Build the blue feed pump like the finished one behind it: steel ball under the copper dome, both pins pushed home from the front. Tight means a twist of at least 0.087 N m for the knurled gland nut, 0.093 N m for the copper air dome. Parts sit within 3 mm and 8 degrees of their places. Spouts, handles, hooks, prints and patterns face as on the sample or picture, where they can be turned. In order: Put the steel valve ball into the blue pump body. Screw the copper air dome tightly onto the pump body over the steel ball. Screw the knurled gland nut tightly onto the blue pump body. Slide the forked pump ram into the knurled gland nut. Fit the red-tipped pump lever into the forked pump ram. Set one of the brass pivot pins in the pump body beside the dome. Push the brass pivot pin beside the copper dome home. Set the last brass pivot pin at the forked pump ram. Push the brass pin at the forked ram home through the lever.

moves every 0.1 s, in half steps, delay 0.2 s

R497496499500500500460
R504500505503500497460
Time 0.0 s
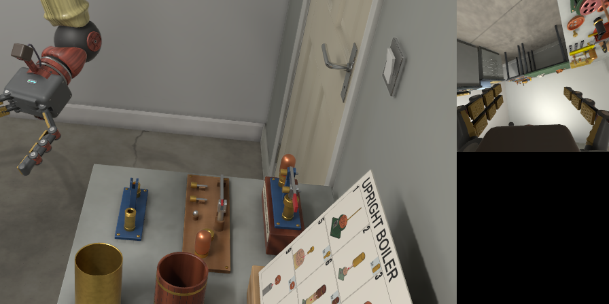C535 R424666464463539416588487455132e403545523

R514506514506502493460
R532512528512504487500
R551520542521506481460
R568526553527506476460
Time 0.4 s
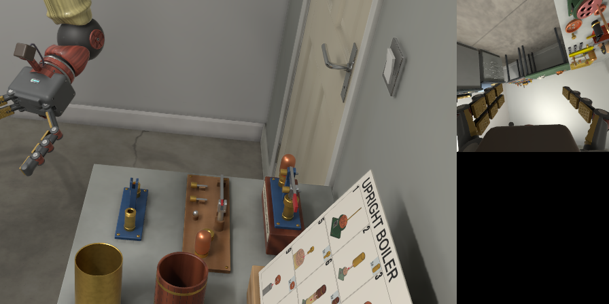C535 R426668466463542417587485454124e403545523

R573530560529508476460
R578530562530508473460
R579530564532508472460
R579532564533508474460
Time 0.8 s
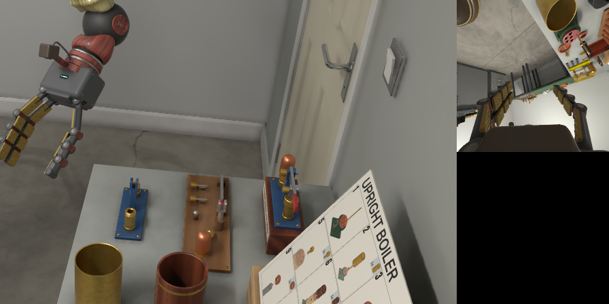C535 R440674477467561428582481446089e403544525

R579532564533508474460
R580532563533508474460
R581530565532506472468
R579530566532506472500
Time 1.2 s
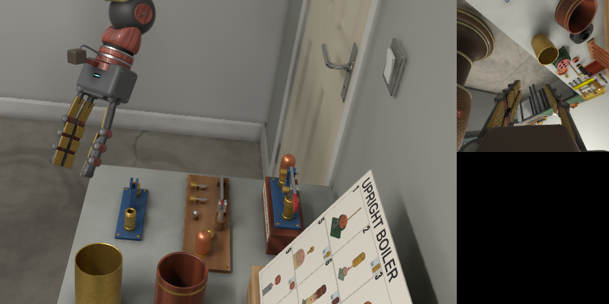C535 R457681490476580445575479437053e405545526

R579530564532506472500
R578530562532504472500
R575532561532504472500
R575532559534504472500
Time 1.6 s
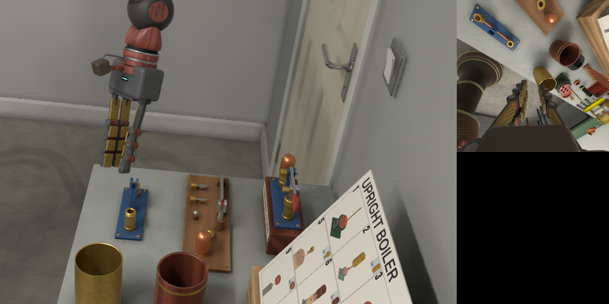C535 R474687503490593464568480429025e407547526

R572534558534504472500
R569536557532504472500
R569538555532506472500
R564546554535506474500
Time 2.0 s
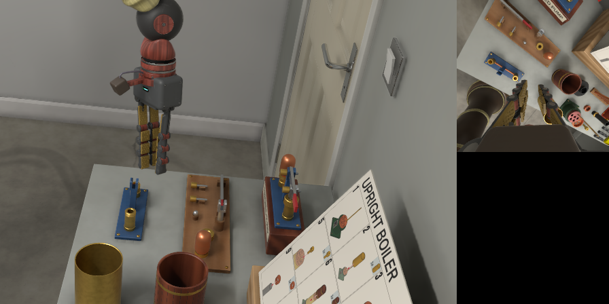C535 R489695515507599485562484423025e410551525

R563550551535506474500
R554560545535506475500
R547566538534506478500
R532568526528506483500
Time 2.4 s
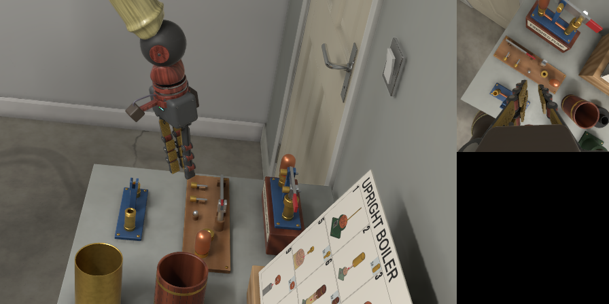C535 R503705526523597507557492418025e415559523

R518560514517504489500
R505540507
R496518501
hold
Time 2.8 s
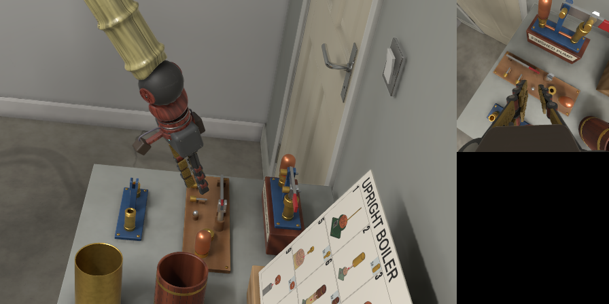C535 R510718531533592520553500415025e418573520

hold
R497496499
R497500499
R497516497
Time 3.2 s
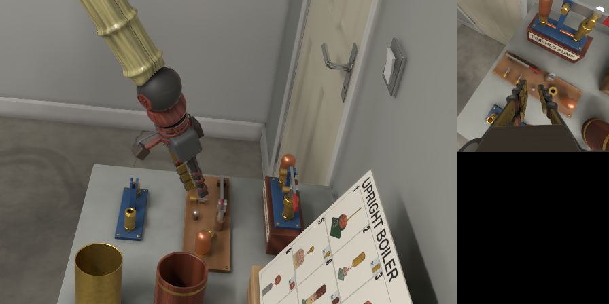C535 R510720531533592521553500415025e419576520

R494534496
R492546497
R495546498
R495542498
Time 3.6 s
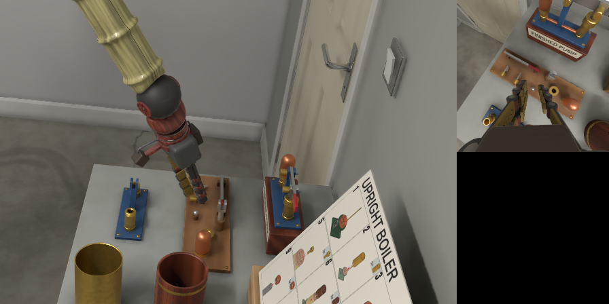C535 R510725531533592521554500416025e420579520

R495538498
R496526500
R497516499500500500482
R496506500
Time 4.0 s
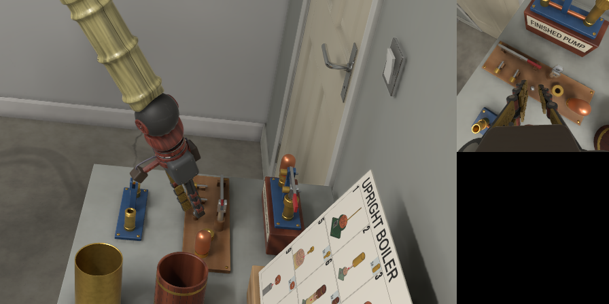C535 R510734531533592521553500415025e421587519

R496502500
hold
hold
hold
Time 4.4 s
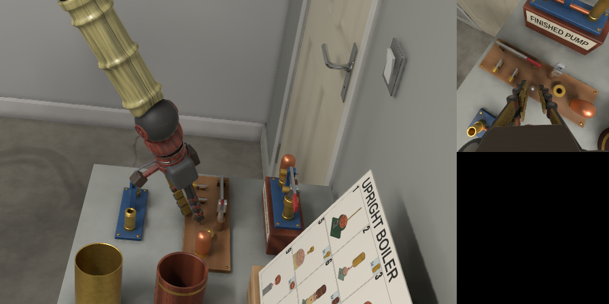C535 R510736531533592521553500415023e422589519

hold
hold
hold
R496496500500500500497
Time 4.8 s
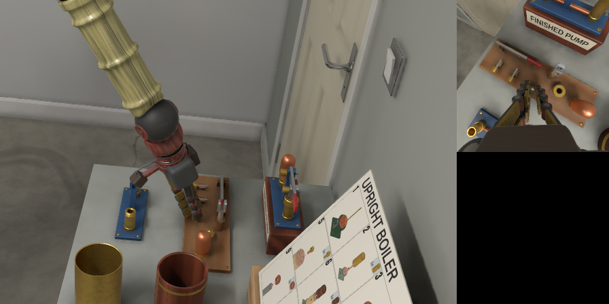C535 R510736531533592521553500415010e422590520

R497496499500500500497
R497490499
R496482500
R485470506
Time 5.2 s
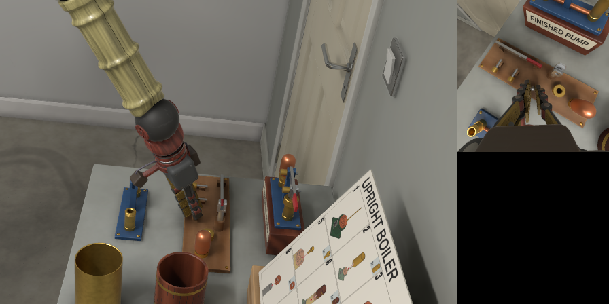C535 R510736531532592521553500415010e422590520

R467458515496502501500
R444448526493502505500
R418446538490502508500
R404448546487502511500
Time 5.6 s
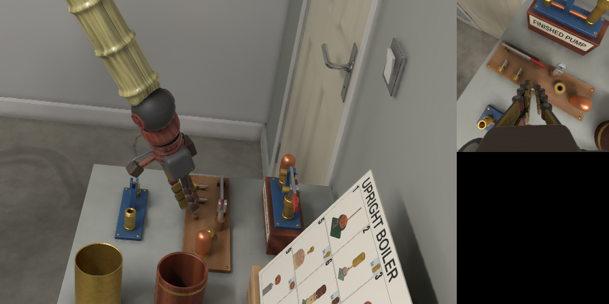C535 R506730532532593519553499415010e420584521

R399450548487502511500
R402470547486502514500
R405500543486504514500
R429530532488504513500
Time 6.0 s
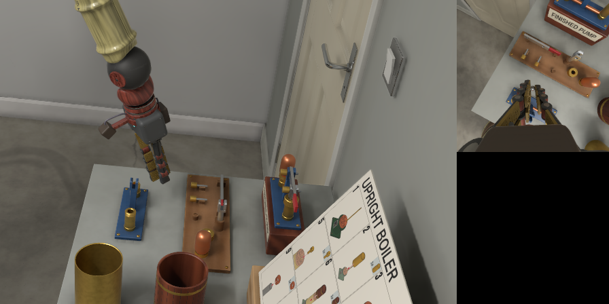C535 R488721542526596511552496414010e415566529

R460546518493504509500
R484538504
R494518500
hold
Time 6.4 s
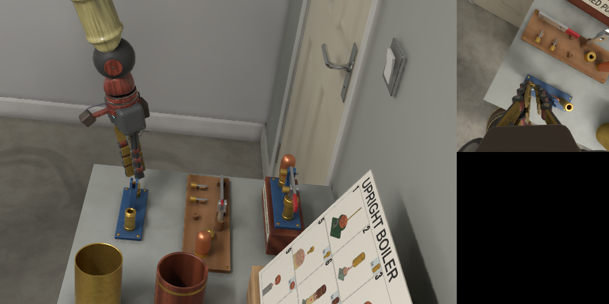C535 R476727547519598503550493413010e416564538

hold
hold
hold
hold
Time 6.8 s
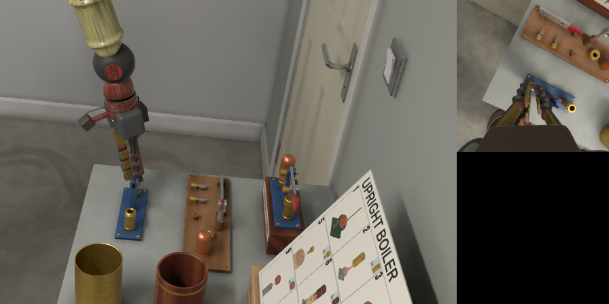C535 R476728547519598503550493413010e417566539

R497494499
hold
hold
hold
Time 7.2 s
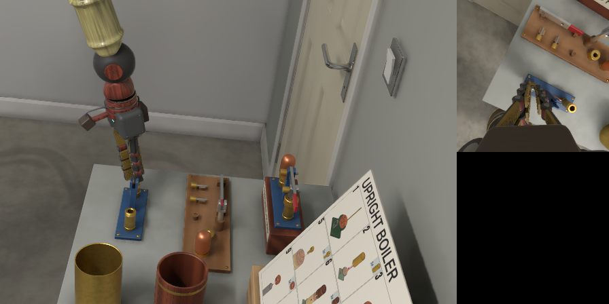C535 R476728547519598503550494413010e417566539

hold
R497502499497500510500
R499510498497500519500
R502512499495502519500
R499510498496502517510
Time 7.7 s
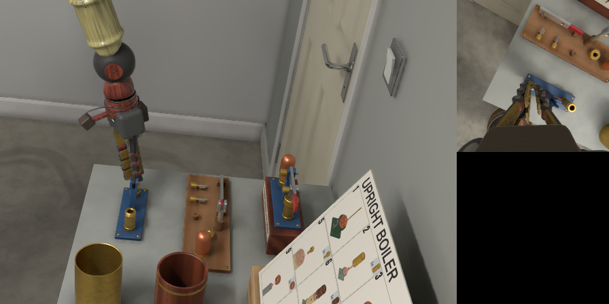C535 R476728547517599503550494414010e417566539

R497502499
R496500500
hold
hold
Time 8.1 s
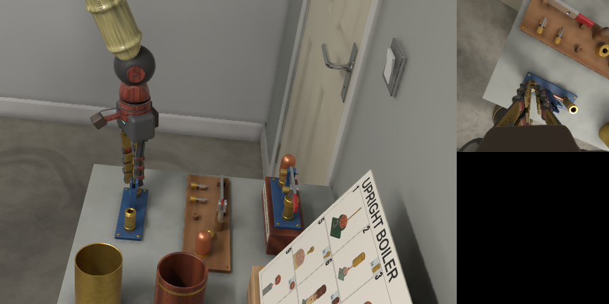C535 R476731547505600500550498413010e420571539

hold
hold
hold
hold
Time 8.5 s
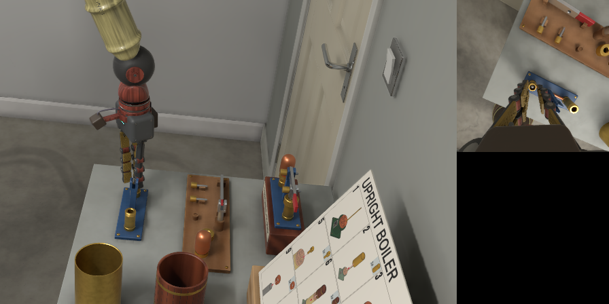C535 R476731547505600500550498413020e420571539

hold
hold
R496494500
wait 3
R497486499
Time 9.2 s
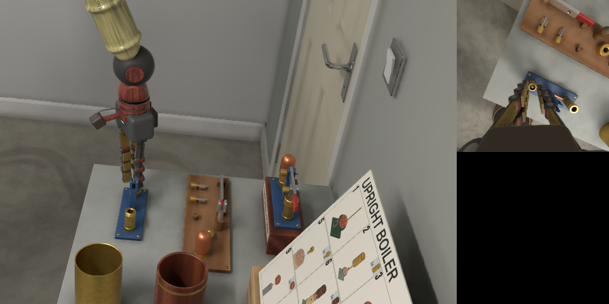C535 R476731547505600500550498413020e420571539

R497470499
R502446495500496500500
R506432487500492500525
R523426472500484494500
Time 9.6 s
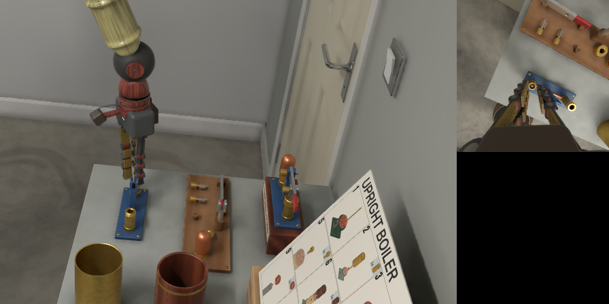C535 R476728547505600500550498413020e419569539

R535434458499476487500
R540454454497472482500
R541470456496472478500
R537484458495472476500
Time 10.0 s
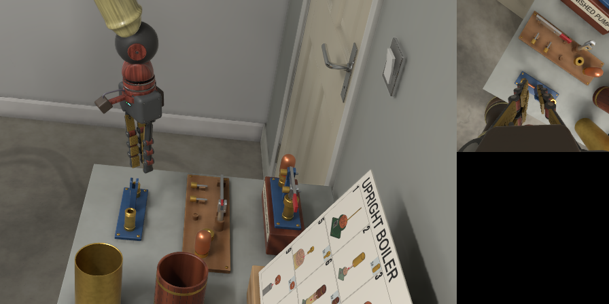C535 R482714541511599501560494421023e415559535

R539486457494472474500
R538492455491472476500
R543494451490470480500
R544498448488468492500
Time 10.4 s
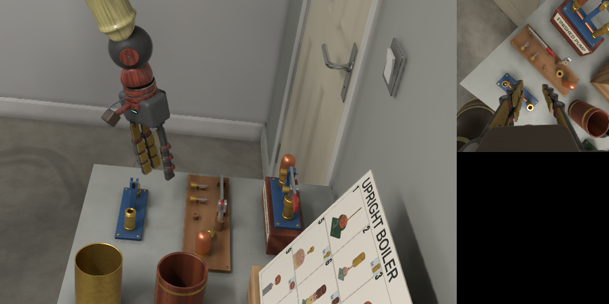C535 R490712532527596501573480434045e414557530

R545498446486468503500
R541500452488470513500
R536500456490472519500
R532500460492474524500
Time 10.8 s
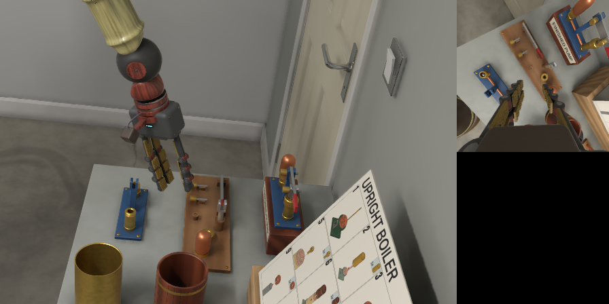C535 R499712522530595500585473454045e416560524

R528500461493474526500
R529502463495474526500
R529506463496472523500
R530510460498470518500
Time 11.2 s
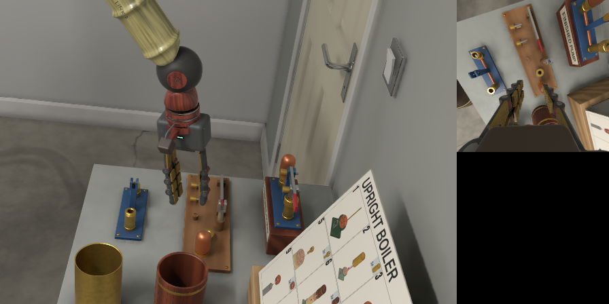C535 R507713514513599500595488472045e422569519

R530516460499468513500
R523522470500470506500
R514524480501476502500
R503514490499486498500
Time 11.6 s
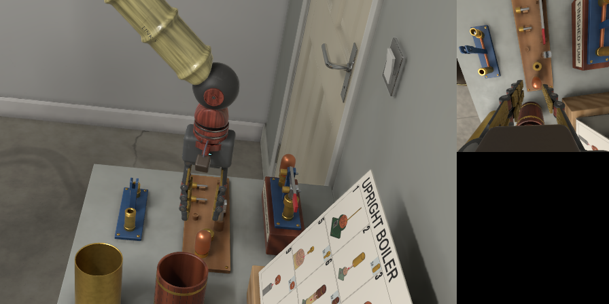C535 R513716506500600500600500494045e427583515

R499502498499494498500
hold
hold
hold
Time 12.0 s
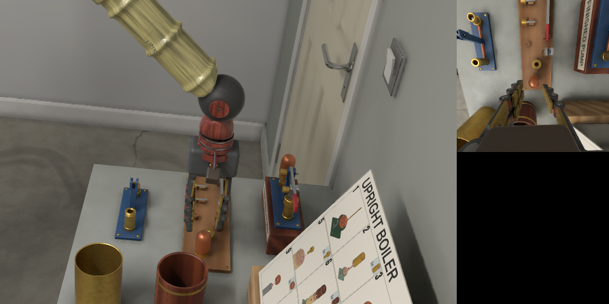C535 R515719505500600500600500503045e429589513

R500512500
R501526502
R499536503
R498530501
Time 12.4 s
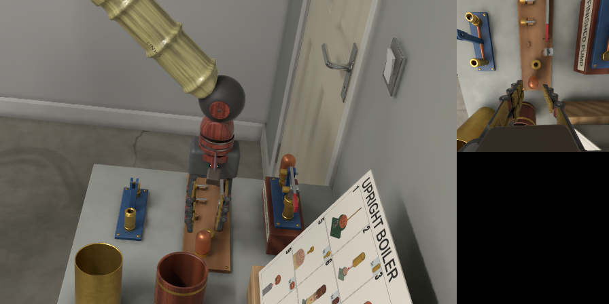C535 R515721505500600500600500503045e429590513

R496522500
R496514500500500500460
R496506500500500500460
R496502500500500500460
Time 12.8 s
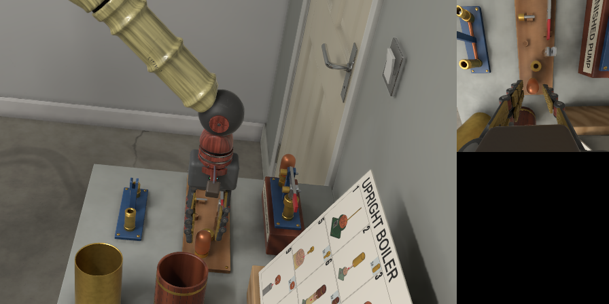C535 R516728505500600500600500503045e430596514

hold
hold
R497494499500500500461
hold
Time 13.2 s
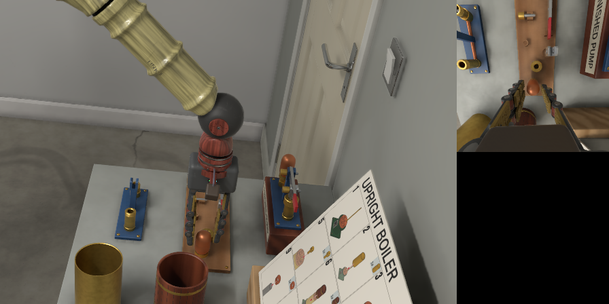C535 R515729505499600500600501503035e430598514

hold
hold
hold
R496488500
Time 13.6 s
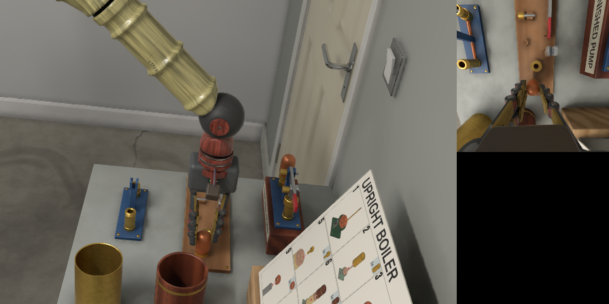C535 R516729505499600500600501503029e430598514

R494478502501498497500
R485466512501488497500
R472460526500478500500
R457452545500464500500
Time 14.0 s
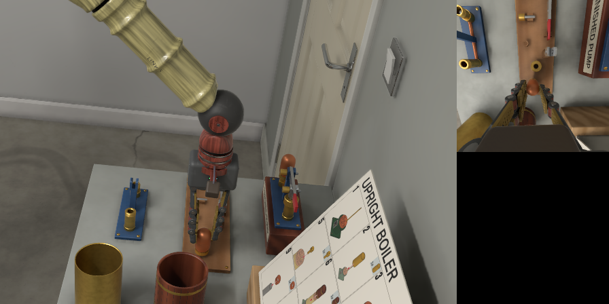C535 R515727505500600500600500504029e430596514

R445450558501452502500
R437450565501444502500
R433452569499442503500
R433450569500440500500
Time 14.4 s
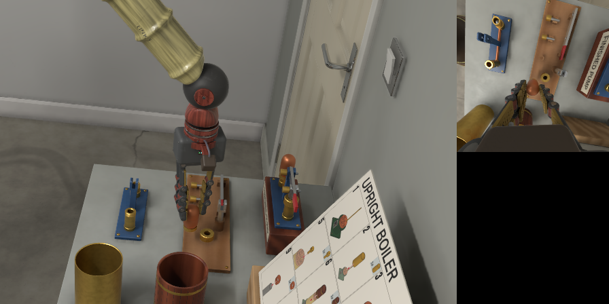C535 R507718515500600500595500531029e427582518

R433452571501438502500
R431454572501436502500
R431460572501436502500
R431476572501432502500
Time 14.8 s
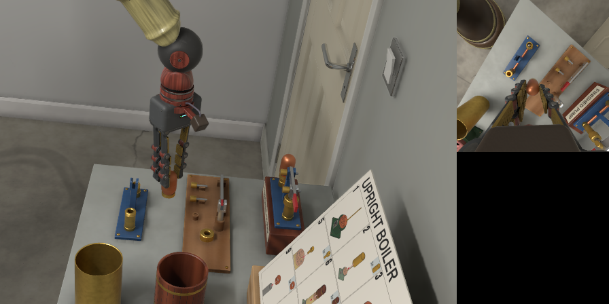C535 R494709529500600500573500568029e420566526

R436496568501430502500
R446530555501434502500
R461552539501444502500
R476562520501462502500
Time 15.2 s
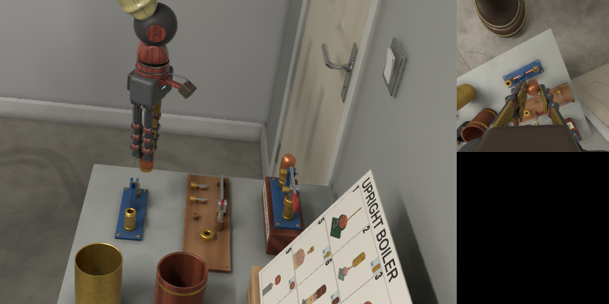C535 R480706544500600500534500594029e414556535

R488550509502478499500
R494526502501490497500
hold
hold
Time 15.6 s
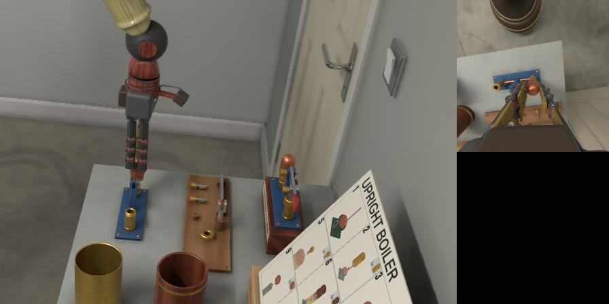C535 R477718548499600500510500600029e416563539

hold
hold
R497506499
R495514498
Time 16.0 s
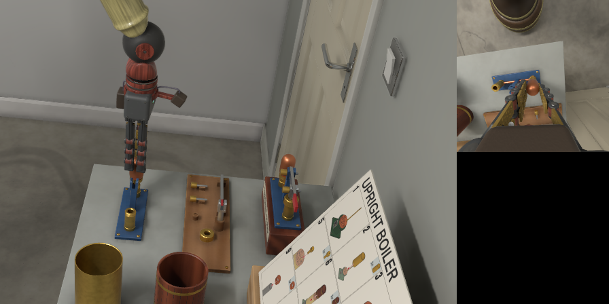C535 R476718548500600500509500600029e416563539

R493516498
R496510500
R497506499
R497504499500508500500
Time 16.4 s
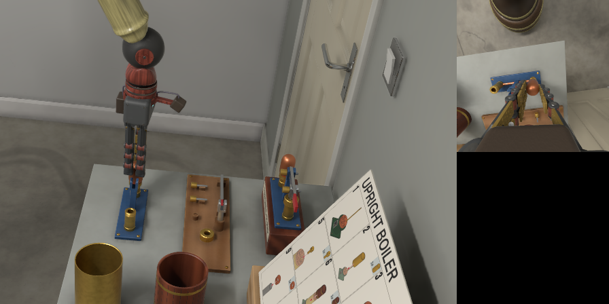C535 R476722548500600500509500600029e417565539

R497502499500550500500
R496498500500596500500
R496498500500622500500
R496498500500628500500
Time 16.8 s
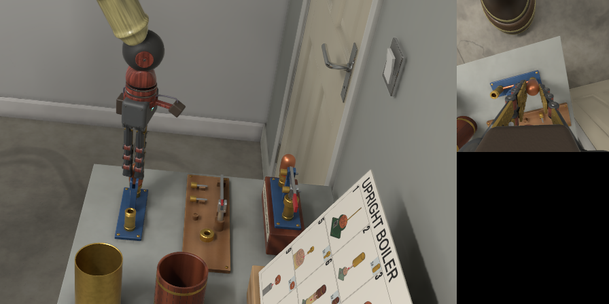C535 R476723548500600500531500595029e418566539

R496498500500628500500
R496498500500628500500
R496498500500628500500
R496498500500628500500
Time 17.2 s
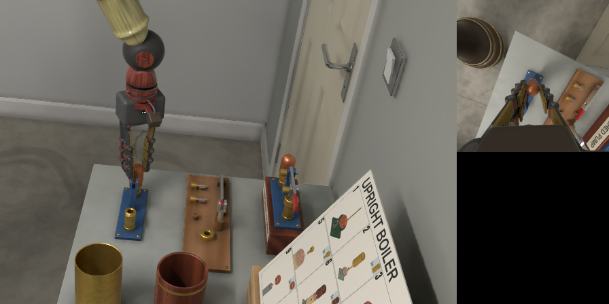C535 R476723548500600500593500536029e418566539

R496498500500628500500
R496498500500628500500
R496498500500628500500
R496498500500628500500
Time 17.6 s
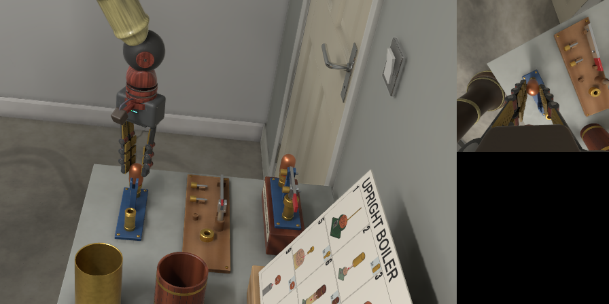C535 R477723548500600500587500450029e418567539

R496498500500628500500
R496498500500628500500
R496498500500628500500
R496498500500628500500
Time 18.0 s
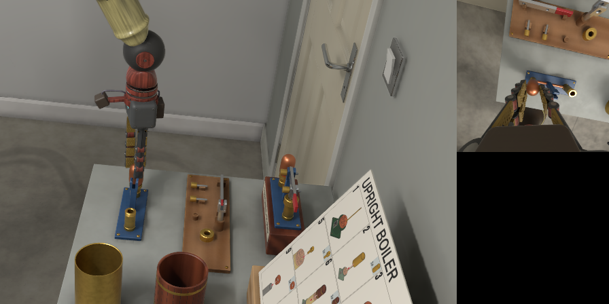C535 R477723548500600500515500401029e417567539

R496498500500628500500
R496498500500628500500
R496498500500628500500
R496498500500628500500
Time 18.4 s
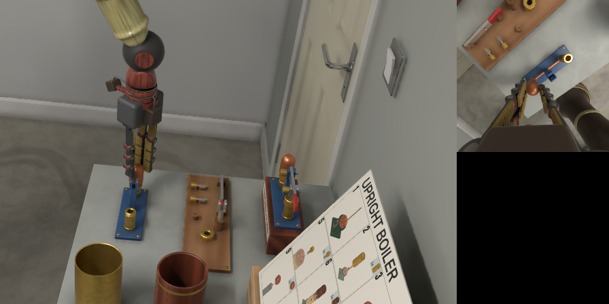C535 R476723548500600500432500427029e417567539

R496498500500628500500
R496498500500628500500
R496498500500628500500
R496498500500628500500
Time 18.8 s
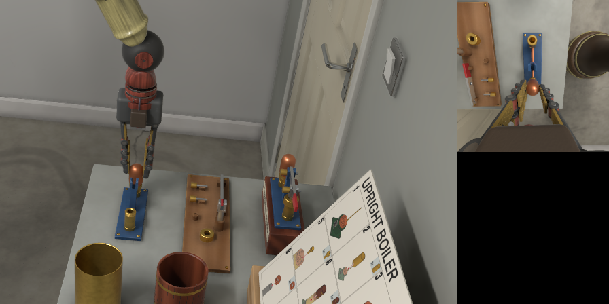C535 R476723548500600500400500507029e417567539

R496498500500628500500
R497498499500620500500
R497496499500578500500
R497496499500532500500
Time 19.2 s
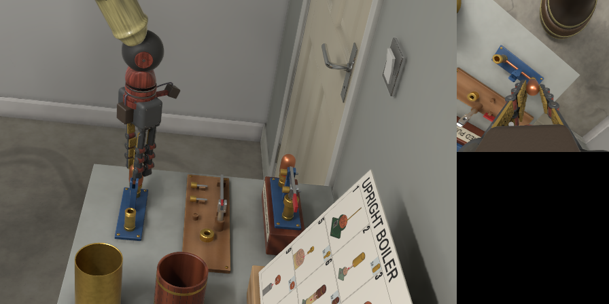C535 R476723548500600500443500582029e417567539

hold
hold
R497498499500498500510
R497498499500496500509
R497498499500492500500
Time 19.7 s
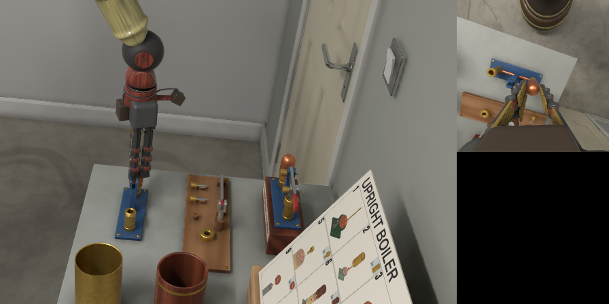C535 R476723548500600500464500593029e417567539

R497498499500484500500
R497498499500444500500
R498496501500402500500
R496494500500380500500
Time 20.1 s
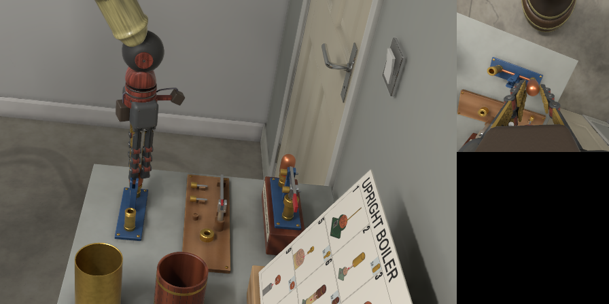C535 R476723548500600500459500591035e417567539

R496494500500374500500
R497494499500374500500
R497496499500374500500
R497496499500374500500
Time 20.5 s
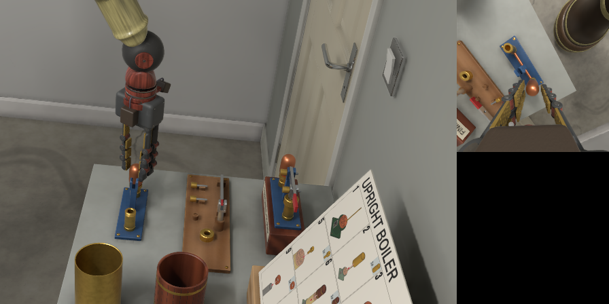C535 R476723548500600500408500538038e417567539

R497496499500372500500
R500496500500372500500
R497496499500374500500
R497496499500374500500
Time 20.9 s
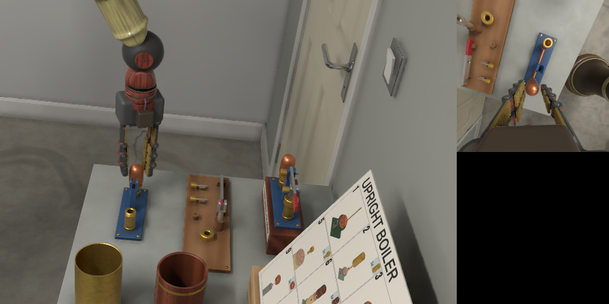C535 R476723548500600500412500452038e417567539

R497496499500374500500
R497496499500374500500
R497496499500374500500
R497496499500374500500
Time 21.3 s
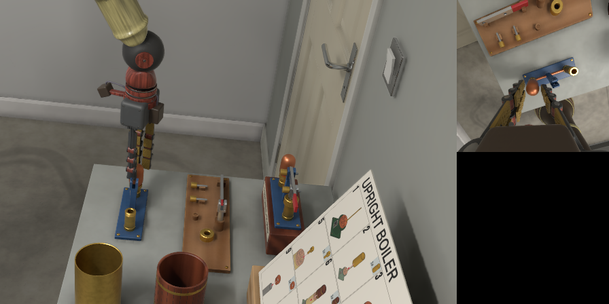C535 R476723548500600500482500402038e417567539

R497496499500374500500
R498496501500374500500
R498496501500372500500
R496496501500372500500
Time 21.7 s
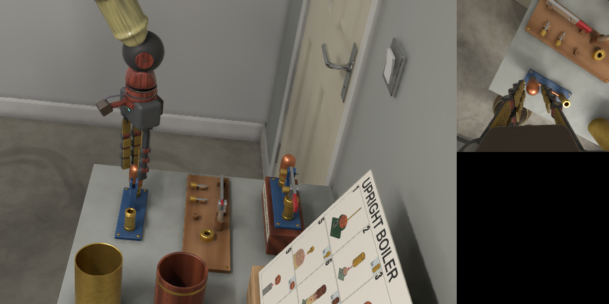C535 R476723547500600500564500423038e417568539

R496496500500374500500
R497496499500374500500
R497496499500374500500
R498496501500374500500
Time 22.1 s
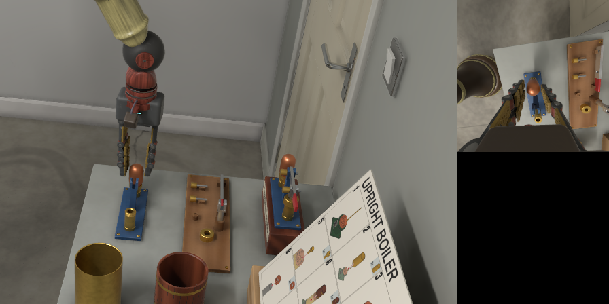C535 R476723548499600500600501502038e417568539

R498496501502374499500
R498496501502374499500
R496496500500380500462
R496496500499418498500
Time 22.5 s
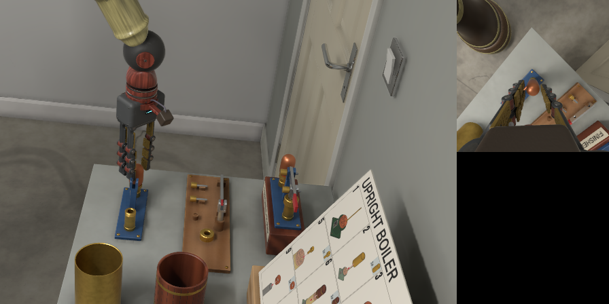C535 R476723548499600500562500578038e417568539

R496496500500464500500
R497496499500494500500
R497496499500512500500
R497496499500554500500
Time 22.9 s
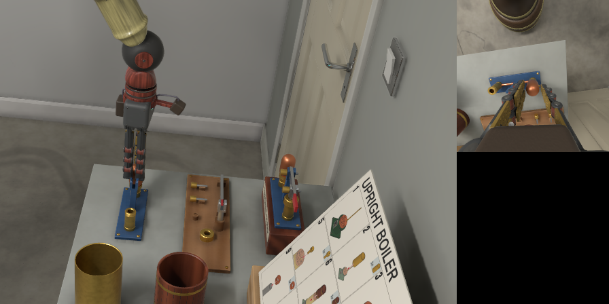C535 R476723548500600500508500600038e416568539

R497496499500598500500
R497496499500622500500
R497496499499628498500
R497496499500628500500
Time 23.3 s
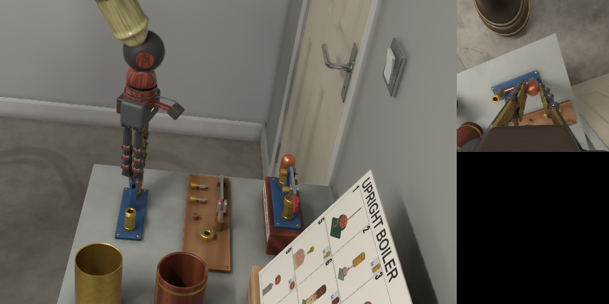C535 R476723548499600500541500591030e416568539

R497496499500628500500
R497496497500628500500
R497496497500628500500
R497496497500628500500
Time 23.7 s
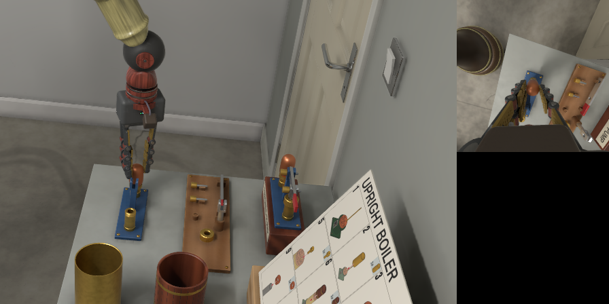C535 R476723548500600500597500525029e416568539

R495496498500626500500
R495496498500628500500
R495496498500628500500
R495496498500628500500
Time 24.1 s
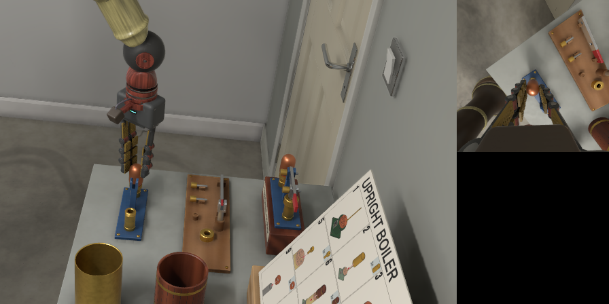C535 R477723548500600500580500440029e416568539

R495496498500628500500
R495496498500628500500
R495496498500628500500
R496496500500628500500
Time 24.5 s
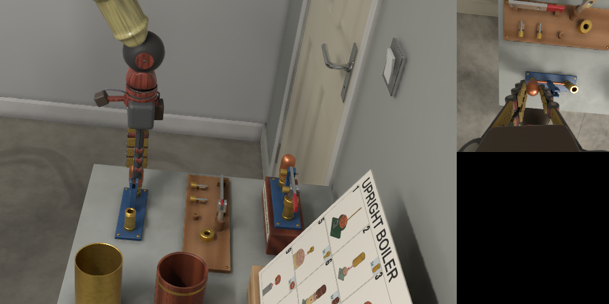C535 R477723548500600500503500400029e416568539

R496496500500628500500
R496496500500626500500
R496496500500626500500
R496496500500628500500
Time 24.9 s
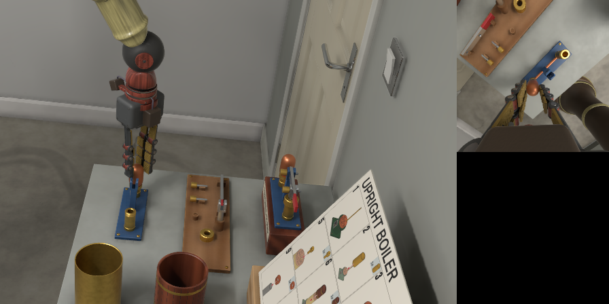C535 R477723548500600500424500435029e416568539

R496496500500628500500
R496496500500628500500
R496496501500628500500
R496496501500628500500
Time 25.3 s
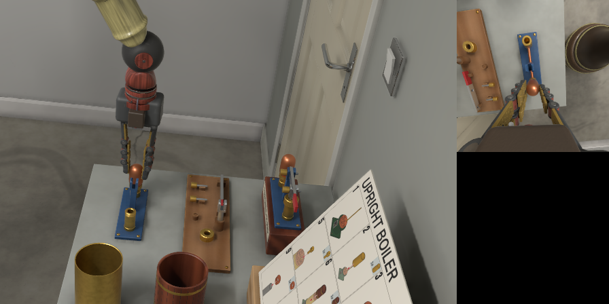C535 R476723548500600500402500518029e416568539

R498496501500620500500
R497496499500578500500
R497496499500532500500
hold
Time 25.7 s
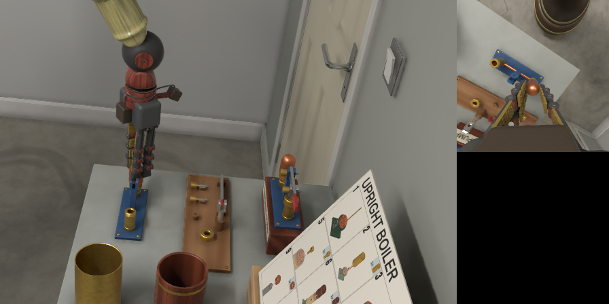C535 R476723548500600500451500587029e416568539

hold
R497496499500498500510
R497494499500494500509
R497494499500492500500
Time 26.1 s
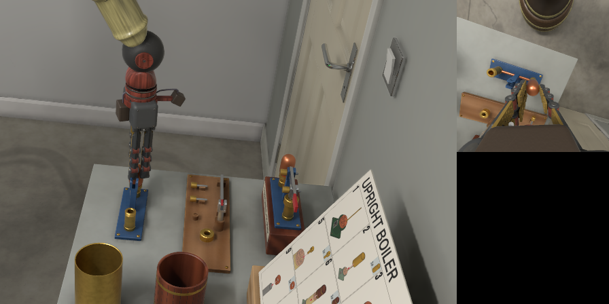C535 R476723548500600500464500593029e416568539

R497494499500484500500
R498496501500446500500
R498496501500404500500
R496496501500380500500
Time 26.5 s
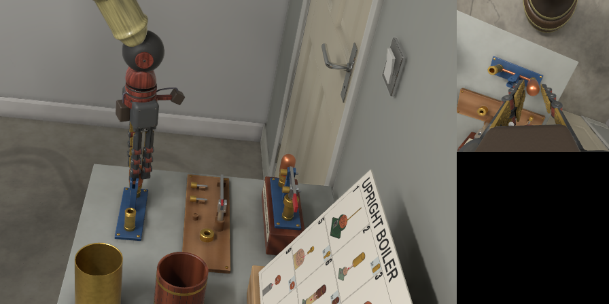C535 R476723548500600500455500590038e416568539

R496496500500374500500
R497496499500372500500
R497496497500372500500
R497496499500374500500
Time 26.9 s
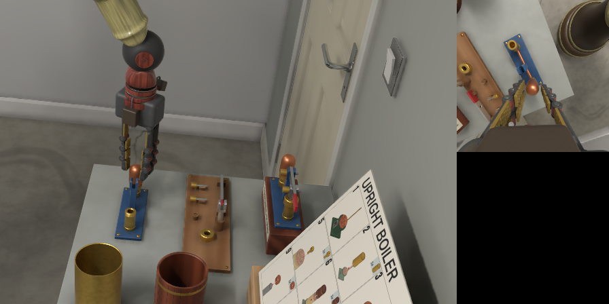C535 R476723548500600500404500528038e416568539

R497496499500374500500
R497496499500374500500
R497496499500374500500
R497496499500374500500
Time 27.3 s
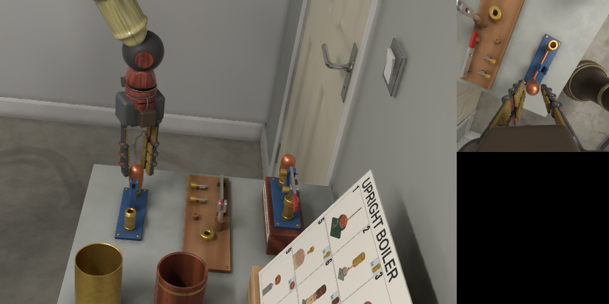C535 R476723548500600500418500443038e416568539

R497496499500374500500
R497496499500374500500
R497496499500372500500
R497496499500372500500
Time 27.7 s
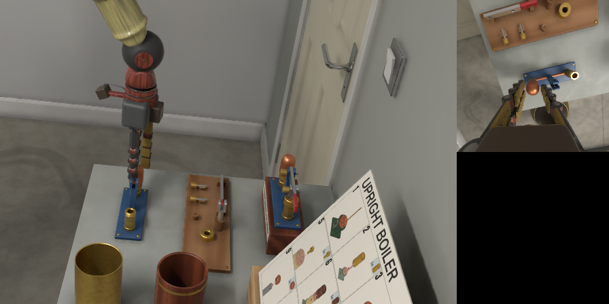C535 R476723548500600500492500400038e416568539

R497498499500374500500
R498496501500374500500
R498496501500374500500
R498496501500374500500
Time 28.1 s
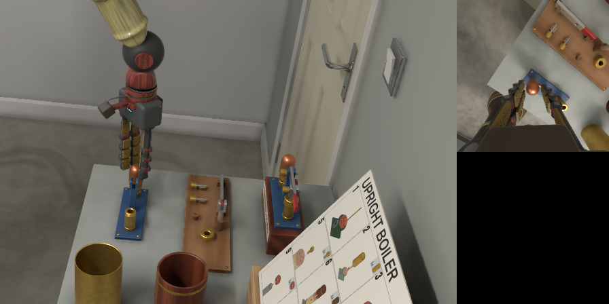C535 R476723547500600500572500431038e416568539

R496496500500374500500
R496496500499374498500
R497496499499372498500
R498496501500372500500
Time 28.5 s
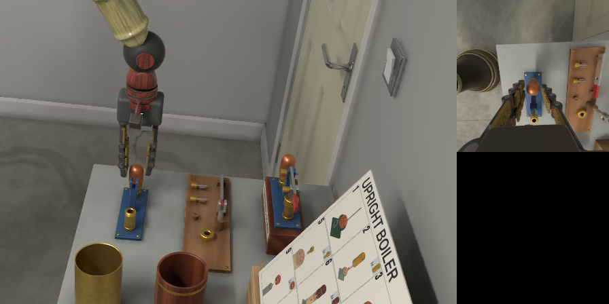C535 R476723548499600500599501513038e416569539

R498496501500374500500
R498496501500374500500
R496496500500382500462
R496496500500420500500
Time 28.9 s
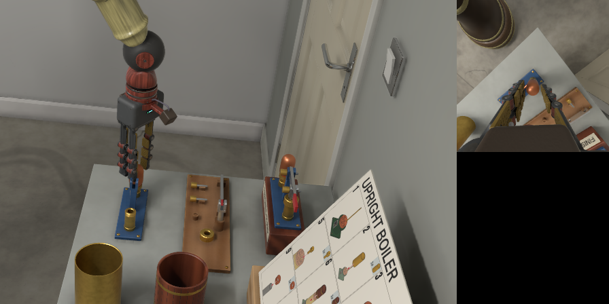C535 R476723548500600500553500585038e416568539

R496496500500464500500
R497496499
R497496499500512500500
R497496499500554500500
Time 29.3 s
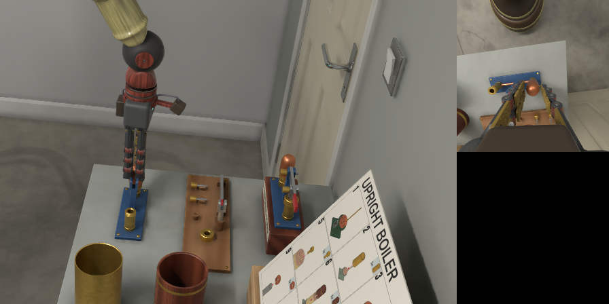C535 R476723548500600500508500600037e416568539

R497496499500596500500
R497496499500620500500
R497496499499624498500
R497496499499626498500
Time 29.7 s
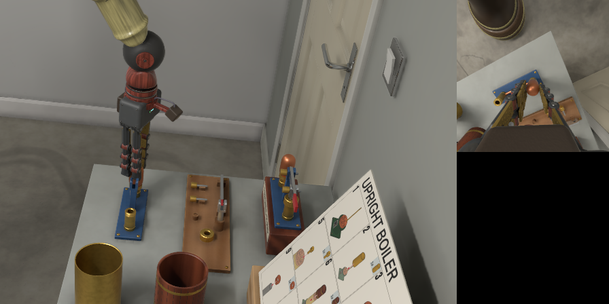C535 R476723548499600500550500586030e416569539

R497496499500626500500
R497496497502626499500
R497496497500624500500
R497496497500624500500
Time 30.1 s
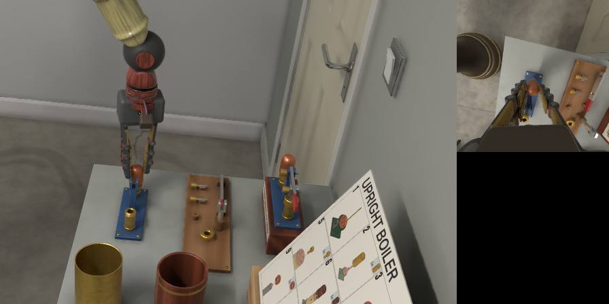C535 R476723548499600500599501516029e416569539

R497496497499624498500
R497496497500626500500
R495496498500626500500
R495496498499626498500
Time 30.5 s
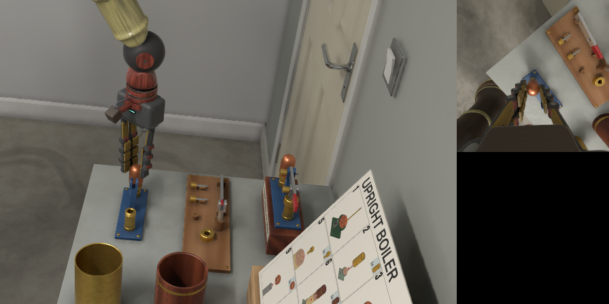C535 R477723548499600500576501435029e416569539

R495496498500624500500
R495496498500624500500
R495496498498626501500
R495496498498626501500
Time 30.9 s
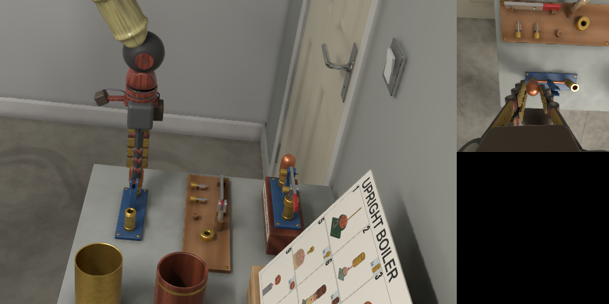C535 R477723548500600501498501400029e415569538

R496496500500626500500
R496496500500624500500
R496496500500624500500
R496494500500626500500
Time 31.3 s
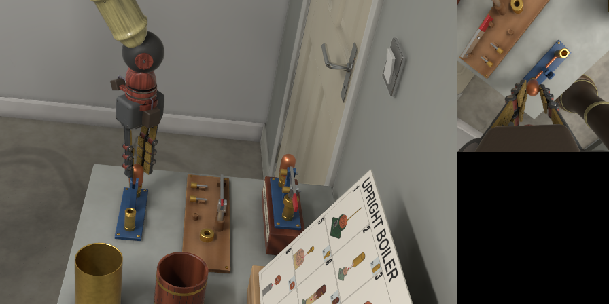C535 R477723548500600500422500438029e415569538

R496494500500626500500
R496494500500626500500
R496494501500624500500
R496494501500624500500
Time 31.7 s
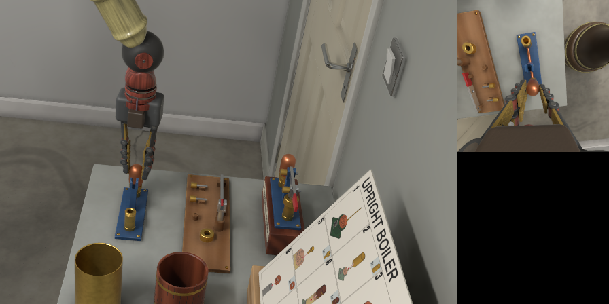C535 R476723547500600500402500520029e415569539

R496494501500618500500
R498494501500578500500
hold
hold
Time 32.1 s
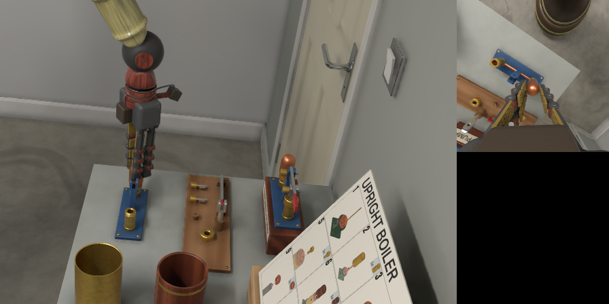C535 R476723548500600500449500586029e415569539

hold
R497494499500510500500
R497494499500520500500
R497494499500518500500
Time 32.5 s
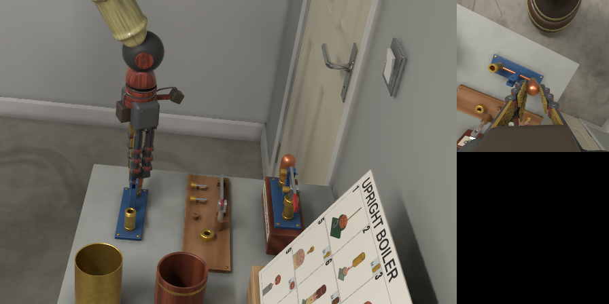C535 R476723548500600500454500589029e415569539

R497494499500510500510
hold
R498492501500502500500
hold
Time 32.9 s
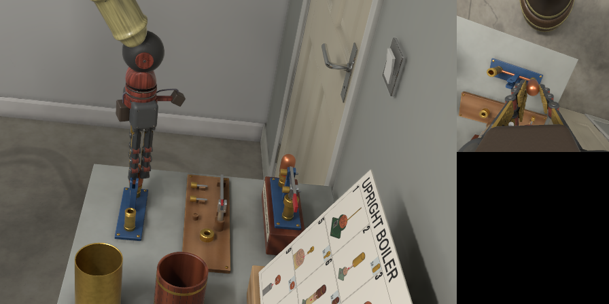C535 R476723548500600500464500593029e415569539

hold
hold
hold
hold
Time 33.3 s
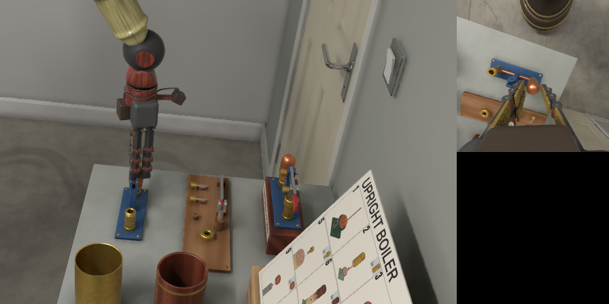C535 R476723548500600500464500593039e415568539

hold
hold
R495498498500454500500
R495498498500410500500
R496498500500386500500
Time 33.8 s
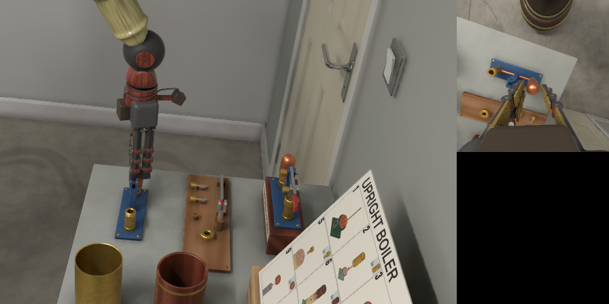C535 R476723548500600500463500593039e415569539

R498496501502384499500
R497496499500384500500
R497494499500384500500
R497496499500384500500
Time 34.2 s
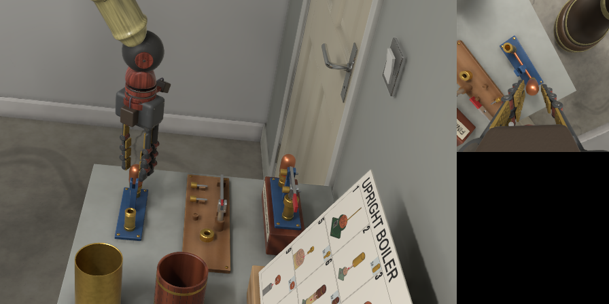C535 R476723548500600500408500539039e415569539

R497496499500384500500
R497496499500384500500
R497496499500384500500
R497496499500384500500
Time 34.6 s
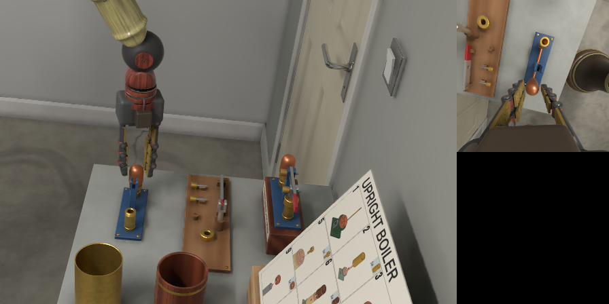C535 R476723548500600500408500460039e415569539

R497496499500384500500
R497496499500382500500
R497496499500390500461
R497496499500426500500
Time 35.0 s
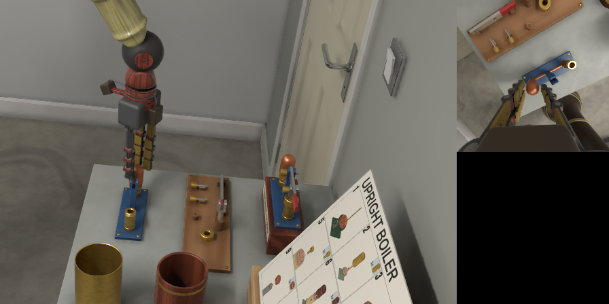C535 R476723548500600500466500406039e415569539

R498496501500466500500
R498496501500494500500
R497496499500510500500
R497496499500548500500
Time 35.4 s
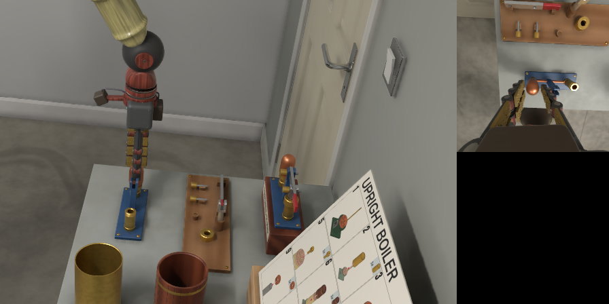C535 R476723548500600500510500401037e415569539

R496496500500586500500
R496496500500608500500
R496496500500612500500
R496496500500612500500
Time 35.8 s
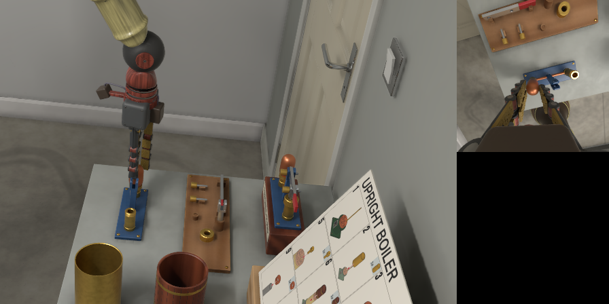C535 R476723548500600500470500405030e415569539

R497496499500612500500
R497496499500612500500
R497496499500612500500
R496496500500612500500
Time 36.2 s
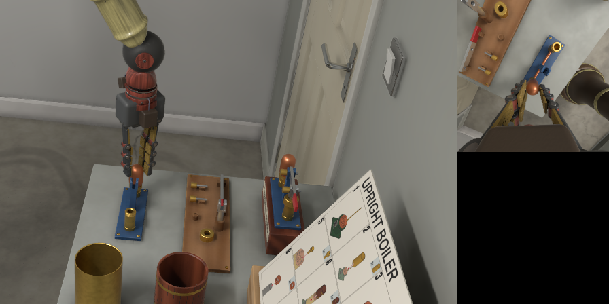C535 R476723548499600500411500454029e415569539

R496496500500612500500
R495496498500616500500
R496496500500616500500
R496496500498616501500
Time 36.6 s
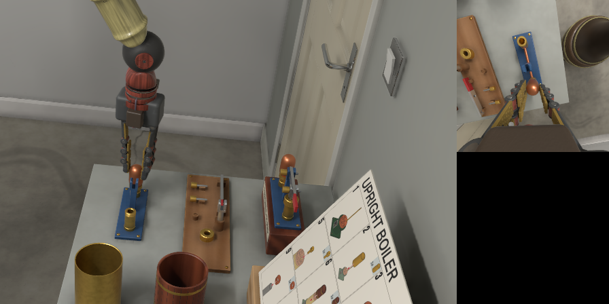C535 R476723548500600501404500527030e415569538

R496496500500610500500
R496496500500574500500
R495496498500534500500
hold
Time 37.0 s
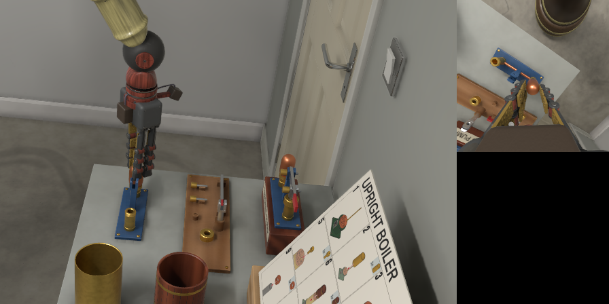C535 R477723548500600500447500585030e415569539

hold
R497496499500514500500
R497496499500522500500
R497496499500522500500
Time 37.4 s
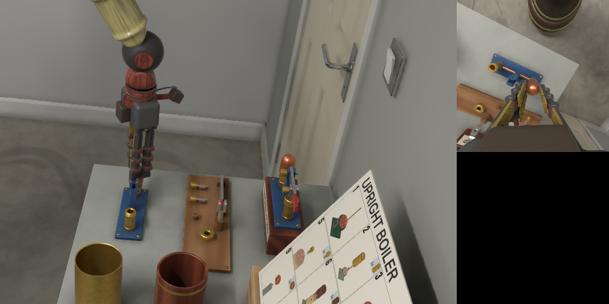C535 R476723548500600500453500588029e415569539

R497496499500516500510
hold
R497494499
hold
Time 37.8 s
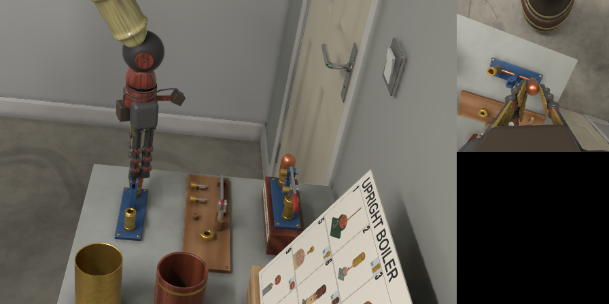C535 R476723548500600500462500593029e415569539

hold
hold
hold
hold
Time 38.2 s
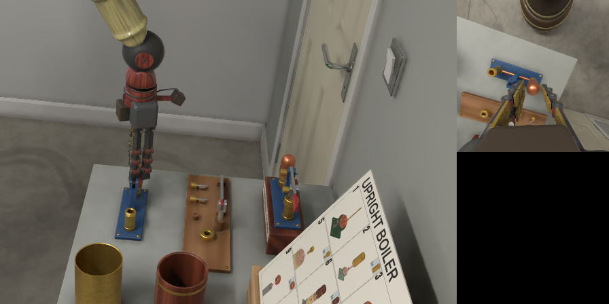C535 R476723548500600500464500593039e415569538

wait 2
R496472500
R499452498500496500500
R512444491500472500500
R519460482500446500503
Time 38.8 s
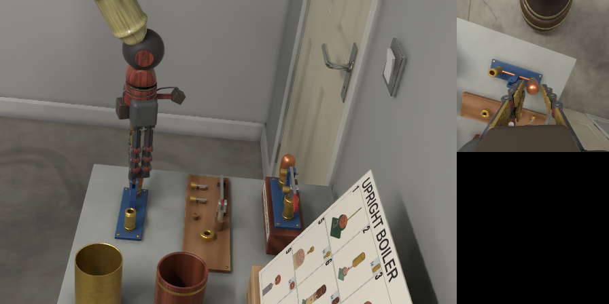C535 R476720548500600500464500593039e415568538

R529478476499428498500
R532494472499420496500
R533504474499418492500
R533504474499420486500
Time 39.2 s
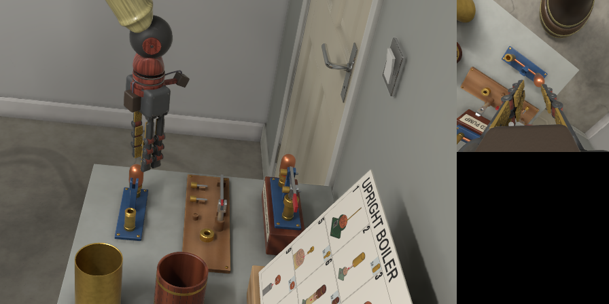C535 R481714544500600500432500573039e413563536

R531504475495422481500
R530504473493422477500
R529508476491422476500
R531508475488422475500
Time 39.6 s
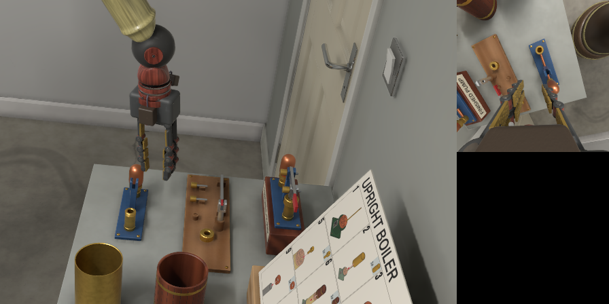C535 R488716539510599500404510525042e414565533

R532510477482424477500
R533510474479424480500
R531510475477422485500
R532508472476422492500
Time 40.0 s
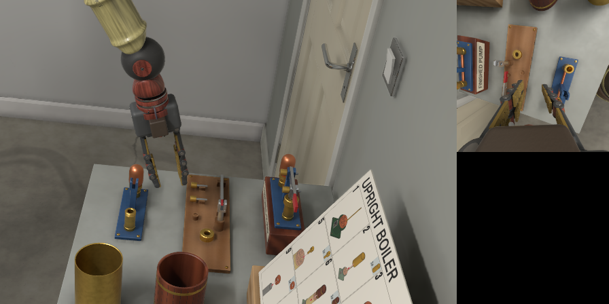C535 R495718534526597501408525471042e414567530

R530510473477422501500
R530510473476422509500
R529512476479424517500
R527510476480424521500
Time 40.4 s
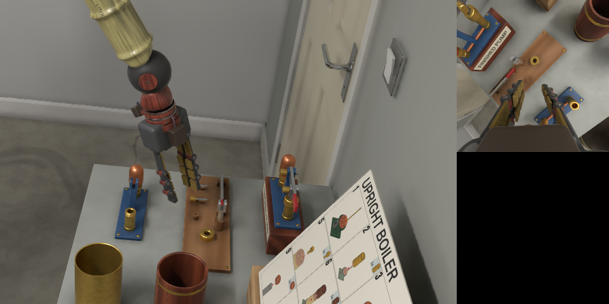C535 R502721529528596501438519424042e417571527

R527510475485424523500
R527510475487422522500
R527512475491422521500
R525514477494422517500
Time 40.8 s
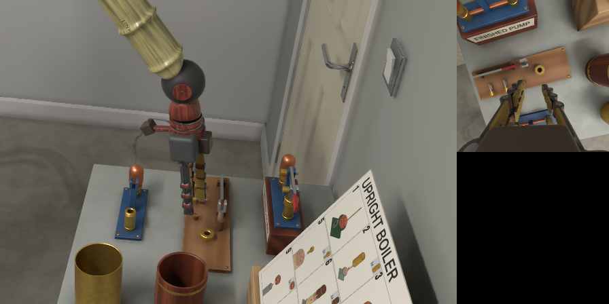C535 R509724524513599500486502401042e423581524

R525514477497420514500
R524516478498420507500
R519516482499430503500
R512516487500446500500
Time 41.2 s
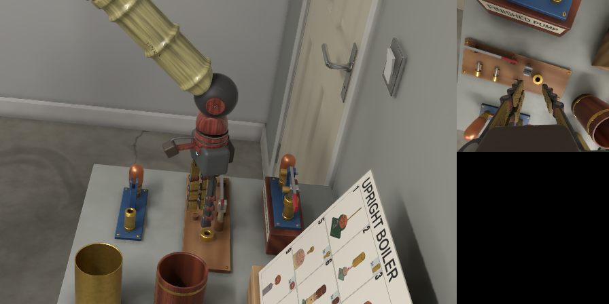C535 R515728519500600500541500409042e428595522

R506506493499468498500
hold
R498494501
hold
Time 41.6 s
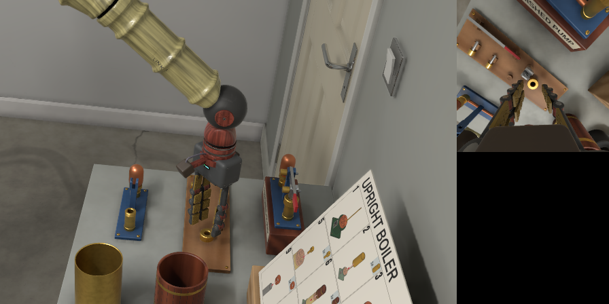C535 R518731517499600500568501427042e429604520

hold
R498512501
R499528503
R497534503
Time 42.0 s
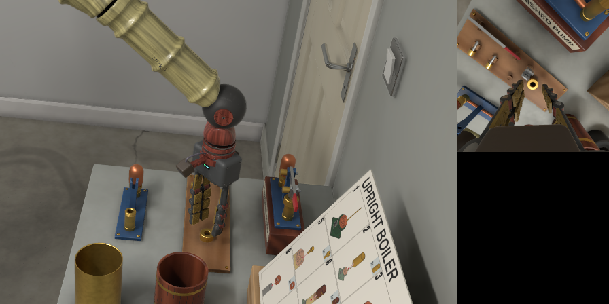C535 R518731517500600500568500427042e429603520

R498522501502500499460
R497508499502500499460
R493500498500500500460
R494496500
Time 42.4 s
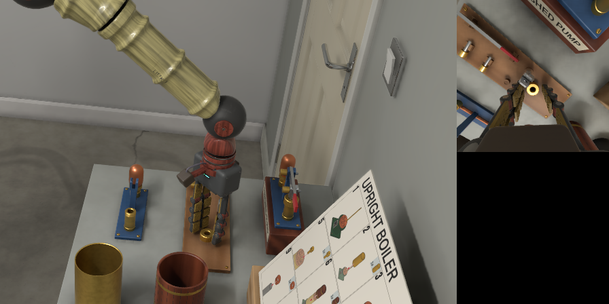C535 R518738517499600500568501427042e430610521

hold
R496496500500500500462
hold
hold
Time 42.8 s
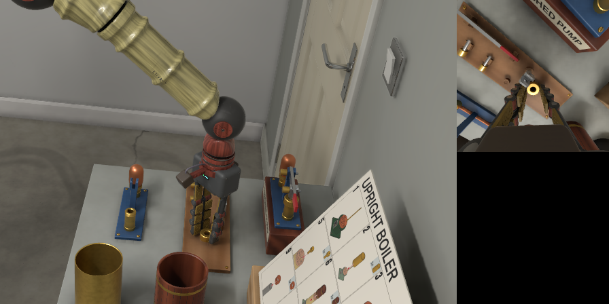C535 R518738517499600500568501427028e430610521

hold
hold
hold
R496488500
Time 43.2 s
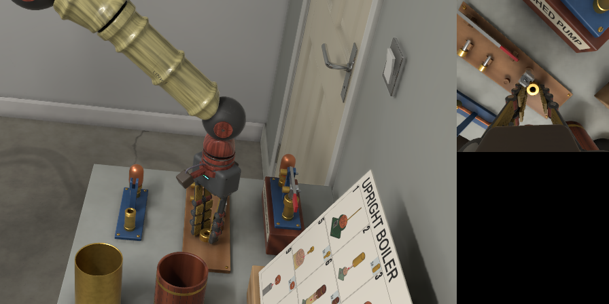C535 R518738517499600500568501427028e430610520

R494480500500496500500
R483468500499478498500
R467464502500456500500
R451462502500436500500
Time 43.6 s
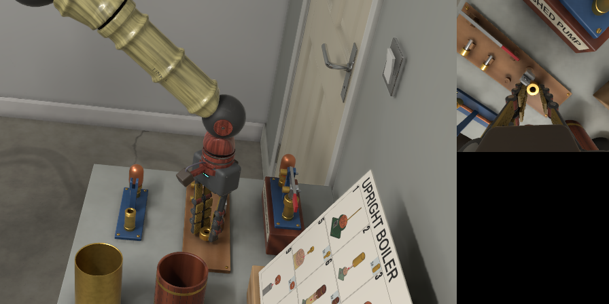C535 R518736517499600500570501428028e430609520

R443468503500424500500
R439474504500418500500
R439478504501416502500
R441478504501416502500
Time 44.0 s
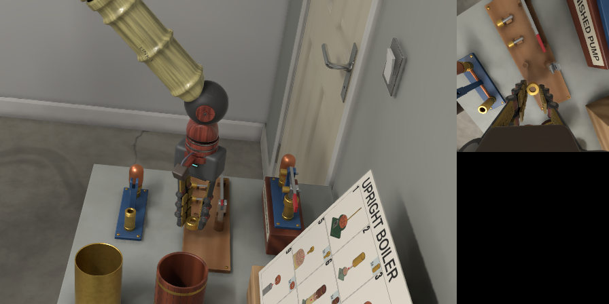C535 R508730518501600500594499467028e427594521

R441478504501418502500
R441478504500418500500
R439480502500416500500
R441480502498416501500
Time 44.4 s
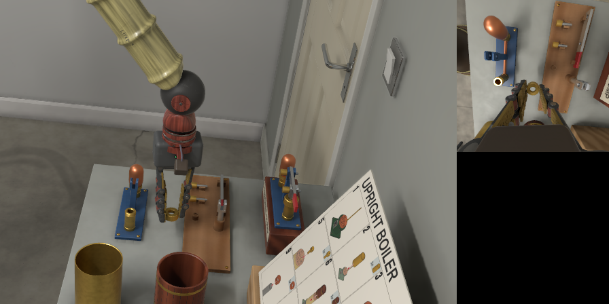C535 R497727519500600500597500524028e423583521

R441480504499418503500
R444484505501418502500
R445488502501418502500
R455496500500430500500
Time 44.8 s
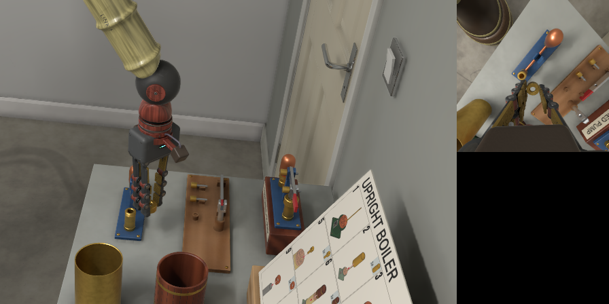C535 R485723520500600500568500574028e419573522

R468502502500448500500
R483502500501470502500
R494498500
R497496499
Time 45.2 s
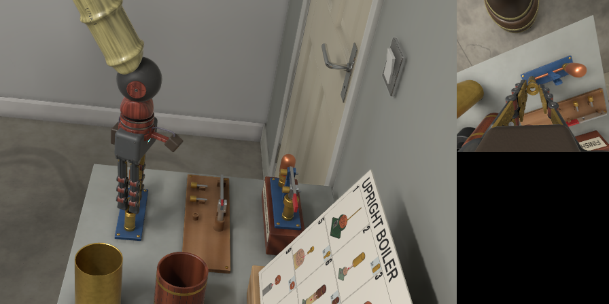C535 R477724520500600500529500596028e416569522

hold
hold
R495504498499502498500
R495512498
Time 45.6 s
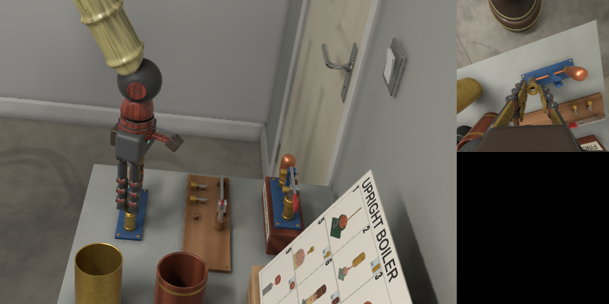C535 R477724520499600500527500596028e416569522

R495516498
R497510499
R496508500
R496506500500508500500
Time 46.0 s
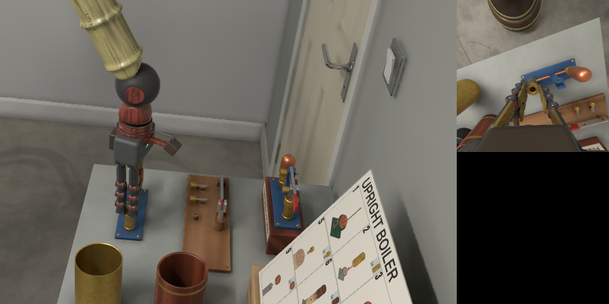C535 R477727520500600500528500596028e417571522

R496502500500550500500
R496502500500596500500
R496502500500622500500
R496502500500628500500
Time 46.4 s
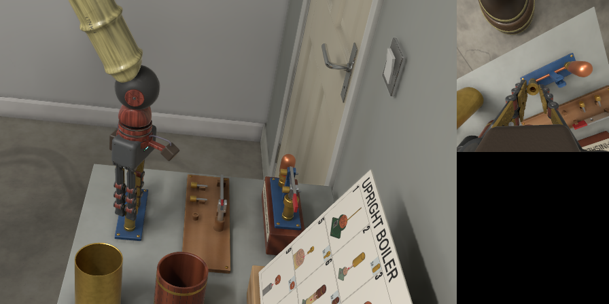C535 R477728520500600500548500588028e417572522

R496502500500630500500
R496502501500630500500
R496502501500630500500
R496502500500630500500
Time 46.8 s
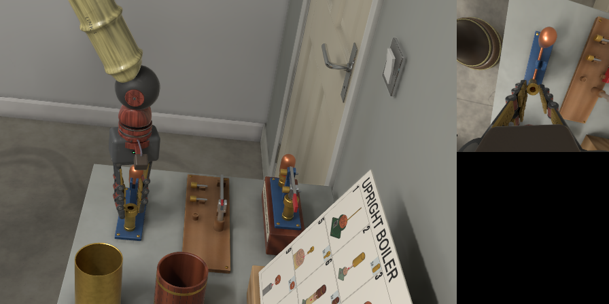C535 R477728520500600500598500519028e417572522

R497502499500630500500
R497502499500628500500
R497502499500628500500
R497500499500630500500
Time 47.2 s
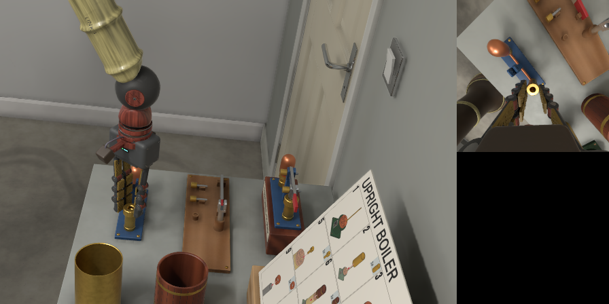C535 R477728520499600500576500435028e417572522

R497500499500630500500
R497500499500630500500
R497500499500630500500
R497500499500630500500
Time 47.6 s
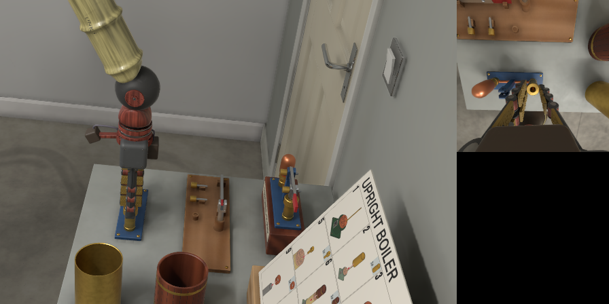C535 R477728520499600500497500400028e417572521

R497500499500628500500
R497500499500628500500
R497500499500630500500
R497500499500630500500
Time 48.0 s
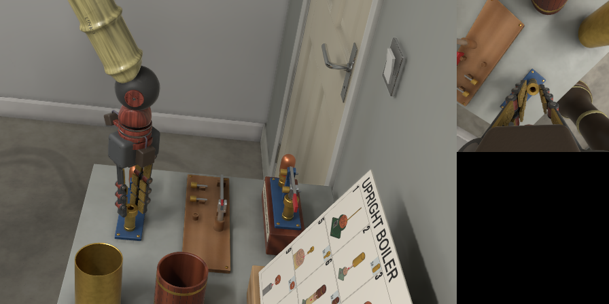C535 R477728520500600500420500440028e417572521

R497500499500630500500
R496500500500628500500
R496500500500628500500
R496500500500630500500
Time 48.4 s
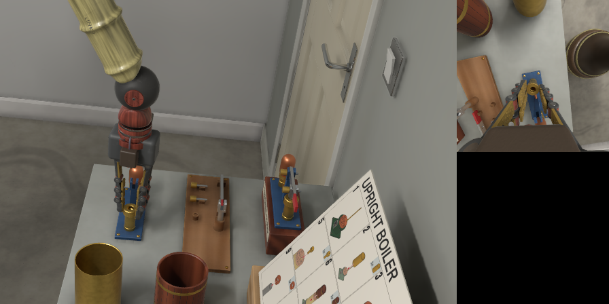C535 R477728520500600500403500526028e417572521

R496500500500630500500
R496500500500622500500
R496500500500580500500
hold
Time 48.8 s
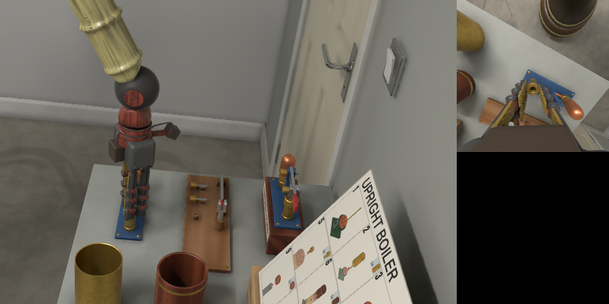C535 R477728520500600500459500591028e417572522

R496500500500506500500
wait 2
R496500500500498500510
R496502500500496500508
R496502500500494500500
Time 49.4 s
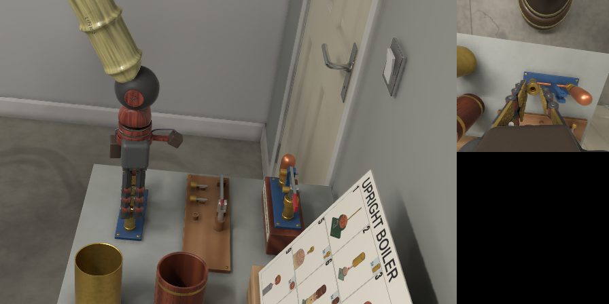C535 R477728520500600500482500598028e417572522

R496502500500484500500
R497500499500446500500
R500494500500404500500
R497492499500378500500
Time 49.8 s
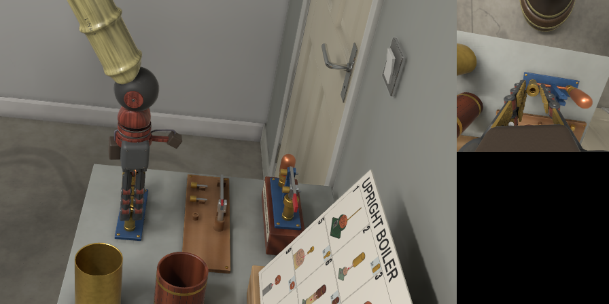C535 R476729520500600500477500597035e417573522

R496494500500374500500
R496496500500374500500
R497496499500374500500
R499496498500372500500
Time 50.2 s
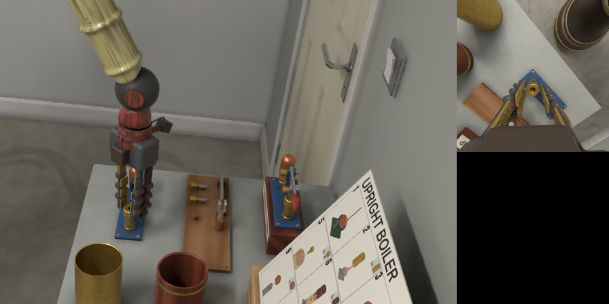C535 R476728520500600500416500555036e417572522

R499496498500372500500
R497496499500374500500
R497496499500374500500
R497496499500374500500
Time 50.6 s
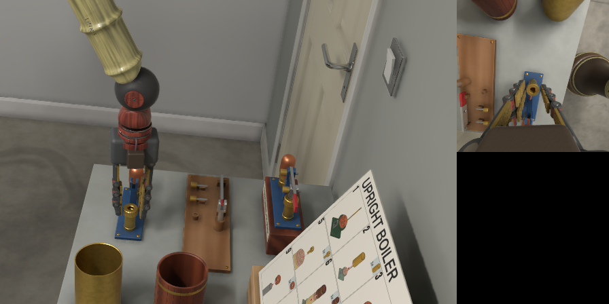C535 R477728520500600500405500470036e417572522

R497496499500374500500
R498496501500374500500
R498496501500372500500
R498496501500372500500
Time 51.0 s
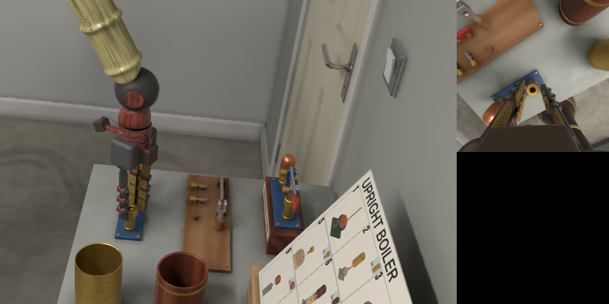C535 R477728520500600500463500407036e417572522

R497496499500374500500
R497496499500374500500
R497496499500374500500
R498496501500374500500
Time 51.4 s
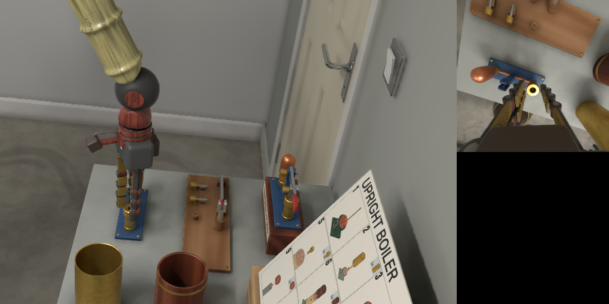C535 R477728520500600500549500413036e417572522

R496496501500374500500
R496496500500374500500
R496496500500374500500
R497496499500372500500
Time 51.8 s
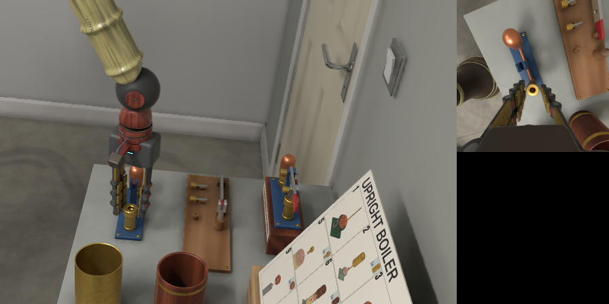C535 R477728520500600500598501482036e417573522

R498496501500372500500
R498496501502374499500
R497496499502382499464
R497496499499420498500
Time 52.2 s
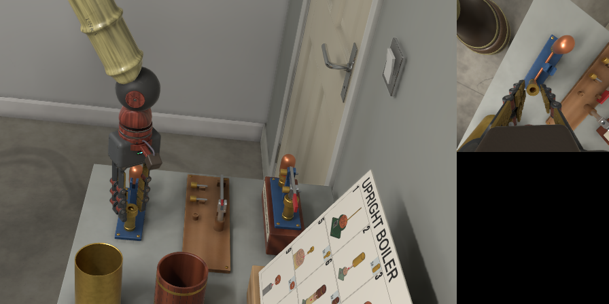C535 R477728520499600500575501566036e417573522

R496496500499462498500
R496496501500492500500
R497496499500512500500
R497496499500556500500
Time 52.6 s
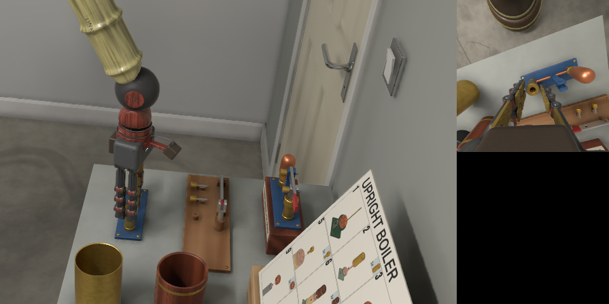C535 R477728520500600500527500596035e417572522

R497496499500598500500
R497496499500622500500
R497496499500628500500
R497496499500628500500
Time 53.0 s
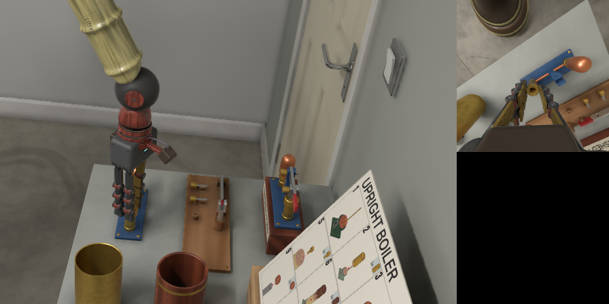C535 R477728520500600500558500582028e417573522

R497496499500628500500
R497496499500628500500
R497496499500628500500
R497496499500628500500
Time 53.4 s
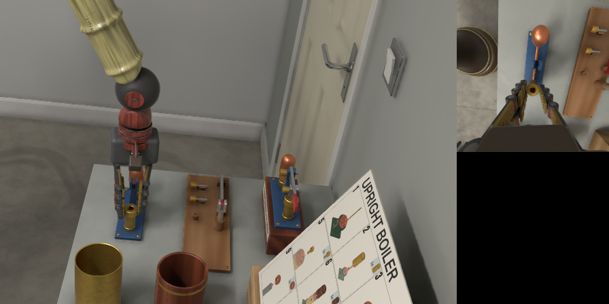C535 R477728520500600500600500506028e417573522

R497496499500628500500
R496496500500628500500
R496496500500626500500
R496496500500626500500
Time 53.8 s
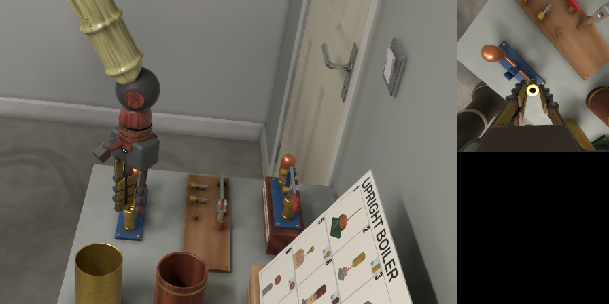C535 R477728520500600500567500426028e417573522

R496496500500628500500
R496496500500628500500
R496496500500628500500
R496496500500628500500
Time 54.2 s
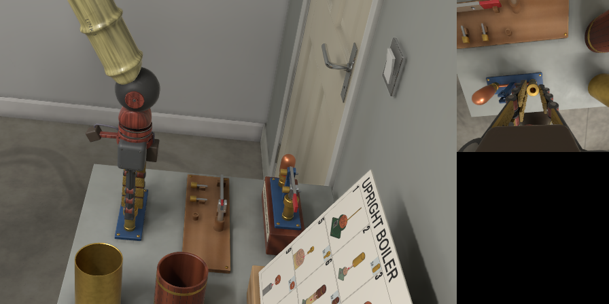C535 R477728520500600500484500401028e417573522

R496496500500628500500
R496496500500628500500
R496496501500628500500
R496496501500628500500
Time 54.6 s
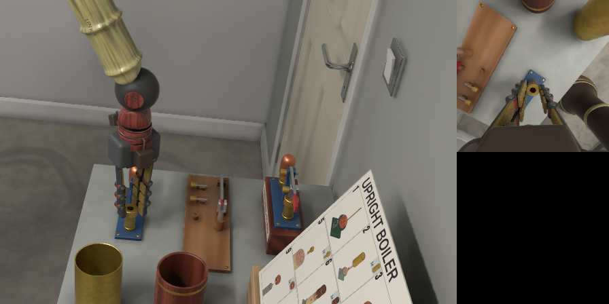C535 R477729520500600500413500451028e417573521

R496496501500628500500
R496496501500628500500
R496496501500628500500
R498496501500626500500
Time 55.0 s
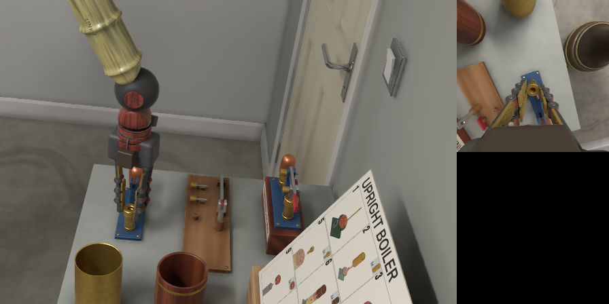C535 R477729520500600500407500537028e417573522

R498496501500618500500
R498496501500578500500
R498496501500534500500
hold
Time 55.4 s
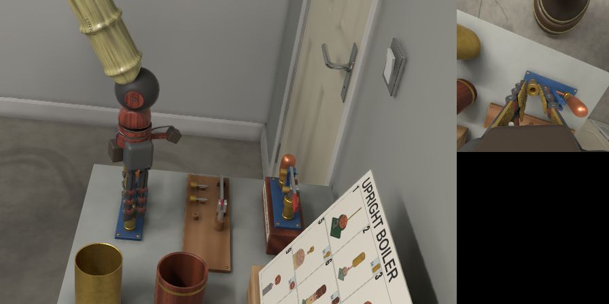C535 R477729520500600500469500595028e417573522

hold
R498496501500496500510
R498494501500494500508
R498494501500492500500
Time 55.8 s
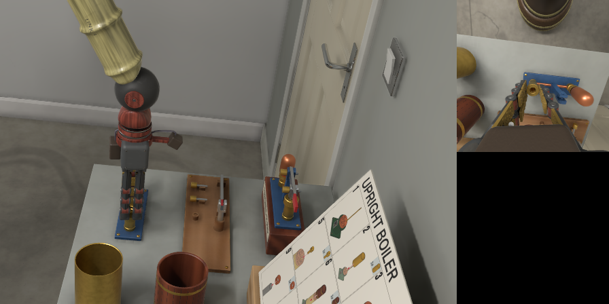C535 R477729520500600500483500599028e417573522

R498494501500484500500
R497494499500444500500
R497496499500402500500
R497498497502378499500
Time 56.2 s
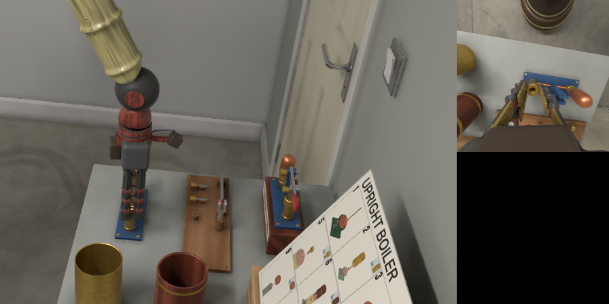C535 R477728520500600500477500597032e417573522

R496496500502374499500
R496496500500374500500
R497496499500374500500
R497498499500372500500
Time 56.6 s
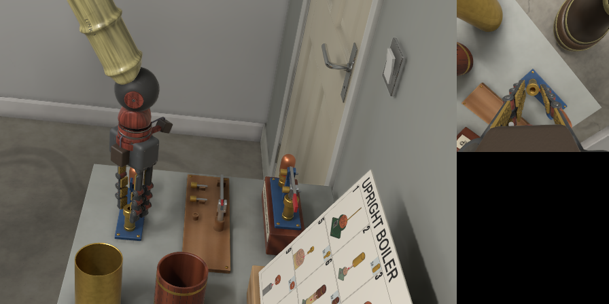C535 R477728520500600501416500555036e417573521

R497496499500372500500
R497496499500374500500
R497496499500374500500
R497496499500374500500
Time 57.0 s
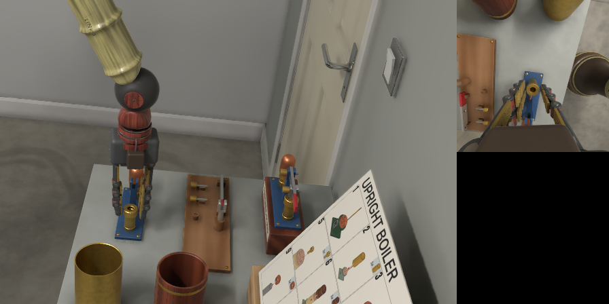C535 R477729520500600500405500470036e417573522

R497496499500374500500
R497496499500374500500
R497496499500374500500
R497496499500374500500
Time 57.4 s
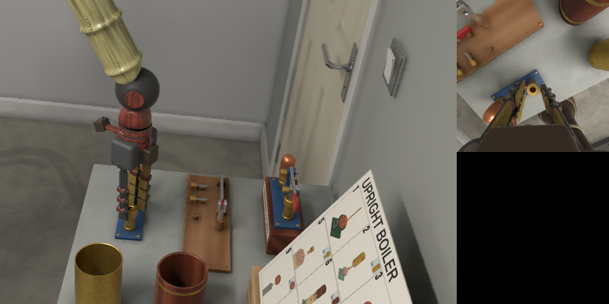C535 R477728520499600500463500407036e417573522

R498496501500372500500
R498496501502372499500
R498496501502374499500
R497496499499374498500
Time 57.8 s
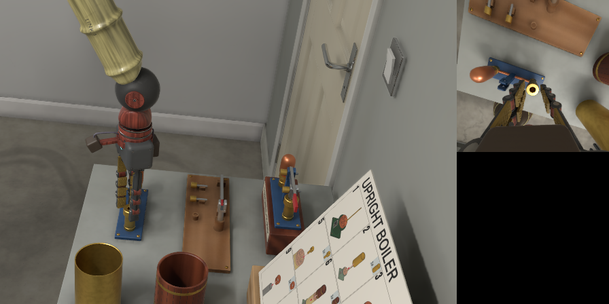C535 R477728520499600500549500413036e417573522

R497496499499374498500
R496496501500374500500
R497496499500374500500
R497496499500372500500
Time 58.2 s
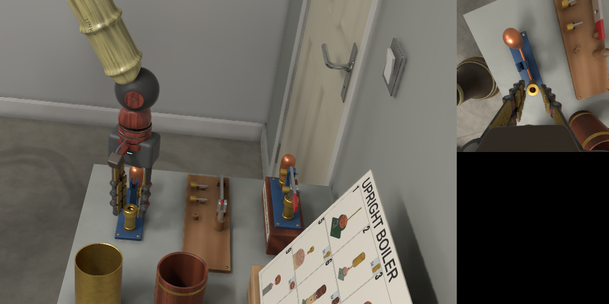C535 R477728520500600500598500483036e417573522

R497496499500372500500
R496496501500374500500
R496496501500382500464
R497496499500420500500
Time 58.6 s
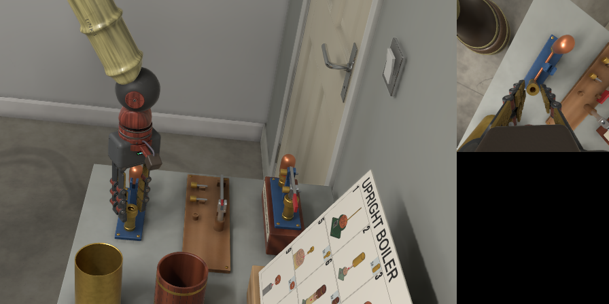C535 R477728520499600500575500566036e417573522

R497496499502464499500
hold
R497496499499512498500
R497496499499554498500
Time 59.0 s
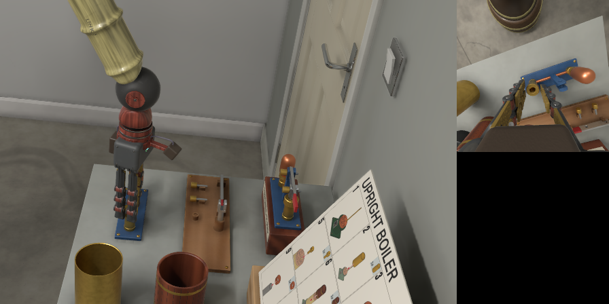C535 R477729520499600500527500596036e417573522

R496496500500598500500
R497496499500622500500
R497496499500628500500
R496496500500628500500
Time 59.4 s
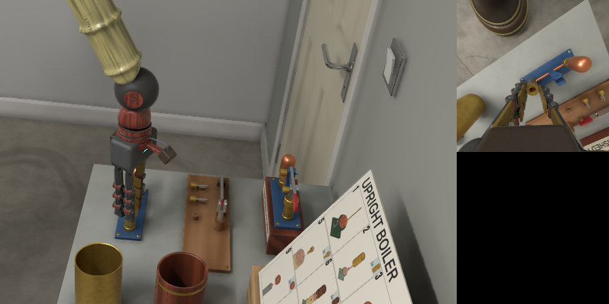C535 R477728520500600500558500582028e417573522

R497496499500628500500
R497496499500628500500
R497496499502628499500
R497496499502628499500
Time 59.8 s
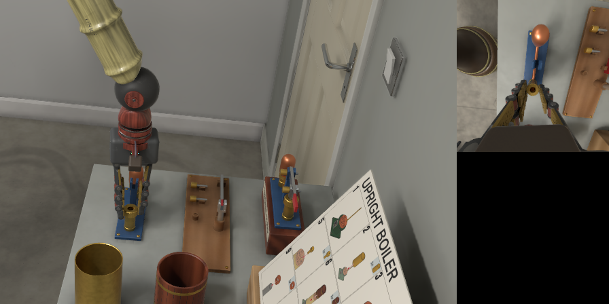C535 R477729520500600500600500506028e417573522

R497496499500628500500
R497496499500628500500
R496496500500626500500
R496496500500626500500
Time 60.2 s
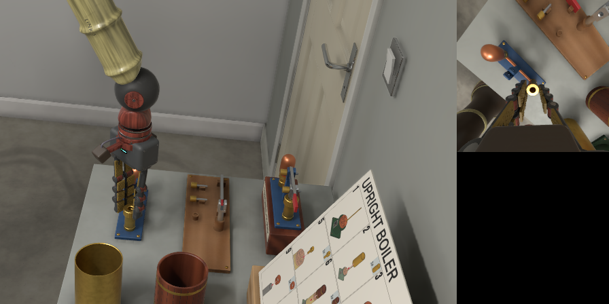C535 R477729520500600500567500426027e417573522

R496496500500628500500
R496496500500628500500
R496496500500628500500
R497496499500628500500
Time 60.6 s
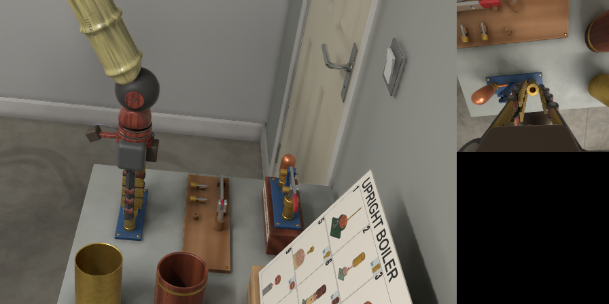C535 R477729520500600500484500401027e417573522

R497496499500628500500
R497496499500628500500
R497496499500628500500
R496494500500628500500
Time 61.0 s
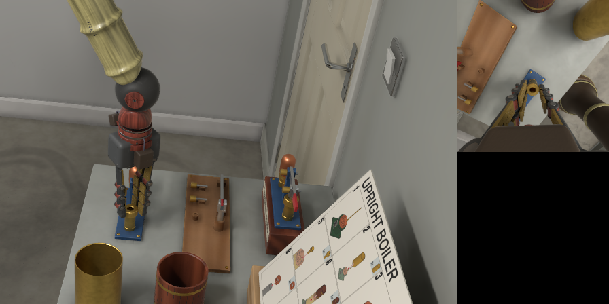C535 R477729520499600500413500450027e417573522

R496494500500628500500
R496494500500628500500
R496494500500628500500
R496494500500628500500
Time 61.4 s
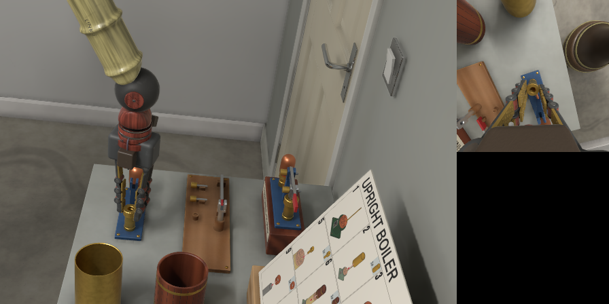C535 R477729520500600500407499537027e417573521

R497494499500618500500
R496494500500578500500
hold
hold
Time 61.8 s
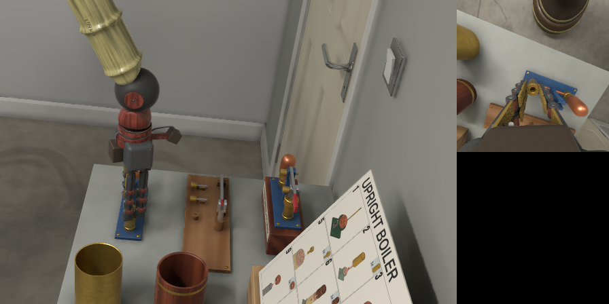C535 R477729520500600500469500595027e416573521

R496494500500500500500
hold
Re516508502
hold
hold
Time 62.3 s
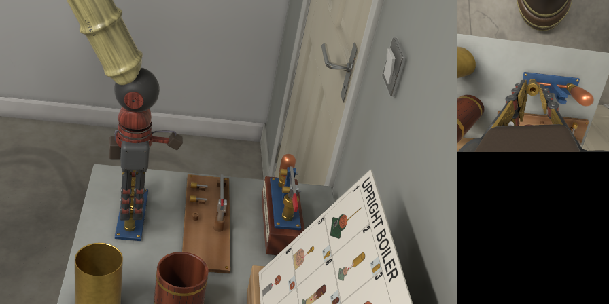C535 R477729520500600500483500599027e416573522

hold
R496494500500496500510
R496494500500494500509
R496494500500492500500
R496494500500482500500
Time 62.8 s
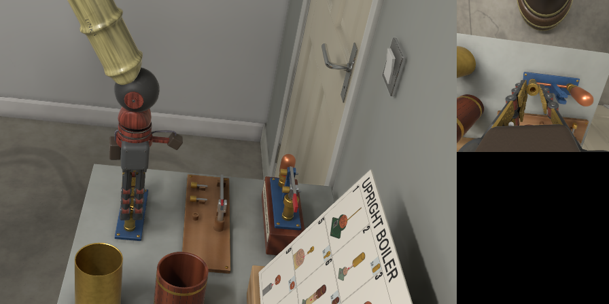C535 R477729520500600500482500598027e417572521

R496494500500446500500
R500494500500406500500
R500496500500384500500
R500496500500378500500
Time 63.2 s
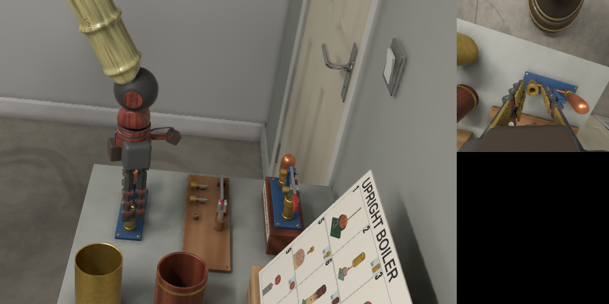C535 R476728520500600500458500591037e417572521

R497496499500378500500
R497496499500378500500
R496496500500380500500
R497496499500380500500
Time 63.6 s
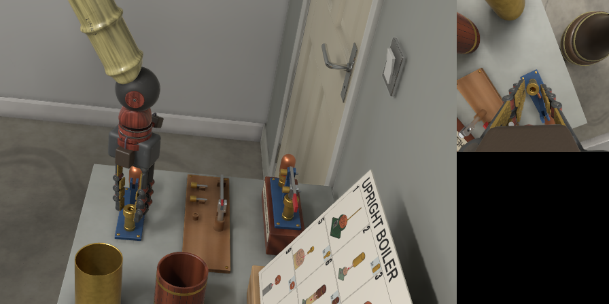C535 R477728520499600500404499529037e417572522

R497496499502380499500
R497496499502378499500
R497496499500378500500
R497496499499378498500
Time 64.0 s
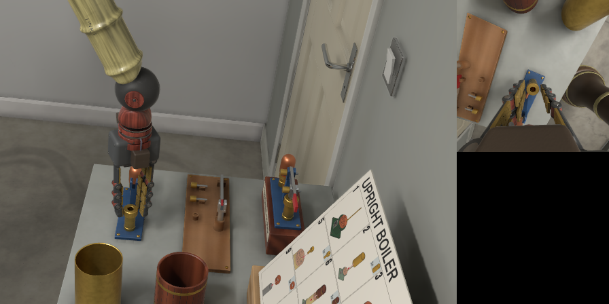C535 R477728520500600500415500448037e417573522

R497496499500380500500
R497496499500386500463
R499496498500422500500
R497496499500464500500
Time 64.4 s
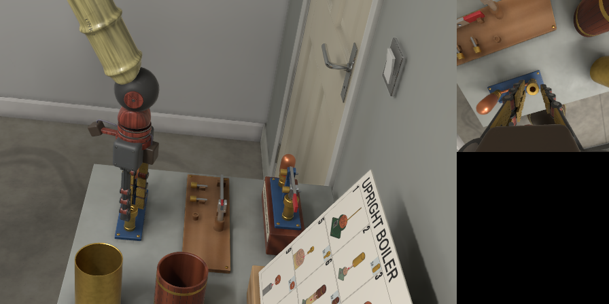C535 R476728520499600500483500401037e417572521

R497496499500494500500
R498496501500512500500
R496496501500552500500
R496496500499592498500
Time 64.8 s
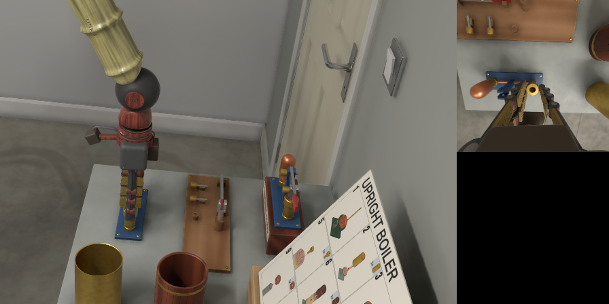C535 R477728520499600500507500400029e417573521

R496496500499614498500
R496496500500618500500
R496496500500618500500
R496496500500618500500
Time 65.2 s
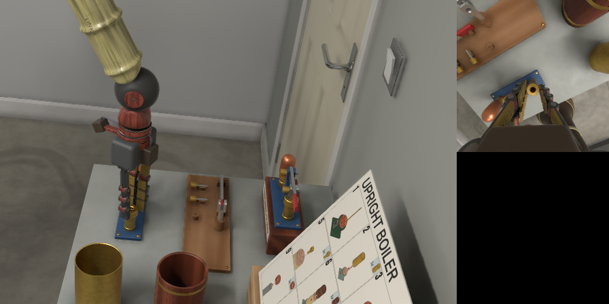C535 R477728520500600500447500415028e417572522

R496496500500618500500
R496496500500620500500
R496496500500620500500
R497496499500622500500
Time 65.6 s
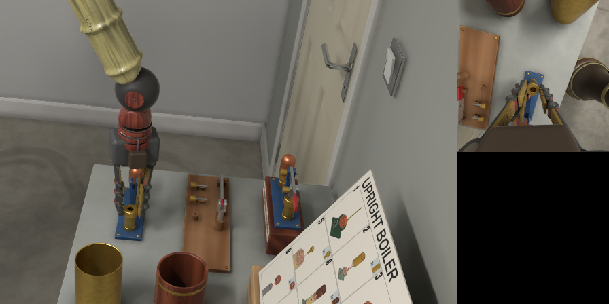C535 R477729520500600500402500481028e417573522

R497496499502622499500
R496496500500622500500
R497496499500622500500
R497496499500614500500
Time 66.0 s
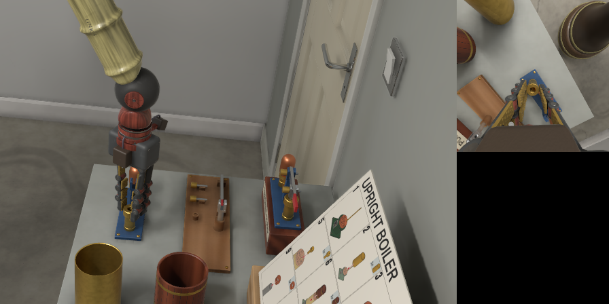C535 R477729520500600501419499559028e417573522

R498496501499576498500
hold
R496496500500508500500
hold
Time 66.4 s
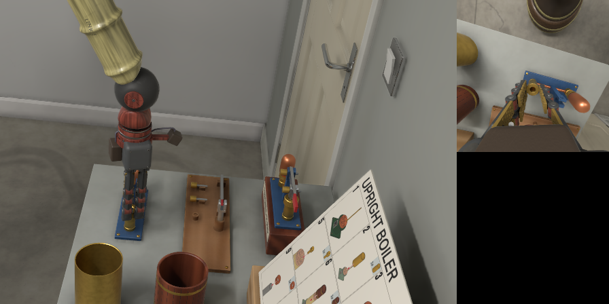C535 R477729520500600500470500595028e417573521

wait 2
R496496500500512500500
R496496500500522500500
R496496500500522500500
R496496500501514502510
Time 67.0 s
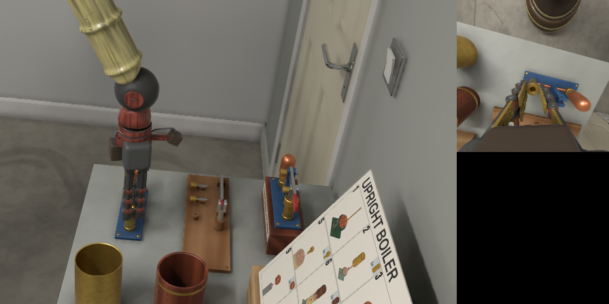C535 R477729520500600500472500596028e417572522

hold
R496494500500506500500
hold
hold
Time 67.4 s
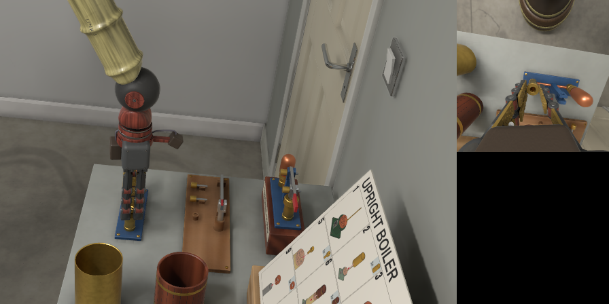C535 R477729520500600500480500598028e417573522

hold
hold
hold
hold
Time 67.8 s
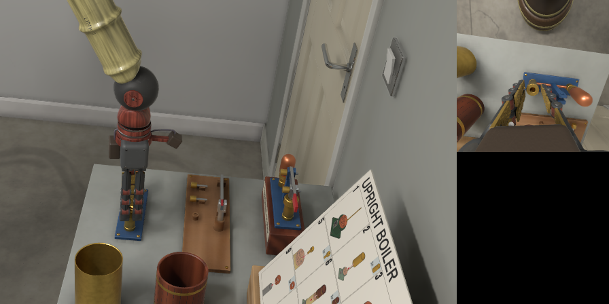C535 R476728520500600500482500598038e417572522

hold
R497482499
R500468500500496500500
R513460501500472496500
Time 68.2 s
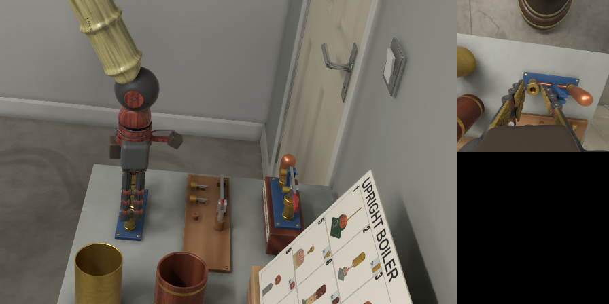C535 R477728520500600500483500598038e417572522

R527466504500446494492
R538472504498428490500
R541478506495422487500
R541482506493422481500
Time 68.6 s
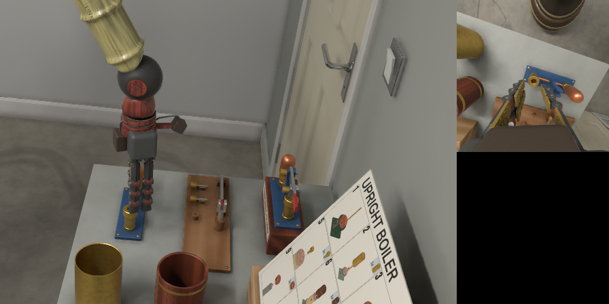C535 R481722520503600500459501591038e415568522

R541484506491422476500
R538484504488424475500
R540484504486424475500
R541486506482424477500
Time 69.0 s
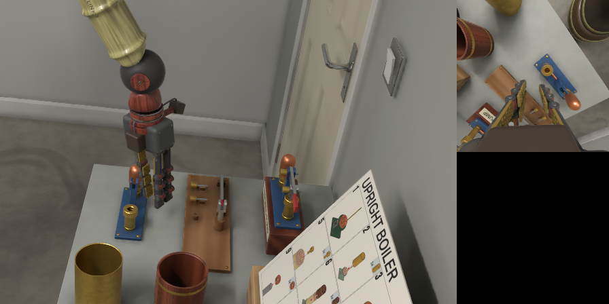C535 R489719521516599500418514556030e414567523

R541488506477424481500
R543486505476422488500
R543486505476422492500
R540486504476422499500
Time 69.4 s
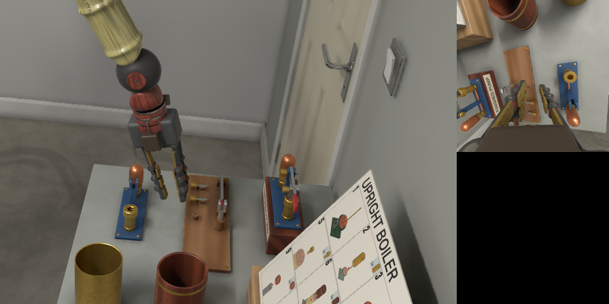C535 R498717522531595499405531504030e414567523

R540486504475424501500
R541486506475424503500
R539488506476422505500
R538488504475422503500
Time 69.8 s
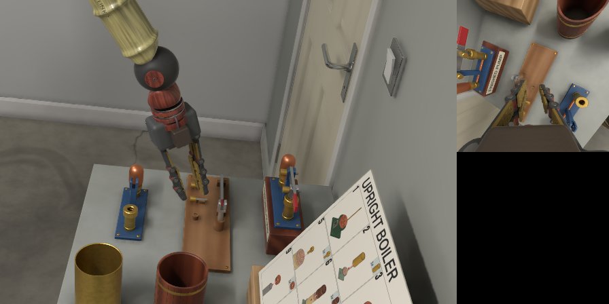C535 R507715523531595500418527449030e416569524

R538488504476422499500
R536492505476422494500
R536494505476424492500
R529500502477434492500
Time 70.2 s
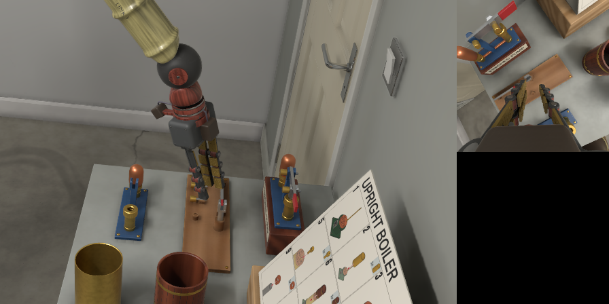C535 R516714525529596500457513411030e419574524

R522502502482448492500
R509502501490470495500
hold
hold
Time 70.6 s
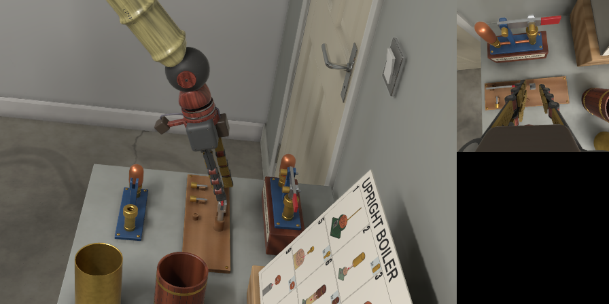C535 R522715525533594500499501400030e421578525

hold
R497510499
R497526499
R496538500
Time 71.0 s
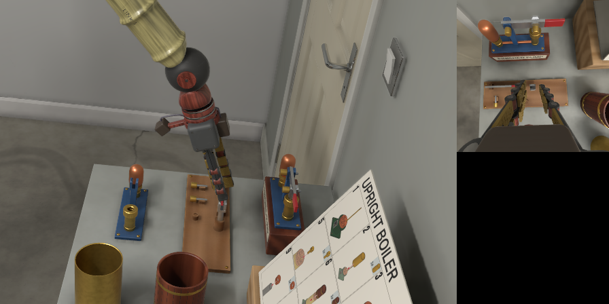C535 R522715525534594500501500400030e421578525

R498532501
R496524500499498498500
R496514500499498498470
R496506500
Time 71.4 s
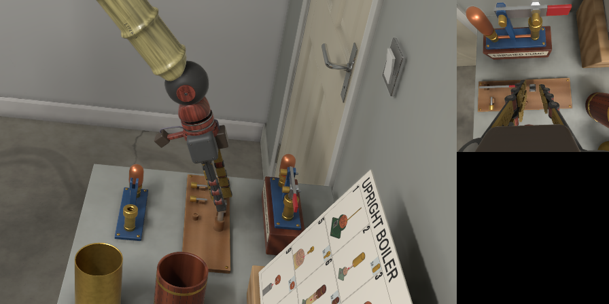C535 R522722525533594500501500400030e422583525

hold
hold
hold
hold
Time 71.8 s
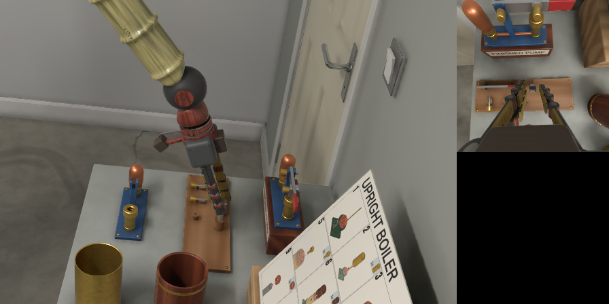C535 R522724525534594500502500400030e423585525

hold
hold
hold
hold
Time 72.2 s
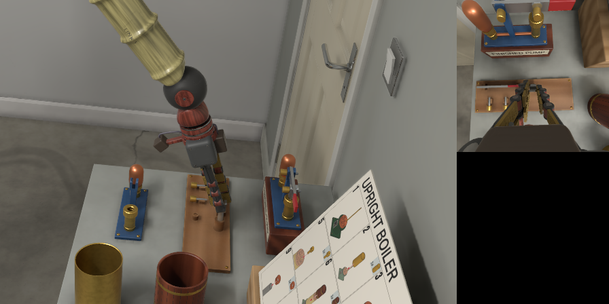C535 R522724525534594500502500400016e423585525

R497464499
R491436499
R464426495
R425444491
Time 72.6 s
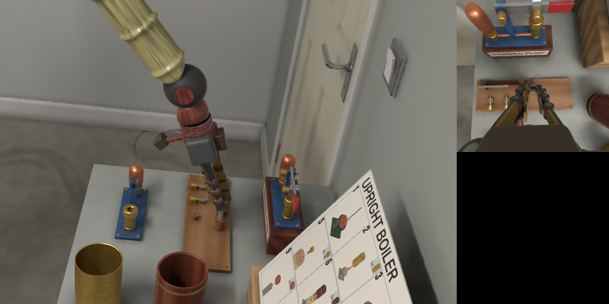C535 R522721525534594500502500400015e422584525

R397462484
R388470484
R382478484
R383480486
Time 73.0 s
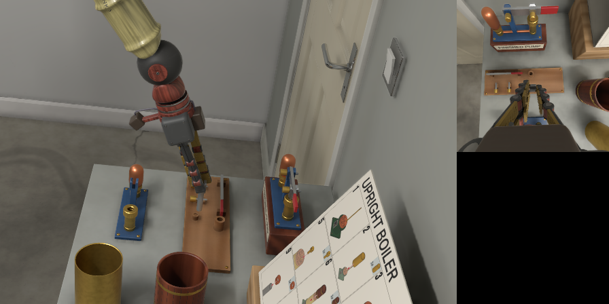C535 R507711523535594500501500400015e415568524

R387484486
R395488485
R418498489
R445506491
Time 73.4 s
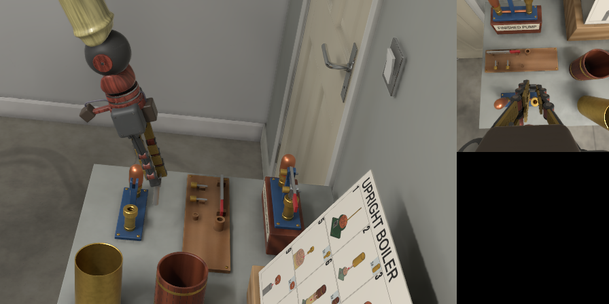C535 R484708521535594500501500400015e405555522

R473506496
hold
hold
hold
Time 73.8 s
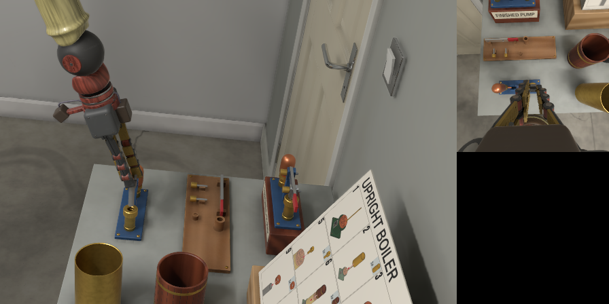C535 R475709519534594500501500400015e399553521

hold
R496504500
R496514501500502500500
R496518501
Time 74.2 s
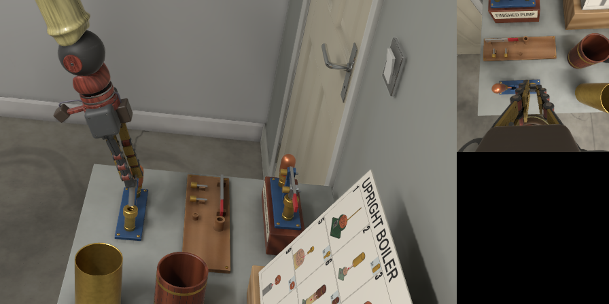C535 R475709519534594500501500400015e399552521

R498516501
R497522499
R496532500
R496544500
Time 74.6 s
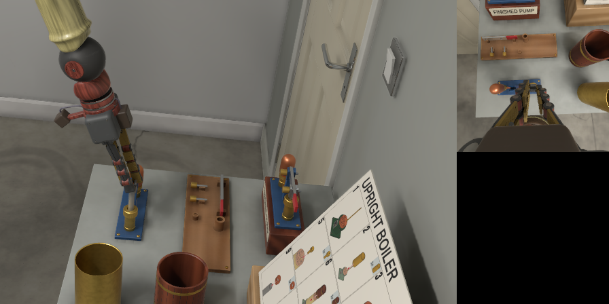C535 R475713520533594500500499400015e402555522

R497546499
R497536499
R496524500500500500511
R496512500
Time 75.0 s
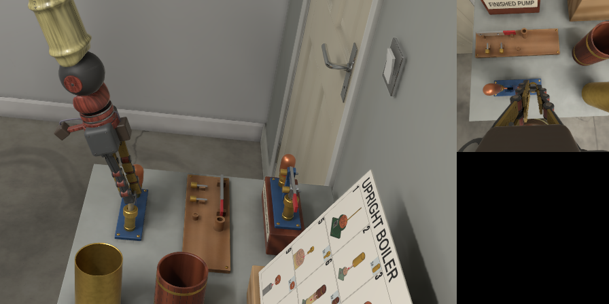C535 R475721520533594500501499400015e403561522

hold
hold
hold
hold
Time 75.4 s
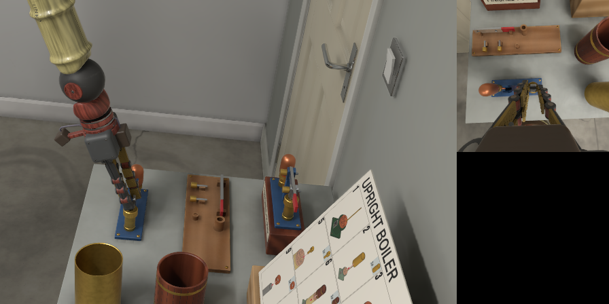C535 R475723520533594499500499400024e404565522

hold
hold
hold
hold
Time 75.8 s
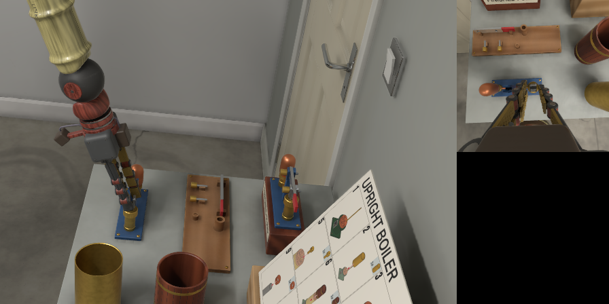C535 R475723520533594499500499400026e404565522

R497472499
R499450498
R514444503504510500500
R523460508509522505493
R535478512510532509500
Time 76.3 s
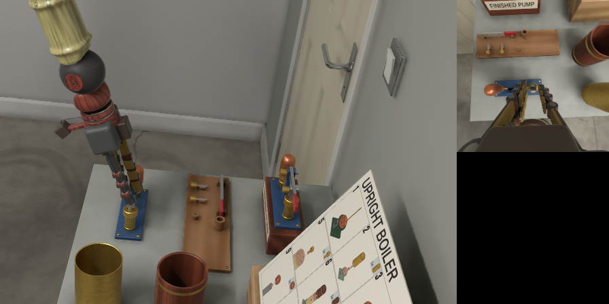C535 R475717520534594500500499400026e403560522

R542492514512536508500
R545502517511538506500
R544502519511538502500
R543504517512538497500
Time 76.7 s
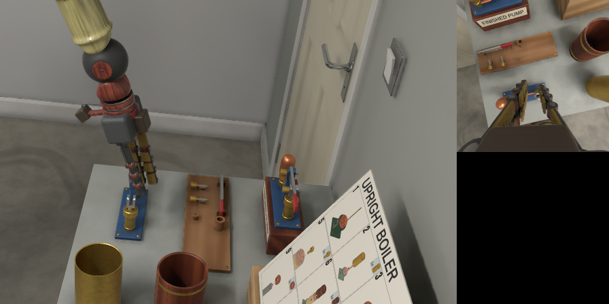C535 R483714522528596500478506403024e408557523

R545506517512540493500
R543510516513540490500
R543510517513538490500
R543510517513536490500
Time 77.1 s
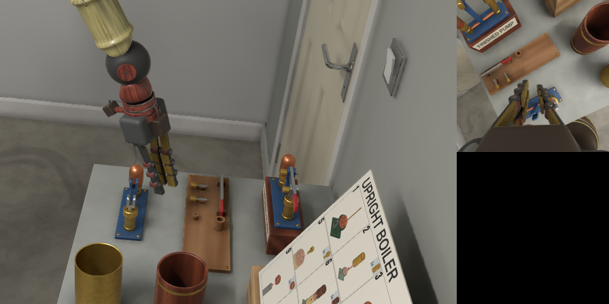C535 R493716526529596499452514413019e412562525

R545510517514536492500
R543510516514538499500
R543510516515538505500
R541510516513536512500
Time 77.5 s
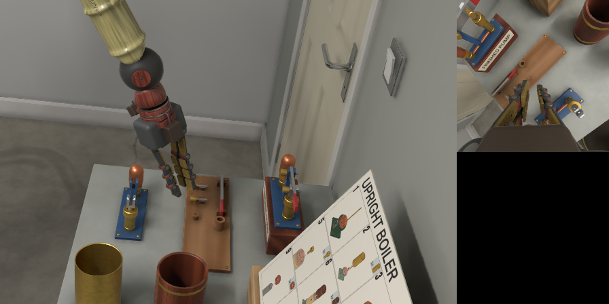C535 R502719529534594500432525430019e415569527

R536512514511534517500
R536508514508534520500
R531508514506532521500
R531508514506532521500
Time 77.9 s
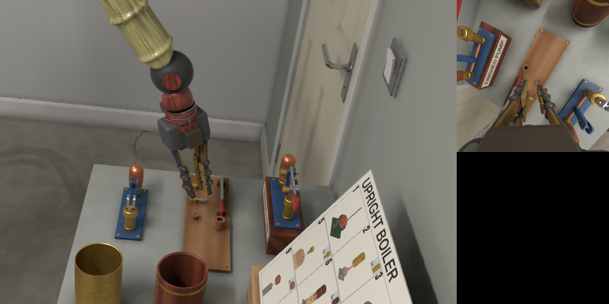C535 R511722533525597500415522452019e420577529

R530510512504532522500
R533512513504534520500e535602508
R533514513502536516500
R530518512501536513500
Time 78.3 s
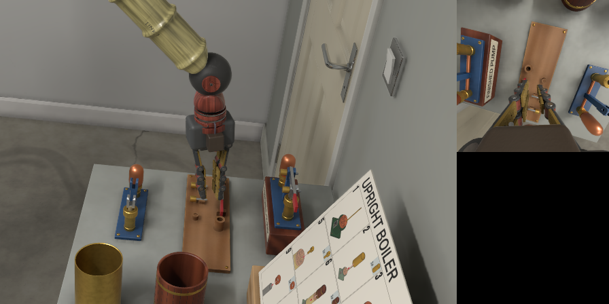C535 R518725535508600500404508474019e426591530

R523520510501532508500
R511514506501522504500
hold
hold
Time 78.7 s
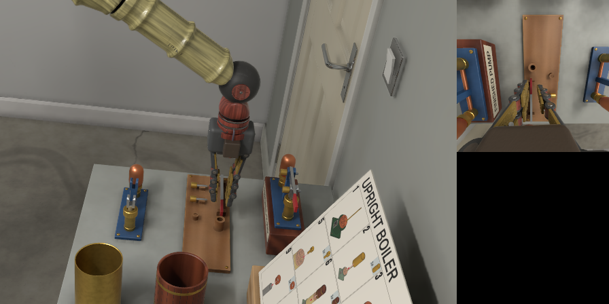C535 R525730538499600500400499497019e431610532

hold
hold
R496510501
R499520503
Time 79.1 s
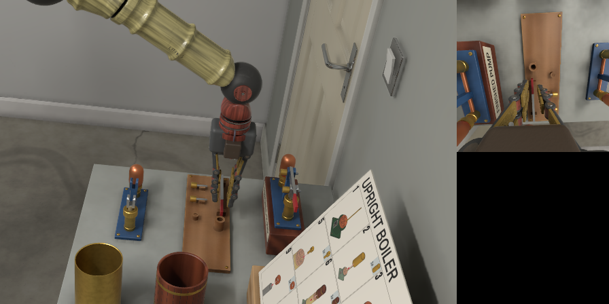C535 R525730538499600500400499500019e431613532

R496524501
R496514500499498498481
R493504498
R491498499
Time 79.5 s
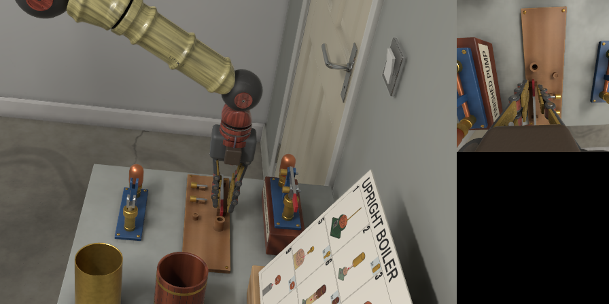C535 R526734539499600500400499499019e431619532

hold
hold
hold
hold
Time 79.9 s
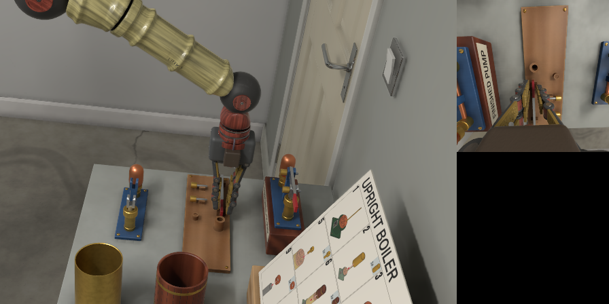C535 R526735538500600500400500499012e431620532

hold
hold
hold
hold
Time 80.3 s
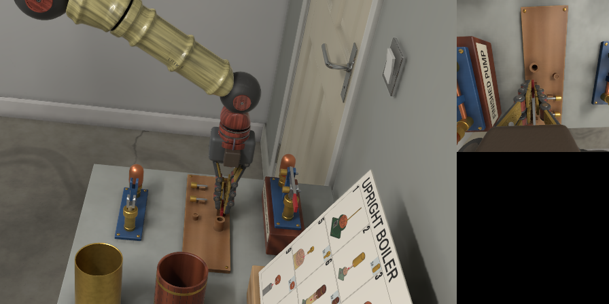C535 R526735538500600500400500499005e431620532

hold
R491494499
hold
hold
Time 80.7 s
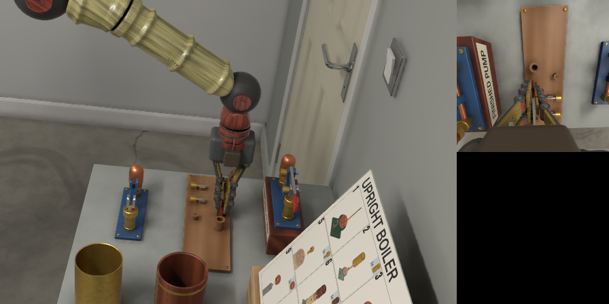C535 R526735538500600500400500499005e431620532

hold
R493484498
R490472497
R479460489
R459454477
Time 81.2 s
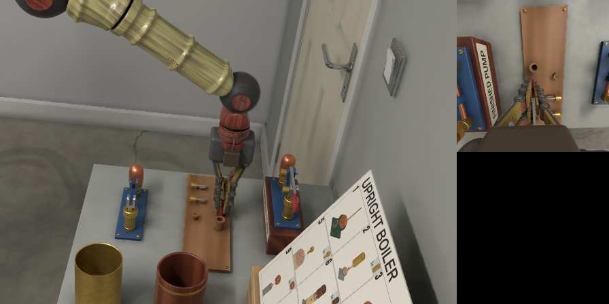C535 R526735538500600500400500499005e431618532

R439450464
R422448455
R416450449
R415454447
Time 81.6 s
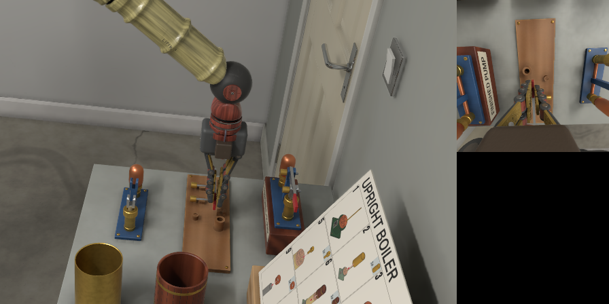C535 R519727534500600500400500499005e429600530

R415458447
R413458448
R413458448
R413460448
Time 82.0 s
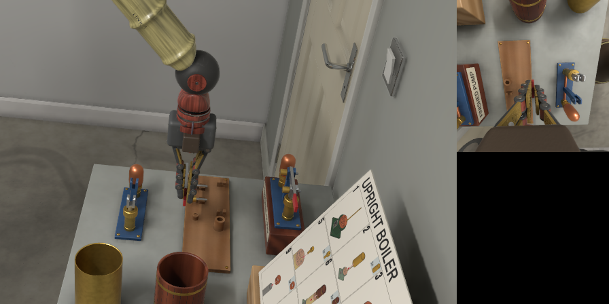C535 R502719524501600500400501499005e423578524

R416470449501502502500
R423482453
R444500466
R466512479
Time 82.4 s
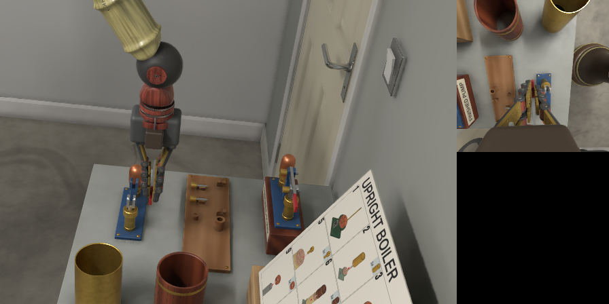C535 R485712514501600500400501499005e415563518

R484512491
hold
hold
hold
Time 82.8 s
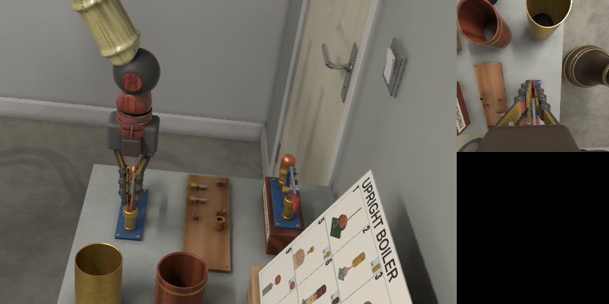C535 R477714509500600500400500499005e413561515

hold
hold
hold
R500498500
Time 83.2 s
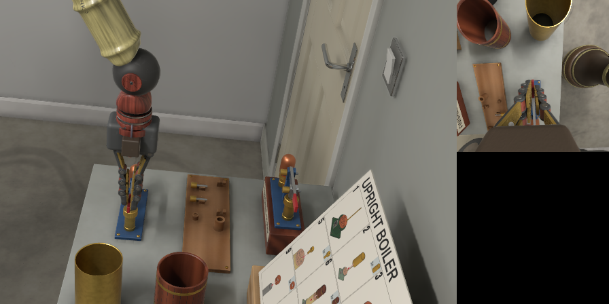C535 R477714509500600500400500499005e413560515

hold
hold
hold
hold
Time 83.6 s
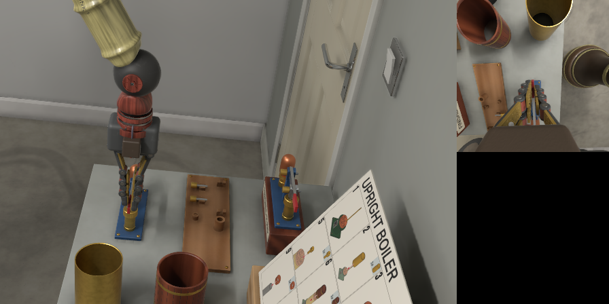C535 R477714509500600500400500499005e414561515

R496506500
R496516500
R496524500
R497520499500500500500
R496520500
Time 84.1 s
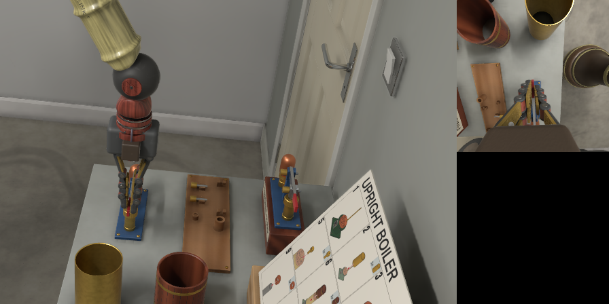C535 R477716509500600500400500499005e414562515

R496516500500500500511
R496508500
R497504499
hold
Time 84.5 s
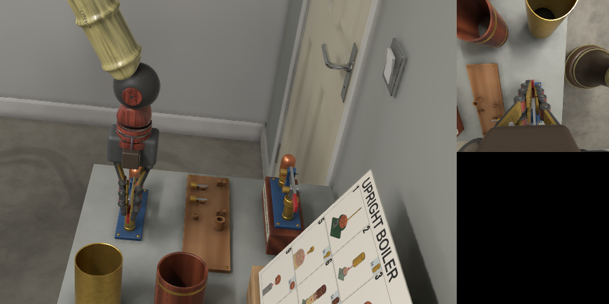C535 R477721509499600500400499499005e416566515

hold
hold
hold
R496494500
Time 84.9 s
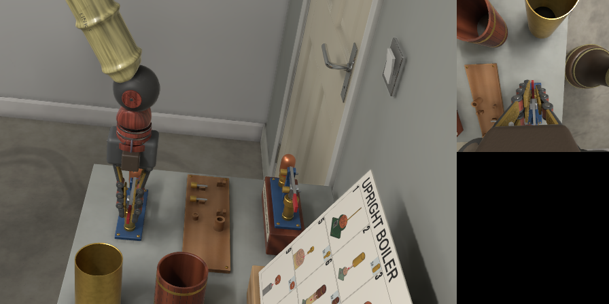C535 R477722509499600500400499499016e416567515

hold
hold
hold
R498484501
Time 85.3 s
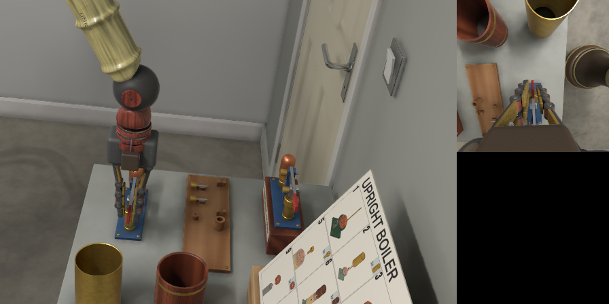C535 R477721509499600500400499499017e416567515

R499470503500496500500
R510452513500482500500
R520450529499466498511
R540468547497446488500
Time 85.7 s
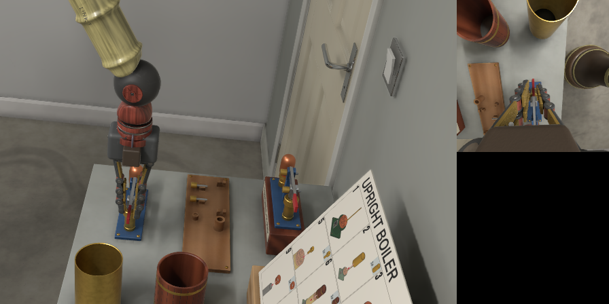C535 R477718509499600500400499497017e415565515

R549496558495432476500
R553516563493426466500
R553522563489426461500
R553528565489424472500
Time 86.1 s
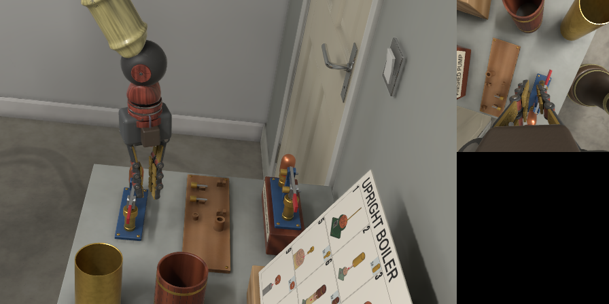C535 R486714519510599499409509459019e414562521

R555530569487422490500
R556534566487424511500
R550536562486428529500
R545534560490432534500
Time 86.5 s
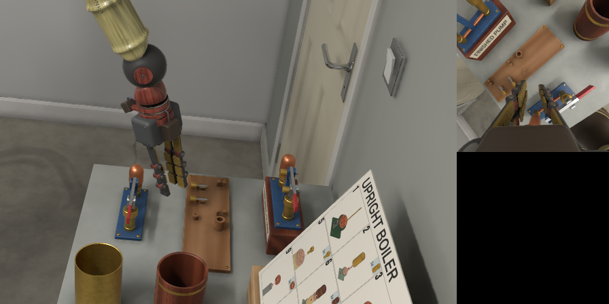C535 R497720532523597501445514418028e416568528

R539532556493434531500
R528530543497446519500
R517524528500460504500
R506514510501478497500
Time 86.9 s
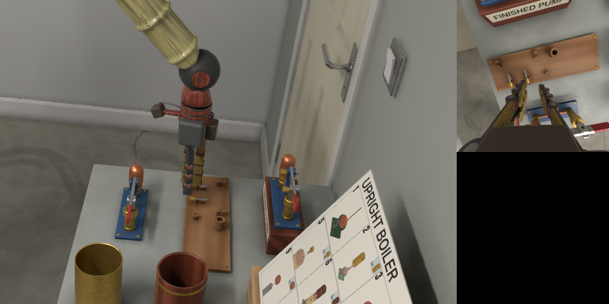C535 R507728545500600500488500401028e426588535

R501502502501492497500
R497496499
hold
hold
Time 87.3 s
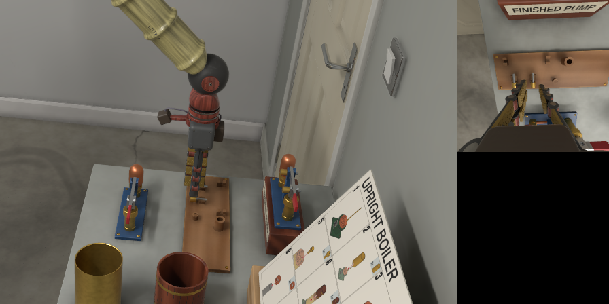C535 R509731547499600500501500400028e427596537

R496514500
R493526498
R491532499
R497518499499502498472
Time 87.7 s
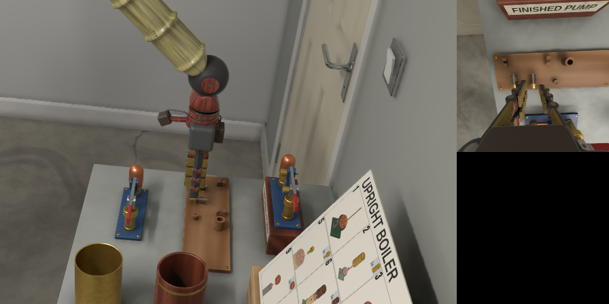C535 R509733547499600500501500400028e427597537

R497510499
R500502500
hold
hold
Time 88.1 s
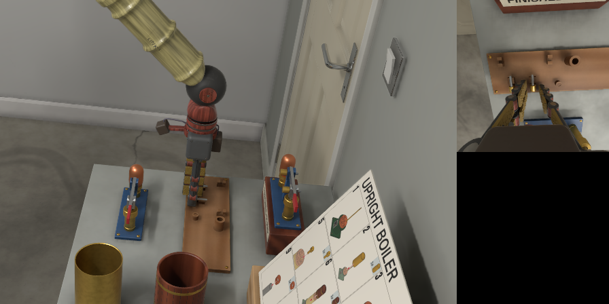C535 R509738547500600500500500400028e428601537

hold
hold
hold
hold
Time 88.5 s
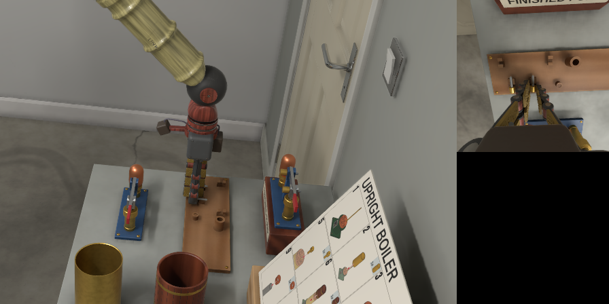C535 R509738547500600500500500400014e428602538

hold
hold
R495494498
hold
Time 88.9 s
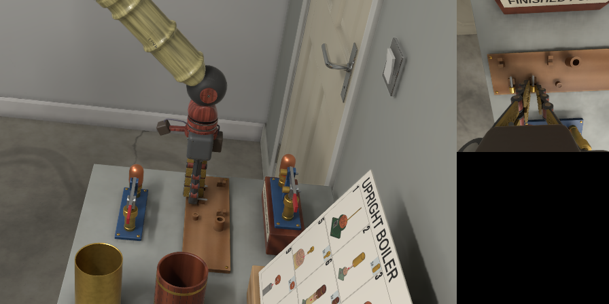C535 R509738547500600500501500400013e428602537

hold
R495486498
R492476497
R480458493
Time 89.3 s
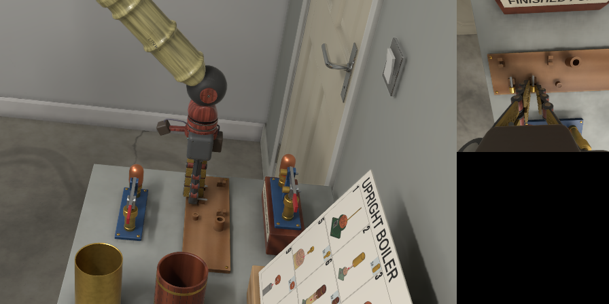C535 R509738547500600500501500400013e428601537

R463436489
R439416481
R423424479
R418430476
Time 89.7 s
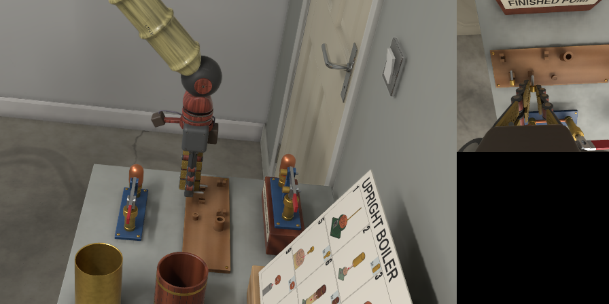C535 R505730546501600500500500400012e426592537

R418432476
R413430476
R409432476
R404442473
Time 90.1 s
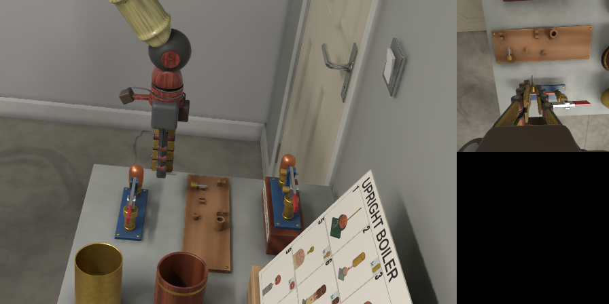C535 R488716541501600500500500400012e419571535

R404464473
R420516477
R447562484
R471580492
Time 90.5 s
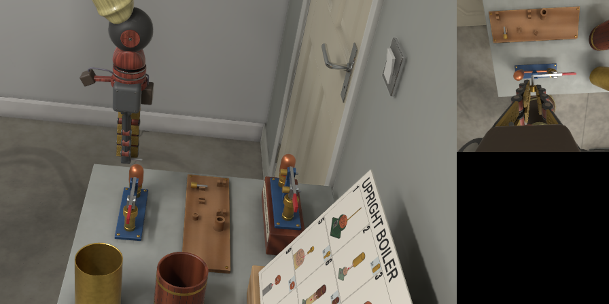C535 R469707536501600500500500400012e409553532

R489564498
R496532500
hold
hold
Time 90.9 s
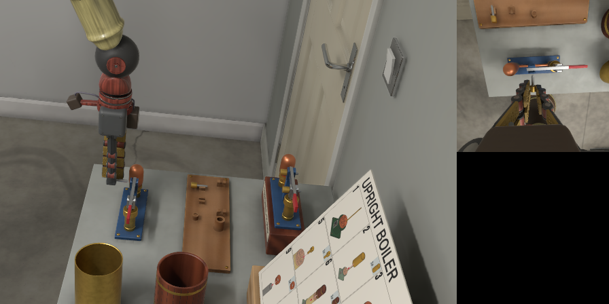C535 R465722535499600500500500400012e412561531

hold
hold
hold
hold
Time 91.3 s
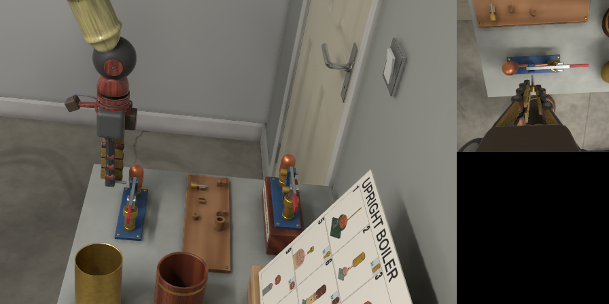C535 R464722535500600500500500400012e412561531

R500498500
hold
hold
hold
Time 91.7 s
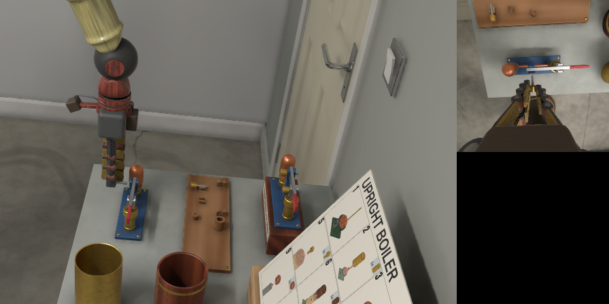C535 R465722535500600500500500400012e412562531

R504498500500498500500
R511498500500496500500
R515498500
R513496499
R515494500
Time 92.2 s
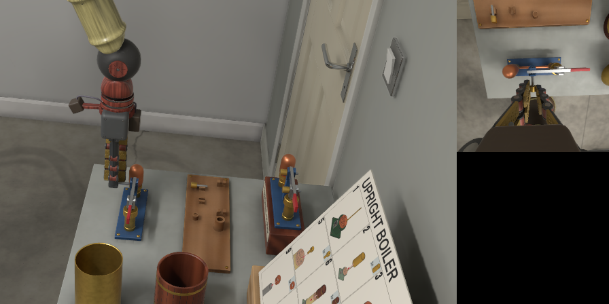C535 R466722535499600500502500400012e413563531

R517496500
R513498499
hold
hold
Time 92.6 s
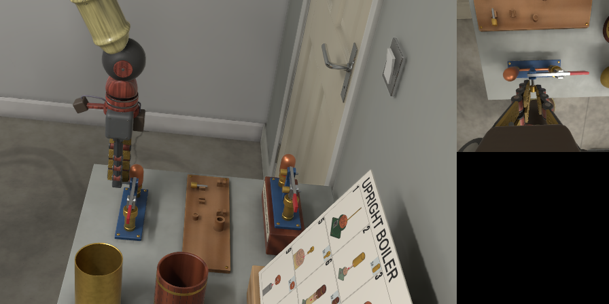C535 R468722535499600500502500400012e414564531

hold
R502498499
R498498501501500497510
hold
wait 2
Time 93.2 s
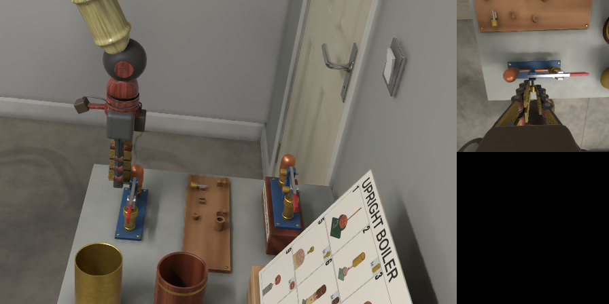C535 R468722535499600500502500400012e414564531

hold
hold
R493496498
R482496498
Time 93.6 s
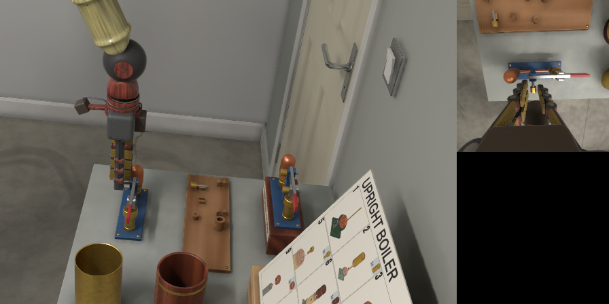C535 R469722535500600500502500400023e413564531

R470496499
R459496499
R460496496
R469500482
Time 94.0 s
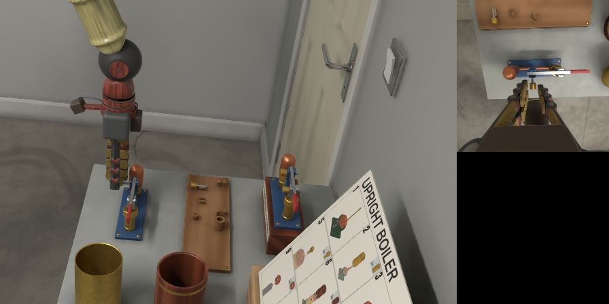C535 R466722535500600500502500400023e413563531

R489500468500502500500
R508500471
R519500488
R523498499
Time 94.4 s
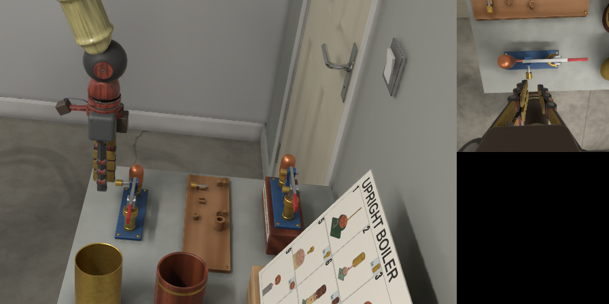C535 R460723532500600500501500400023e411561529

R531494503
R530492501
R532494500
R534494500
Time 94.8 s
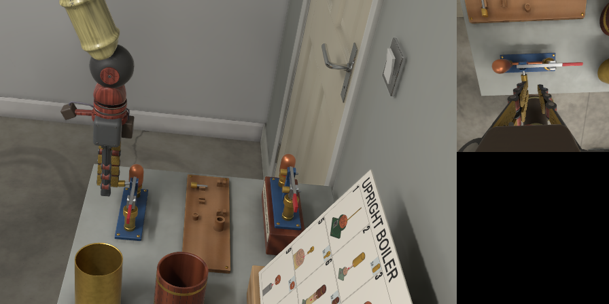C535 R463723530498600500501500400022e413563528

hold
hold
R533496502
R535496501
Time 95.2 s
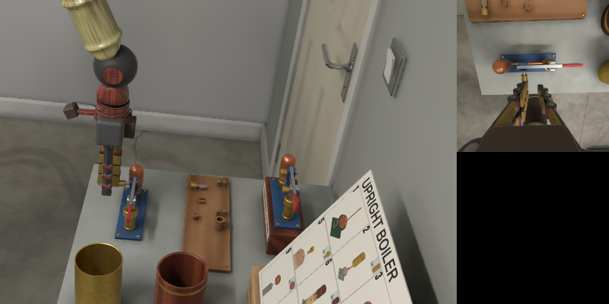C535 R463723530497600500502501400022e414564528

hold
hold
R526496501
R515496500
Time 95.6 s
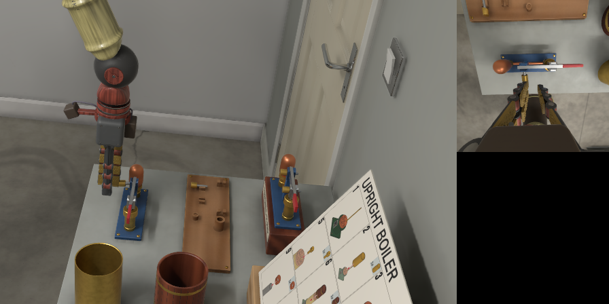C535 R463723530497600501503501400022e414565528

R511496500498504494500
R496496500
R494490500
R494488500
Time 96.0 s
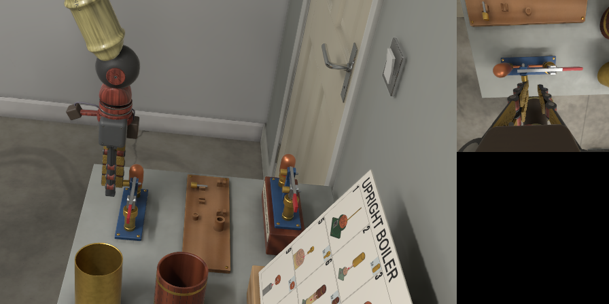C535 R465724530498600500502500400022e413564528

R496490500
R500494500
R502496499
R504496500
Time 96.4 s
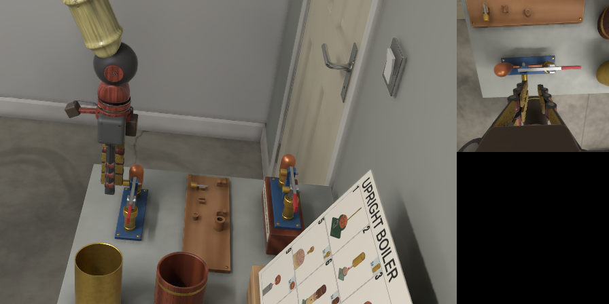C535 R465722530499600500501500400023e412562528

hold
hold
R508496499
R514496499
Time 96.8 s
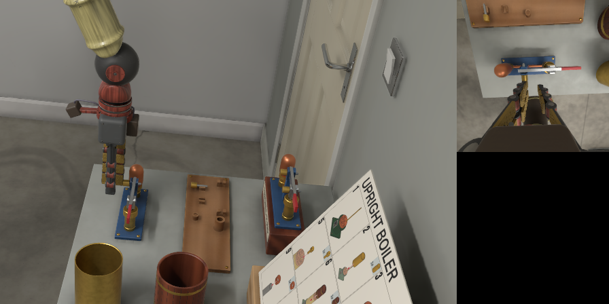C535 R465722530499600500501500400023e413563528

R515496500
hold
hold
hold
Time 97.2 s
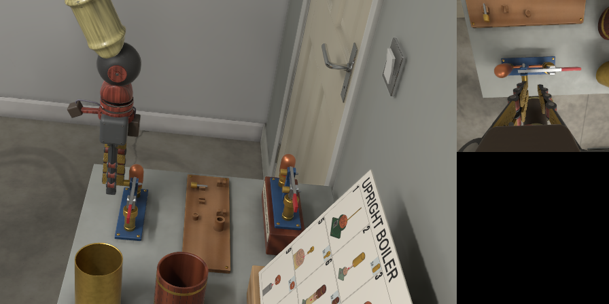C535 R466722530498600500501500400022e413563528

R500496500
R489488500
R487458501
R495424504501500497505
R516402513500500489500
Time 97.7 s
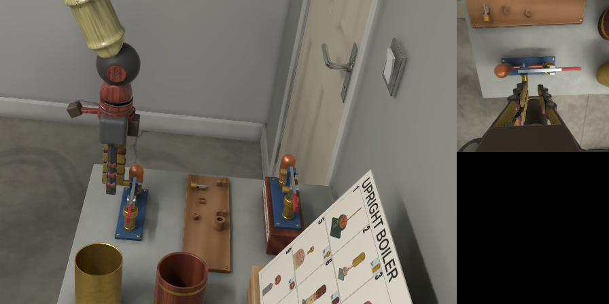C535 R465722530499600500501500400023e413563528

R535408525502500482500
R558444539502498473500
R573490549504498466500
R581530552505498468500
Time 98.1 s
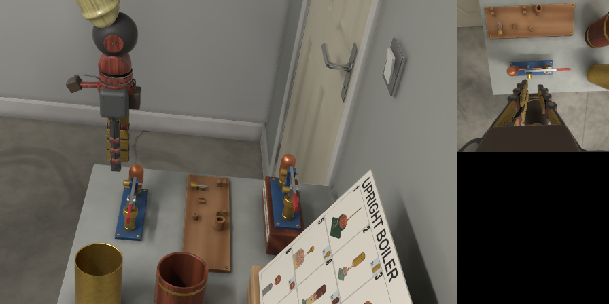C535 R468706533506600500501500400023e405550529

R581548552505498474500
R578558551502500495500
R573560549501500513500
R568556547498500527500
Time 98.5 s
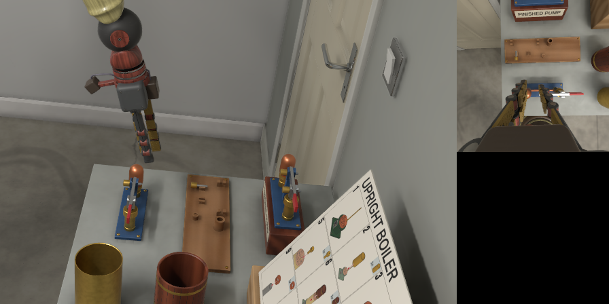C535 R484709543526597503503502400028e408555534

R560552543495500532500
R557550542496500529500
R553550537498502522500
R539546528498502511500
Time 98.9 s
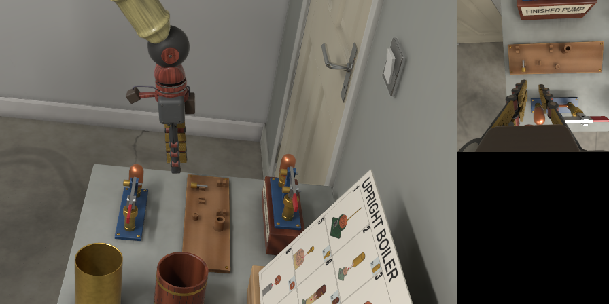C535 R499721553510600501502501400028e420576540

R524534518
R510516509
R501502504
hold
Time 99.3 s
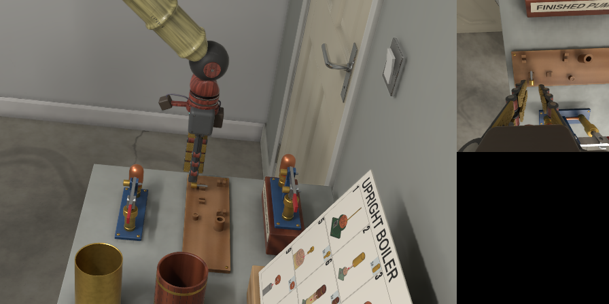C535 R509731559498600499501499400028e426597544

hold
hold
hold
hold
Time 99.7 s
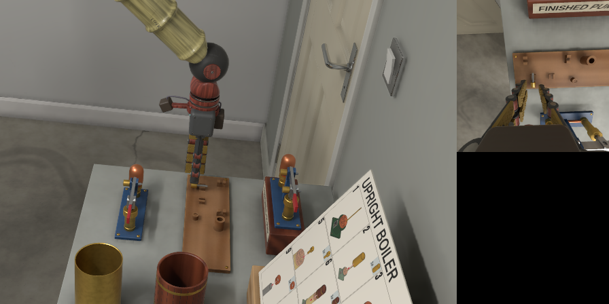C535 R509732559499600500501500400028e427598544

R495494498
hold
hold
hold
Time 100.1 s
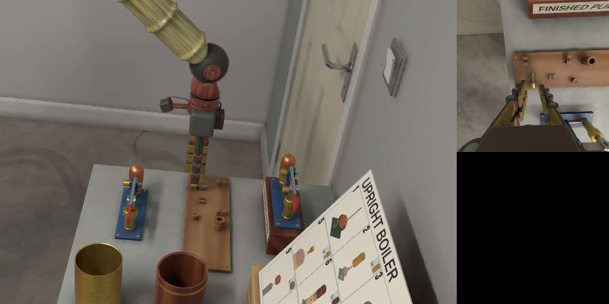C535 R509732559499600500501500400028e427598544

R496510500
R494524500502502499500
R493530498
R495520498500500500472
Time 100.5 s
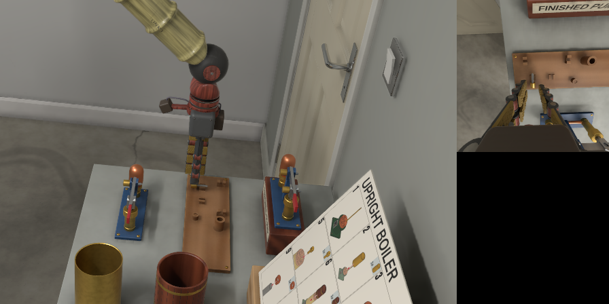C535 R509733559499600500501500400028e427599544

R499508498499500498500
R500500500
hold
hold
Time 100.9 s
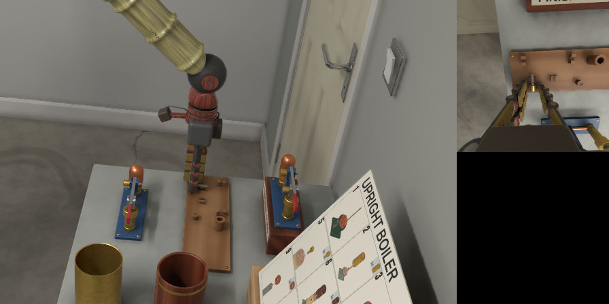C535 R509738559500600500500500400027e427603544

hold
hold
hold
hold
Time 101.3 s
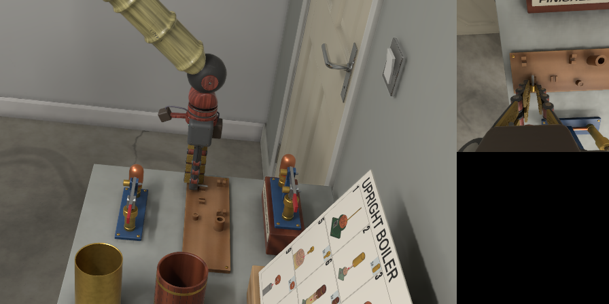C535 R509738559500600500501500400014e427603544

hold
R497488497
R494478496
R484462487
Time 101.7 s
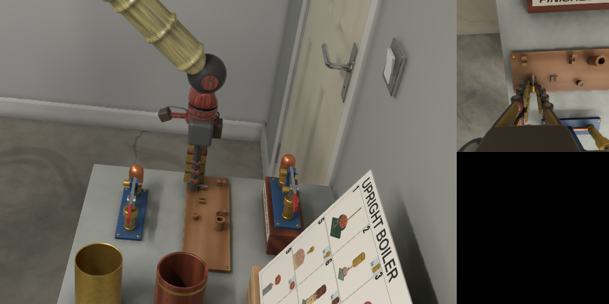C535 R509738559500600500501500400013e427603544

R469442471
R447422452
R435428444
R431440439
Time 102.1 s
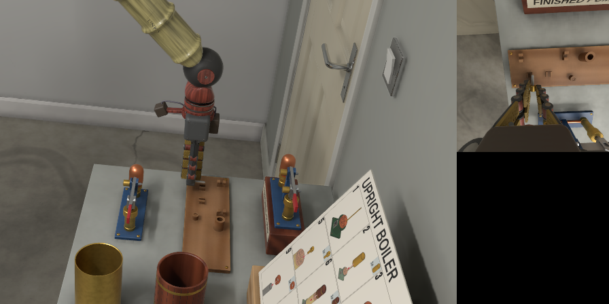C535 R506731556501600500500500400013e426595543

R432442436
R430442435
R428440436
R423440436
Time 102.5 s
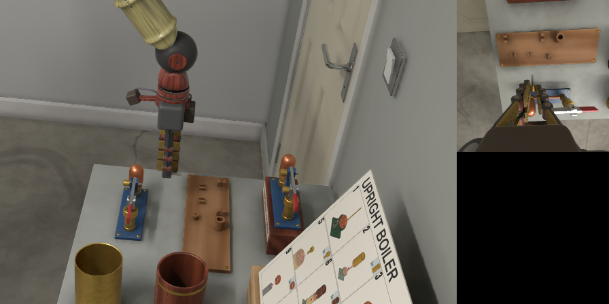C535 R492719544501600500500500400012e420575536

R423444434499502503500
R421458430
R424482431
R434526442
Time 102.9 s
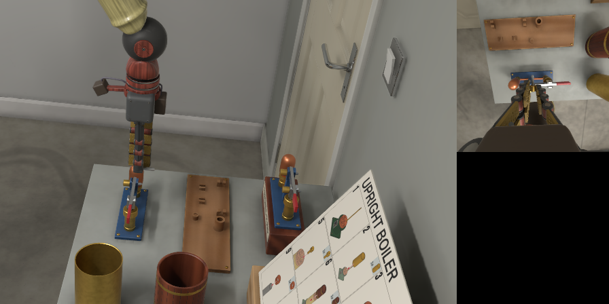C535 R477708531501600500500500400012e412558529

R454560458
R472574479501498502500
R490560491
R495532498
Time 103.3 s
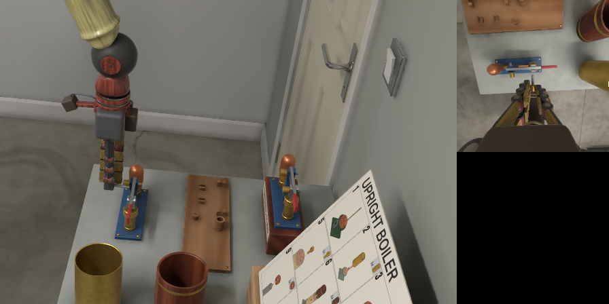C535 R465715520499600500500500400012e409556522

R493508498
hold
hold
hold
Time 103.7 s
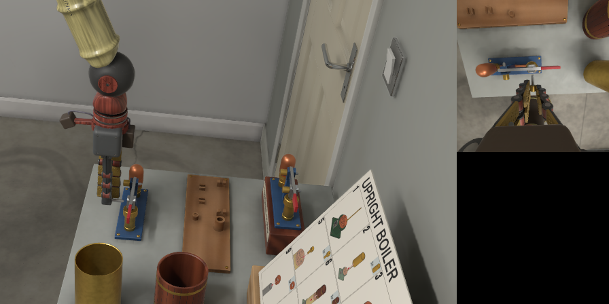C535 R464722520499600501500501400012e412562521

R506498500499498498500
R513496501499496498500
R515496500
R513494499
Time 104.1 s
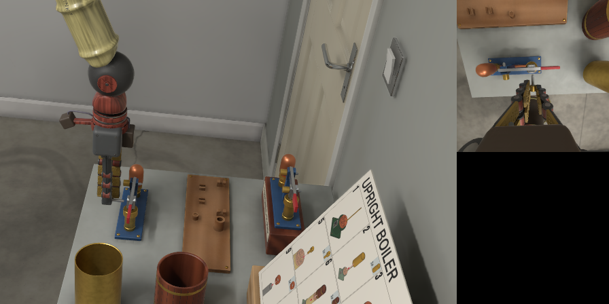C535 R465722519500600500501500400012e412562521

R508496499
R510496498
hold
R508496499
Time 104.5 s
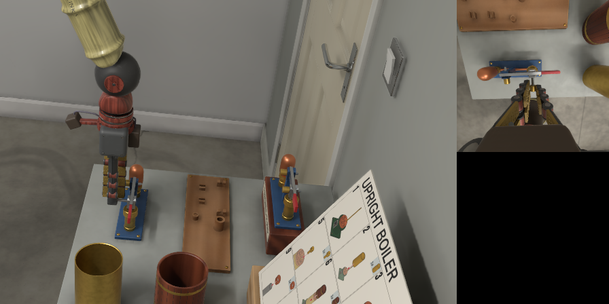C535 R467721520499600500502500400012e413563521

hold
hold
hold
R500496500
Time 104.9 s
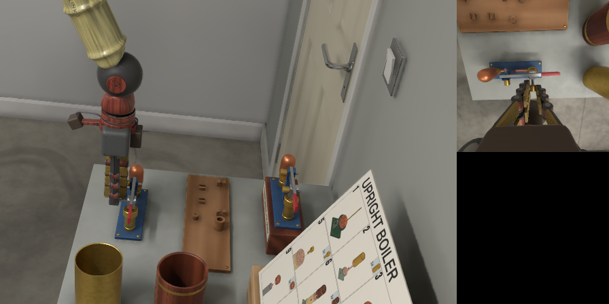C535 R468721520499600500502500400012e413563521

R497496499499500498510
hold
hold
R496496500
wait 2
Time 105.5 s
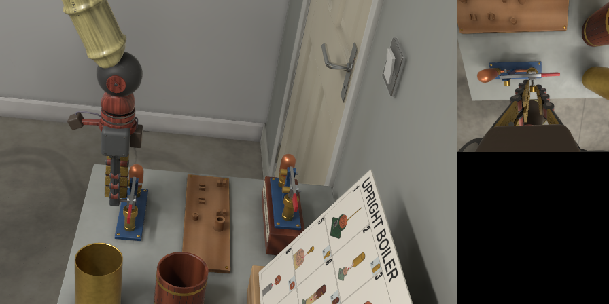C535 R469721519500600500502500400018e413563521

R494496500
R483496500
R470496499
R459496499
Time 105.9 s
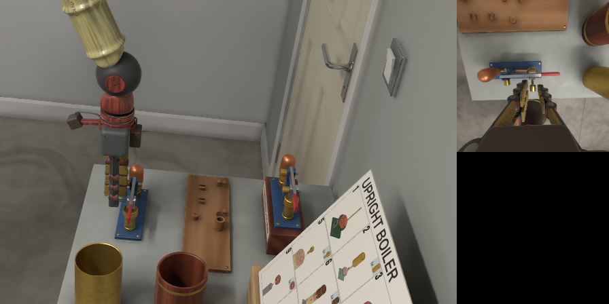C535 R468721520500600500502500400023e413563521

R459496494
R471502481
R489508468500502500500
R504506473
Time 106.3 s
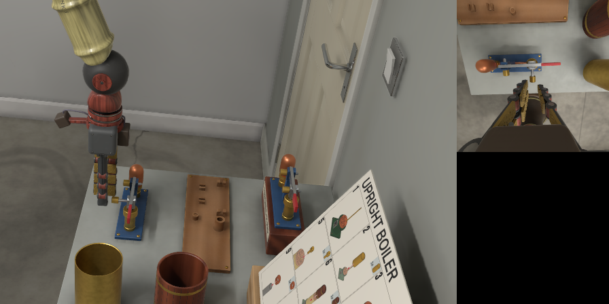C535 R462721519500600500502500400023e410560521

R514500486
R515494500
R516490502
R520488503
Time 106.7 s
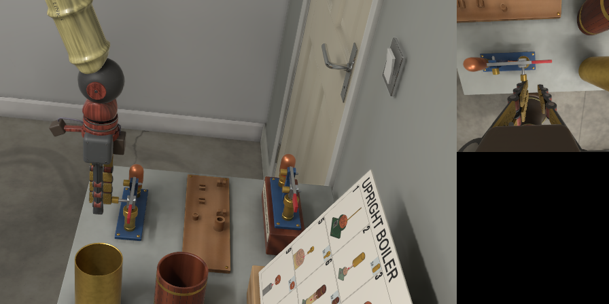C535 R462723515500600500501500400023e411562518

R520490501
R515492500
hold
hold
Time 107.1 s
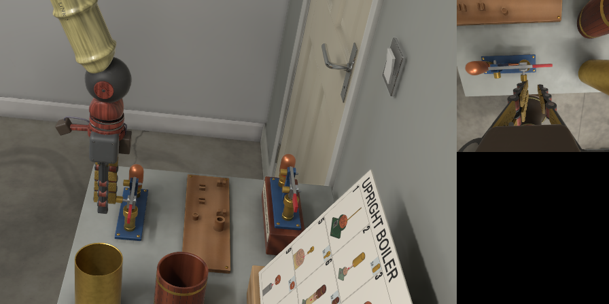C535 R464722515499600500502500400022e412563519

hold
R511492500
R515492500
R517492500
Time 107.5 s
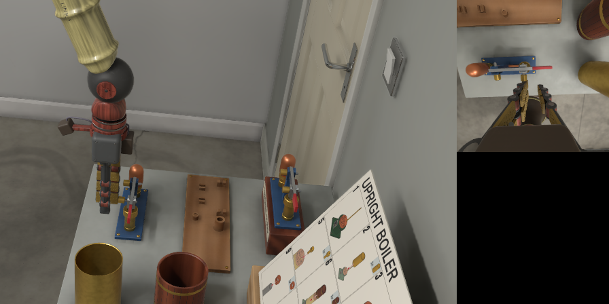C535 R465722515499600500501500400022e412563519

R515494500
R513492499
hold
hold
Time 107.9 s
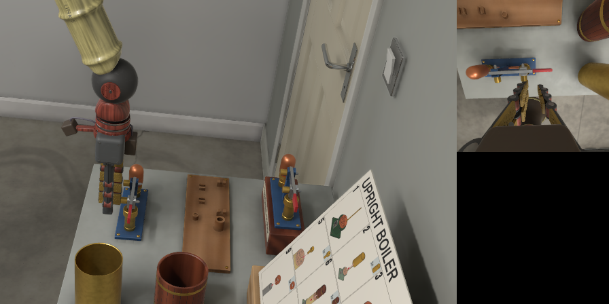C535 R466723515498600500502500400022e413564519

R498490501
R484484502
R480466508500502494500
R479448517501500491540
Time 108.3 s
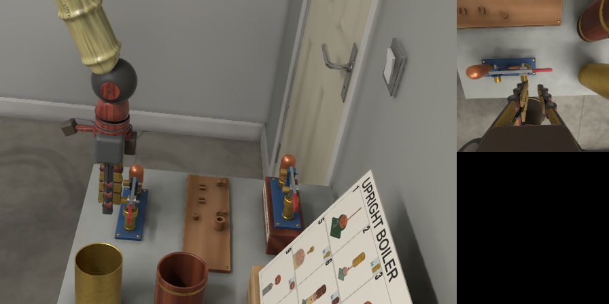C535 R466722515499600500502500400022e413564519

R484430530500500485540
R479426538501498480540
R480432542500498478540
R482444537502500482540
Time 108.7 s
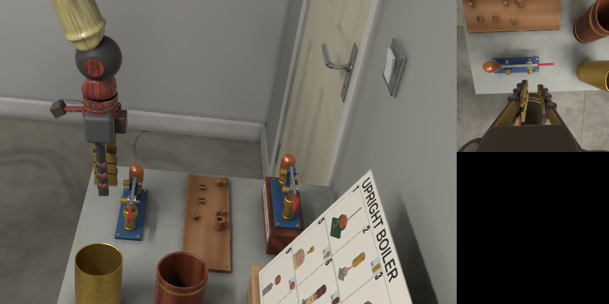C535 R462712519507600500501500400023e406554521

R487468527501500487540
R493488516501500491538
R495500509
hold
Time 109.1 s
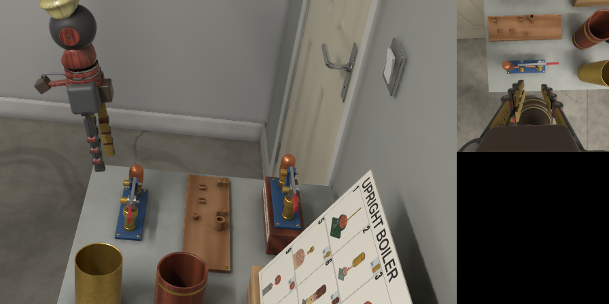C535 R459703526520598500502500400045e397543525

hold
hold
hold
hold
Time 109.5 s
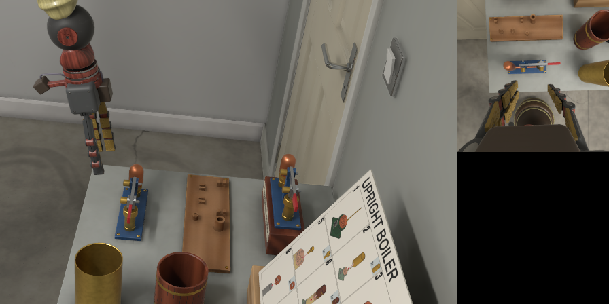C535 R459703527520598500502500400070e396543526

hold
hold
hold
hold
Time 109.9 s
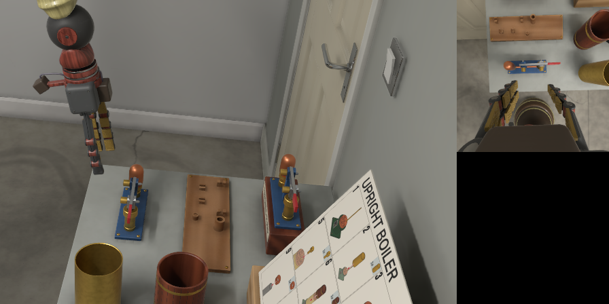C535 R459703527520598500502500400070e396543526

hold
hold
hold
hold
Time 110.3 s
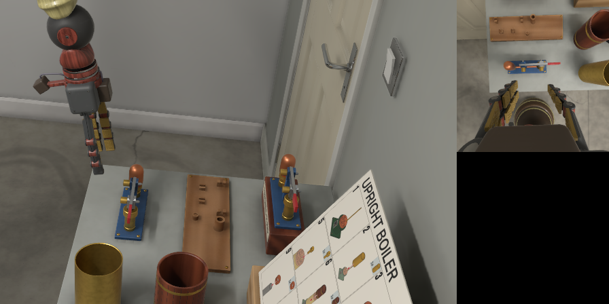C535 R459703527520598500502500400070e396543526

done
